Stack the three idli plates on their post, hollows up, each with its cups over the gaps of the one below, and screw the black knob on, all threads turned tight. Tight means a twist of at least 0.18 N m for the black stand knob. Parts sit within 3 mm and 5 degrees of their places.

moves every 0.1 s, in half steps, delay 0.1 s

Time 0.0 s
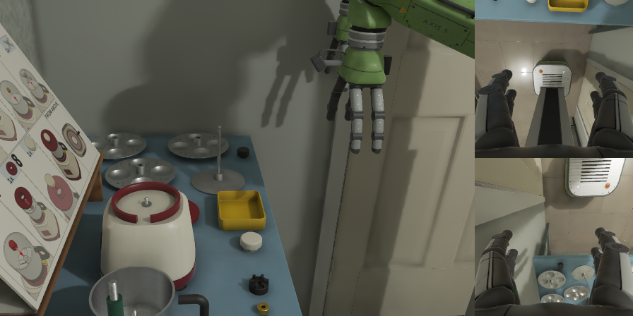C526 R569573530500600500510500401126t518426647i518574647m482574647r482426647e635526494 L556573444500600500490500599126t518574647i518426647m482426647r482574647e622525408

R503498499 L503498499
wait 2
R501500498
L501500498
hold
R501496494t500505500i500495500m500495500r500505500 L503498495500498500500
R499494483t500510500i500490500m500490500r500510500 L507494485500494500500
R497488463t500511500i500489500m500489500r500511500 L509490466500488500500
R492482436t500510500i500489500m500489500r500511500 L514484443500478500500
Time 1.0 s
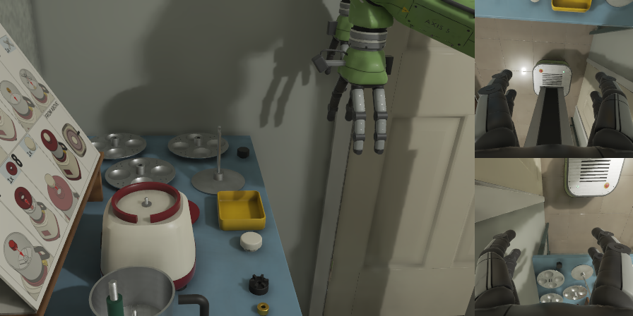C526 R568572527500600500510500401116t518434647i518566647m482566647r482434647e636526494 L556572442500600500487500599126t518574647i518426647m482426647r482574647e623525408

R489476415t500507500i500489500m500489500r500511500 L520480425500472500500
R502498501500500500500t500506500i500489500m500489500r500511500 L501498498500500500500
Rt500505500i500489500m500489500r500511500
R502500501t500506500i500489500m500489500r500511500 L502500501
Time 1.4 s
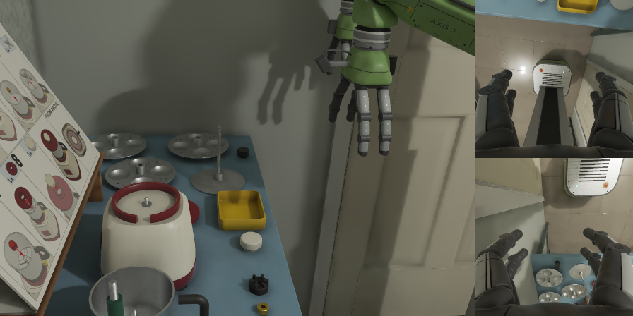C526 R568571526500600501510501401093t518444647i518553647m482553647r482447647e637525494 L556571439500600500485500599126t518574647i518426647m482426647r482574647e624525406

Rt500507500i500489500m500489500r500511500
Rt500508500i500489500m500489500r500511500
Rt500509500i500489500m500489500r500511500
Rt500509500i500488500m500488500r500512500
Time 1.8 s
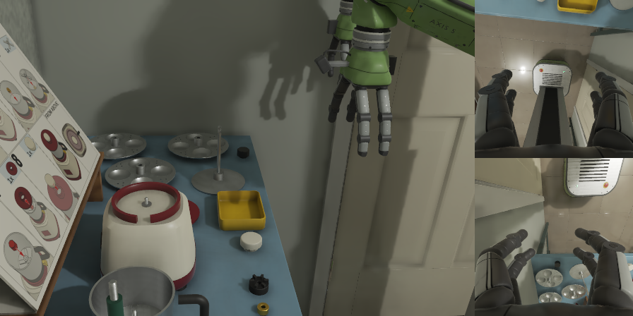C526 R568571526500600501510501401072t518452647i518540647m482540647r482460647e637525494 L556572440500600500485500599126t518574647i518426647m482426647r482574647e624525406

Rt500509500i500488500m500488500r500512500
Rt500510500i500488500m500488500r500512500
Rt500512499i500494499m500494499r500506499
Rt500512499i500496499m500496499r500504499
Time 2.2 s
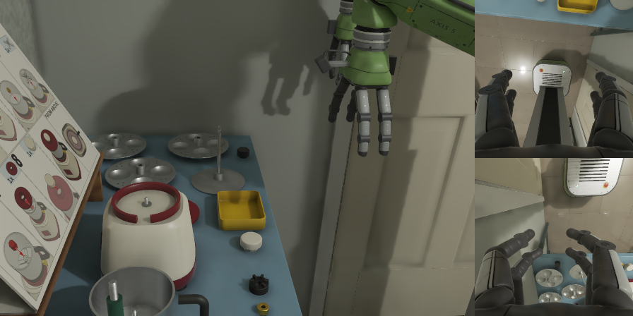C526 R568571526500600501510501401046t518464647i518526647m482526647r482474647e637525494 L556572440500600500485500599126t518574647i518426647m482426647r482574647e624525406

Rt500502499i500496499m500496499r500504499
Rt500506498i500486496m500486496r500514496
Rt500503500i500499500m500499500r500501500
Rt500503501
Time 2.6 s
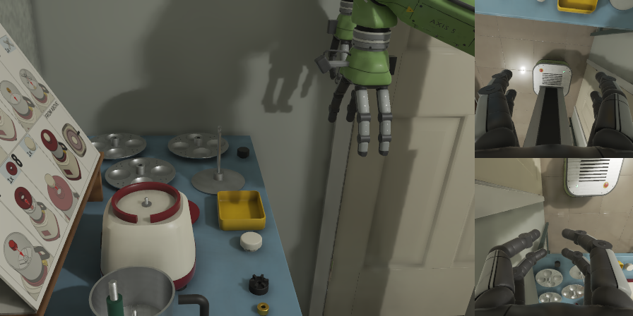C526 R568571526500600501510501401028t518473645i518517645m482517645r482483645e637525494 L556572440500600500485500599126t518574647i518426647m482426647r482574647e624525406

Rt500502501
R495500497t500505499i500493498m500493498r500507498 L504496493500496500500
R483502497t500512496i500481493m500481493r500519493 L509494482500492500500
R464504494t500500501i500502501m500502501r500498501 L515490464500486500500
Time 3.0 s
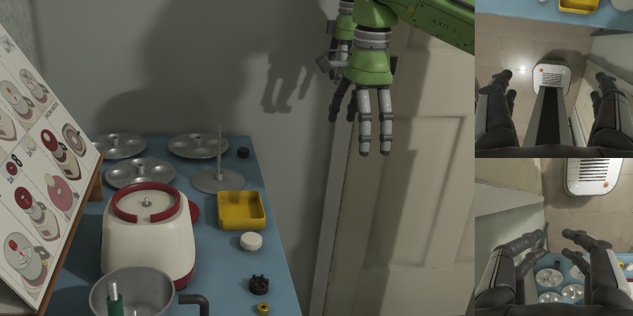C526 R567571526500600501510501401024t518478646i518518645m482518645r482482645e636525494 L557571439500600500483500598126t518574647i518426647m482426647r482574647e624525406

R441508492i500509503m500509503r500491503 L521486447500478500500
R423510488499500502500t500494502 L523482439500474500500
R417510482 L524482437500474500500
R423506465 L524484437498474499500
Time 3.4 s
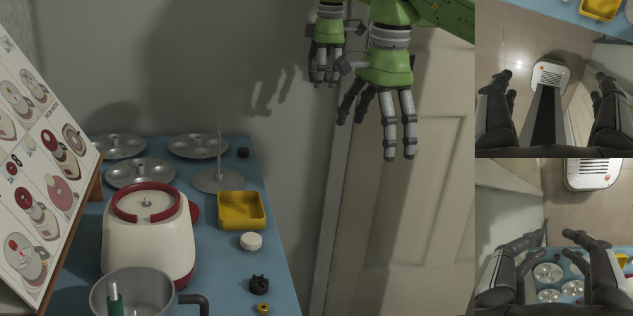C526 R553574524500600500510500400029t518477647i518522647m482522647r482478647e626526499 L561568427500600501467499594126t518574647i518426647m482426647r482574647e630525402

R438498441 L526484439498474499500
R464490421 L526482439498474499500
R491482408 L525482436498474499500
R510478403 L527484437498474499500
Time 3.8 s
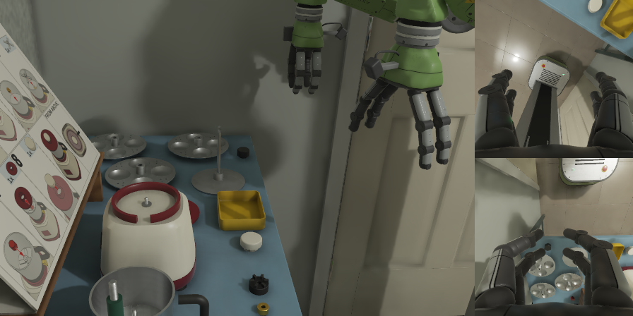C526 R541573510500600501510501400030t518477646i518523647m482523647r482477647e616525500 L566564414500600501448499586126t518574647i518426647m482426647r482574647e638523400

R519474404 L527484437497472501500
R532472409 L524482437498472499500
R548468419 L523482439500474500500
R558466437 L520486449498478499500
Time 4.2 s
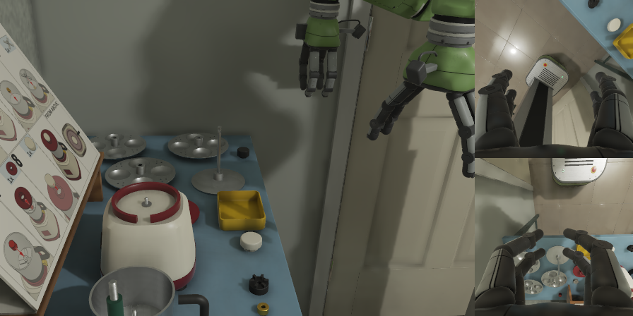C526 R546567489499600501510501400030t518477646i518523647m482523647r482477647e621522497 L571561400500600501432499573126t518574647i518426647m482426647r482574647e645521400

R565466455e545486507 L517490466498484499500
R556472471 L510494480498492499500
R538480484
R520490494
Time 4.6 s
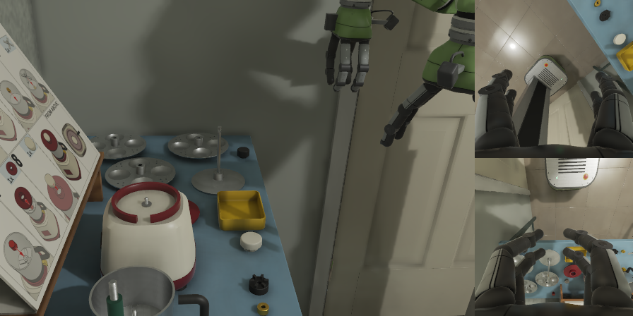C526 R558561480499600501510501400030t518477646i518523647m482523647r482477647e630518499 L574559393500600500425500566126t518574647i518426647m482426647r482574647e647519401

R508498498
hold
hold
hold
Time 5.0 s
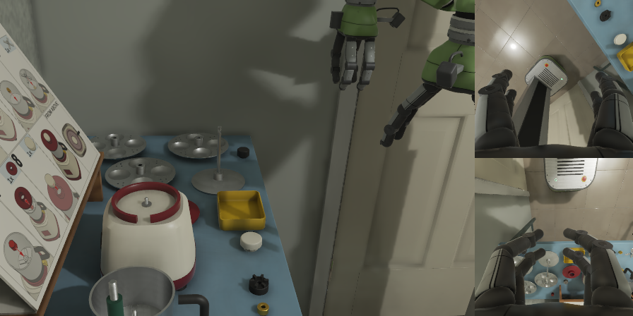C526 R560560479499600500510500400030t518477646i518523647m482523647r482477647e632517499 L574559393500600500425500566126t518574647i518426647m482426647r482574647e647519401

hold
hold
R504498500 L504498500
hold
hold
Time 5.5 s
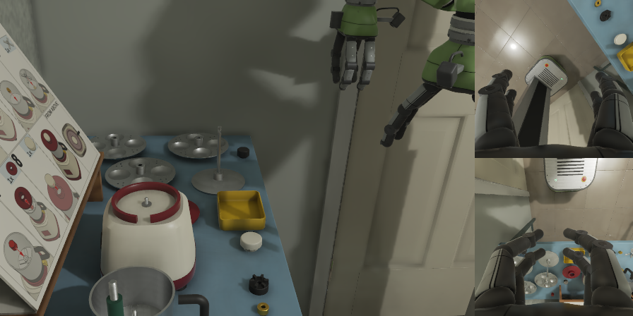C526 R560560479499600500510500400030t518477646i518523647m482523647r482477647e632517499 L574559393500600500425500566126t518574647i518426647m482426647r482574647e647519401

R502500501
R502506501 L500506500
R502518501e500518500 L500518500e500520500
R500534500e498534499 L502534501e502536501
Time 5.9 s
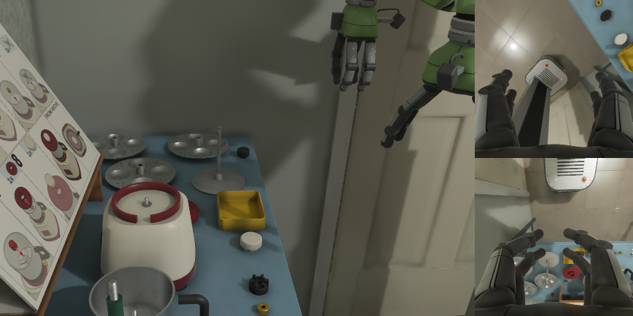C526 R560561479500600500510500400030t518477646i518523647m482523647r482477647e632517499 L574560393500600500425500566126t518574647i518426647m482426647r482574647e647519401

R500546500e500544500 L502546501e502546501
R500548500e500546500 L500548500e502548501
R503546499e500546500 L500546500e502546501
R503540499e500544500 L503542499e502542501
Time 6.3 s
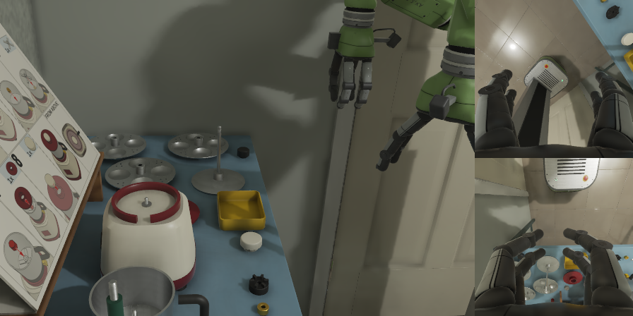C526 R560571479500600500510500400030t518477646i518523647m482523647r482477647e632526499 L574570393500600500425500566126t518574647i518426647m482426647r482574647e647528401

R502528501e498536499 L503528499e500534500
L502510501
hold
hold
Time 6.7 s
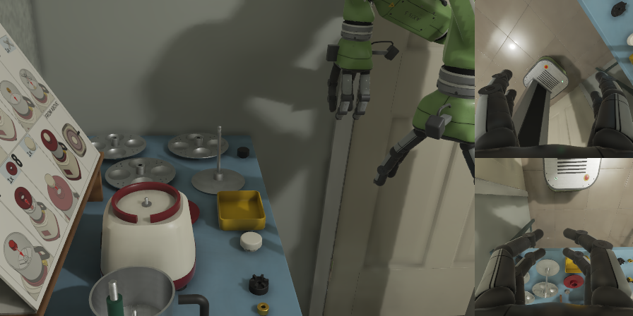C526 R560576479499600500510500400030t518477646i518523647m482523647r482477647e632534499 L574575393500600500425500566126t518574647i518426647m482426647r482574647e647535401

hold
hold
B502500499
B508500495
B517501489
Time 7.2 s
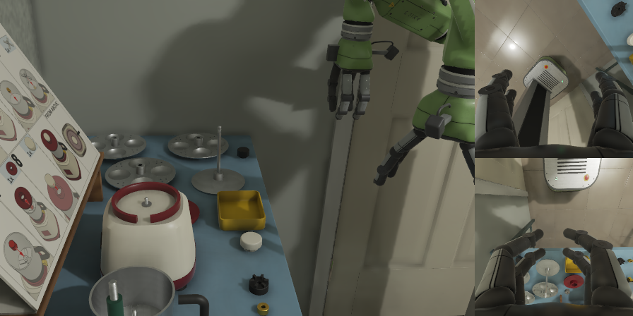C526 R560576480499600500510500400030t518477646i518523647m482523647r482477647e632533499 L574575393500600500425500566126t518574647i518426647m482426647r482574647e647535401

B525501484
B532501479
B540501475
B546501471
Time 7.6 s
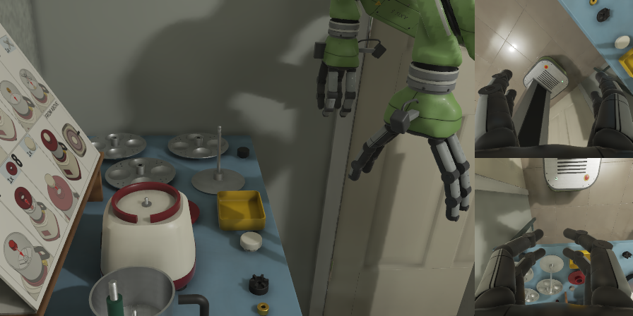C526 R552576482499600500505500400030t518477646i518523647m482523647r482477647e624533499 L562575395500600500428500570126t518574647i518426647m482426647r482574647e634535400

B550501467
B554501465
B558501463
B559501462
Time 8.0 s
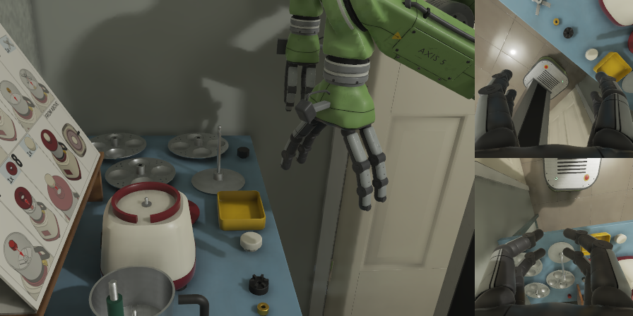C526 R533576490499600500495500400030t518477646i518523647m482523647r482477647e607533499 L535575402500600500435500576126t518574647i518426647m482426647r482574647e608535400

B560501461
B560501461
R502500501 B558501462
B555501465
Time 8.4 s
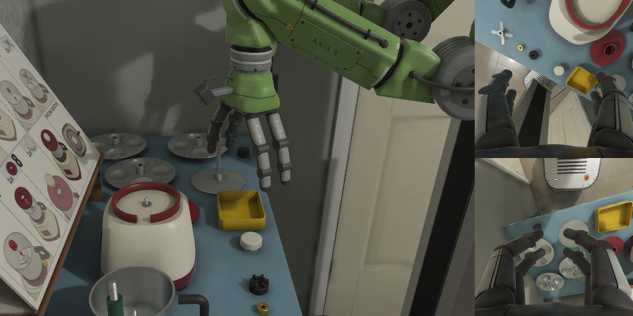C526 R512576501500600500483500401030t518477646i518523647m482523647r482477647e587533502 L503575414500600500445500583126t518574647i518426647m482426647r482574647e575535403

B552502467
B547502470
B540501474
B534501478
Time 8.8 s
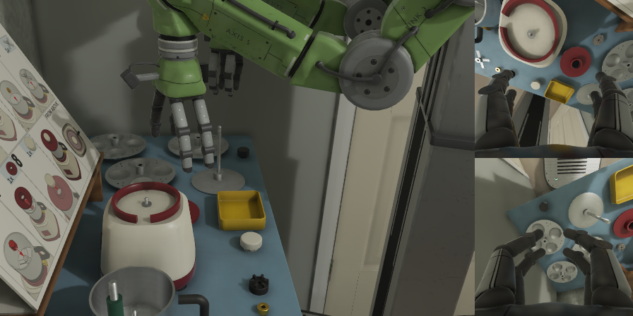C526 R495576513500600500473500404030t518477646i518523647m482523647r482477647e570533506 L477575428500600500454500589126t518574647i518426647m482426647r482574647e548535408

B527501482
B519500487
B511500493
hold
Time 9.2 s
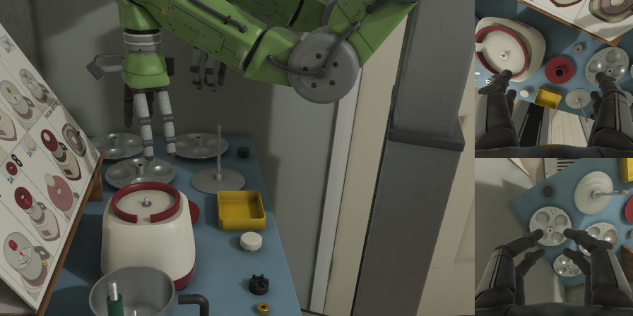C526 R486576520500600500468500405030t518477646i518523647m482523647r482477647e561533509 L463575436500600500459500591126t518574647i518426647m482426647r482574647e534535413

hold
hold
hold
hold
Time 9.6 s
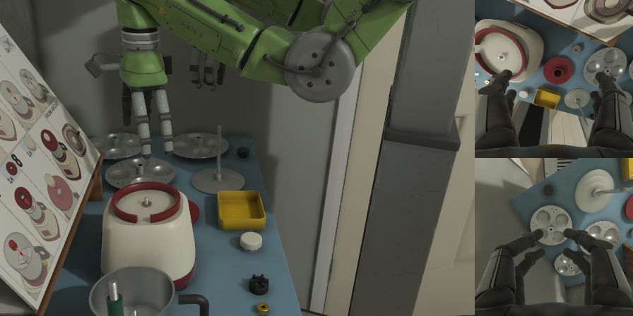C526 R487576521499600500468500405030t518477646i518523647m482523647r482477647e560533509 L463575436500600500459500591126t518574647i518426647m482426647r482574647e533535413

hold
hold
hold
hold
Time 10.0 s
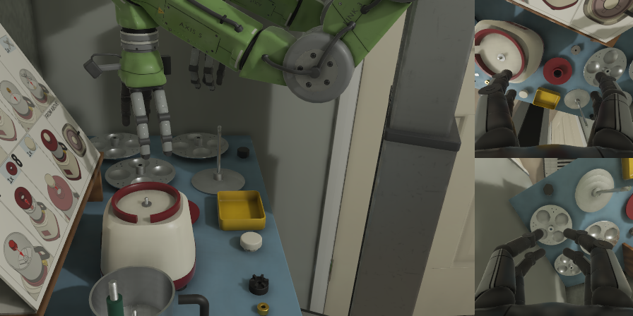C526 R486576521500600500468500405030t518477646i518523647m482523647r482477647e560533509 L463575437500600500459500591126t518574647i518426647m482426647r482574647e532535413

R499508502500498500500
R492522505500496500500
R485542509500494500500
R478560512500490500500
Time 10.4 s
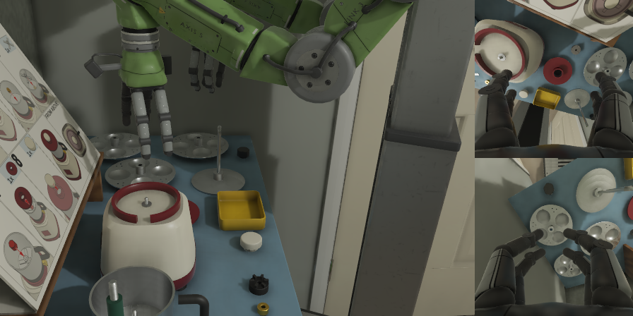C526 R485578521500600500469500405030t518477646i518523647m482523647r482477647e559535509 L463575436500600500459500591126t518574647i518426647m482426647r482574647e533535413

R473574514500486500500
R470582514502486501500
R472578515501488503500
R476566513501488503500
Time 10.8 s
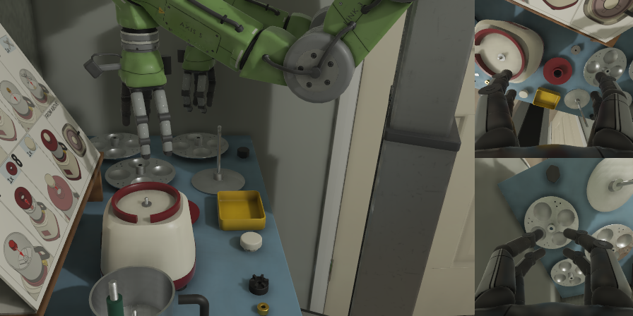C526 R479594525501600500478500403030t518477646i518523647m482523647r482477647e554542510 L463575437500600500459500591126t518574647i518426647m482426647r482574647e533535413

R485548509501492503500
R492528505501494503500
R496512502
hold
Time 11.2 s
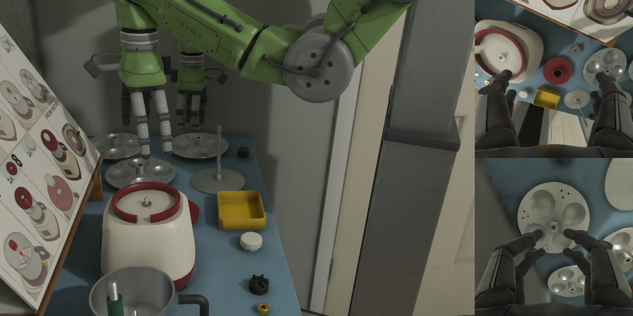C526 R475606527500600500484500401030t518477646i518523647m482523647r482477647e551545511 L463575437500600500459500591126t518574647i518426647m482426647r482574647e533535413

hold
hold
R501510498
R501520498
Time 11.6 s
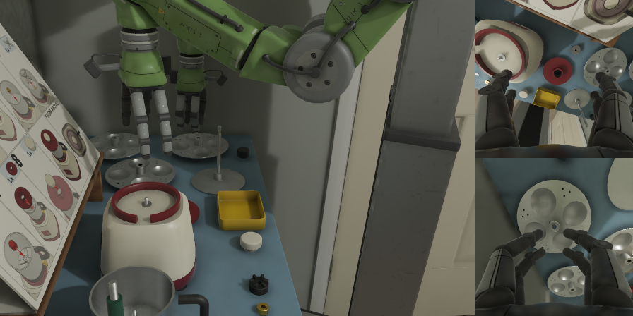C526 R475606527500600500485500401030t518477646i518523647m482523647r482477647e551545511 L463575437500600500459500591126t518574647i518426647m482426647r482574647e533535413

R501532498
R501538498500500500500t500502500i500497500m500497500r500503500
R503534499t500508500i500491500m500491500r500509500
R503524499t500510500i500495500m500495500r500505500
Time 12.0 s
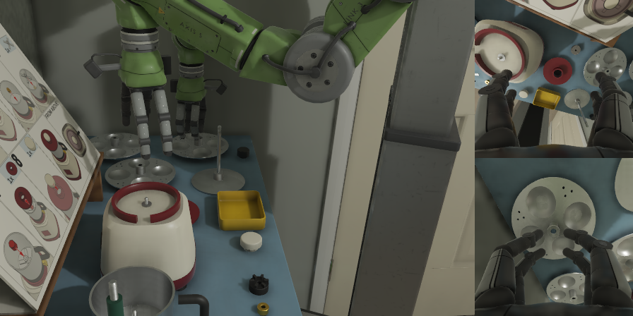C526 R475613527500600500485500401030t518477646i518523647m482523647r482478647e550547511 L463575437500600500459500591126t518574647i518426647m482426647r482574647e533535413

R500512500t500504500i500495500m500495500r500505500
Rt500502499i500494498m500495498r500505498
R503500499t500510495i500481492m500483493r500517493
Rt500519491i500470485m500473486r500527486
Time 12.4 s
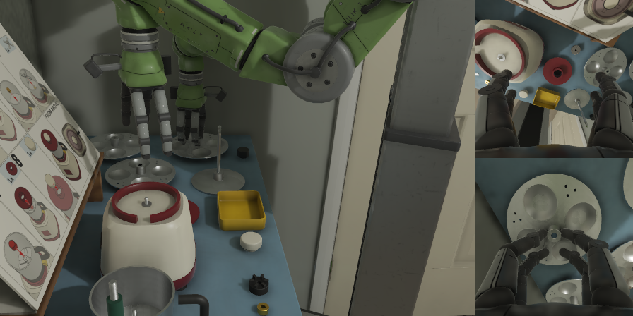C526 R475616527500600500485500401019t518483647i518518647m482515646r482485646e550548511 L463575437500600500459500591126t518574647i518426647m482426647r482574647e533535413

Rt500522489i500469483m500474485r500526485
Rt500522490i500468484m500479489r500521489
Ri500469484m500480489r500520489
hold
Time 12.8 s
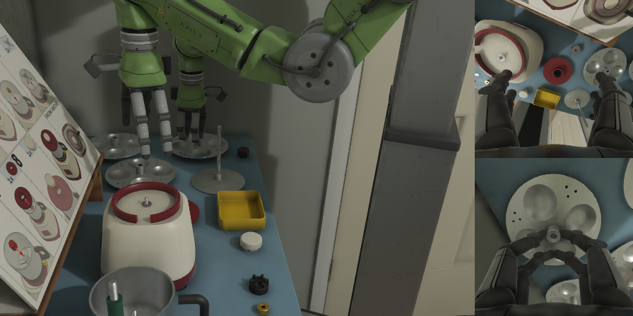C526 R475616527500600500485500401015t518484646i518515646m482505642r482495642e550548511 L463575437500600500459500591126t518574647i518426647m482426647r482574647e533535413

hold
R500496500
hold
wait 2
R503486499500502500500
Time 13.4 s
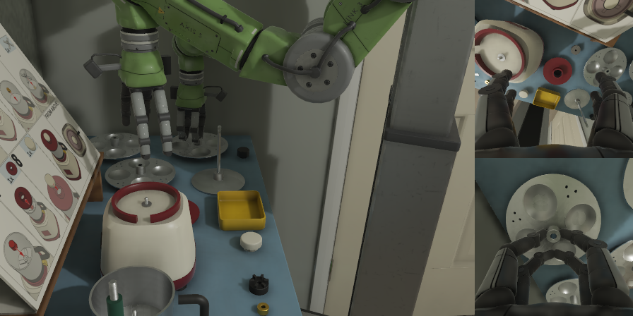C526 R475616527500600500485500401015t518484646i518515646m482505642r482495642e550548511 L463575437500600500459500591126t518574647i518426647m482426647r482574647e533535413

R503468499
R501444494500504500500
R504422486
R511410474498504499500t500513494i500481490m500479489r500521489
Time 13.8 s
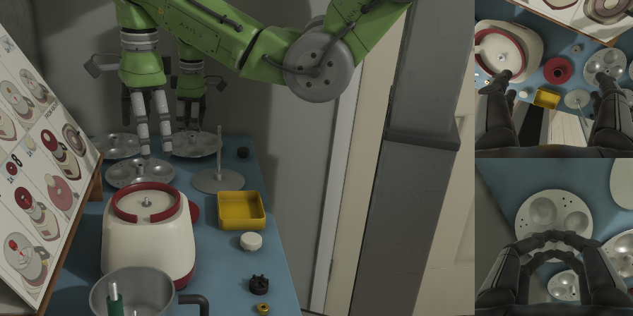C526 R475607526500600500482500402000t518493643i518503641m482505642r482495642e551546511 L463575437500600500459500591126t518574647i518426647m482426647r482574647e533535413

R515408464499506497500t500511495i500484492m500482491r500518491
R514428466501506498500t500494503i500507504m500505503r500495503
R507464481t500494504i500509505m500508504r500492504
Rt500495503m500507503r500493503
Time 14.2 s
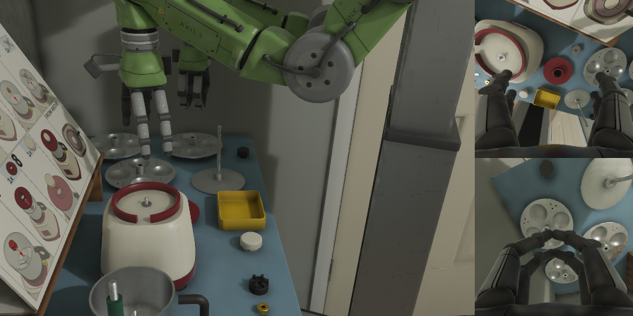C526 R477590520499600501479501402000t518491644i518505644m482507644r482493644e553540510 L463575436500600500459500591126t518574647i518426647m482426647r482574647e532535413

hold
R500500500500500500500t500499500i500503500m500502500r500498500
R499504502t500494500i500507500m500507500r500493500
R497512505t500490500i500511500m500511500r500489500
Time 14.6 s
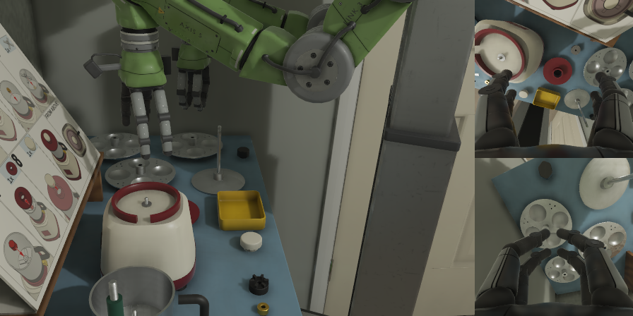C526 R477590520500600501479501402010t518487647i518513647m482513646r482487646e553540510 L463575437500600500459500591126t518574647i518426647m482426647r482574647e533535413

R491528515500498500500t500491500
R484546523500496500500
R480556525500496500500
R477554526499496502500
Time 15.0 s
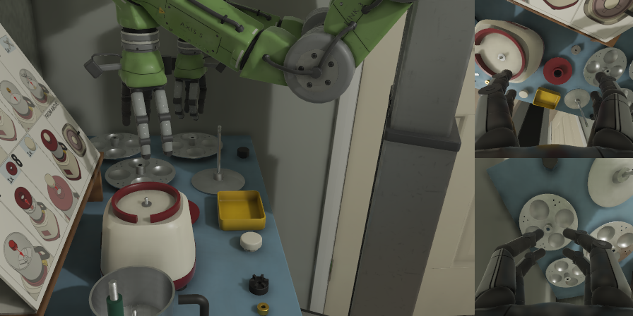C526 R474598523501600501481501402030t518477647i518523647m482523646r482477646e550542511 L463575436500600500459500591126t518574647i518426647m482426647r482574647e533535413

R485544521
R492528514
R496512507
hold
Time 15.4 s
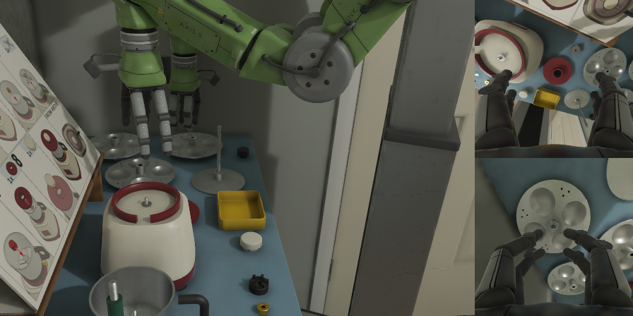C526 R471606527500600500482500402030t518477647i518523647m482523646r482477646e546545512 L463575437500600500459500591126t518574647i518426647m482426647r482574647e533535413

R503500499500498500500
hold
hold
R501506498
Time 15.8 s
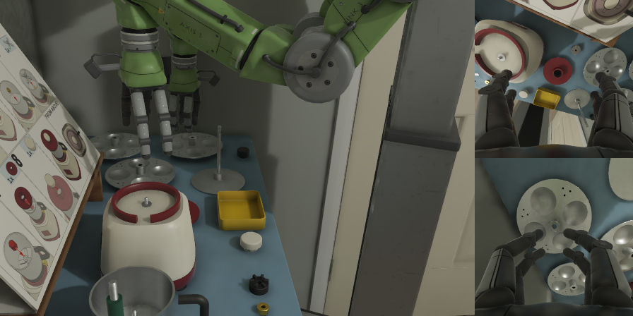C526 R471607527500600500483500402030t518477647i518523647m482523646r482477646e546545512 L463575436500600500459500591126t518574647i518426647m482426647r482574647e533535413

R501514498
R503526499
R504538498t500501500i500498500m500499500r500501500
R502536497t500507500i500494500m500494500r500506500
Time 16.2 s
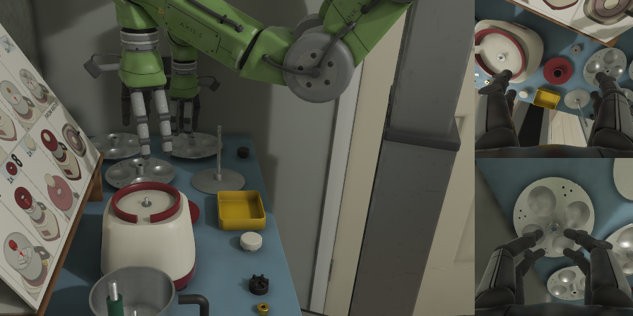C526 R471611527501600500483500402030t518477647i518523647m482523646r482477646e546546512 L463575437500600500459500591126t518574647i518426647m482426647r482574647e533535413

R501526498t500510500m500489500r500511500
R503514499t500505500i500494500m500494500r500506500
Rt500499500i500494500m500495500r500505500
Rt500506497i500490496m500493497r500507497
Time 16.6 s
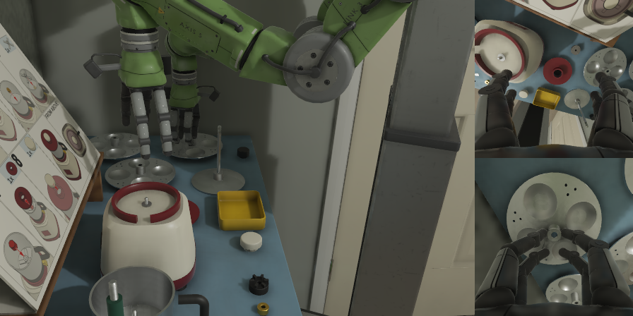C526 R471616527500600500483500401019t518483647i518518647m482515647r482485647e546547512 L463575437500600500459500591126t518574647i518426647m482426647r482574647e533535413

Rt500516494i500479491m500482492r500518492
R502500501t500524489i500471484m500473485r500527485
Rt500524489i500470484m500477487r500523487
Ri500469484m500480489r500520489
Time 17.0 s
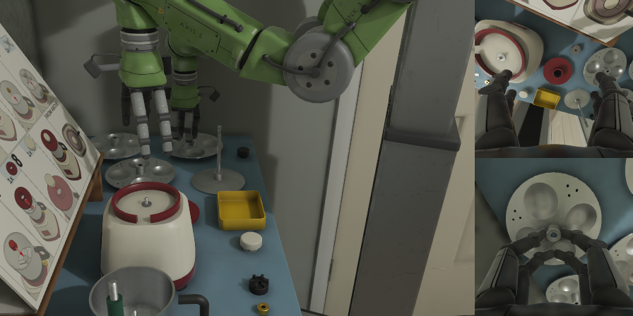C526 R471616527500600500483500401015t518485646i518516646m482505642r482495642e546547512 L463575437500600500459500591126t518574647i518426647m482426647r482574647e533535413

R501490498m500481490r500519490
R501476498t500522490i500470485m500482490r500518490
R503450495500502500500t500521490i500471485
R506424490499504502500i500472486m500483491r500517491
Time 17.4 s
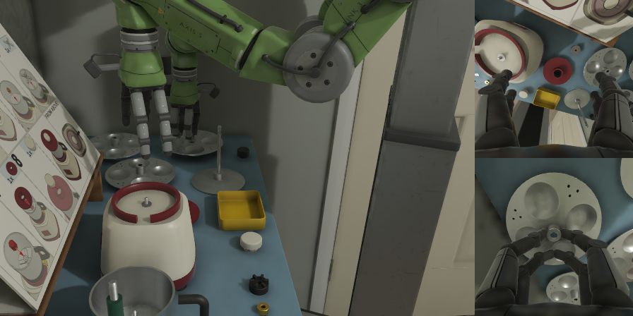C526 R471613527500600500482500402015t518485646i518516646m482505642r482495642e546547512 L463575437500600500459500591126t518574647i518426647m482426647r482574647e533535413

R511412479500504500500t500520491m500484491r500516491
R517408466500504500500m500484492r500516492
R520408456498504499500i500473487
R524410449499504497500
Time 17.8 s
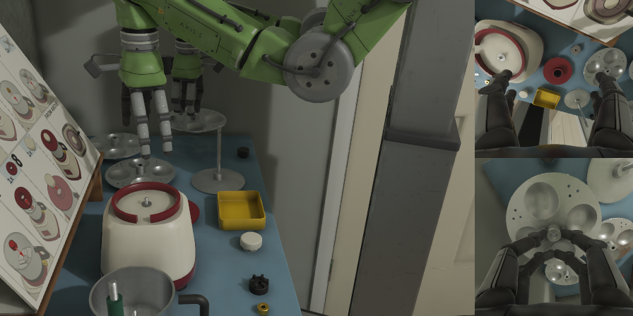C526 R474594521499600500479500402015t519485646i518516646m482505643r482495643e550542511 L463575437500600500459500591126t518574647i518426647m482426647r482574647e533535413

R529424438499506497500
R533442424t500519492i500474488m500486493r500514493
R537466413498504499500t500518492i500475488
R542488406498504499500
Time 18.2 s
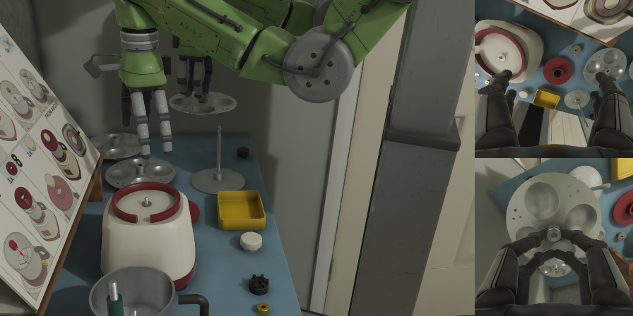C526 R480579506499600500476500403015t519485646i518516647m482505643r482495643e555535510 L463575436500600500459500591126t518574647i518426647m482426647r482574647e532535413

R542498409498504499500m500487493r500513493e522494506
R539500414498504499500t500517492i500476489e512498507
R531506434
R517510461497502498500t500517493m500488494r500512494
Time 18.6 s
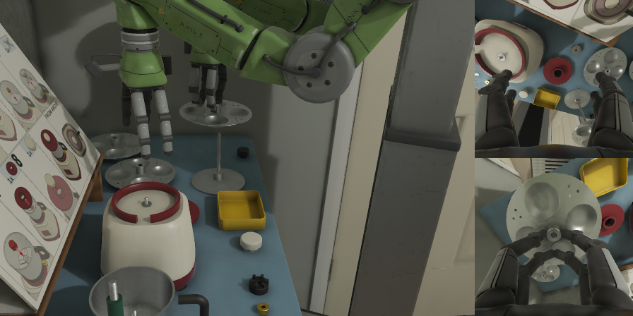C526 R488578488499600501473501404015t519485646i518516647m482505643r482495643e560533511 L463575436500600500459500591126t518574647i518426647m482426647r482574647e532535413

R508510484
hold
R503500499
R503498499i500477490
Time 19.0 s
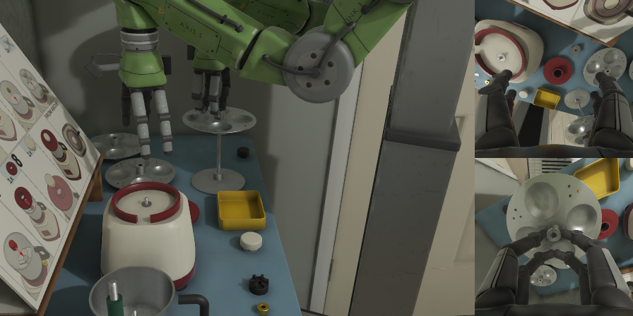C526 R490580484500600500472500404016t519485647i518516647m482505643r482495643e560533512 L463575436500600500459500591126t518574647i518426647m482426647r482574647e532535413

hold
R501500498500498500500
R501504498500496500500t500516493i500478490m500489495r500511495
R501506498
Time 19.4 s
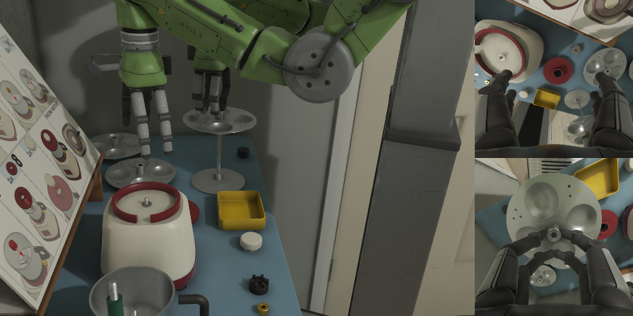C526 R490580484500600500473500404016t519485647i518516647m482505643r482495643e560533512 L463575436500600500459500591126t518574647i518426647m482426647r482574647e533535413

R502506501m500490495r500510495
R502506501i500479491
R502506501
R501504498t500515494
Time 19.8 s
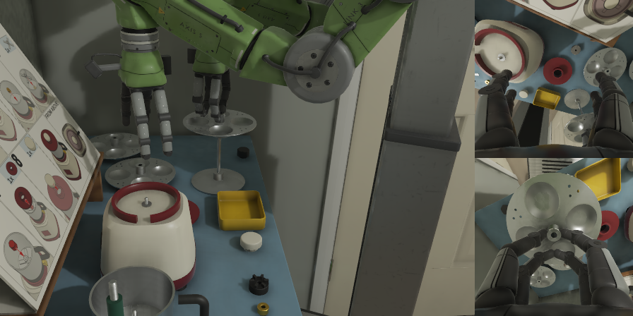C526 R490582484500600500474500403016t519485647i518516647m482506643r482494643e560534512 L463575436500600500459500591126t518574647i518426647m482426647r482574647e533535413

hold
hold
R502510501
R502524501
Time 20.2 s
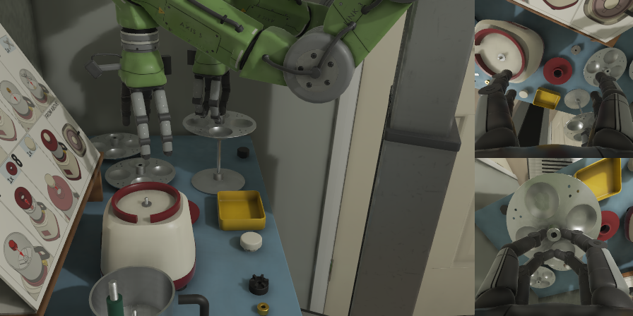C526 R490583484500600500474499403016t519485647i518516647m482506643r482494643e560534512 L463575436500600500459500591126t518574647i518426647m482426647r482574647e533535413

R502544501500498500500
R502560501
R502570501
R502572501
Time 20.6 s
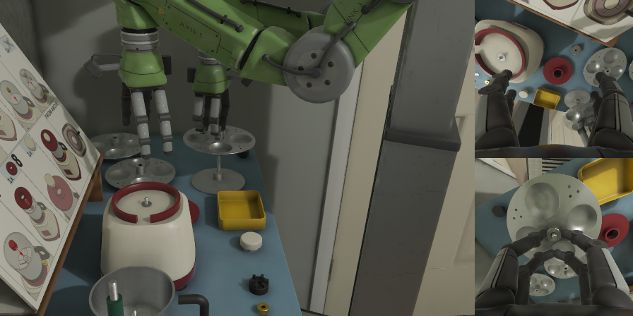C526 R490594484500600500475500403016t519485647i518516647m482506643r482494643e561538512 L463575436500600500459500591126t518574647i518426647m482426647r482574647e533535413

R502566501i501480492m500491496r500509496
R503556499
R503538499
R502520501t500511496i501485494m500493497r500507497
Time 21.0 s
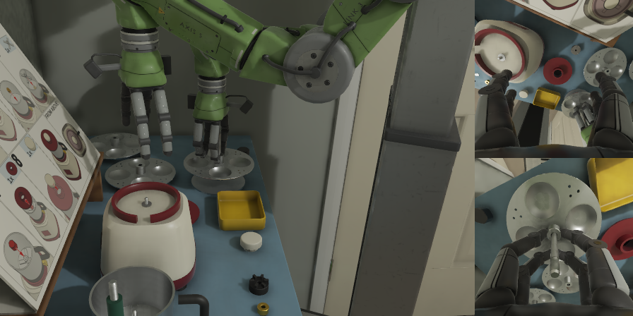C526 R490608484500600500475500403016t519485647i518517647m482506643r482494643e561542512 L463575436500600500459500591126t518574647i518426647m482426647r482574647e533535413

R502508501t500504499i500495498m500498499r500502499
R503502499500498500500t500499500i500501500m500501500r500499500
Rt500499500i500501500m500501500r500499500
Rt500498500i500501500m500502500r500498500
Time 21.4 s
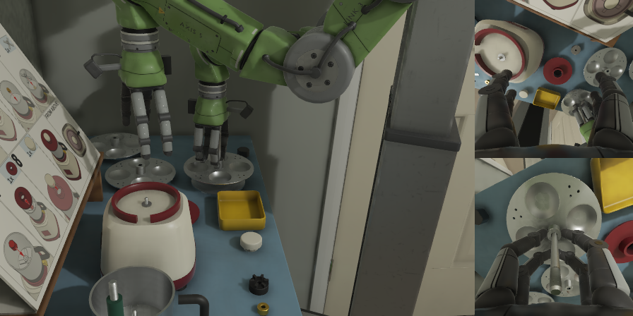C526 R490610484500600500476500403019t519483647i518518647m482507644r482493644e561543512 L463575436500600500459500591126t518574647i518426647m482426647r482574647e533535413

Rt500498500i500502500m500502500r500498500
Rt500495500i500504500m500507501r500493501
Rt500497500m500509502r500491502
Ri500501499m500509502r500491502
Rm500507502r500493502
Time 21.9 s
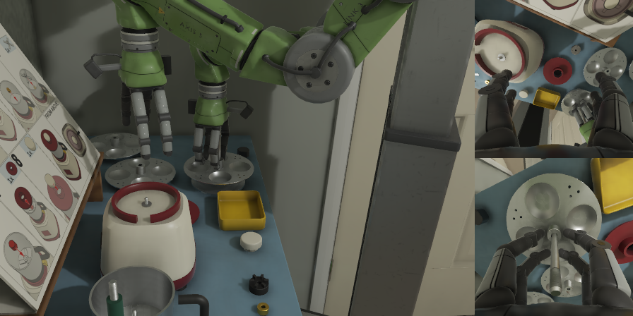C526 R490610484500600500476500403027t519479647i518522647m482514645r482486645e561543512 L463575436500600500459500591126t518574647i518426647m482426647r482574647e532535413

hold
Rm500503501r500497501
hold
hold
R502488501500504500500t500498499i500502500m500503500r500497500
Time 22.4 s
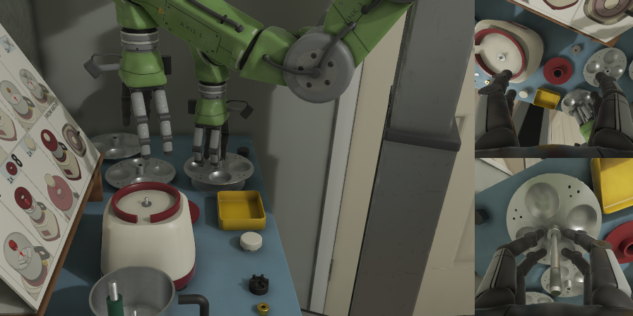C526 R490610484500600500476500403026t519479647i518521646m482520647r482480647e561543512 L463575436500600500459500591126t518574647i518426647m482426647r482574647e533535413

R502472501500508500500
R501446503502514501500
R501424503502518501500
R503410502500522500500
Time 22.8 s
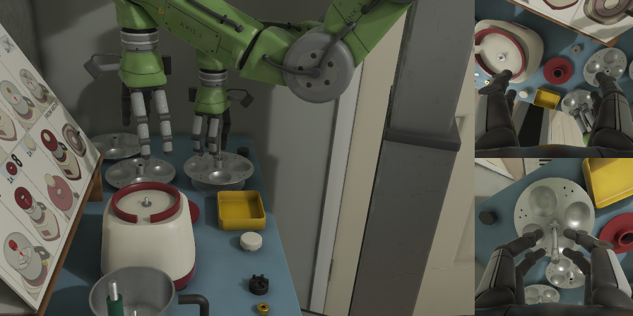C526 R490601485499600500468500405030t519477646i518523646m482523647r482477647e562541513 L463575436500600500459500591126t518574647i518426647m482426647r482574647e532535413

R498406503501526498500
R472424504501528498500
R443450505500528500500
R420484507500528500500
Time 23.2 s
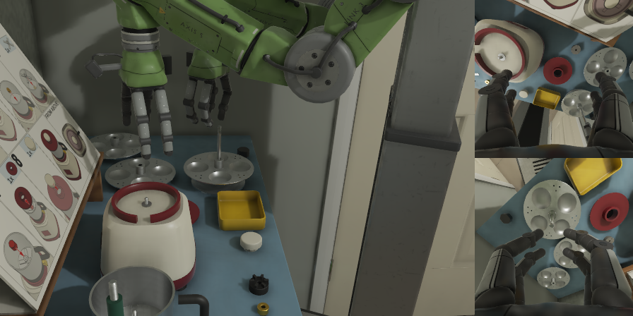C526 R486584485499600500450500413030t519477646i518523646m482523647r482477647e559534511 L463575436500600500459500591126t518574647i518426647m482426647r482574647e532535413

R410514508500528500500
R413538508500526500500
R420552507500524500500
R426560506501524503500
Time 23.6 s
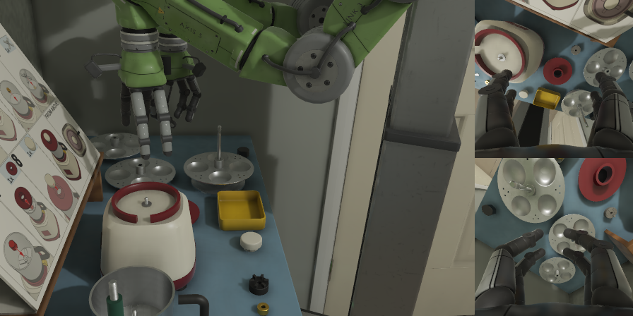C526 R467588487501600500434501425030t519477646i518523646m482523647r482477647e543534507 L463575436500600500459500591126t518574647i518426647m482426647r482574647e533535413

R430562506500524504500
R436560505500524504500
R440554506501522503500
R457540504501514503500e461512495 Le500498500
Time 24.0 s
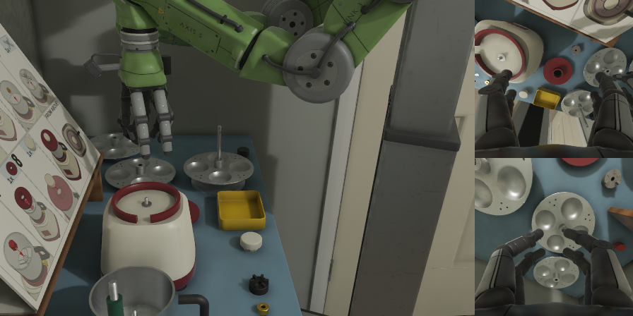C526 R452602488501600500421501439030t519477646i518523646m482523647r482477647e528536504 L463575436500600500459500591126t518574647i518426647m482426647r482574647e533535413

R476524501500508504500
R491510499
hold
hold
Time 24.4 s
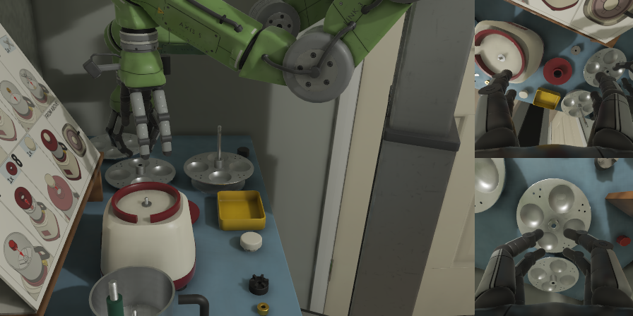C526 R446606489500600500418500443030t519477646i518523646m482523647r482477647e522537503 L463575436500600500459500591126t518574647i518426647m482426647r482574647e533535413

hold
hold
hold
R502500501
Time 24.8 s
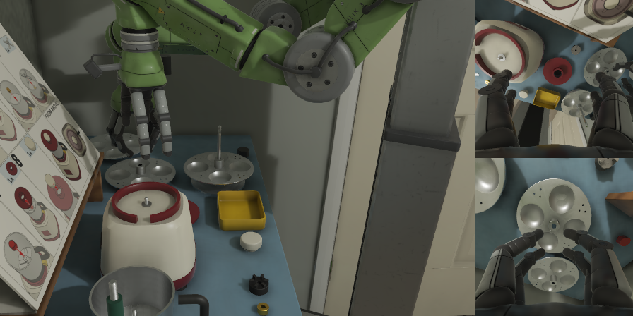C526 R447606489500600500418500443030t519477646i518523646m482523647r482477647e522537503 L463575436500600500459500591126t518574647i518426647m482426647r482574647e533535413

R502500501
R502500501
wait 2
R501508498
R501520498
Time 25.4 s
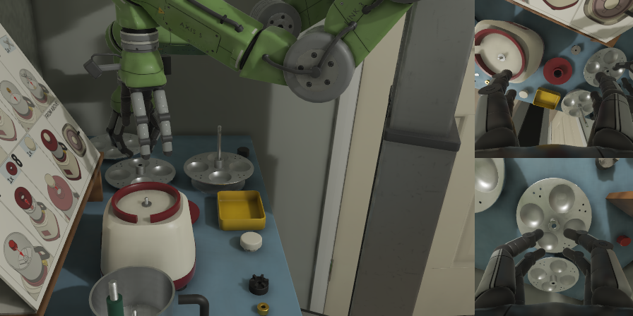C526 R447606489500600500418500443030t519477646i518523646m482523647r482477647e522537503 L463575436500600500459500591126t518574647i518426647m482426647r482574647e533535413

R503532499
R504538500t500502500i500498500m500497500r500503500
R503532499500500500500t500508500i500492500m500492500r500508500
R501522498t500502500i500497499m500497499r500503499
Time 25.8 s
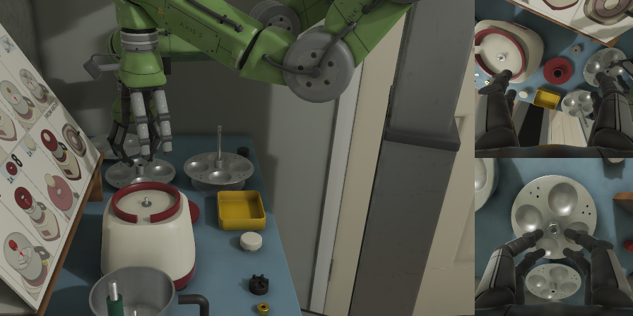C526 R447613489500600500418500443030t519477646i518523646m482523647r482477647e522539503 L463575436500600500459500591126t518574647i518426647m482426647r482574647e533535413

R502512501t500508497i500487495m500487495r500513495
R502502501t500503500i500497500m500496500r500504500
Rt500498500i500503501
Rt500497501m500500503r500500503
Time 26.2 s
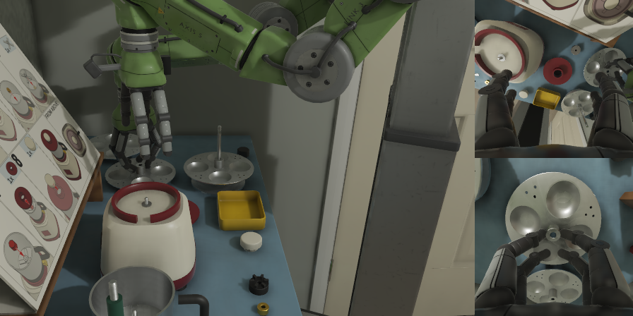C526 R446616488500600500418500443018t519483646i518517645m482512644r482488644e521539503 L463575436500600500459500591126t518574647i518426647m482426647r482574647e533535413

Rt500506498i500490497m500492497r500508497
Rt500517494i500477491m500480490r500520490
Rt500523490i500468484m500472483r500528483
R503494499m500479487r500521487
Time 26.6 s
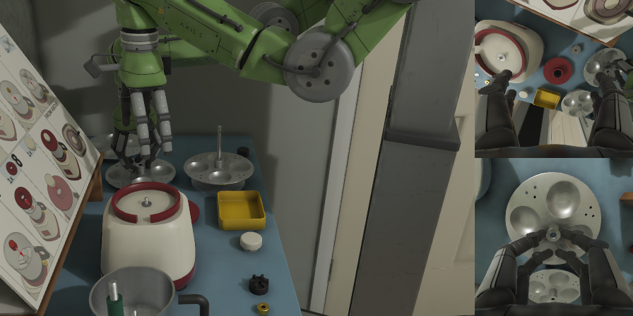C526 R447616488500600500418500443017t519483646i518516645m482506643r482494643e521539503 L463575436500600500459500591126t518574647i518426647m482426647r482574647e533535413

R501482498500496500500t500522490m500479488r500521488
R501462498500492500500
R506436499500486500500
R515418498498480499500
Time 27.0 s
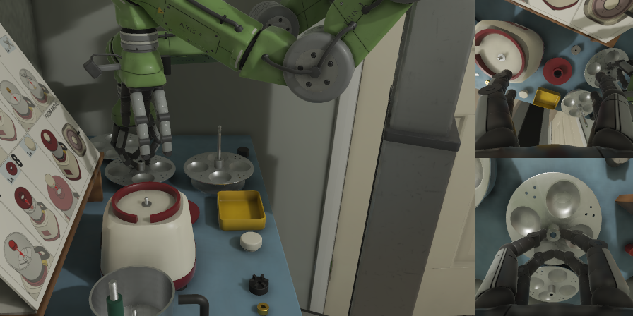C526 R446612488500600500419500441015t519484646i518515645m482505642r482495642e522539503 L463575436500600500459500591126t518574647i518426647m482426647r482574647e533535413

R527408498498476499500
R538404495501474498500
R545406495501474498500
R555416494501474498500
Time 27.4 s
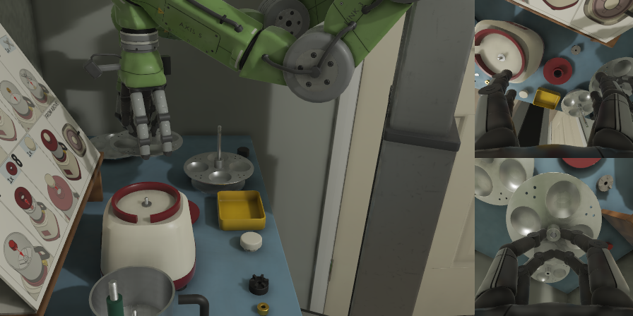C526 R452593487499600500431500428015t519484646i518515645m482505642r482495642e527534504 L463575436500600500459500591126t518574647i518426647m482426647r482574647e533535413

R572436493499472497500
R587458492499472497500e565496512 Le500498500
R596480493499474497500
R600494491499474497500
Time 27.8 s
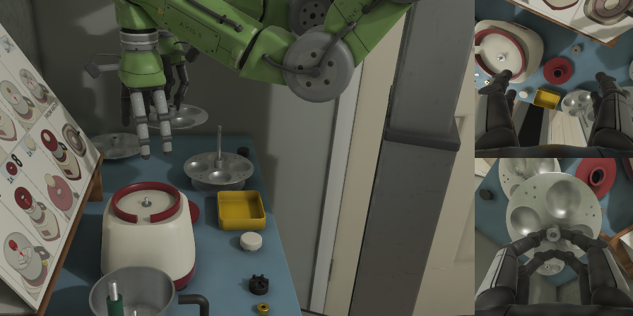C526 R467579486499600500447499415015t519484646i518515645m482505642r482495642e540532506 L463575436500600500459500591126t518574647i518426647m482426647r482574647e533535413

R597500491501476498500
R581504494502480497500
R551508496500486496500
R527510498499492497500
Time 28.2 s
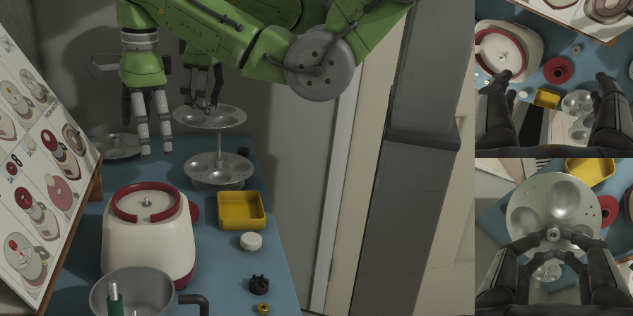C526 R486578484499600500463500407015t519484646i518515645m482505642r482495642e557532511 L463575436500600500459500591126t518574647i518426647m482426647r482574647e533535413

hold
R503502499
hold
hold
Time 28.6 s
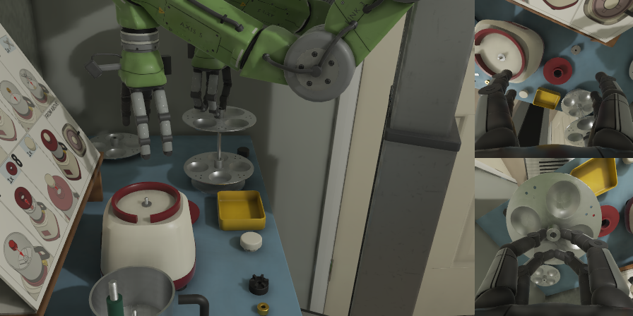C526 R490580484500600500466500406015t519484646i518515645m482505642r482495642e560532512 L463575436500600500459500591126t518574647i518426647m482426647r482574647e533535413

R502500501
R502504501
R502506501
R502508501
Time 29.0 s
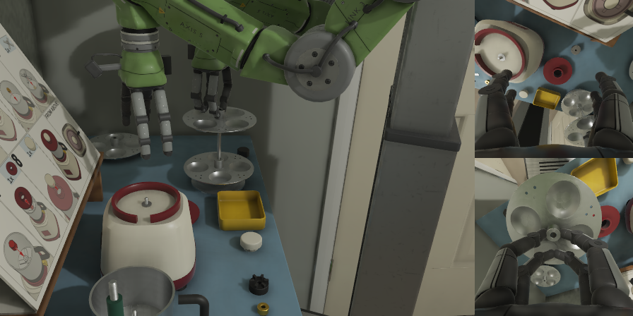C526 R490580484500600500466500406015t519484646i518515645m482505642r482495642e560532512 L463575436500600500459500591126t518574647i518426647m482426647r482574647e533535413

R502510501
R502508501
R502506501
hold
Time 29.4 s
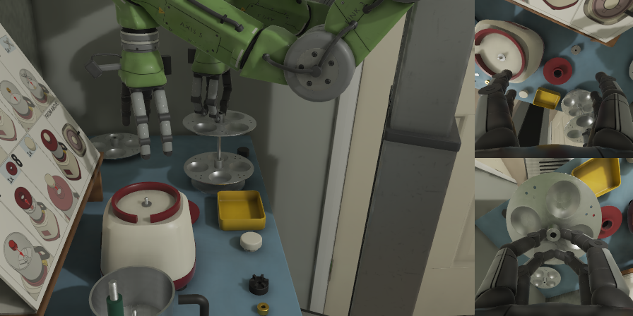C526 R490582484500600500466500406015t519484646i518515645m482505642r482495642e560533512 L463575436500600500459500591126t518574647i518426647m482426647r482574647e533535413

hold
hold
R503510499
R503524499
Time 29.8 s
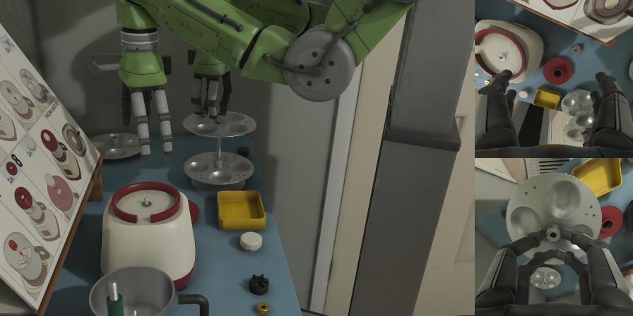C526 R490583484500600500466500406015t519484646i518515645m482505642r482495642e560534512 L463575436500600500459500591126t518574647i518426647m482426647r482574647e533535413

R501542498
R500558500500502500500
R502562501
R502554501
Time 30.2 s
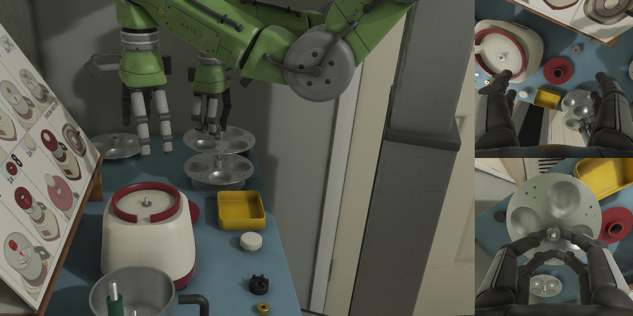C526 R490594484501600500465500406015t519484646i518515645m482505642r482495642e561537512 L463575436500600500459500591126t518574647i518426647m482426647r482574647e533535413

R503536499
R503520499t499517493i500477490m500484492r500516492
R502510501t500506498i500492498m500494498r500506498
R502502501t500499500i500501500m500501500r500499500
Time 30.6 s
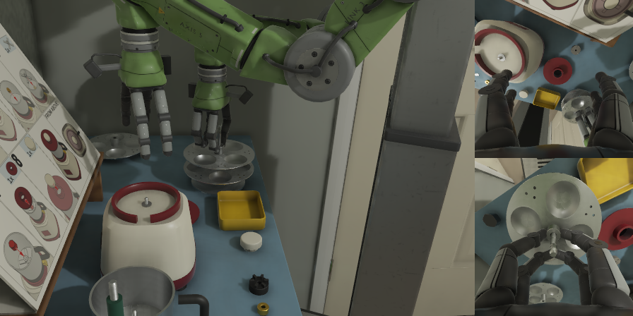C526 R490601484500600500465500406015t518484646i518516646m482505643r482495643e561540512 L463575436500600500459500591126t518574647i518426647m482426647r482574647e533535413

hold
Rt500498499i500501499m500501499r500499499
Rt500498500i500501500m500502500r500498500
Rt500497500i500502500m500502500r500498500
Rt500499500
hold
Rm500507502r500493502
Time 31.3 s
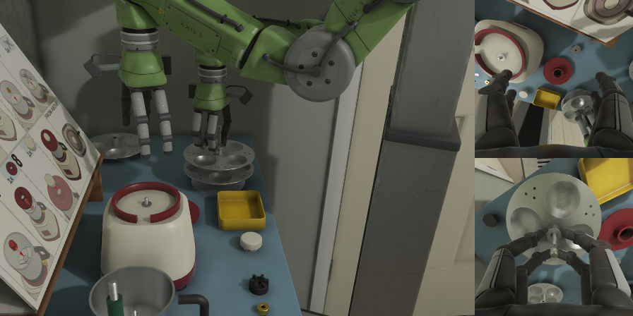C526 R490601484500600500465500406023t519480646i518520646m482509643r482491643e562540512 L463575436500600500459500591126t518574647i518426647m482426647r482574647e533535413

Rt500500501m500509503r500491503
Rt500499501i500501501m500509503r500491503
Rm500506502r500494502
R500498500t500497500i500503501m500506501r500494501
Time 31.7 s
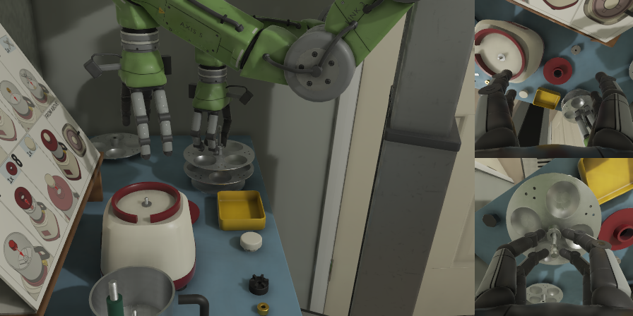C526 R490601484500600500465500406025t519480647i518520646m482517646r482483646e562540512 L463575436500600500459500591126t518574647i518426647m482426647r482574647e533535413

R500488500
R501472498500498500500i500502500m500504500
R503450499m500502500r500498500
R499430502500496500500e495482497
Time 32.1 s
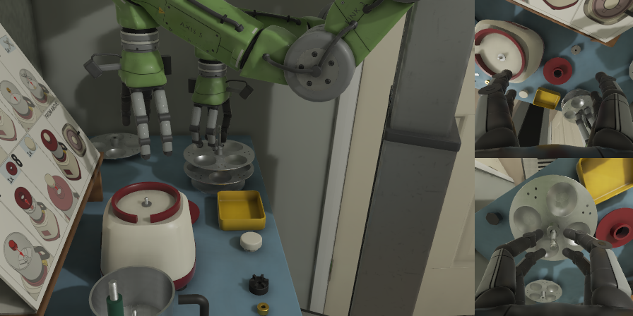C526 R490597484500600500466500406030t519477647i518523647m482523646r482478647e561539512 L463575436500600500459500591126t518574647i518426647m482426647r482574647e533535413

R485422509500496500500e482482491
R467432520500496500500
R441464532500496500500
R423498542501496498500
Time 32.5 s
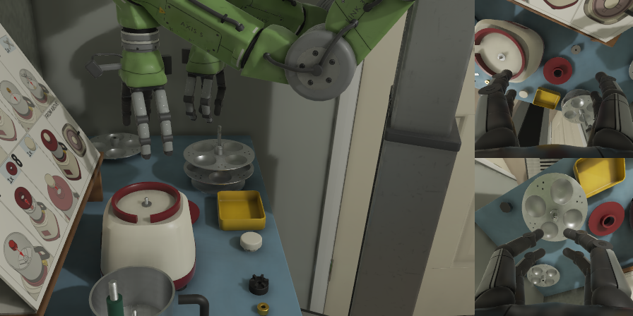C526 R485582487499600499469499405030t519477646i518523647m482523646r482477647e558535511 L463575436500600500459500591126t518574647i518426647m482426647r482574647e533534413

R417516547501496498500
R417524547502496501500
R418532546501496503500
R421534545501494503500
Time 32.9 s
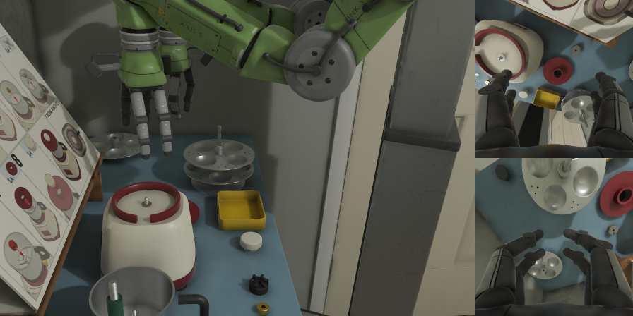C526 R466586497501600500472500404030t519477646i518523647m482523646r482477647e543536508 L463575436500600500459500591126t518574647i518426647m482426647r482574647e533535413

R421534545
R422536543501496503500
R422536543501496503500
R421534545502496504500
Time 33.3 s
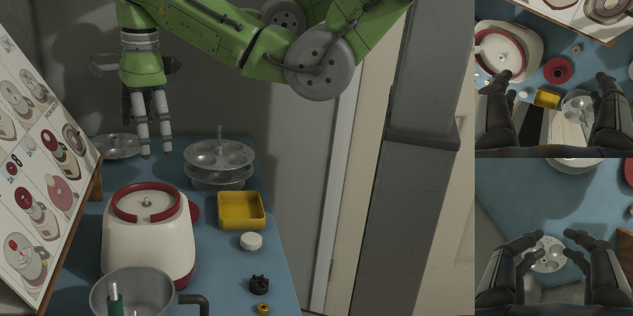C526 R448594507502600499475500403030t519477646i518523647m482523646r482477647e527537509 L463575436500600500459500591126t518574647i518426647m482426647r482574647e533535413

R421534545502496504500
R422536543501496503500
R428532540500496504500
R436528536501496506500
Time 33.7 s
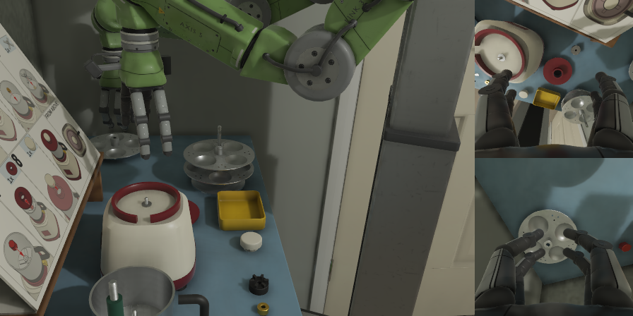C526 R431602517502600499478500402030t519477646i518523647m482523646r482477647e509534512 L463575436500600500459500591126t518574647i518426647m482426647r482574647e533535413

R454520526
R472512515501498503500
R489506507
hold
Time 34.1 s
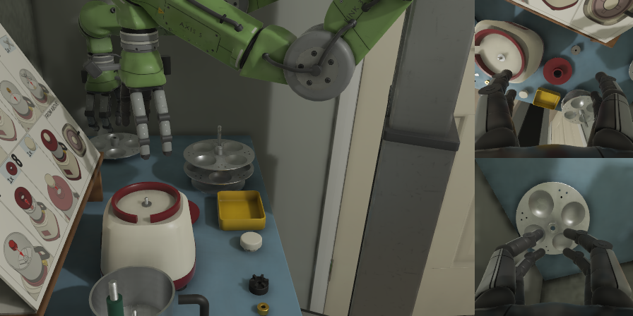C526 R421606522501600499480500402030t519477646i518523647m482523646r482477647e497528515 L463575436500600500459500591126t518574647i518426647m482426647r482574647e533534413

R503498499
hold
hold
hold
R502508501
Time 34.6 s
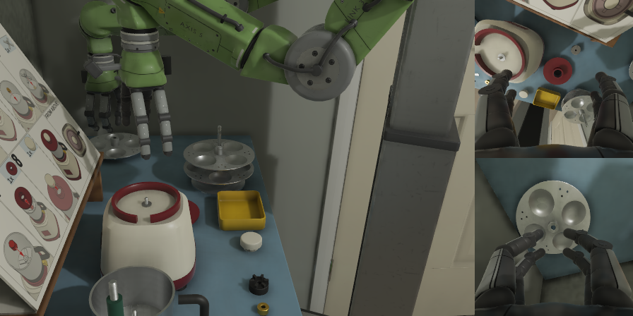C526 R422606522500600500480500402030t519477646i518523647m482523646r482477647e497528515 L463575436500600500459500591126t518574647i518426647m482426647r482574647e533534413

R502518501
R502530501502500501500
R502538501t500503500i500497500m500497500r500503500
R500534500t500508500i500495500m500492500r500508500
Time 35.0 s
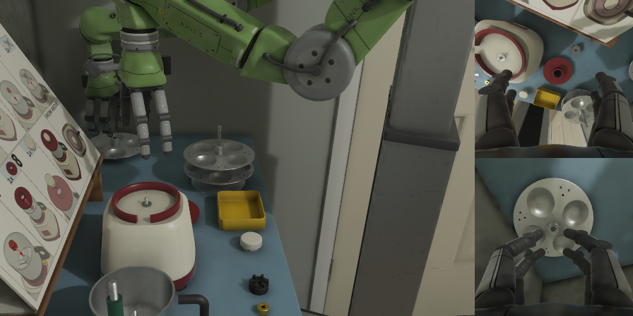C526 R421611522500600500480500402030t519477646i518523647m482523646r482477647e496528515 L463575436500600500459500591126t518574647i518426647m482426647r482574647e533534413

R500522500i500495500m500490500r500510500
R502510501i500494500m500495500r500505500
Rt500499500i500498500m500496500r500504500
Rt500508497i500487495m500490496r500510496
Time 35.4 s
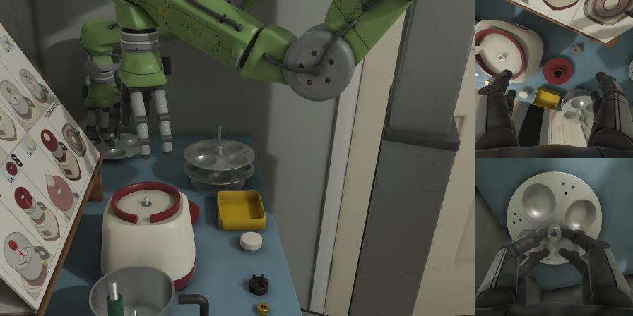C526 R421616522500600500480500402020t519484647i518519647m482515647r482485647e494528516 L463575436500600500459500591126t518574647i518426647m482426647r482574647e533534413

Rt500517492i500476488m500478489r500522489
Rt500523489i500468483m500472484r500528484
Rm500479488r500521488
Rt500522489
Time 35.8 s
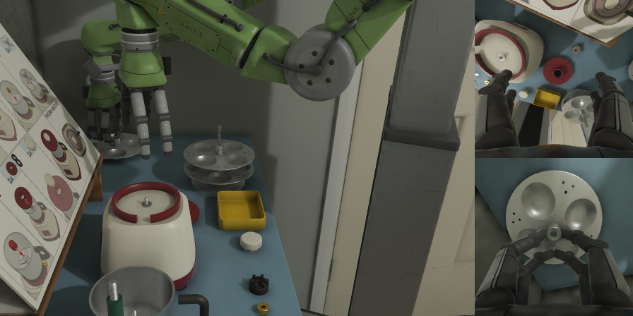C526 R421616522500600500480500402015t519485646i518516646m482505642r482495642e494528516 L463575436500600500459500591126t518574647i518426647m482426647r482574647e533534413

Rt500516493i500477490m500487494r500513494
Rt500510496i500486495m500496498r500505498
R503496499
Rm500495498r500505498
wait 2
R503484499
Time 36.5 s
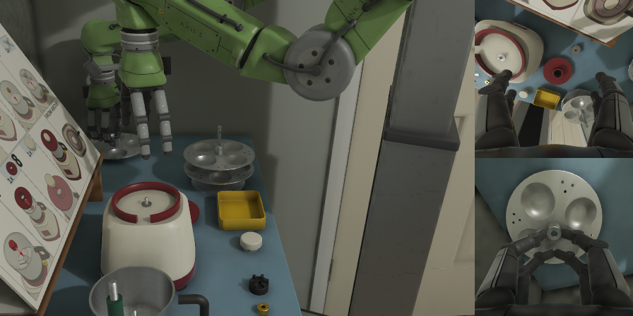C526 R421616522500600500480500402016t519485646i518517646m482506643r482494643e494528516 L463575436500600500459500591126t518574647i518426647m482426647r482574647e533534413

R504466498
R513444494500502500500
R526426488500504500500t500511496i500484494m500493497r500506497
R548424475500506500500t500513495i500481493m500491496r500509496e555524487
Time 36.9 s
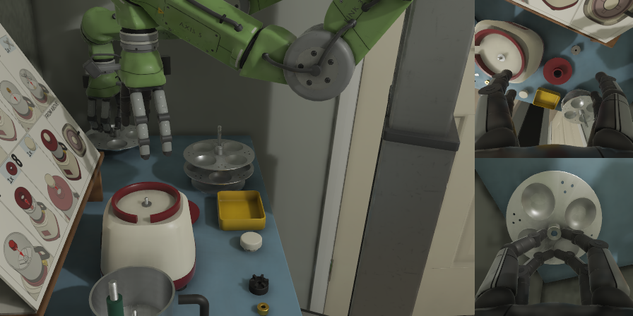C526 R423607521499600500479500402016t519485646i518517646m482506643r482494643e498529515 L463575436500600500459500591126t518574647i518426647m482426647r482574647e533534413

R567434464t500515494i500478491m500488494r500512494
R578444457499504497500t500517493i500476489m500486493r500514493
R581448456499506497500t500518492i500474488m500484492r500516492
R581450456t500519491i500472486m500483490r500517490
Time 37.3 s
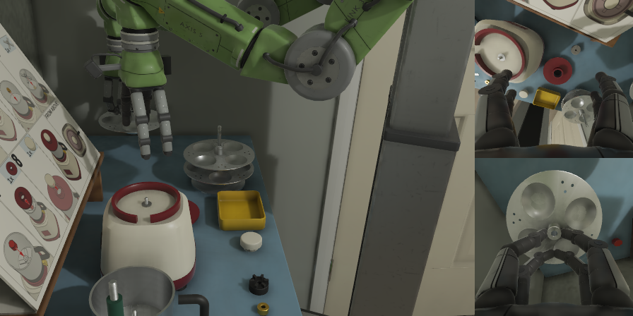C526 R437593513498600501475500403015t519486646i518517646m482506643r482495643e513535511 L463575436500600500459500591126t518574647i518426647m482426647r482574647e533534413

R582452454499504497500i500473487m500484491r500516491
R582452454499504497500t500517492i500475488m500485492r500515492
R584454455498504496500m500486493r500514493
R588464453499506494500
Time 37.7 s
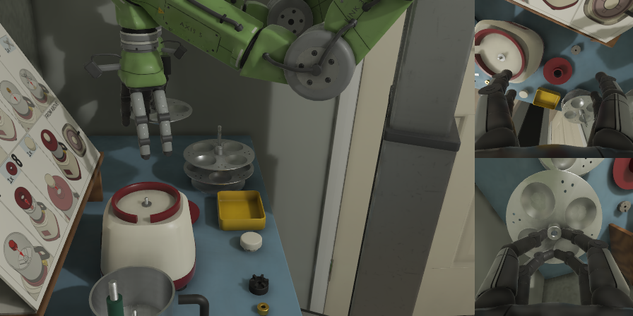C526 R455582504498600501472500404015t519486646i518517646m482505643r482495643e530535509 L463575436500600500459500591126t518574647i518426647m482426647r482574647e533534413

R590476450i500476489
R592488449499504497500t500516493m500487493
R592498449499504497500r500513493e573500507
R589502451499504497500
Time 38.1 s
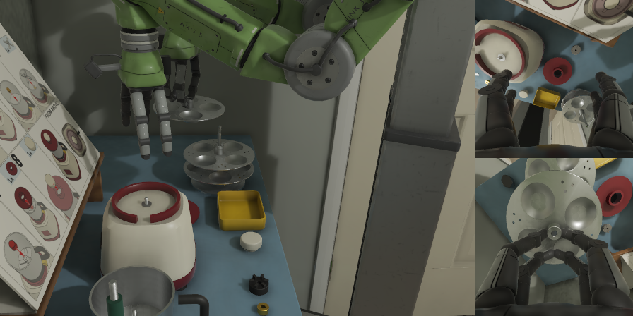C526 R474578493498600501469500405015t519486646i518517646m482505643r482495643e546533508 L463575436500600500459500591126t518574647i518426647m482426647r482574647e533534413

R578504457499504497500
R556508471
R531512484498502496500
R513508494
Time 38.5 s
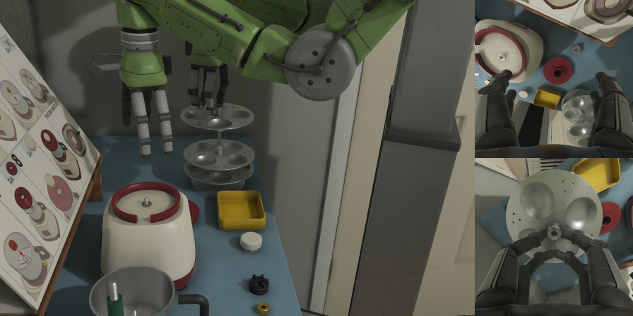C526 R489579485499600501466501406015t519486646i518517646m482505643r482495643e559532511 L463575436500600500459500591126t518574647i518426647m482426647r482574647e533534413

hold
hold
hold
hold
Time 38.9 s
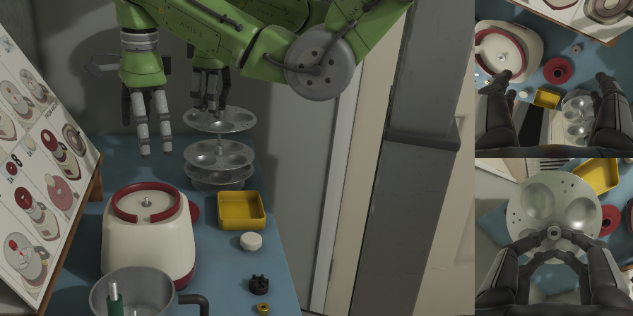C526 R489580485500600500466500406015t519486646i518517646m482505643r482495643e560532512 L463575436500600500459500591126t518574647i518426647m482426647r482574647e533535413

hold
R501500498
R501502498
hold
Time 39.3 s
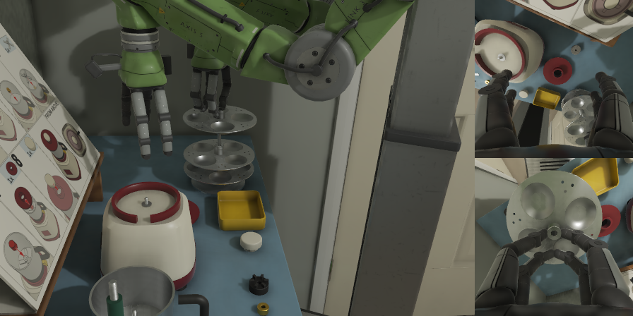C526 R489580485500600500466500406015t519486646i518517646m482505643r482495643e560532512 L463575436500600500459500591126t518574647i518426647m482426647r482574647e533535413

hold
hold
R502500501
R502504501
R502506501
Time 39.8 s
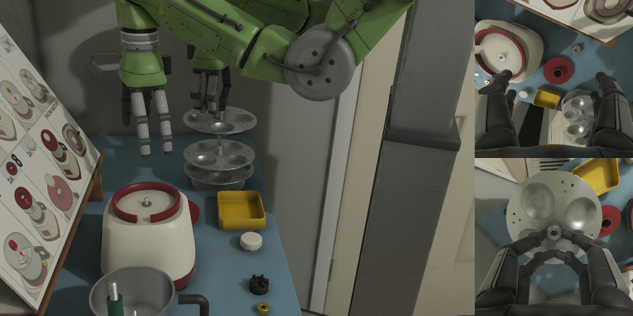C526 R489580485500600500466500406015t519486646i518517646m482505643r482495643e560533512 L463575436500600500459500591126t518574647i518426647m482426647r482574647e533535413

R500506500
R500506500
R502508501
hold
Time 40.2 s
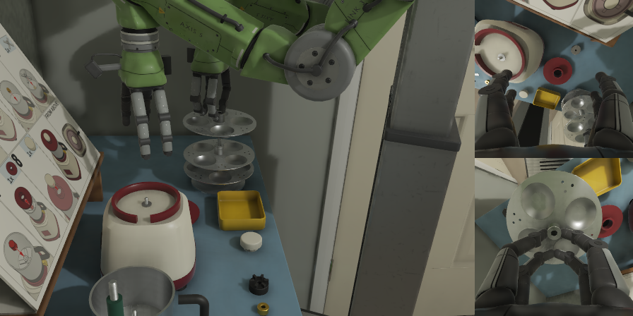C526 R489582485500600500466500406015t519486646i518517646m482505643r482495643e560533512 L463575436500600500459500591126t518574647i518426647m482426647r482574647e533535413

R500500500499502502500
hold
R503500499
hold
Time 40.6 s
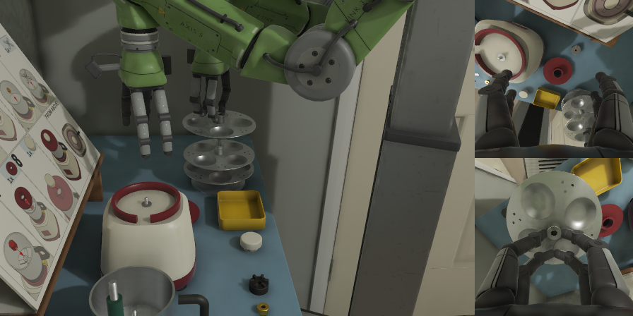C526 R489583485500600500465500406015t519486646i518517646m482505643r482495643e560534512 L463575436500600500459500591126t518574647i518426647m482426647r482574647e533535413

R502504501
R502514501
R500528500
R501540498500498500500
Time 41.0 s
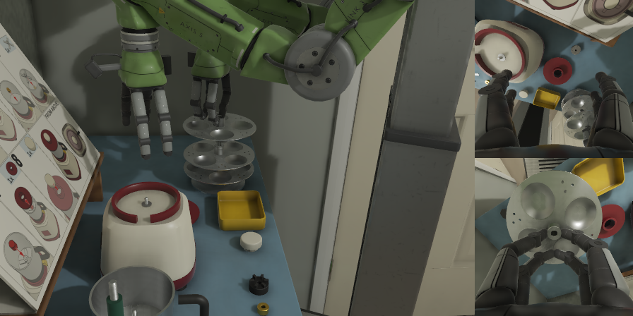C526 R489585485500600500465500406015t519486646i518517646m482505643r482495643e561535512 L463575436500600500459500591126t518574647i518426647m482426647r482574647e533535413

R503538499
R503526499
R503514499t500508497i500488496m500493497r500507497
Rt501500500i500499500m500499500r500501500
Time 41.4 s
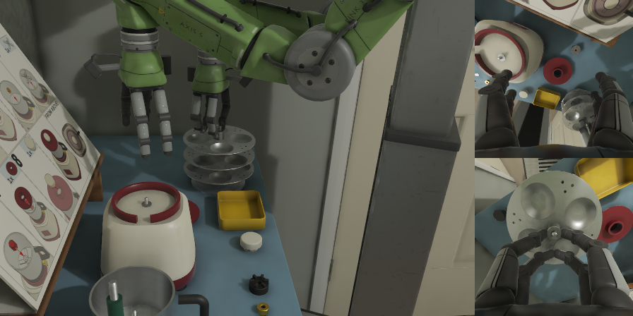C526 R489593485500600500466500406015t519485646i518517646m482505643r482495643e561537512 L463575436500600500459500591126t518574647i518426647m482426647r482574647e533535413

R502500501t500499500i500501500m500501500r500499500
Rt500499500i500501500m500501500r500499500
Rt500498500i500501500m500502500r500498500
Rt500497500i500502500m500502500r500498500
Rt500496499i500504499m500509501r500491501
Rt500497500m500510502r500490502
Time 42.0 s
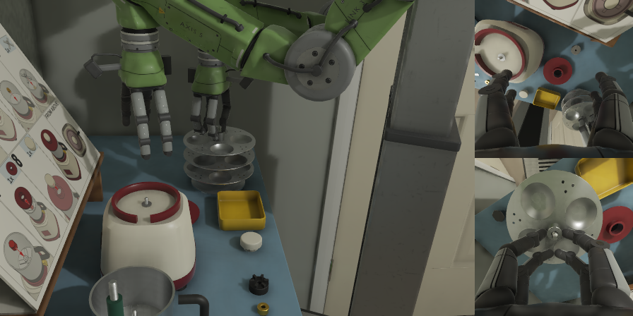C526 R490593485500600500466500406022t519482647i518520647m482508644r482492644e561538512 L463575436500600500459500591126t518574647i518426647m482426647r482574647e533535413

Ri500502500m500509502r500490502
Ri500499501m500506502r500494502
Rt499500500m500504501
Ri500498500r500498501
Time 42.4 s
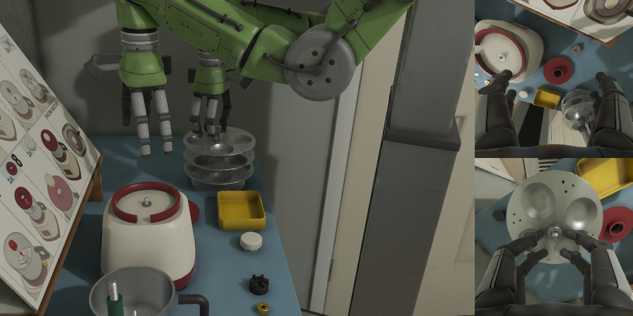C526 R490593485500600500466500406028t519479647i518523647m482518646r482481646e561538512 L463575436500600500459500591126t518574647i518426647m482426647r482574647e533535413

hold
hold
R499488497500490500500t500494500i500505500m500506500r500494500
R500476496500480500500
R500466496500472500500i500505500
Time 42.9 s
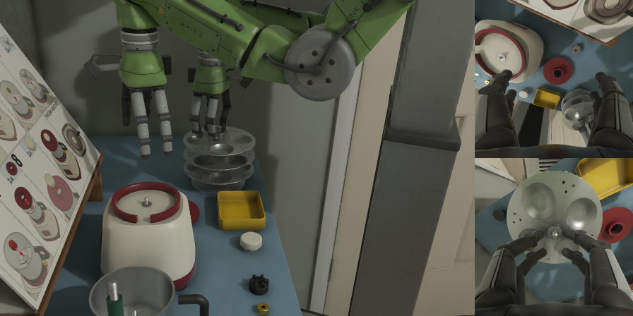C526 R489592485500600500469500405028t518478647i518522647m482522646r482479647e561537512 L463575436500600500459500591126t518574647i518426647m482426647r482574647e533535413

R500462496501466498500
R501464498501464498500r500499500
R506472506500464500500
R512484519500466500500
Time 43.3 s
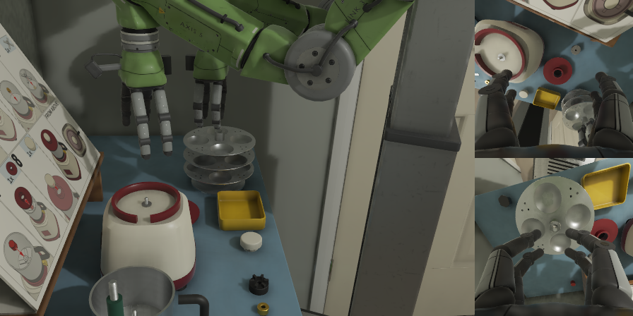C526 R489584484500600500493500400037t518473647i518526647m482526646r482474647e560535512 L463575436500600500459500591126t518574647i518426647m482426647r482574647e533535413

R515494528500466500500
R522504537501464498500
R526510542501464498500
R525512543500464500500
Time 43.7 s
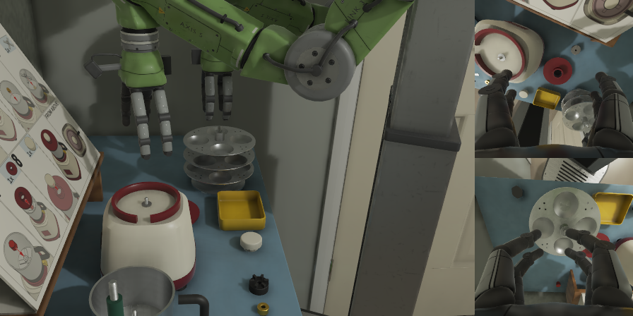C526 R492583490500600500520500402037t518473647i518527647m482526646r482474647e564536513 L463575436500600500459500591126t518574647i518426647m482426647r482574647e533535413

R525512543500464500500
R527512545502466501500
R527512545502466501500
R527512545501464498500
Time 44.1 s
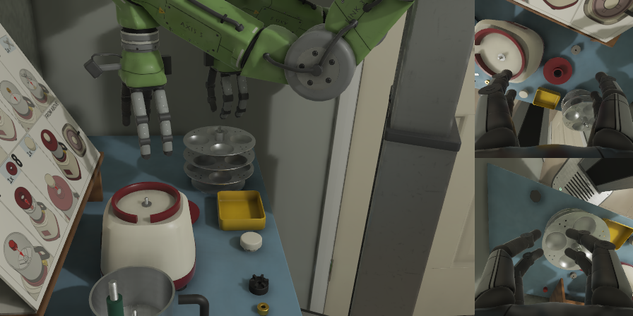C526 R498585499500600500546500411037t518473647i518527647m482526646r482474647e572538513 L463575436500600500459500591126t518574647i518426647m482426647r482574647e533535413

R527514545501464498500
R524518541502464501500
R521522534502466501500
R517538527503478499500
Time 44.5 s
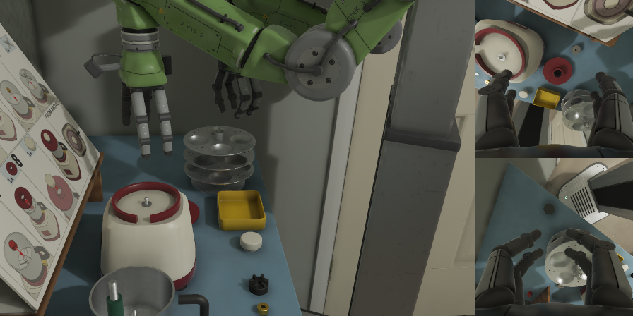C526 R504589509500600500568500427037t518473647i518527647m482526646r482474647e579540510 L463575436500600500459500591126t518574647i518426647m482426647r482574647e533535413

R511554521503490499500
R505570510500496500500
R502576504
R502558501
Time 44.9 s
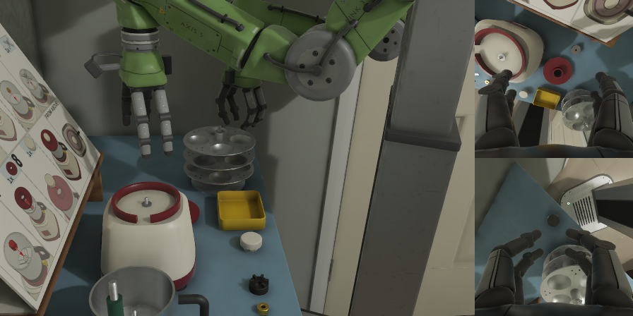C526 R506600514500600500576500435037t518473646i518527647m482526646r482474647e582543508 L463575436500600500459500591126t518574647i518426647m482426647r482574647e533535413

R501536498
R501516498
R500504500
Re504508500
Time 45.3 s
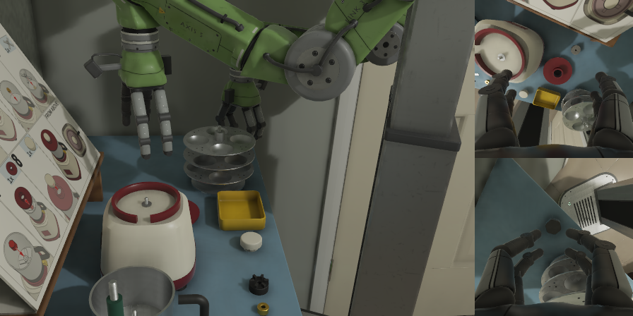C526 R506609514500600500576500435037t518473646i518527647m482526646r482474647e582545508 L463575437500600500459500591126t518574647i518426647m482426647r482574647e533535413

hold
hold
hold
hold
R501508498
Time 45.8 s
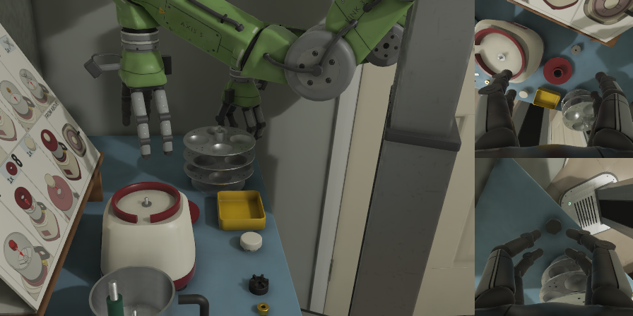C526 R506609514500600500576500435037t518473646i518527647m482526646r482474647e583545508 L463575436500600500459500591126t518574647i518426647m482426647r482574647e533535413

R501520498
R500534500
R500540500t500503500i500497500m500498500r500503500
R500534500t500508500i500491500m500492500r500505500
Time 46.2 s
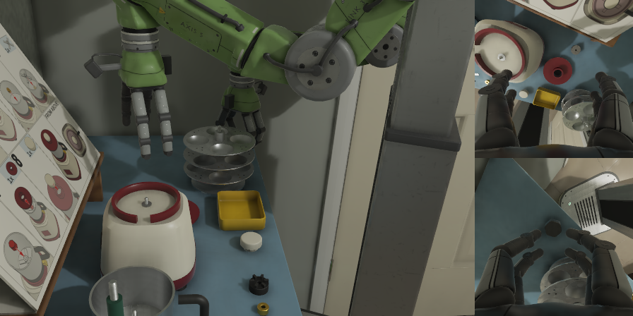C526 R506614514500600500576500435037t518473646i518527647m482526646r482474647e582546508 L463575436500600500459500591126t518574647i518426647m482426647r482574647e533535413

R500524500502498501500t500510500i500493500m500490500r500505500
R503512499t500505500i500494500m500496500r500505500
Rt500499500i500500499m500496500r500505500
Rm500497500r500505500
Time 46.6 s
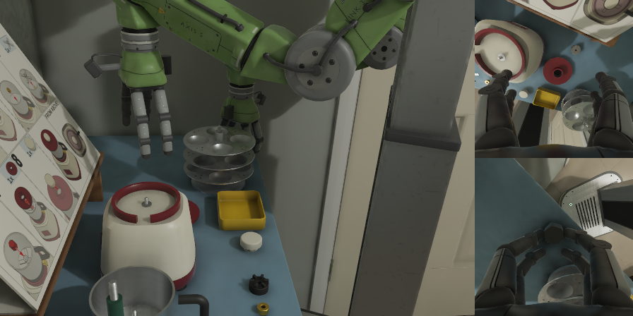C526 R506619514500600501576500436028t518479647i518523647m482519646r482479647e582547508 L463575436500600500459500591126t518574647i518426647m482426647r482574647e533535413

Rt500509497i500489496m500491497r500508497
Rt500517494i500480493m500483493r500516493
R500500500t500521492i500473490m500479490r500521490
R500500500r500515493
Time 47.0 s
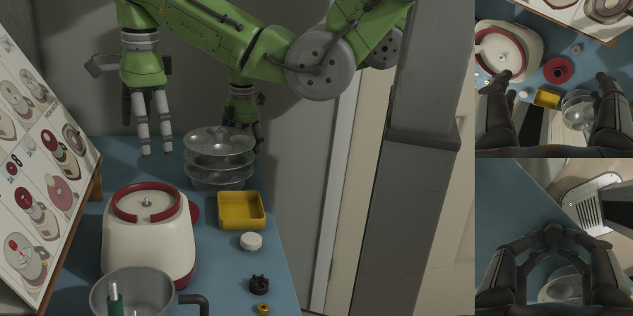C526 R506619514500600501576500436026t518480647i518522646m482510644r482488644e582547508 L463575436500600500459500591126t518574647i518426647m482426647r482574647e533535413

Rm500490495
R502492501i500473489
R502480504499498502500
R504462505499492502500
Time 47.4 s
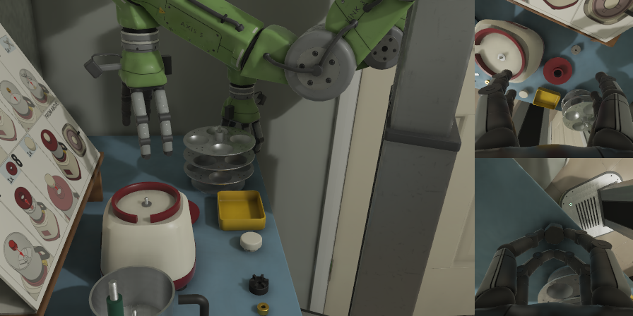C526 R506619514500600501576500436025t518481646i518522646m482505641r482494642e582547508 L463575436500600500459500591126t518574647i518426647m482426647r482574647e533535413

R505440503498482499500
R506424501498474499500
R506418501500468500500
R504418498500464500500e496490502
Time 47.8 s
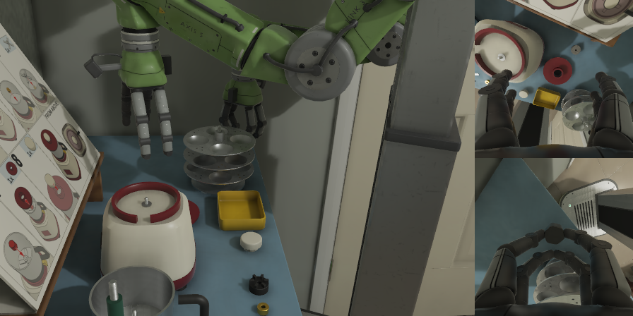C526 R507607514499600499584500445025t518481646i518522646m482505641r482494642e584545507 L463575437500600500459500591126t518574647i518426647m482426647r482574647e533535413

R502422492501462498500e492494505
R499430483501462498500
R492444467499462497500
R483458447498464499500
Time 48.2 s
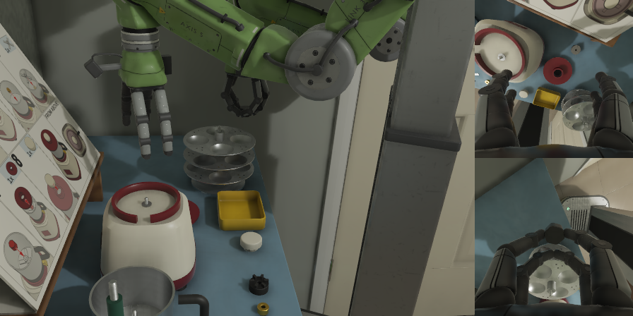C526 R508590513499600500596501470025t518481646i518522646m482505641r482494642e583542508 L463575436500600500459500591126t518574647i518426647m482426647r482574647e533534413

R474472428500464500500
R470482418500462500500
R468488415498462499500
R468492415498464499500
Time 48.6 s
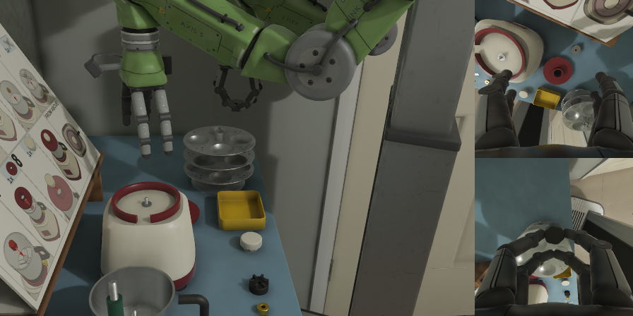C526 R502583498499600500600501498025t518481646i518522646m482505641r482494642e575541514 L463575437500600500459500591126t518574647i518426647m482426647r482574647e533534413

R470496418498466499500
R477502434498472499500
R486508458497480501500
R494510480497488501500
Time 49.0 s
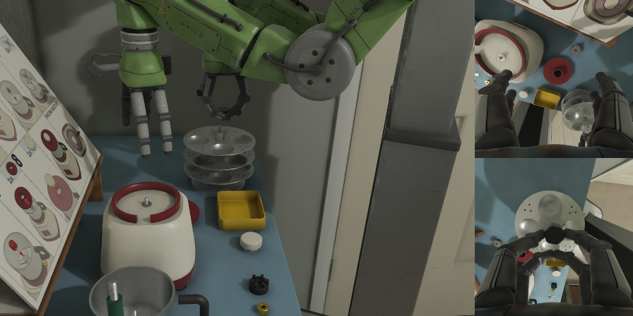C526 R496582481500600501597500524025t518481646i518522646m482505641r482494642e562541513 L463575436500600500459500591126t518574647i518426647m482426647r482574647e533534413

hold
hold
hold
hold
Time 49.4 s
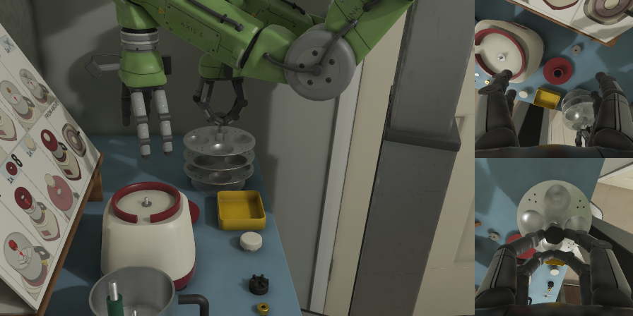C526 R495583479500600500596500529025t518481646i518522646m482505641r482494642e561542513 L463575436500600500459500591126t518574647i518426647m482426647r482574647e533534413

hold
R501502498
R501506498
R500508500
R500506500
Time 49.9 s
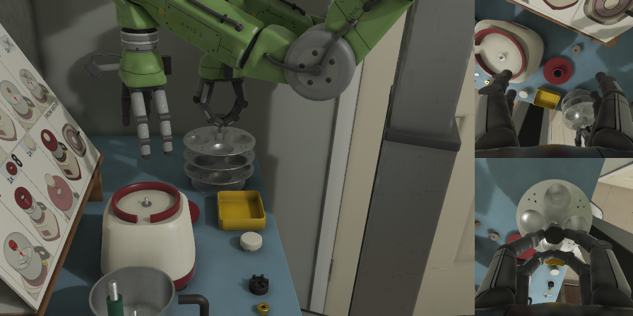C526 R495584478500600499596500529025t518481646i518522646m482505641r482494642e561543513 L463575436500600500459500591126t518574647i518426647m482426647r482574647e533534413

R500506500
R503508499
R503508499
R500506500
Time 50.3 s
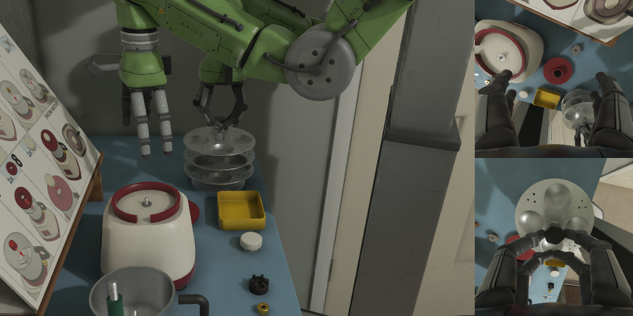C526 R495586478500600499596500529025t518481646i518522646m482505641r482494642e561544513 L463575436500600500459500591126t518574647i518426647m482426647r482574647e533534413

hold
hold
hold
R494504501500546500500
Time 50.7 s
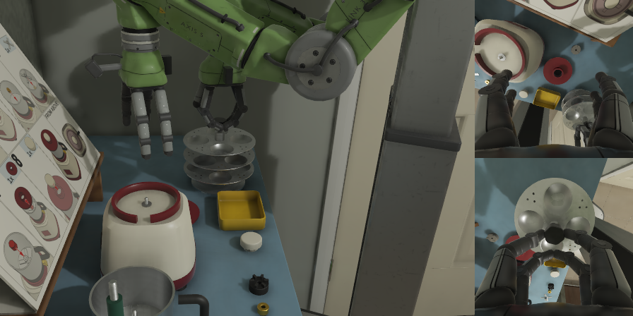C526 R495586478500600499596500529025t518481646i518522646m482505641r482494642e561544513 L463575436500600500459500591126t518574647i518426647m482426647r482574647e533534413

R488504500500590500500
R486504503500606500500
R487504506500608500500
R488504509500610500500
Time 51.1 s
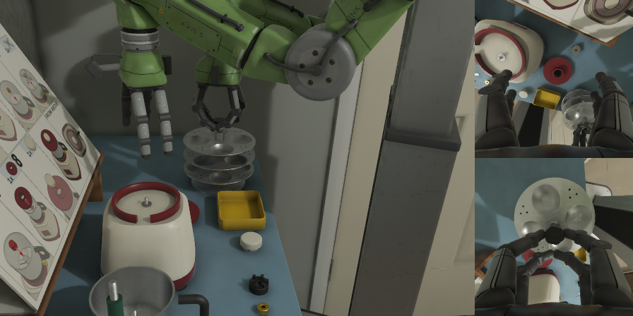C526 R493586478500600500597500476025t518481646i518522646m482505641r482494642e560541512 L463575436500600500459500591126t518574647i518426647m482426647r482574647e533534413

R490504513500610500500
R493504515500610500500
R495504516500610500500
R499504516499610502500
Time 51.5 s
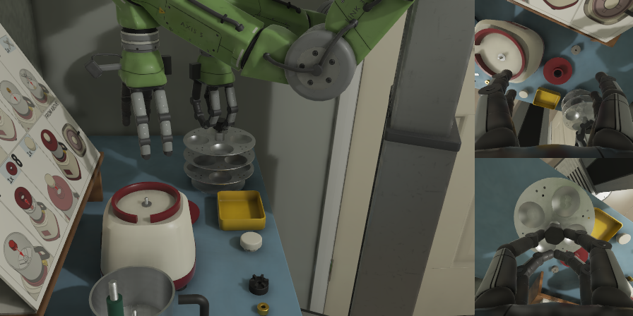C526 R490586481500600500548500412025t518481646i518521646m482505641r482494642e559538512 L463575436500600500459500591126t518574647i518426647m482426647r482574647e533534413

R502504515499608502500
R504504517500608500500
R508504514500610500500
R510504513500610500500
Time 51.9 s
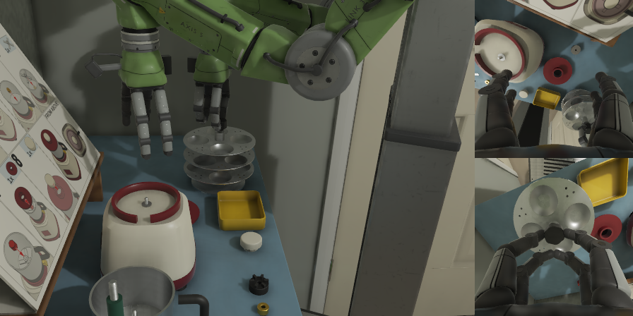C526 R490587484500600500469500405025t518481646i518521646m482505641r482494642e561533512 L463575437500600500459500591126t518574647i518426647m482426647r482574647e533534413

R514504511500610500500e517492506
R516504508500610500500e516502505
R516504505500608500500e515506507
R518504502500610500500e515510507 Le500498500
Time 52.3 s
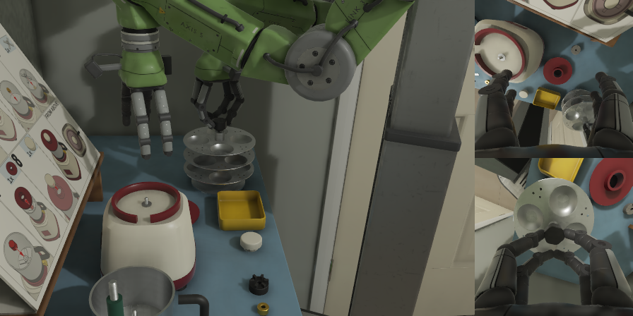C526 R493587487500600500409500458025t518481646i518521646m482505641r482494642e565531513 L463575436500600500459500591126t518574647i518426647m482426647r482574647e533535413

R517504499500610500500
R515504495500610500500
R514504492501610498500
R513504490500608500500
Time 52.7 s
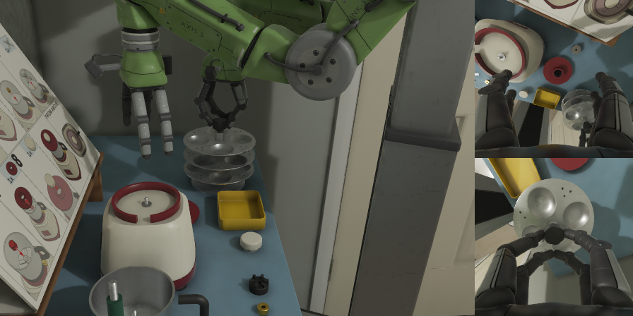C526 R496587487499600500408499539025t518481646i518521646m482505641r482494642e568530515 L463575436500600500459500591126t518574647i518426647m482426647r482574647e533534413

R510504487500608500500
R507504485500610500500
R506504487500604500500t501515495i499480494m500492497r500508497
R504504490498566499500t500505498i500493498m500497499r500503499
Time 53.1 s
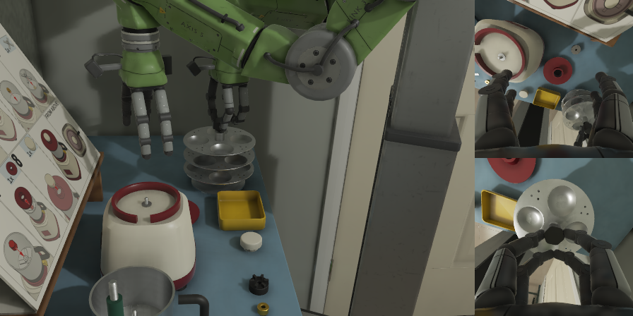C526 R498587484499600500465500594025t518481646i518521646m482505641r482494642e569525516 L463575436500600500459500591126t518574647i518426647m482426647r482574647e533534413

R500504496499526497500t500499500i500501500m500501500r500499500
Ri500501500
R502504501500502500500t500498500i500501500m500502500r500498500
Rt500498500i500502500m500502500r500498500
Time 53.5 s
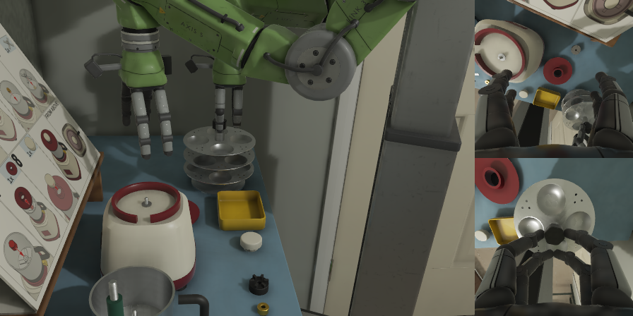C526 R498587483500600500495500600029t518479647i518523647m482506642r482492642e568524516 L463575436500600500459500591126t518574647i518426647m482426647r482574647e533534413

Rt500495500i500505500m500508501r500492501
Rt500494500i500505500m500514503r500487503
Rt501497500i500503500m500515504r500487503
Ri500499500m500512503r500490503
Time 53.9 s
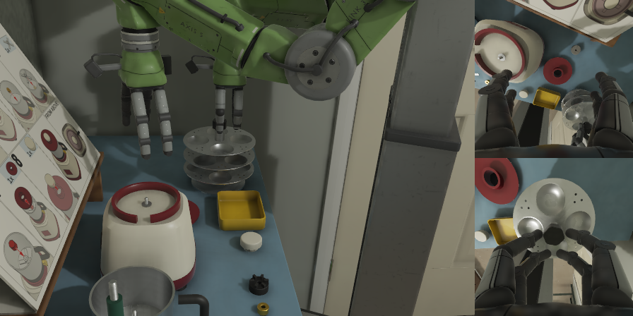C526 R499587483499600500495500600037t518474647i518527647m482513643r482485643e568525516 L463575436500600500459500591126t518574647i518426647m482426647r482574647e533534413

Rr500494502
R500498500500494500500m500504501r500496501e498510499
R501498503500480500500
R500498512500442500500
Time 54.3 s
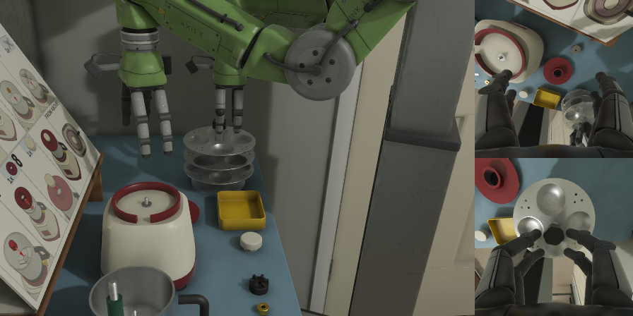C526 R499587483499600500493500600038t519473647i518527647m482525646r482475646e568525516 L463575436500600500459500591126t518574647i518426647m482426647r482574647e533535413

R497498517500404500500
R492500516502388501500
R490500513502384501500
R487500510501384498500
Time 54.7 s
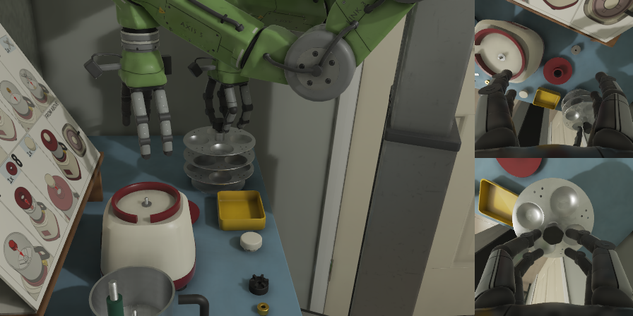C526 R498587486499600500436500577037t519473647i518526647m482526647r482474647e569528516 L463575436500600500459500591126t518574647i518426647m482426647r482574647e533535413

R484500507501386498500
R483500504500384500500
R484500499500384500500
R484500495500384500500
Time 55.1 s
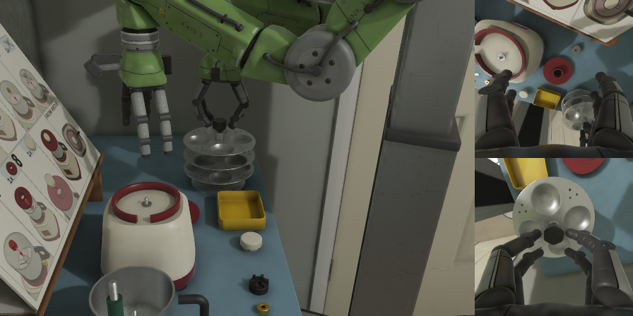C526 R494587487500600500400500499037t519473647i518526647m482526647r482474647e566532514 L463575436500600500459500591126t518574647i518426647m482426647r482574647e533535413

R486500492500384500500
R488498488500384500500
R490498487500386500500
R493500484502386501500
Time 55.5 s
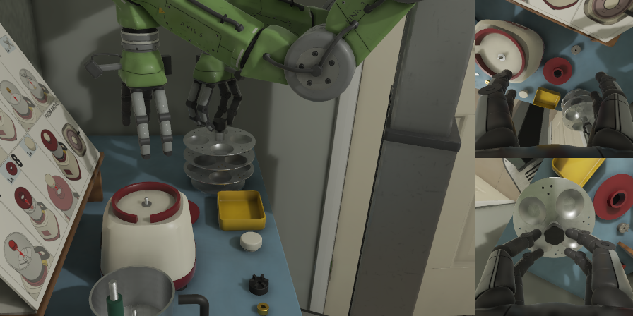C526 R491587486500600500438500422037t519473647i518526647m482526647r482474647e562536512 L463575436500600500459500591126t518574647i518426647m482426647r482574647e533535413

R497500482500384500500
R502500482500384500500
R506500483500384500500
R509500485500384500500
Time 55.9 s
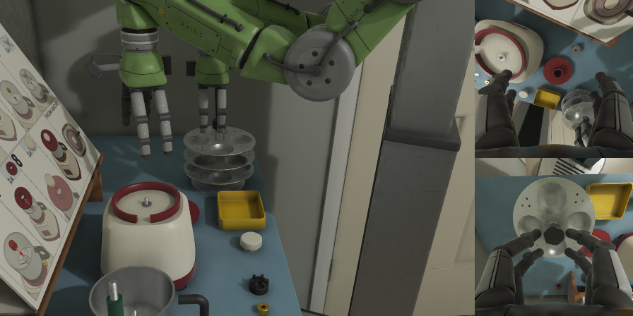C526 R490587482500600500521500402037t519473647i518526647m482526647r482474647e559540512 L463575436500600500459500591126t518574647i518426647m482426647r482574647e533535413

R513498487500386500500
R515500491500386500500
R516500493500384500500
R518500497500384500500
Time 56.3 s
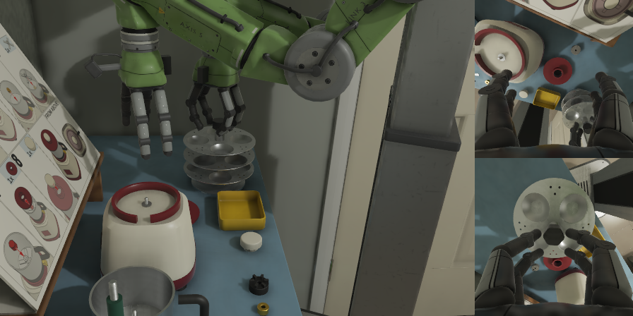C526 R492587479500600500589500454037t519473647i518526647m482526647r482474647e559543512 L463575436500600500459500591126t518574647i518426647m482426647r482574647e533535413

R519500500500386500500
R518500504500386500500
R517500506500384500500
R515500509500384500500
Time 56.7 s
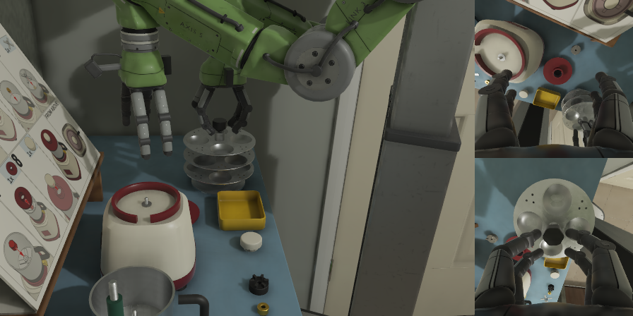C526 R496587479499600500592501539037t519473647i518526647m482526647r482474647e562546513 L463575436500600500459500591126t518574647i518426647m482426647r482574647e533535413

R513500513500388500500t500503500i500497500m500497500r500503500
R509500512500404500500t500509500i500492500m500492500r500508500
R504500512502424501500t500502499i500497499m500497499r500503499
R502500508503456499500t500507498i500489497m500489497r500510497
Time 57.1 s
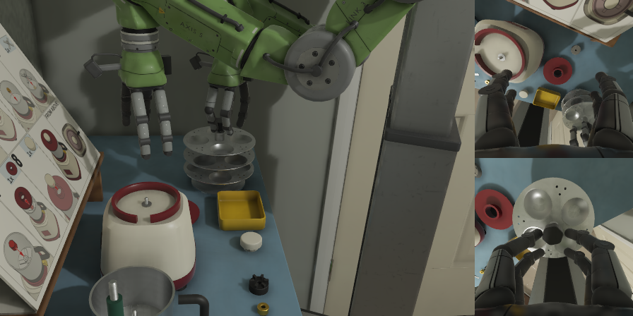C526 R499587481499600499534501594031t519477647i518524647m482523647r482477647e564549514 L463575436500600500459500591126t518574647i518426647m482426647r482574647e533535413

R501500503501484498500t500513494i500482493m500483493r500517493
Rt500518493i500477491m500478491r500522491
R501498498500510500500m500485494r500516494
R500498493500550500500t499518494i500476491m500491497r500509497
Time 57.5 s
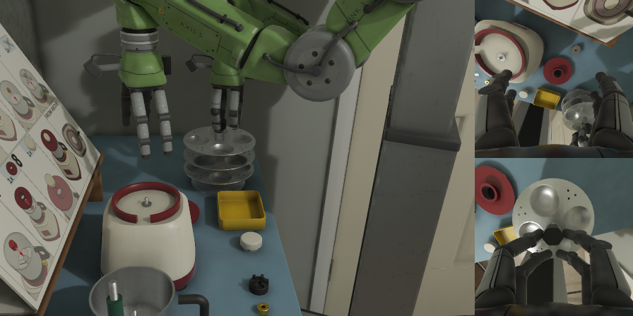C526 R498587482500600500514500599026t519478646i518520646m482507641r482493641e564550514 L463575436500600500459500591126t518574647i518426647m482426647r482574647e533535413

R497500486499590502500
R492500486499610502500
R491500488500614500500
R487502490500614500500e489488495
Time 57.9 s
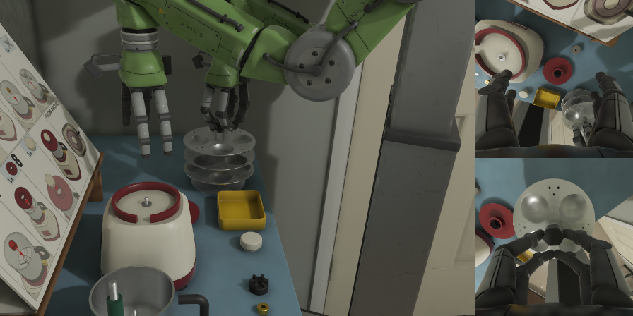C526 R497587480500600500566500575026t518479646i518521646m482506641r482494641e563547514 L463575436500600500459500591126t518574647i518426647m482426647r482574647e533535413

R485502493500614500500e490492494
R485500498500612500500e490492494
R483500501499612502500
R483502504499614502500
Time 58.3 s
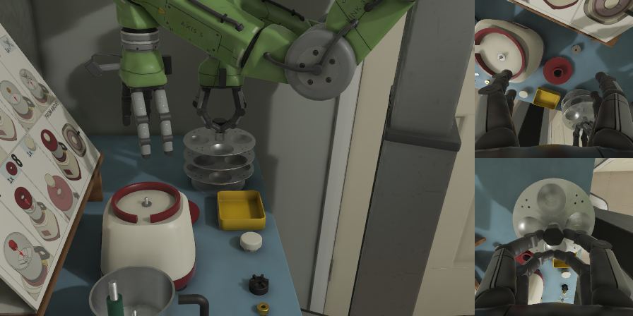C526 R494587479500600500600500498026t518479646i518521646m482506641r482494641e560545512 L463575436500600500459500591126t518574647i518426647m482426647r482574647e533534413

R486500508500614500500
R488500512500614500500
R489502514499614502500t501516494i499475489
R492500516499614502500i499475490
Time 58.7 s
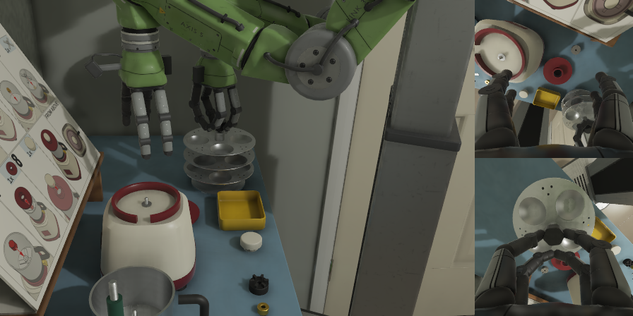C526 R491587480500600500563500423026t518480646i518521646m482506641r482494641e559541512 L463575436500600500459500591126t518574647i518426647m482426647r482574647e533534413

R497500520500612500500
R500502519500612500500
R505502519500612500500
R508500517500614500500i499475489e516490505
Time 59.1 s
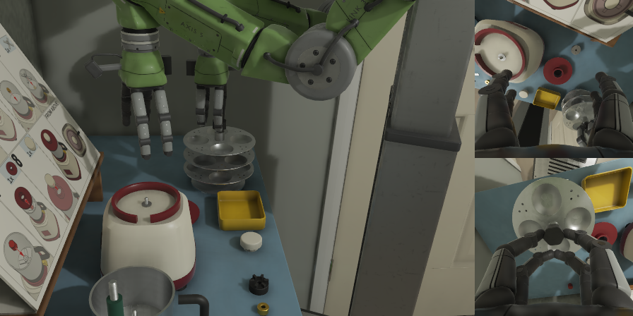C526 R490587483500600500482500402026t518479646i518521646m482506641r482494641e560536512 L463575436500600500459500591126t518574647i518426647m482426647r482574647e533534413

R512500515502614501500i499475490e517488506 Le500502500
R513502513502612501500i499475489
R517502510500612500500i499475490e519492507
R519500507500614500500i499475490e517506506
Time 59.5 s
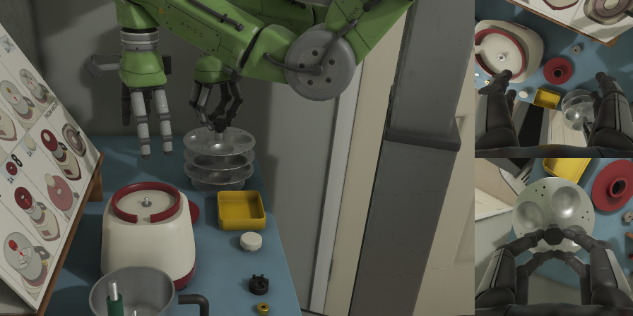C526 R492588487500600500413500450026t519479646i518521646m482506641r482494641e564533513 L463575436500600500459500591126t518574647i518426647m482426647r482574647e533534413

R520502503500614500500i499475490e516508508
R517502499500612500500i499475490e513504506
R518500494500614500500i499475490e510502506
R517500492500614500500i499475490e507504507
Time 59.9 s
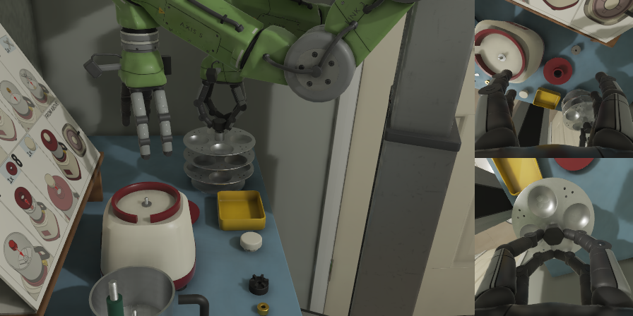C526 R496588487500600500406500533026t519479646i518520646m482506641r482494641e567534514 L463575436500600500459500591126t518574647i518426647m482426647r482574647e533535413

R513502490500612500500i499475490e504506505
R511502486500612500500i499475490e500500504
R508500486498606499500t500513495i499481493m500494497r500506497e498492503
R504500490498568499500t500504499i500493498m500498499r500502499
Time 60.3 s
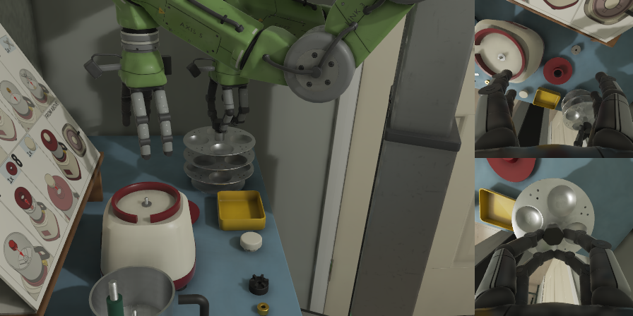C526 R498588484499600500464500593026t519479646i518520646m482506641r482494641e568534516 L463575436500600500459500591126t518574647i518426647m482426647r482574647e533535413

R502498497500528500500t500499500i500501500m500501500r500499500
R503498499t500499500i500501500m500501500r500499500
Rt500499500i500502500m500502500r500498500
Rt500499500i500502500m500502500r500498500
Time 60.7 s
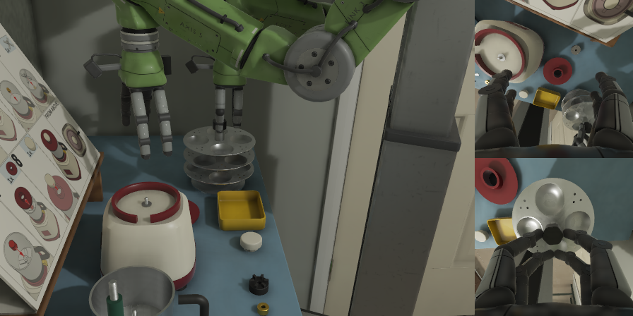C526 R499587483499600500495500600030t519476647i518522646m482507642r482492642e568533516 L463575436500600500459500591126t518574647i518426647m482426647r482574647e533535413

Rt500496500i500505500m500508502r500492502
Rt500495499i500504500m500514503r500487503
Rt500497500i500502500m500514504r500486504
R500500500500498500500t500501500m500511503r500489503
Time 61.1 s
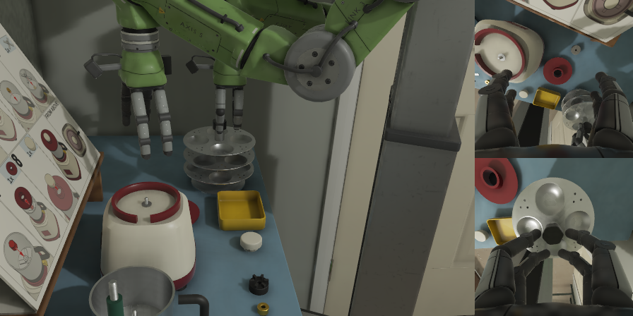C526 R499587483499600500495500600038t519472646i518526646m482517644r482483644e568533516 L463575436500600500459500591126t518574647i518426647m482426647r482574647e533535413

R502500501500492500500m500507502
R500500504500474500500t500501500r500496501
R496500510500434500500
R494498513500400500500
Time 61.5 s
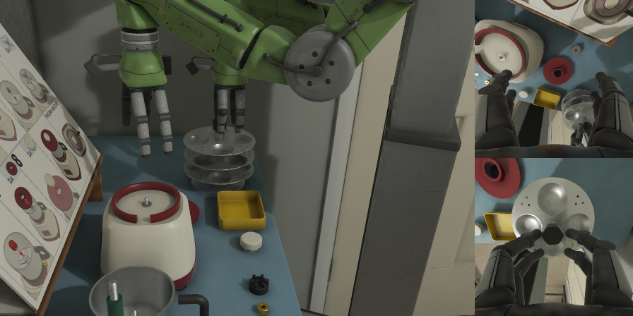C526 R499588484500600500479500598037t519474647i518526646m482525646r482475646e568533516 L463575436500600500459500591126t518574647i518426647m482426647r482574647e533535413

R492498514500386500500e496524495 Le500498500
R489500514500384500500
R487500510500384500500
R485498505502386501500
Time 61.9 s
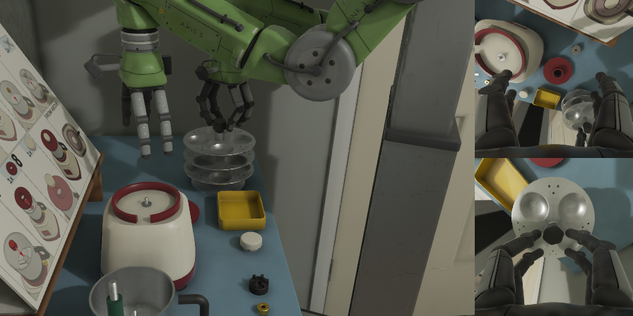C526 R496587487500600499412500548037t519473647i518526646m482526646r482474646e567538515 L463575437500600500459500591126t518574647i518426647m482426647r482574647e533535413

R483500501502386501500
R482500498500384500500
R484500495500384500500
R486498492500384500500
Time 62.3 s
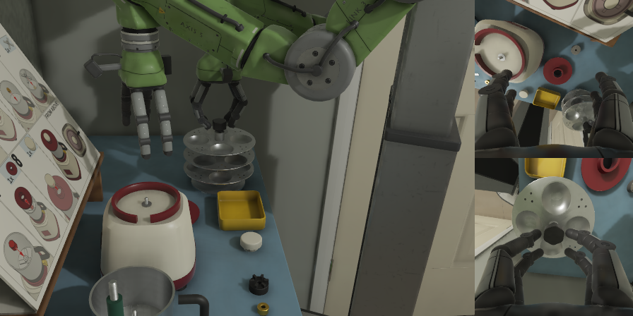C526 R492587487500600500407500462037t519473647i518526646m482526646r482474646e564541513 L463575436500600500459500591126t518574647i518426647m482426647r482574647e533535413

R488498488502384501500
R491500485502384501500
R494500482500386500500
R499500483500386500500
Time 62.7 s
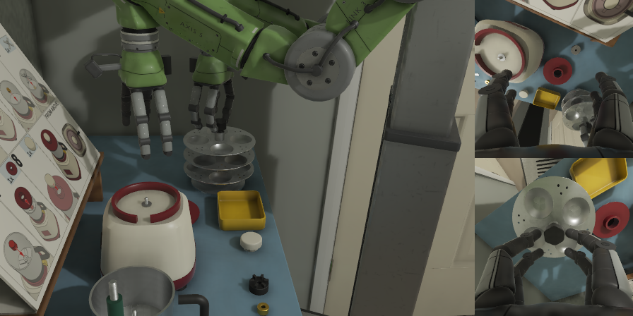C526 R490587484499600500470500404037t519473647i518526646m482526646r482474646e560545512 L463575436500600500459500591126t518574647i518426647m482426647r482574647e533535413

R502498482500384500500
R506498483500384500500
R511500486500386500500e500500500
R513500487500384500500e505494503
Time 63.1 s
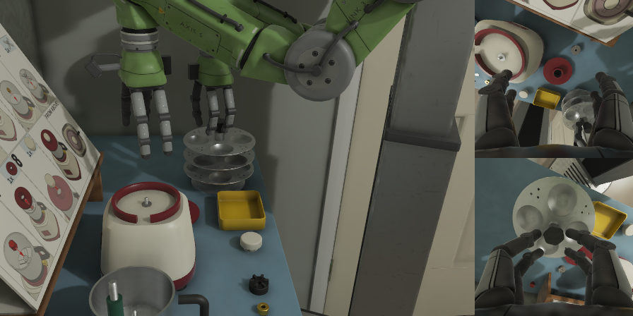C526 R490587480500600500555500416037t519473647i518526646m482526646r482474646e558547511 L463575436500600500459500591126t518574647i518426647m482426647r482574647e533535413

R515500491502384501500e507496504
R518500494502386501500e509500505
R518500497500386500500e512500507
R519500500500384500500e512500507
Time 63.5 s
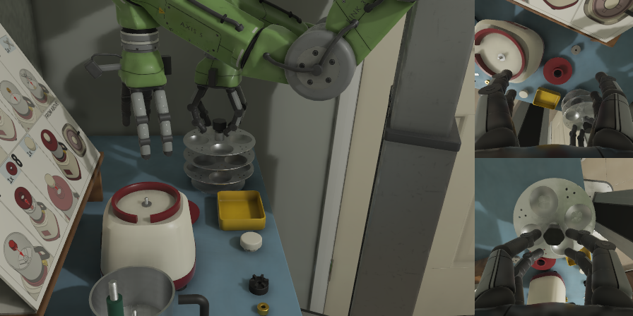C526 R494587479499600500599501489037t519473647i518526646m482526646r482474646e559547512 L463575436500600500459500591126t518574647i518426647m482426647r482574647e533534413

R518500504500384500500e514502508
R516498508500384500500e515502507
R514500511500384500500
R512500515500390500500t500504500i500497500m500496500r500504500
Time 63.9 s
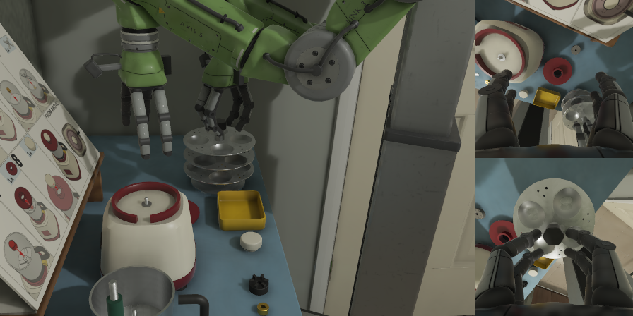C526 R497587480500600500571500570037t519473647i518526646m482526646r482474646e562547514 L463575436500600500459500591126t518574647i518426647m482426647r482574647e533534413

R509500512500408500500t500509500i500491500m500491500r500509500
R504500509500432500500t500502499i500497499m500496499r500504499
R501500506500462500500t500507498i500490497m500490497r500510497
R502500504503486499500t500512495i500482493m500483493r500517493
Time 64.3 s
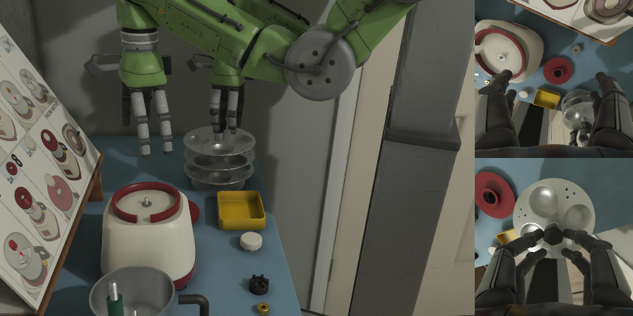C526 R498587482500600499517501599029t519477646i518522646m482520646r482480646e564549514 L463575436500600500459500591126t518574647i518426647m482426647r482574647e533534413

Rt500516494i500478491m500480491r500520491
R501498498500516500500i500480492m500486494r500514494
R498500492499560502500t500518494i500477492m500491497r500509497
R495500485500598500500i500477491
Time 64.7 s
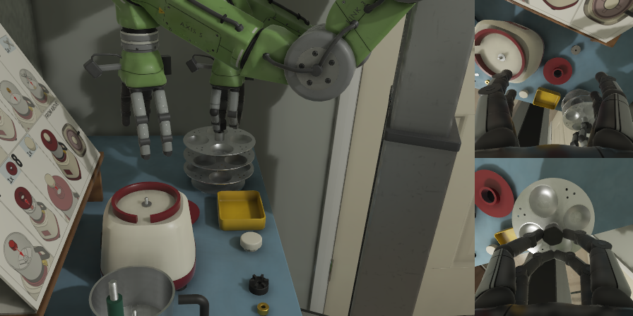C526 R498588482500600500525500597026t519478646i518520645m482506640r482494640e564549514 L463575436500600500459500591126t518574647i518426647m482426647r482574647e533534413

R492500486500612500500
R488502488500614500500
R486502492499614502500
R484500495499612502500e490490494
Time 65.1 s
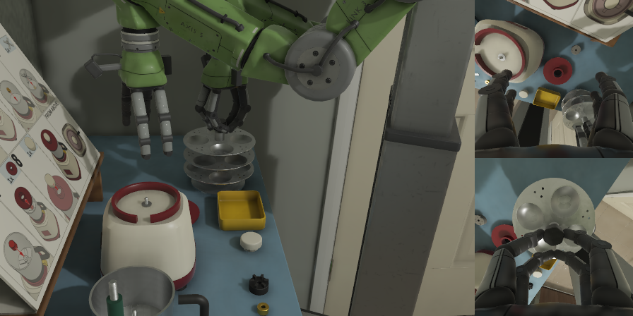C526 R496588479500600500589500546025t519479646i518520646m482506641r482494641e562546514 L463575436500600500459500591126t518574647i518426647m482426647r482574647e533534413

R484500499500612500500e488492493
R483502504498614499500
R484502507499614502500
R487500510500614500500
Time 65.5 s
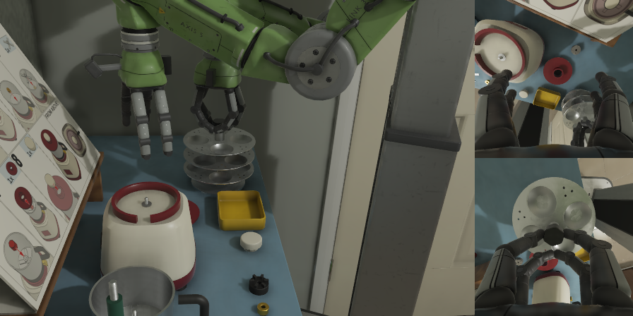C526 R492588479500600500593500462025t519480646i518521646m482506641r482494641e560543512 L463575436500600500459500591126t518574647i518426647m482426647r482574647e533534413

R487500513500614500500
R491502515500614500500
R494500517499612502500
R498500518499612502500e510490504
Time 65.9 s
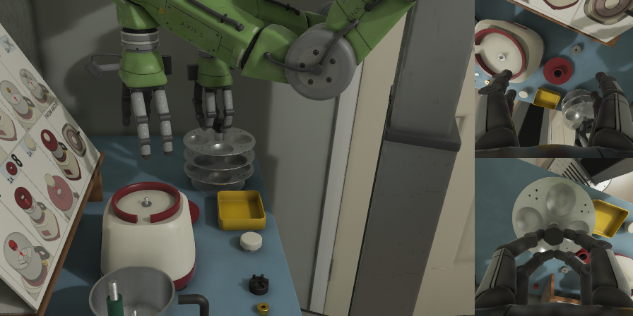C526 R490588481500600500531500405025t519480646i518521646m482506641r482494641e559539512 L463575436500600500459500591126t518574647i518426647m482426647r482574647e533534413

R501502517500614500500
R506502518500614500500
R508502517500614500500
R512502515500612500500
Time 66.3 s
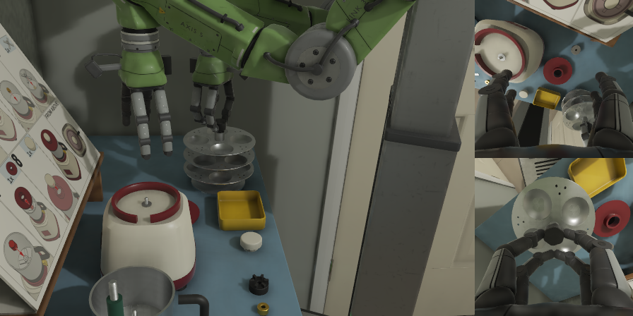C526 R490588485500600499447500415025t519480646i518521646m482506641r482494641e561535512 L463575436500600500459500591126t518574647i518426647m482426647r482574647e533534413

R514500511502612501500
R515500509502614501500e517496506
R517502506500614500500e515512507 Le500500500
R518502502500614500500
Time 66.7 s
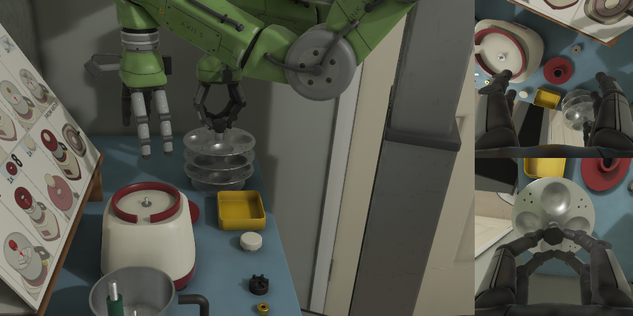C526 R493588487500600500401500485025t519480646i518521646m482506641r482494641e565532514 L463575436500600500459500591126t518574647i518426647m482426647r482574647e533534413

R518502497500614500500
R518502494500612500500
R514502492500612500500
R512502488500614500500
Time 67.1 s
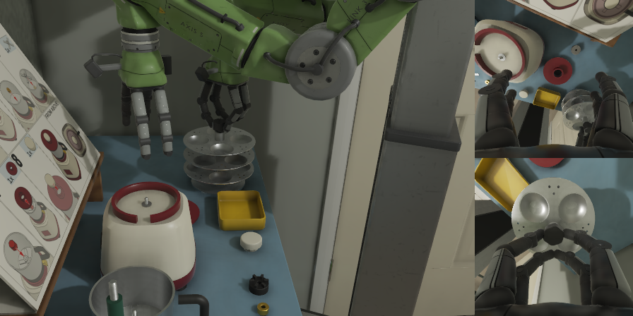C526 R497588486500600500424500565025t519479646i518520646m482506641r482494641e568530515 L463575436500600500459500591126t518574647i518426647m482426647r482574647e533534413

R508502486500614500500
R506500487500600500500t500511496i500484494m500494497r500506497
R504500493500558500500t500503499i500496499m500499499r500501499
R501498498500522500500t500499500i500501500m500501500r500499500
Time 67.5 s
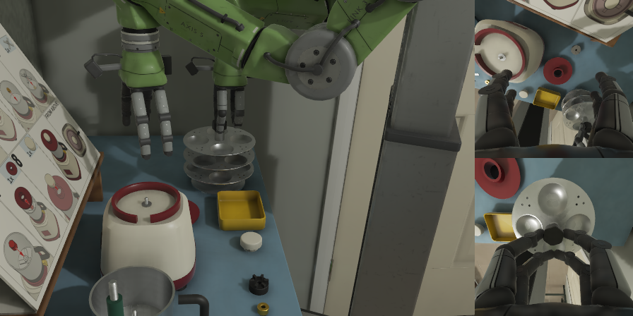C526 R499588483499600500491500600026t519479646i518520646m482506641r482494641e568525516 L463575436500600500459500591126t518574647i518426647m482426647r482574647e533534413

Rt500499500m500501500r500499500
Rt500499500i500502500m500502500r500498500
Rt500499500i500503500m500502500r500498500
Rt500496500i500505500m500510502r500490502
Rt500495500m500514504r500486504
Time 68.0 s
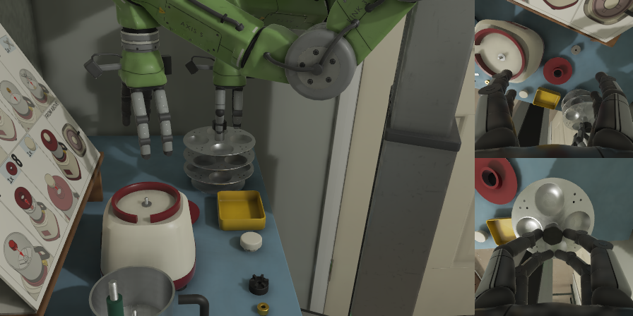C526 R499588483500600500495500600031t519476647i518523646m482508642r482492642e568525516 L463575436500600500459500591126t518574647i518426647m482426647r482574647e533534413

Rt500497500i500502501m500514504r500486504
R501500498500498500500t500501500m500510503r500490503e500508500
R502500501500492500500m500506501e500514500 Le500500500
R500500504500474500500r500497501
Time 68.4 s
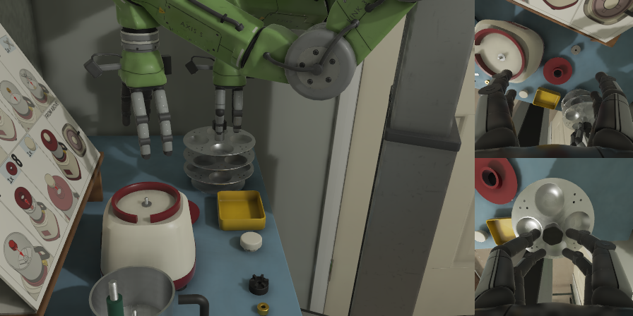C526 R499588483500600500495500600039t519472647i518527647m482523646r482477646e568526516 L463575437500600500459500591126t518574647i518426647m482426647r482574647e533534413

R498498508500434500500
R496500514500400500500
R491500515500386500500r500499500
R490500513500384500500
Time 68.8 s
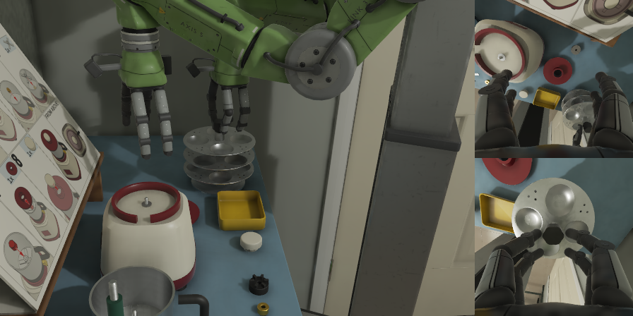C526 R498588485499600500451500587037t519474647i518526647m482526646r482474647e569529516 L463575436500600500459500591126t518574647i518426647m482426647r482574647e533534413

R488500509500384500500
R484500507500384500500
R482500503500386500500
R482500498502384501500
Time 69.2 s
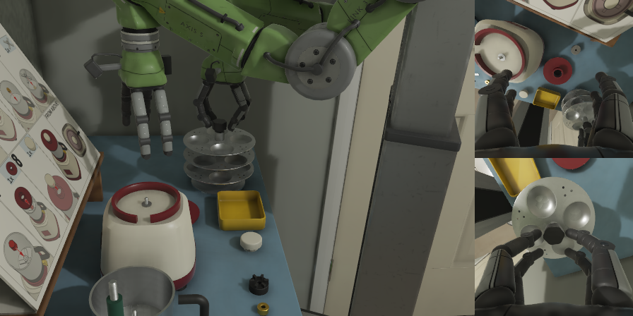C526 R495588487500600499401500517037t519474647i518526647m482526646r482474647e567533514 L463575436500600500459500591126t518574647i518426647m482426647r482574647e533534413

R484498495502384501500
R486498492500384500500
R490500487500384500500
R491500485502384501500
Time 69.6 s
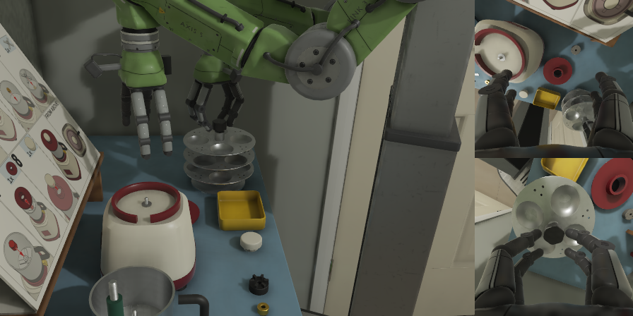C526 R491588486500600500424499434037t519474647i518526647m482526646r482474647e563537513 L463575436500600500459500591126t518574647i518426647m482426647r482574647e533534413

R493498484502386501500
R499498483500386500500
R503500483500384500500
R506500483500384500500
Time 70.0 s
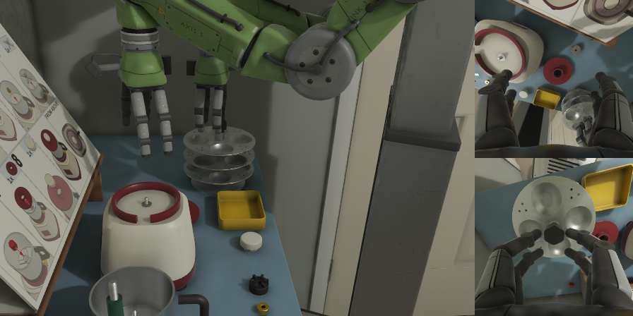C526 R490588483499600500503500400037t519474647i518526647m482526646r482474647e560540512 L463575436500600500459500591126t518574647i518426647m482426647r482574647e533534413

R509500485500386500500
R513500487500386500500
R515500491500384500500
R516498493502384501500
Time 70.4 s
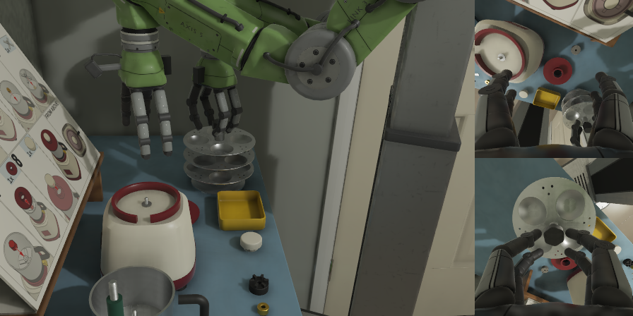C526 R491588479500600500579500439037t519474647i518526647m482526646r482474647e559544512 L463575436500600500459500591126t518574647i518426647m482426647r482574647e533534413

R518498497500384500500
R519500500500386500500
R518502504500386500500
R516500508500384500500e512502507
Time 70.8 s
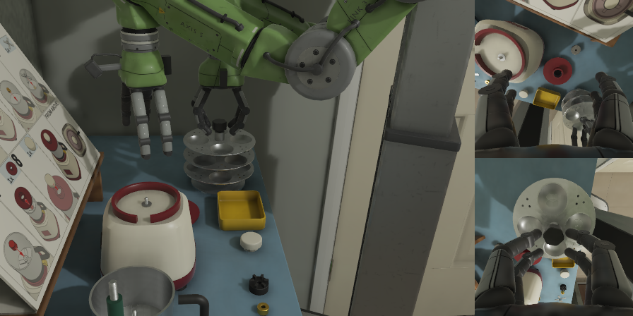C526 R495588479499600500598501522037t519474647i518526647m482526646r482474647e561547513 L463575436500600500459500591126t518574647i518426647m482426647r482574647e533534413

R514500511500384500500
R512500515502390501500t500504500i500495500m500497501r500504500
R509500512502408501500t500505500i500494500m500492501r500510500
R504500509501432498500t500505500i500494500m500490501r500505500
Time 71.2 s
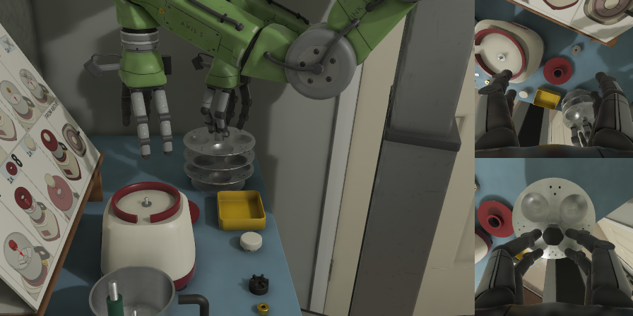C526 R498588481499600500546501589035t519475647i518526647m482525646r482474647e564549514 L463575436500600500459500591126t518574647i518426647m482426647r482574647e533534413

R501500506501462498500t500501500i500494500m500494500r500505500
R501500503500486500500t500503499i500496499m500497499r500503499
R502500501t500509497i500486495m500490495r500512496
R502500497500516500500t500516494i500478490m500481491r500520491
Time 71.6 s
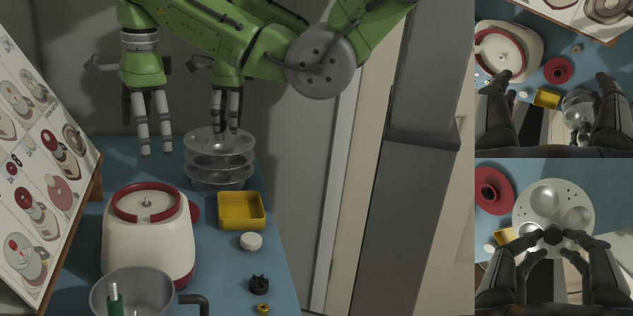C526 R498588482500600500514500599029t519477647i518522648m482517647r482481647e564550514 L463575436500600500459500591126t518574647i518426647m482426647r482574647e533534413

R499500490500560500500t499519493i500474488m500479490r500521490
R495500485500598500500m500487494r500514494
R492500486500612500500t500519493i500474489m500489495
R488500488500612500500e489488495
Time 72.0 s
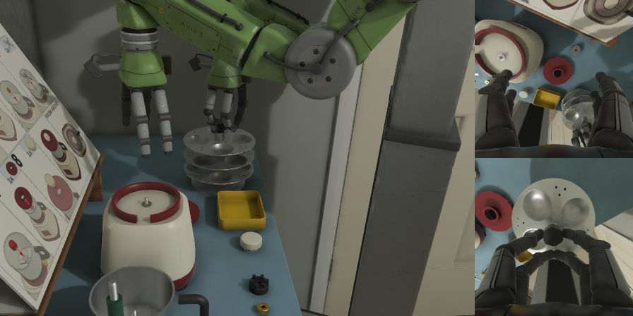C526 R498588481500600500553500585025t518479646i518520646m482505641r482494641e563548514 L463575437500600500459500591126t518574647i518426647m482426647r482574647e533534413

R486500492499614502500r500511495e489494495
R485500493499614502500
R483500497500614500500
R483500501500612500500
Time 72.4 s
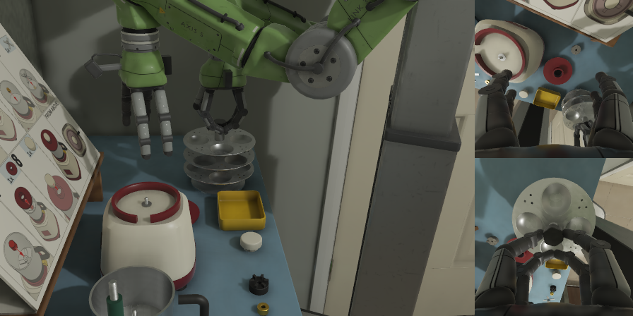C526 R495588479500600500599500515025t518479646i518520647m482506642r482494642e561545513 L463575436500600500459500591126t518574647i518426647m482426647r482574647e533534413

R482500506500612500500
R485500509500614500500
R487500513499614502500
R491500515499614502500
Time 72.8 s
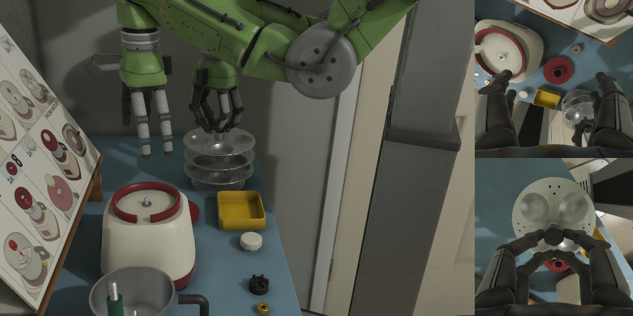C526 R491588479500600500575500434025t519480646i518521647m482506642r482494642e559541512 L463575436500600500459500591126t518574647i518426647m482426647r482574647e533534413

R494500517500612500500
R496500518500612500500
R500500519500614500500e510490504
R506500518500614500500
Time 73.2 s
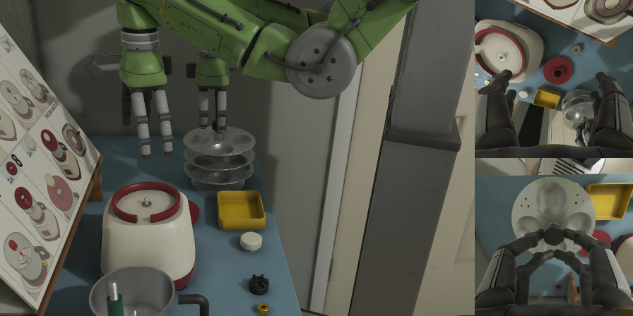C526 R490588483500600500499500400025t519480646i518521647m482506642r482494642e560537512 L463575436500600500459500591126t518574647i518426647m482426647r482574647e533534413

R508500517500612500500
R512502515500612500500
R514500511502614501500e517490506
R517500510500614500500e517502506
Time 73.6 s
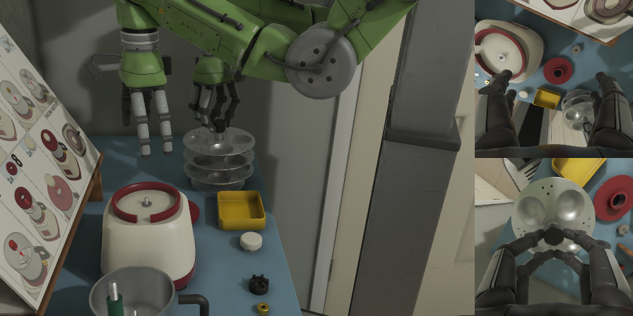C526 R491588486500600499423500436025t519480646i518521647m482506642r482494642e563533513 L463575436500600500459500591126t518574647i518426647m482426647r482574647e533534413

R517502506500612500500e516506505
R518502502500612500500e513508506 Le500498500
R518500497500614500500
R518500494500614500500
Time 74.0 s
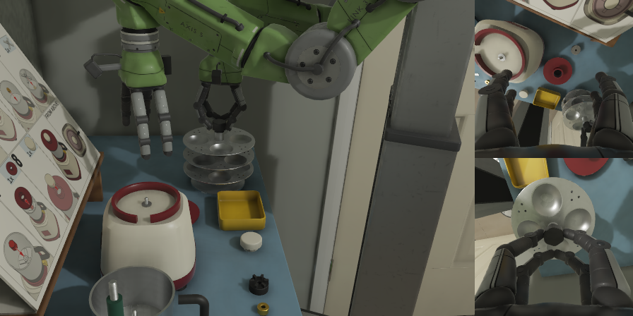C526 R495588487499600500401499517025t519480646i518521647m482506642r482494642e567534514 L463575436500600500459500591126t518574647i518426647m482426647r482574647e533534413

R515502491500612500500
R515502488498612499500
R511500486498614499500
R508500486500600500500t500511496i500482494m500493497r500507497
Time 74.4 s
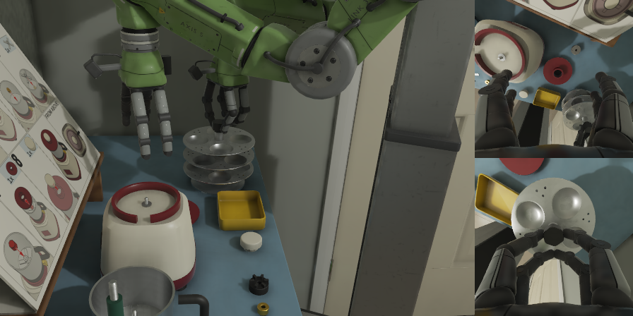C526 R498588485499600500449500586025t519480646i518521647m482506642r482494642e569529516 L463575436500600500459500591126t518574647i518426647m482426647r482574647e533534413

R505500491500558500500t500503499i500495499m500498499r500502499
R504498498500522500500t500499500i500501500m500501500r500499500
R503498499t500499500i500501500m500501500r500499500
Rt500499500i500502500m500502500r500498500
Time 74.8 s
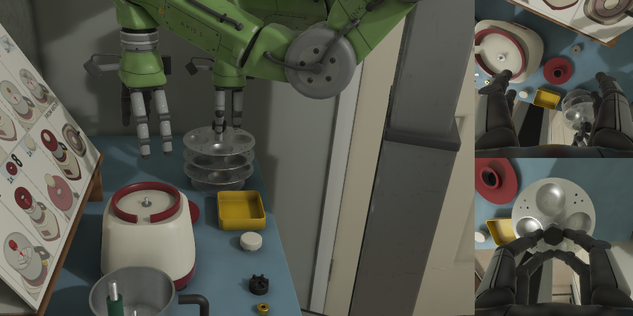C526 R498588483499600500496500600028t519478647i518522647m482507642r482493642e568526516 L463575436500600500459500591126t518574647i518426647m482426647r482574647e533534413

Rt500498500i500502500m500502500r500498500
Rt500494500i500505500m500510502r500490502
Rm500514503r500486503
Rt500498499i500502499m500514503r500486503
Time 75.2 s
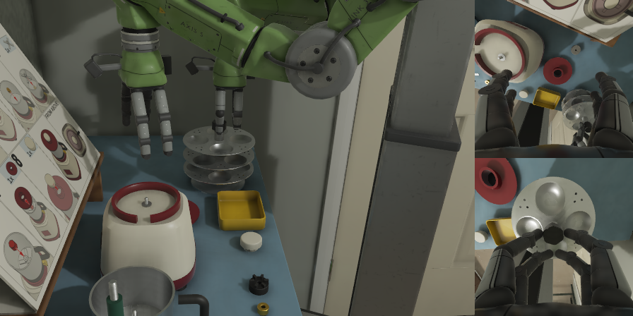C526 R499588483499600500496500600034t519475647i518524647m482510643r482490643e568526516 L463575436500600500459500591126t518574647i518426647m482426647r482574647e533534413

Rt500501499m500510502r500490502
R500500500500498500500t500502500m500506502
R502500501500492500500r500496501e500510500
R500500504500474500500
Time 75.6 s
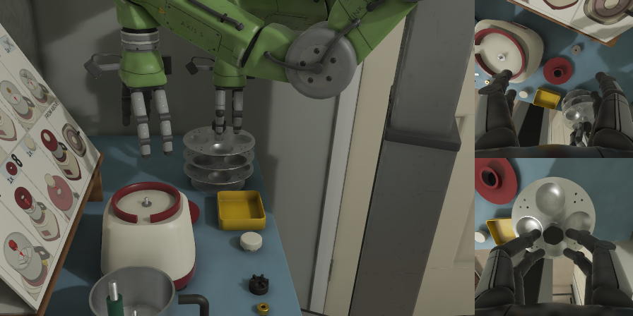C526 R499588483499600500495500600038t519473646i518526646m482524646r482476646e568526516 L463575436500600500459500591126t518574647i518426647m482426647r482574647e533534413

R496498510500434500500m500501500
R495498516500402500500
R491500515500390500500
R490500513500386500500
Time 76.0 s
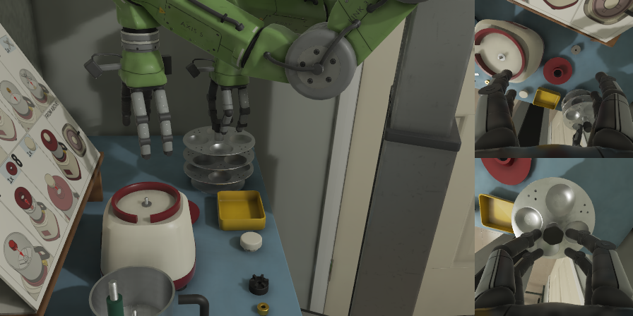C526 R498588485499600500451500587037t519474647i518526646m482526647r482474647e569529516 L463575436500600500459500591126t518574647i518426647m482426647r482574647e533534413

R488500509500384500500
R484500507502386501500
R482500503502386501500
R484500499501386498500
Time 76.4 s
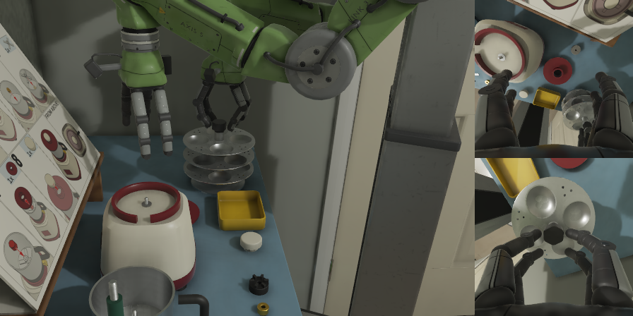C526 R495588487499600500402499519037t519474647i518526646m482526647r482474647e567534514 L463575436500600500459500591126t518574647i518426647m482426647r482574647e533534413

R484500495501386498500
R486500492500388500500
R488498488500388500500
R491498485500386500500
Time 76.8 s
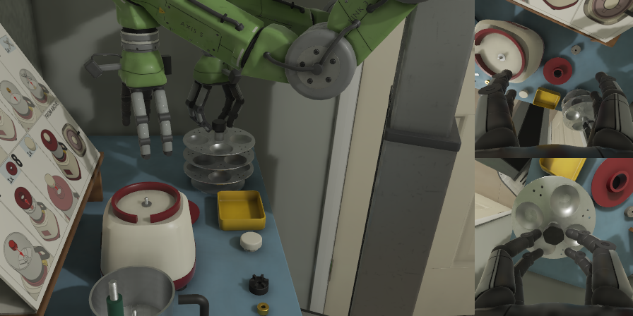C526 R491588487500600500422500438037t519474647i518526646m482526647r482474647e563537513 L463575436500600500459500591126t518574647i518426647m482426647r482574647e533534413

R494498482500386500500
R498500485500386500500
R501500484500386500500
R505500484499388502500
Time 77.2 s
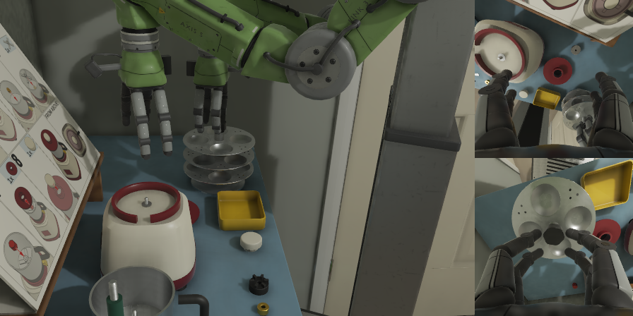C526 R490588483500600500498500400037t519474647i518526646m482526647r482474647e559541512 L463575436500600500459500591126t518574647i518426647m482426647r482574647e533534413

R509500485500388500500
R511500486500386500500
R515500488500386500500
R516498493500388500500
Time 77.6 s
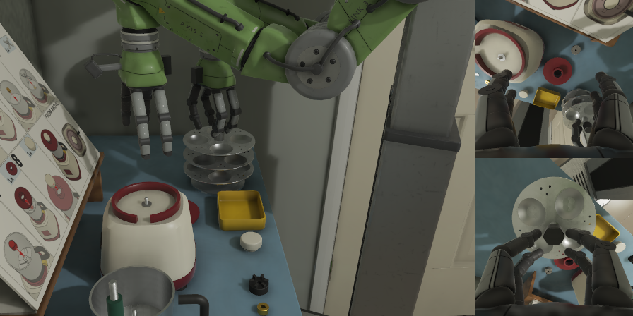C526 R491588480500600500575500434037t519474647i518526646m482526647r482474647e559544512 L463575436500600500459500591126t518574647i518426647m482426647r482574647e533534413

R519498495500388500500
R517500499500392500500t500504500i500497500m500496500r500504500
R515500502500408500500t500509500i500491500m500490500r500509500
R512500503500432500500t500512500i500489500m500488500r500512500
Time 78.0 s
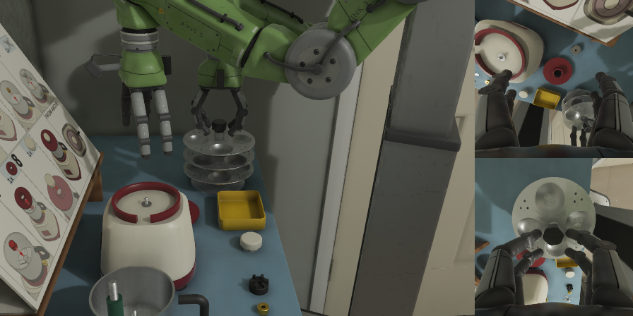C526 R495588479500600500599500512036t519474647i518526646m482526647r482474647e560547513 L463575436500600500459500591126t518574647i518426647m482426647r482574647e533534413

R506500501500462500500t500502500i500489500m500493500r500510500
R504500500500486500500t500507497i500491497m500493497r500507497
Rt499516493i500478490m500482491r500517491
R498502499500516500500t499526488i500467482m500472483r500526484
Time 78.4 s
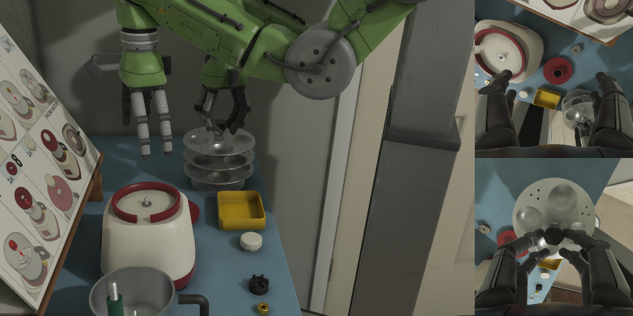C526 R496588479500600500590501545027t519478647i518521648m482515646r482486646e561548513 L463575436500600500459500591126t518574647i518426647m482426647r482574647e533534413

R492500498500556500500t499526488m500477486
R488498497500590500500t500528487i500465482m500480489r500520489
R485500498500604500500r500519490
R485500502500608500500t501527488
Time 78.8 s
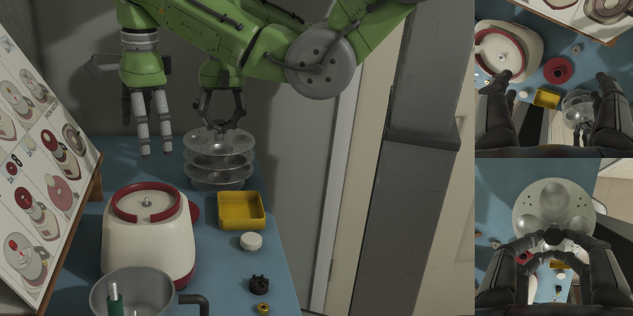C526 R494588479500600500600500508025t518480646i518520646m482505641r482495641e560547513 L463575436500600500459500591126t518574647i518426647m482426647r482574647e533534413

R487498506500606500500
R488498509500606500500
R488500512499606502500
R492500514499606502500
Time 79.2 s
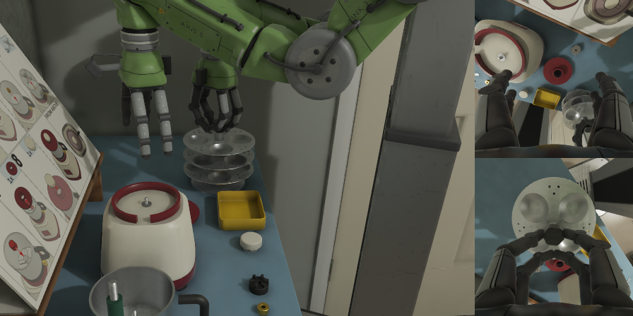C526 R491588480500600500574500433024t519480646i518520646m482505641r482495641e559542512 L463575436500600500459500591126t518574647i518426647m482426647r482574647e533534413

R495504516500606500500
R497508517500606500500
R501512517500606500500e510492504
R504514517500606500500e512498503
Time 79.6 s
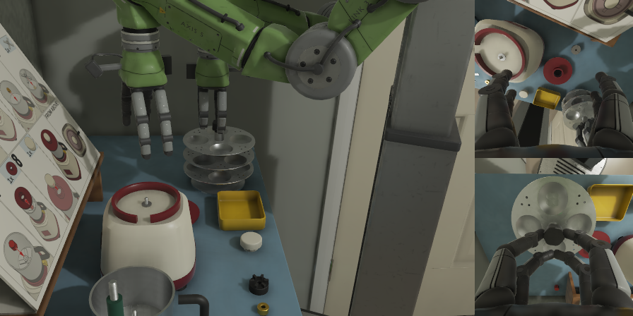C526 R490588483500600500502500400024t519480646i518521646m482505641r482495641e560538512 L463575436500600500459500591126t518574647i518426647m482426647r482574647e533534413

R507512516500606500500e514498504
R510512513500606500500e517496506
R513512513500604500500
R515512509500606500500
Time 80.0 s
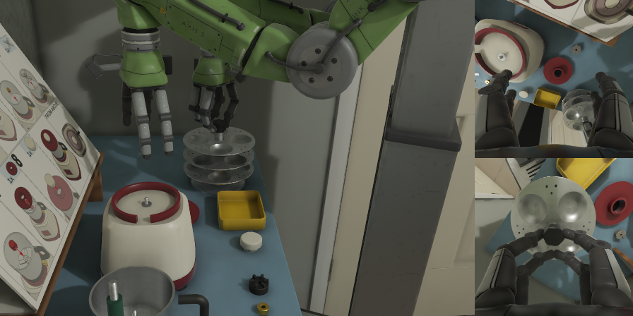C526 R491589486500600499429499429024t519480646i518520646m482505641r482495641e562537513 L463575436500600500459500591126t518574647i518426647m482426647r482574647e533534413

R516512508503606499500e519492507
R516512505503602499500e515504507
R515512502503586499500e513508506
R512512500501572498500e510508506
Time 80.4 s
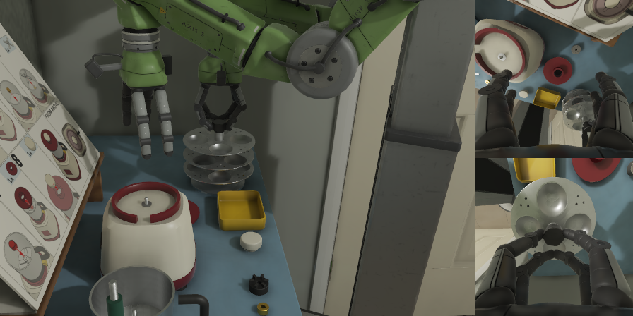C526 R494589487499600499400499501024t519480646i518520646m482505641r482495641e566534514 L463575436500600500459500591126t518574647i518426647m482426647r482574647e533534413

R512512500501566498500e509508505
R511512497503566499500e507512504 Le500498500
R511512497503566499500e504508505
R510512499501558498500
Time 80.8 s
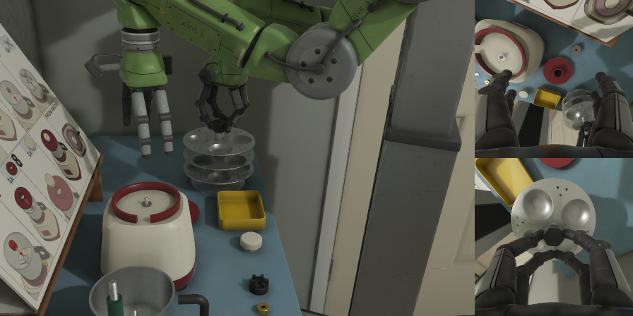C526 R496589486499600499414500550024t518480646i518520646m482505641r482495641e568536515 L463575436500600500459500591126t518574647i518426647m482426647r482574647e533534413

R509510501501534498500
hold
hold
hold
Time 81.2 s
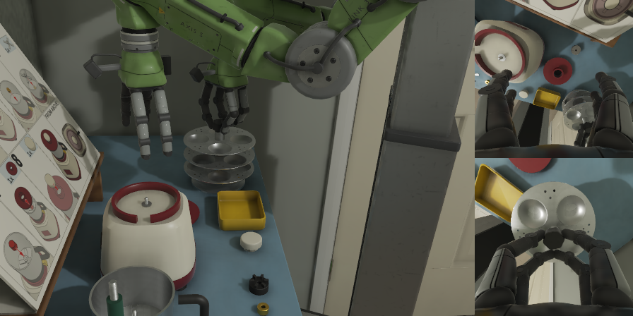C526 R496589486498600499431499572023t518480646i518519645m482505641r482495641e568535515 L463575436500600500459500591126t518574647i518426647m482426647r482574647e533534413

hold
R507512504
R508512502502502497500
R509512501502516497500i499467484
R510512499499532497500
R511512497499538497500
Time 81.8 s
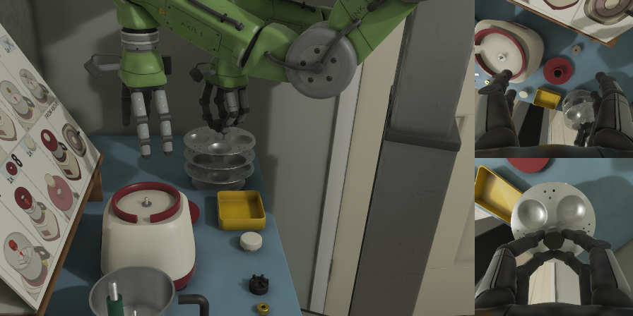C526 R497589486499600500434499575023t518480646i518519645m482505641r482495641e568535515 L463575436500600500459500591126t518574647i518426647m482426647r482574647e533534413

R508508498501536498500
R507504497501522498500t499518491i499471485m500479488r500521488
hold
R506504499
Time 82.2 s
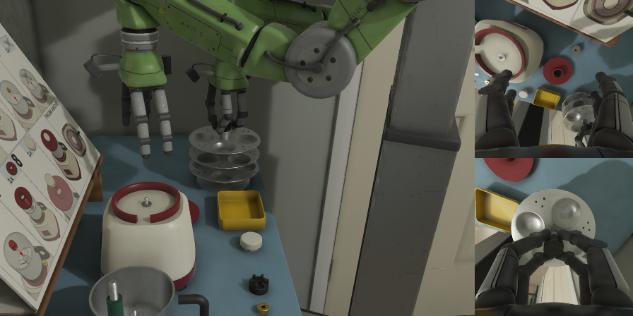C526 R498590485499600500454500589007t520489644i518512643m482505641r482495641e568534516 L463575437500600500459500591126t518574647i518426647m482426647r482574647e533534413

R506504499500500500500
hold
Rt499514494i499479490m500483491r500516492
R504504500501492498500t500505498i500492497m500494497r500506497
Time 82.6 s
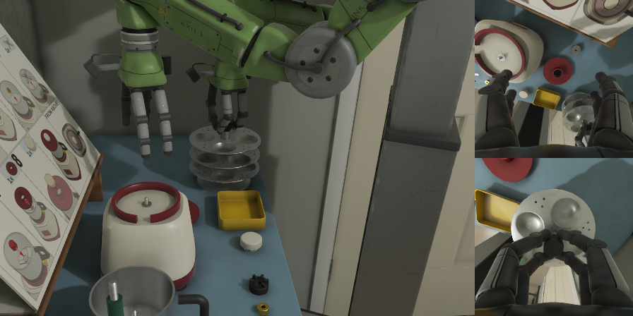C526 R498590485499600500455500589007t520489644i518512644m482505642r482495641e569534516 L463575437500600500459500591126t518574647i518426647m482426647r482574647e533534413

R503504499501486498500t500499500i500501500m500501500r500499500
R503504499r500499500
Rt500498500i500501500m500502500r500499500e502508501
Rt500498500i500501500m500502501r500498500
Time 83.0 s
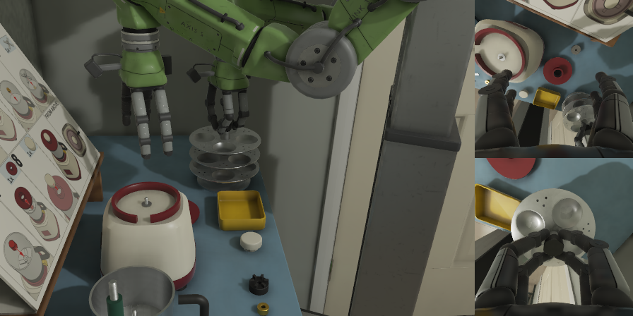C526 R498590485500600500451500587012t520487644i518515644m482506642r482493642e568534516 L463575436500600500459500591126t518574647i518426647m482426647r482574647e533534413

Rt499493500i500505500m500510501r500492501
Rt499487501i500511501m500519504r500484503
Rt498485502i500513502m500523505r500483504
R502500501500498500500t499493502i500507502m500513503r500490503
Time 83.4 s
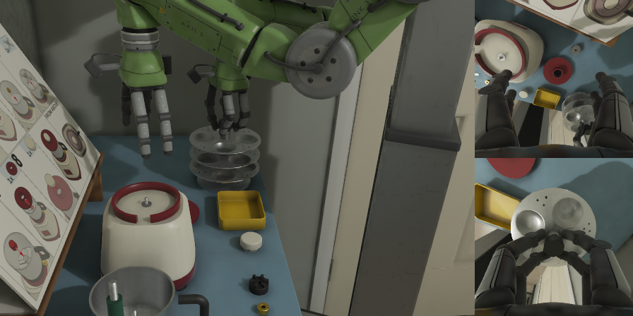C526 R498591485500600500450500587024t519480645i518520644m482514643r482486643e568535516 L463575436500600500459500591126t518574647i518426647m482426647r482574647e533534413

Rt499496501i500505501m500507501r500492502
hold
R501500498t500499500
hold
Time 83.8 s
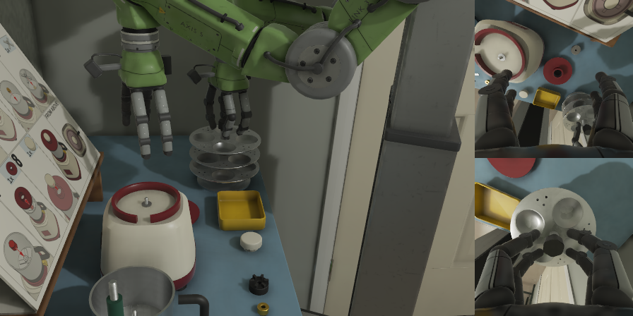C526 R498591485500600500450500587041t518471646i518528646m482528646r482473646e569535516 L463575436500600500459500591126t518574647i518426647m482426647r482574647e533534413

Rr500499500
hold
R503496502500496500500r500501500
R507486504500490500500t500506499i500491499m500492499r500509499
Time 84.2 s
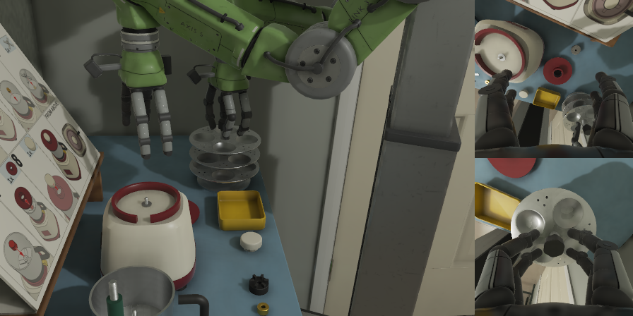C526 R498591485500600500449500586042t518471646i518529646m482529646r482471646e568535516 L463575436500600500459500591126t518574647i518426647m482426647r482574647e533534413

R507484507500476500500t500501500i500499500m500499500r500501500
R505490510500456500500t500505499i500493499m500494499r500507499
R506498513500440500500t500499501i500502501m500502501r500497501
R503500514500436500500m500501501
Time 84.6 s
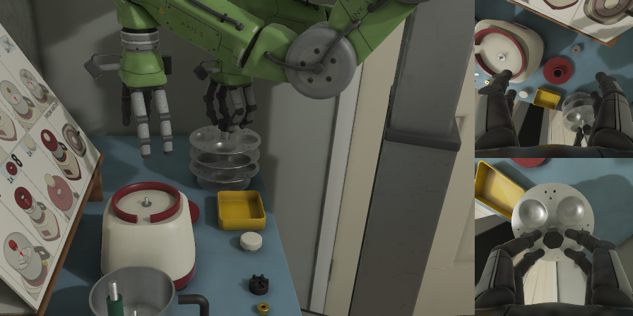C526 R499588487500600500429500571034t518475646i518524646m482524646r482477646e570534516 L463575436500600500459500591126t518574647i518426647m482426647r482574647e533534413

R497500512500434500500t500503501i500497501m500498501r500503501
R493500507500432500500t500509500i500490500m500491500r500510500
R493500503500442500500t500512500i500488500m500488500r500513500
R496500502500468500500t500503499i500495498m500496499r500505498
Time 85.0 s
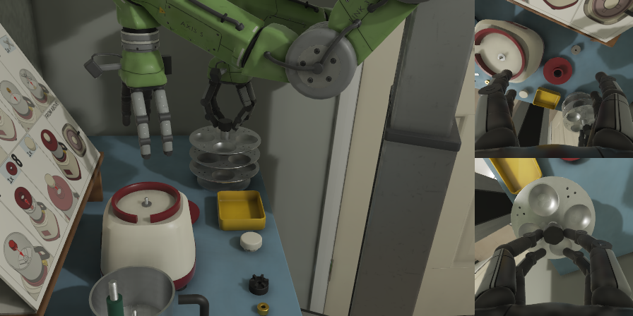C526 R499588489499600500404500528028t518478647i518522647m482521647r482481647e571536516 L463575436500600500459500591126t518574647i518426647m482426647r482574647e533534413

R499500502t500512495i500482492m500486494r500514493e488538497
R500500500t500521489i500469484m500476487r500524486
Rt500524488i500465482m500474485r500526485
Rt499526488i500463481m500480489r500519489
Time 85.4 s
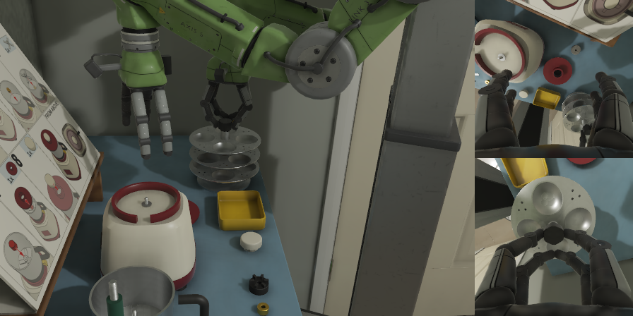C526 R498588490500600500402500520026t519479646i518521646m482506641r482495640e570537515 L463575436500600500459500591126t518574647i518426647m482426647r482574647e533534413

R501500498t499527488r500518490
R501504498500500500500
R500506500
R500510500
R503512499500510500500
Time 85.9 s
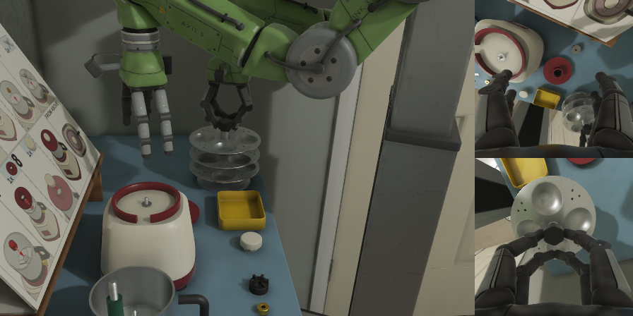C526 R498589490499600500402500520025t519480646i518521646m482506641r482496640e570537515 L463575436500600500459500591126t518574647i518426647m482426647r482574647e533534413

R506512499501530498500
R507510497501546498500
R508510498501552498500
R509510496501554498500
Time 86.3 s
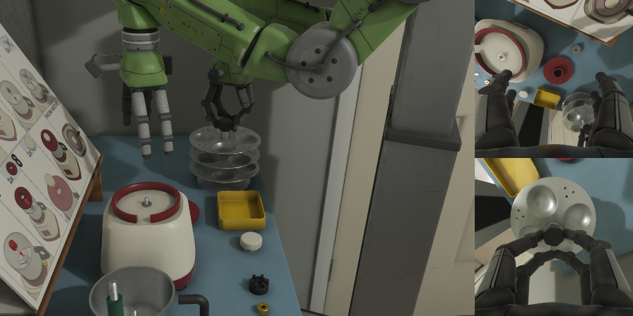C526 R499589489499600499410500543024t517480646i518520646m482506641r482496640e571536516 L463575436500600500459500591126t518574647i518426647m482426647r482574647e533534413

R509508496501554498500
R507508497501544498500
R506508499503524499500
R504508500503510499500
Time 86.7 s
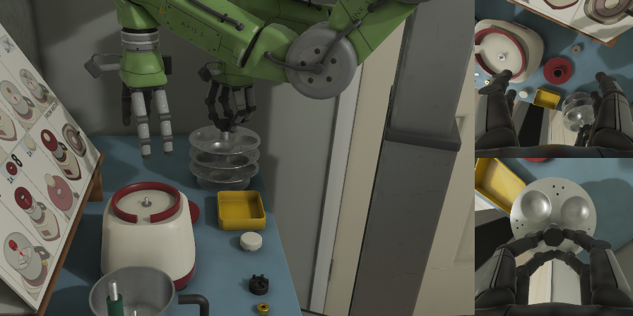C526 R500589488499600499429500570024t517480646i518520646m482506641r482496640e572534516 L463575436500600500459500591126t518574647i518426647m482426647r482574647e533534413

R503508502
hold
R503506502501500498500t501515495i500479493m500489495r500511495
R502504504501492498500t500501500i500498500m500499500r500501500
R502504504501490498500t500499500i500501500m500501500r500499500
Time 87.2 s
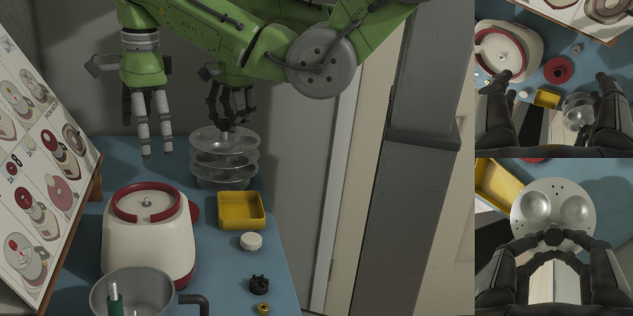C526 R500589488499600500429499571025t517480646i518520646m482506641r482495641e572534517 L463575436500600500459500591126t518574647i518426647m482426647r482574647e533534413

Rt500499500i500501500m500501500r500499500e498508499
Rt500498499i500501499m500501499r500499499
Rt500498500i500502500m500502500r500498500
Rt501492500i500508500m500514502r500486503
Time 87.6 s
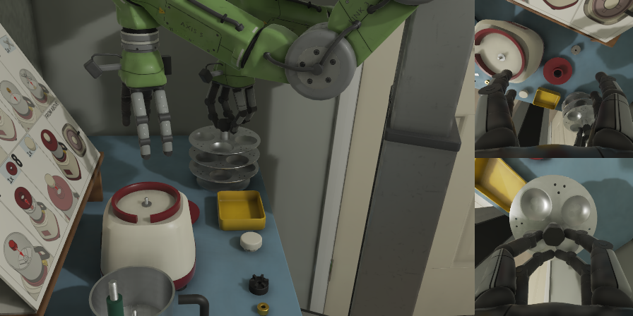C526 R500590488500600500426500567030t517477646i518523646m482508642r482493641e572535516 L463575436500600500459500591126t518574647i518426647m482426647r482574647e533534413

Rt501494500i500508500m500517503r500482504
Rt501496500i500505500m500516503r500483504
R500498500i500500501m500510503r500489503e500488500
R500490500t501495501i500505501m500511502r500488502
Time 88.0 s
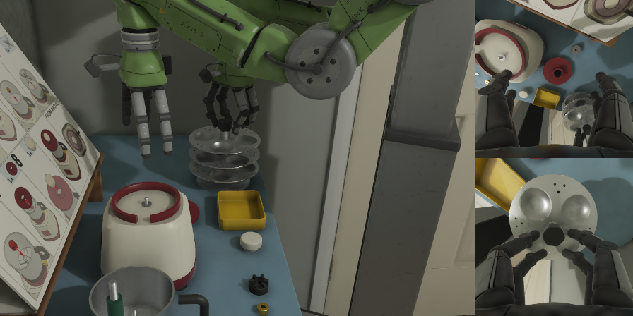C526 R500590488500600500426500568043t518471646i518530646m482523644r482478645e572535516 L463575436500600500459500591126t518574647i518426647m482426647r482574647e533534413

R502478501t501492500i500508500m500511501r500488501
R502456501
R504440505t500496500m500505500
R520440524m500503500
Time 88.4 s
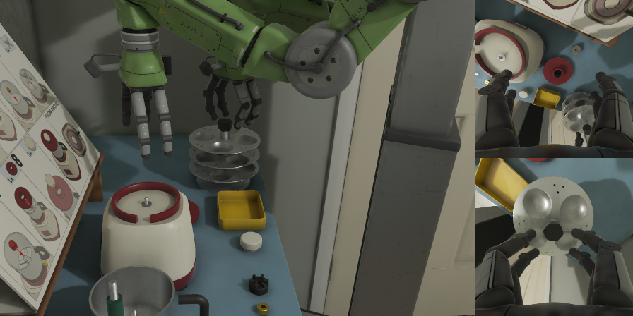C526 R500584489499600500426499568056t519464646i518536647m482535646r482465647e572531516 L463575436500600500459500591126t518574647i518426647m482426647r482574647e533534413

R534448547
R540464557r500499500
R539478555
R529488541
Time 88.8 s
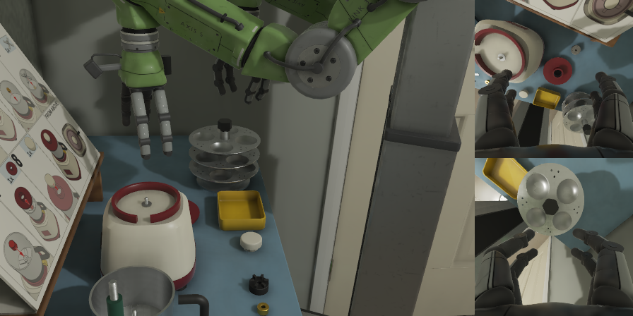C526 R506573497499600500426499568059t518463647i518538646m482537646r482463647e579532516 L463575436500600500459500591126t518574647i518426647m482426647r482574647e533534413

R518494525
R507498511
R502500504
hold
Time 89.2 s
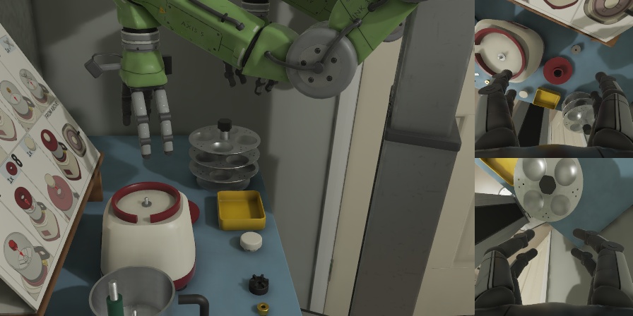C526 R511571503499600500426499568059t518463647i518538646m482538646r482463647e583533514 L463575436500600500459500591126t518574647i518426647m482426647r482574647e533534413

hold
hold
hold
hold
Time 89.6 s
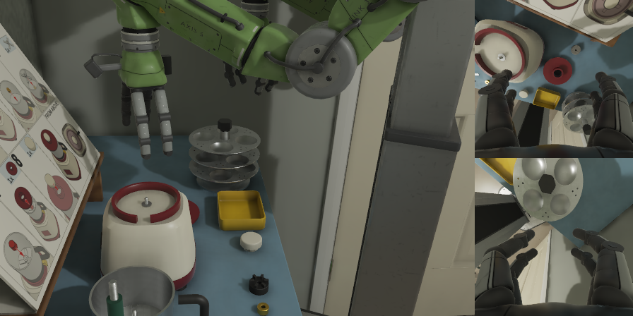C526 R511571503500600500426500568059t518463647i518538646m482538646r482463647e583533514 L463575436500600500459500591126t518574647i518426647m482426647r482574647e533534413

hold
hold
hold
hold
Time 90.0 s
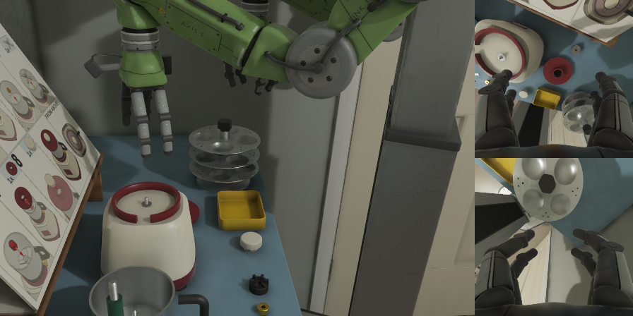C526 R511571503500600500426500568059t518463647i518538646m482538646r482463647e583533514 L463575436500600500459500591126t518574647i518426647m482426647r482574647e533534413

done
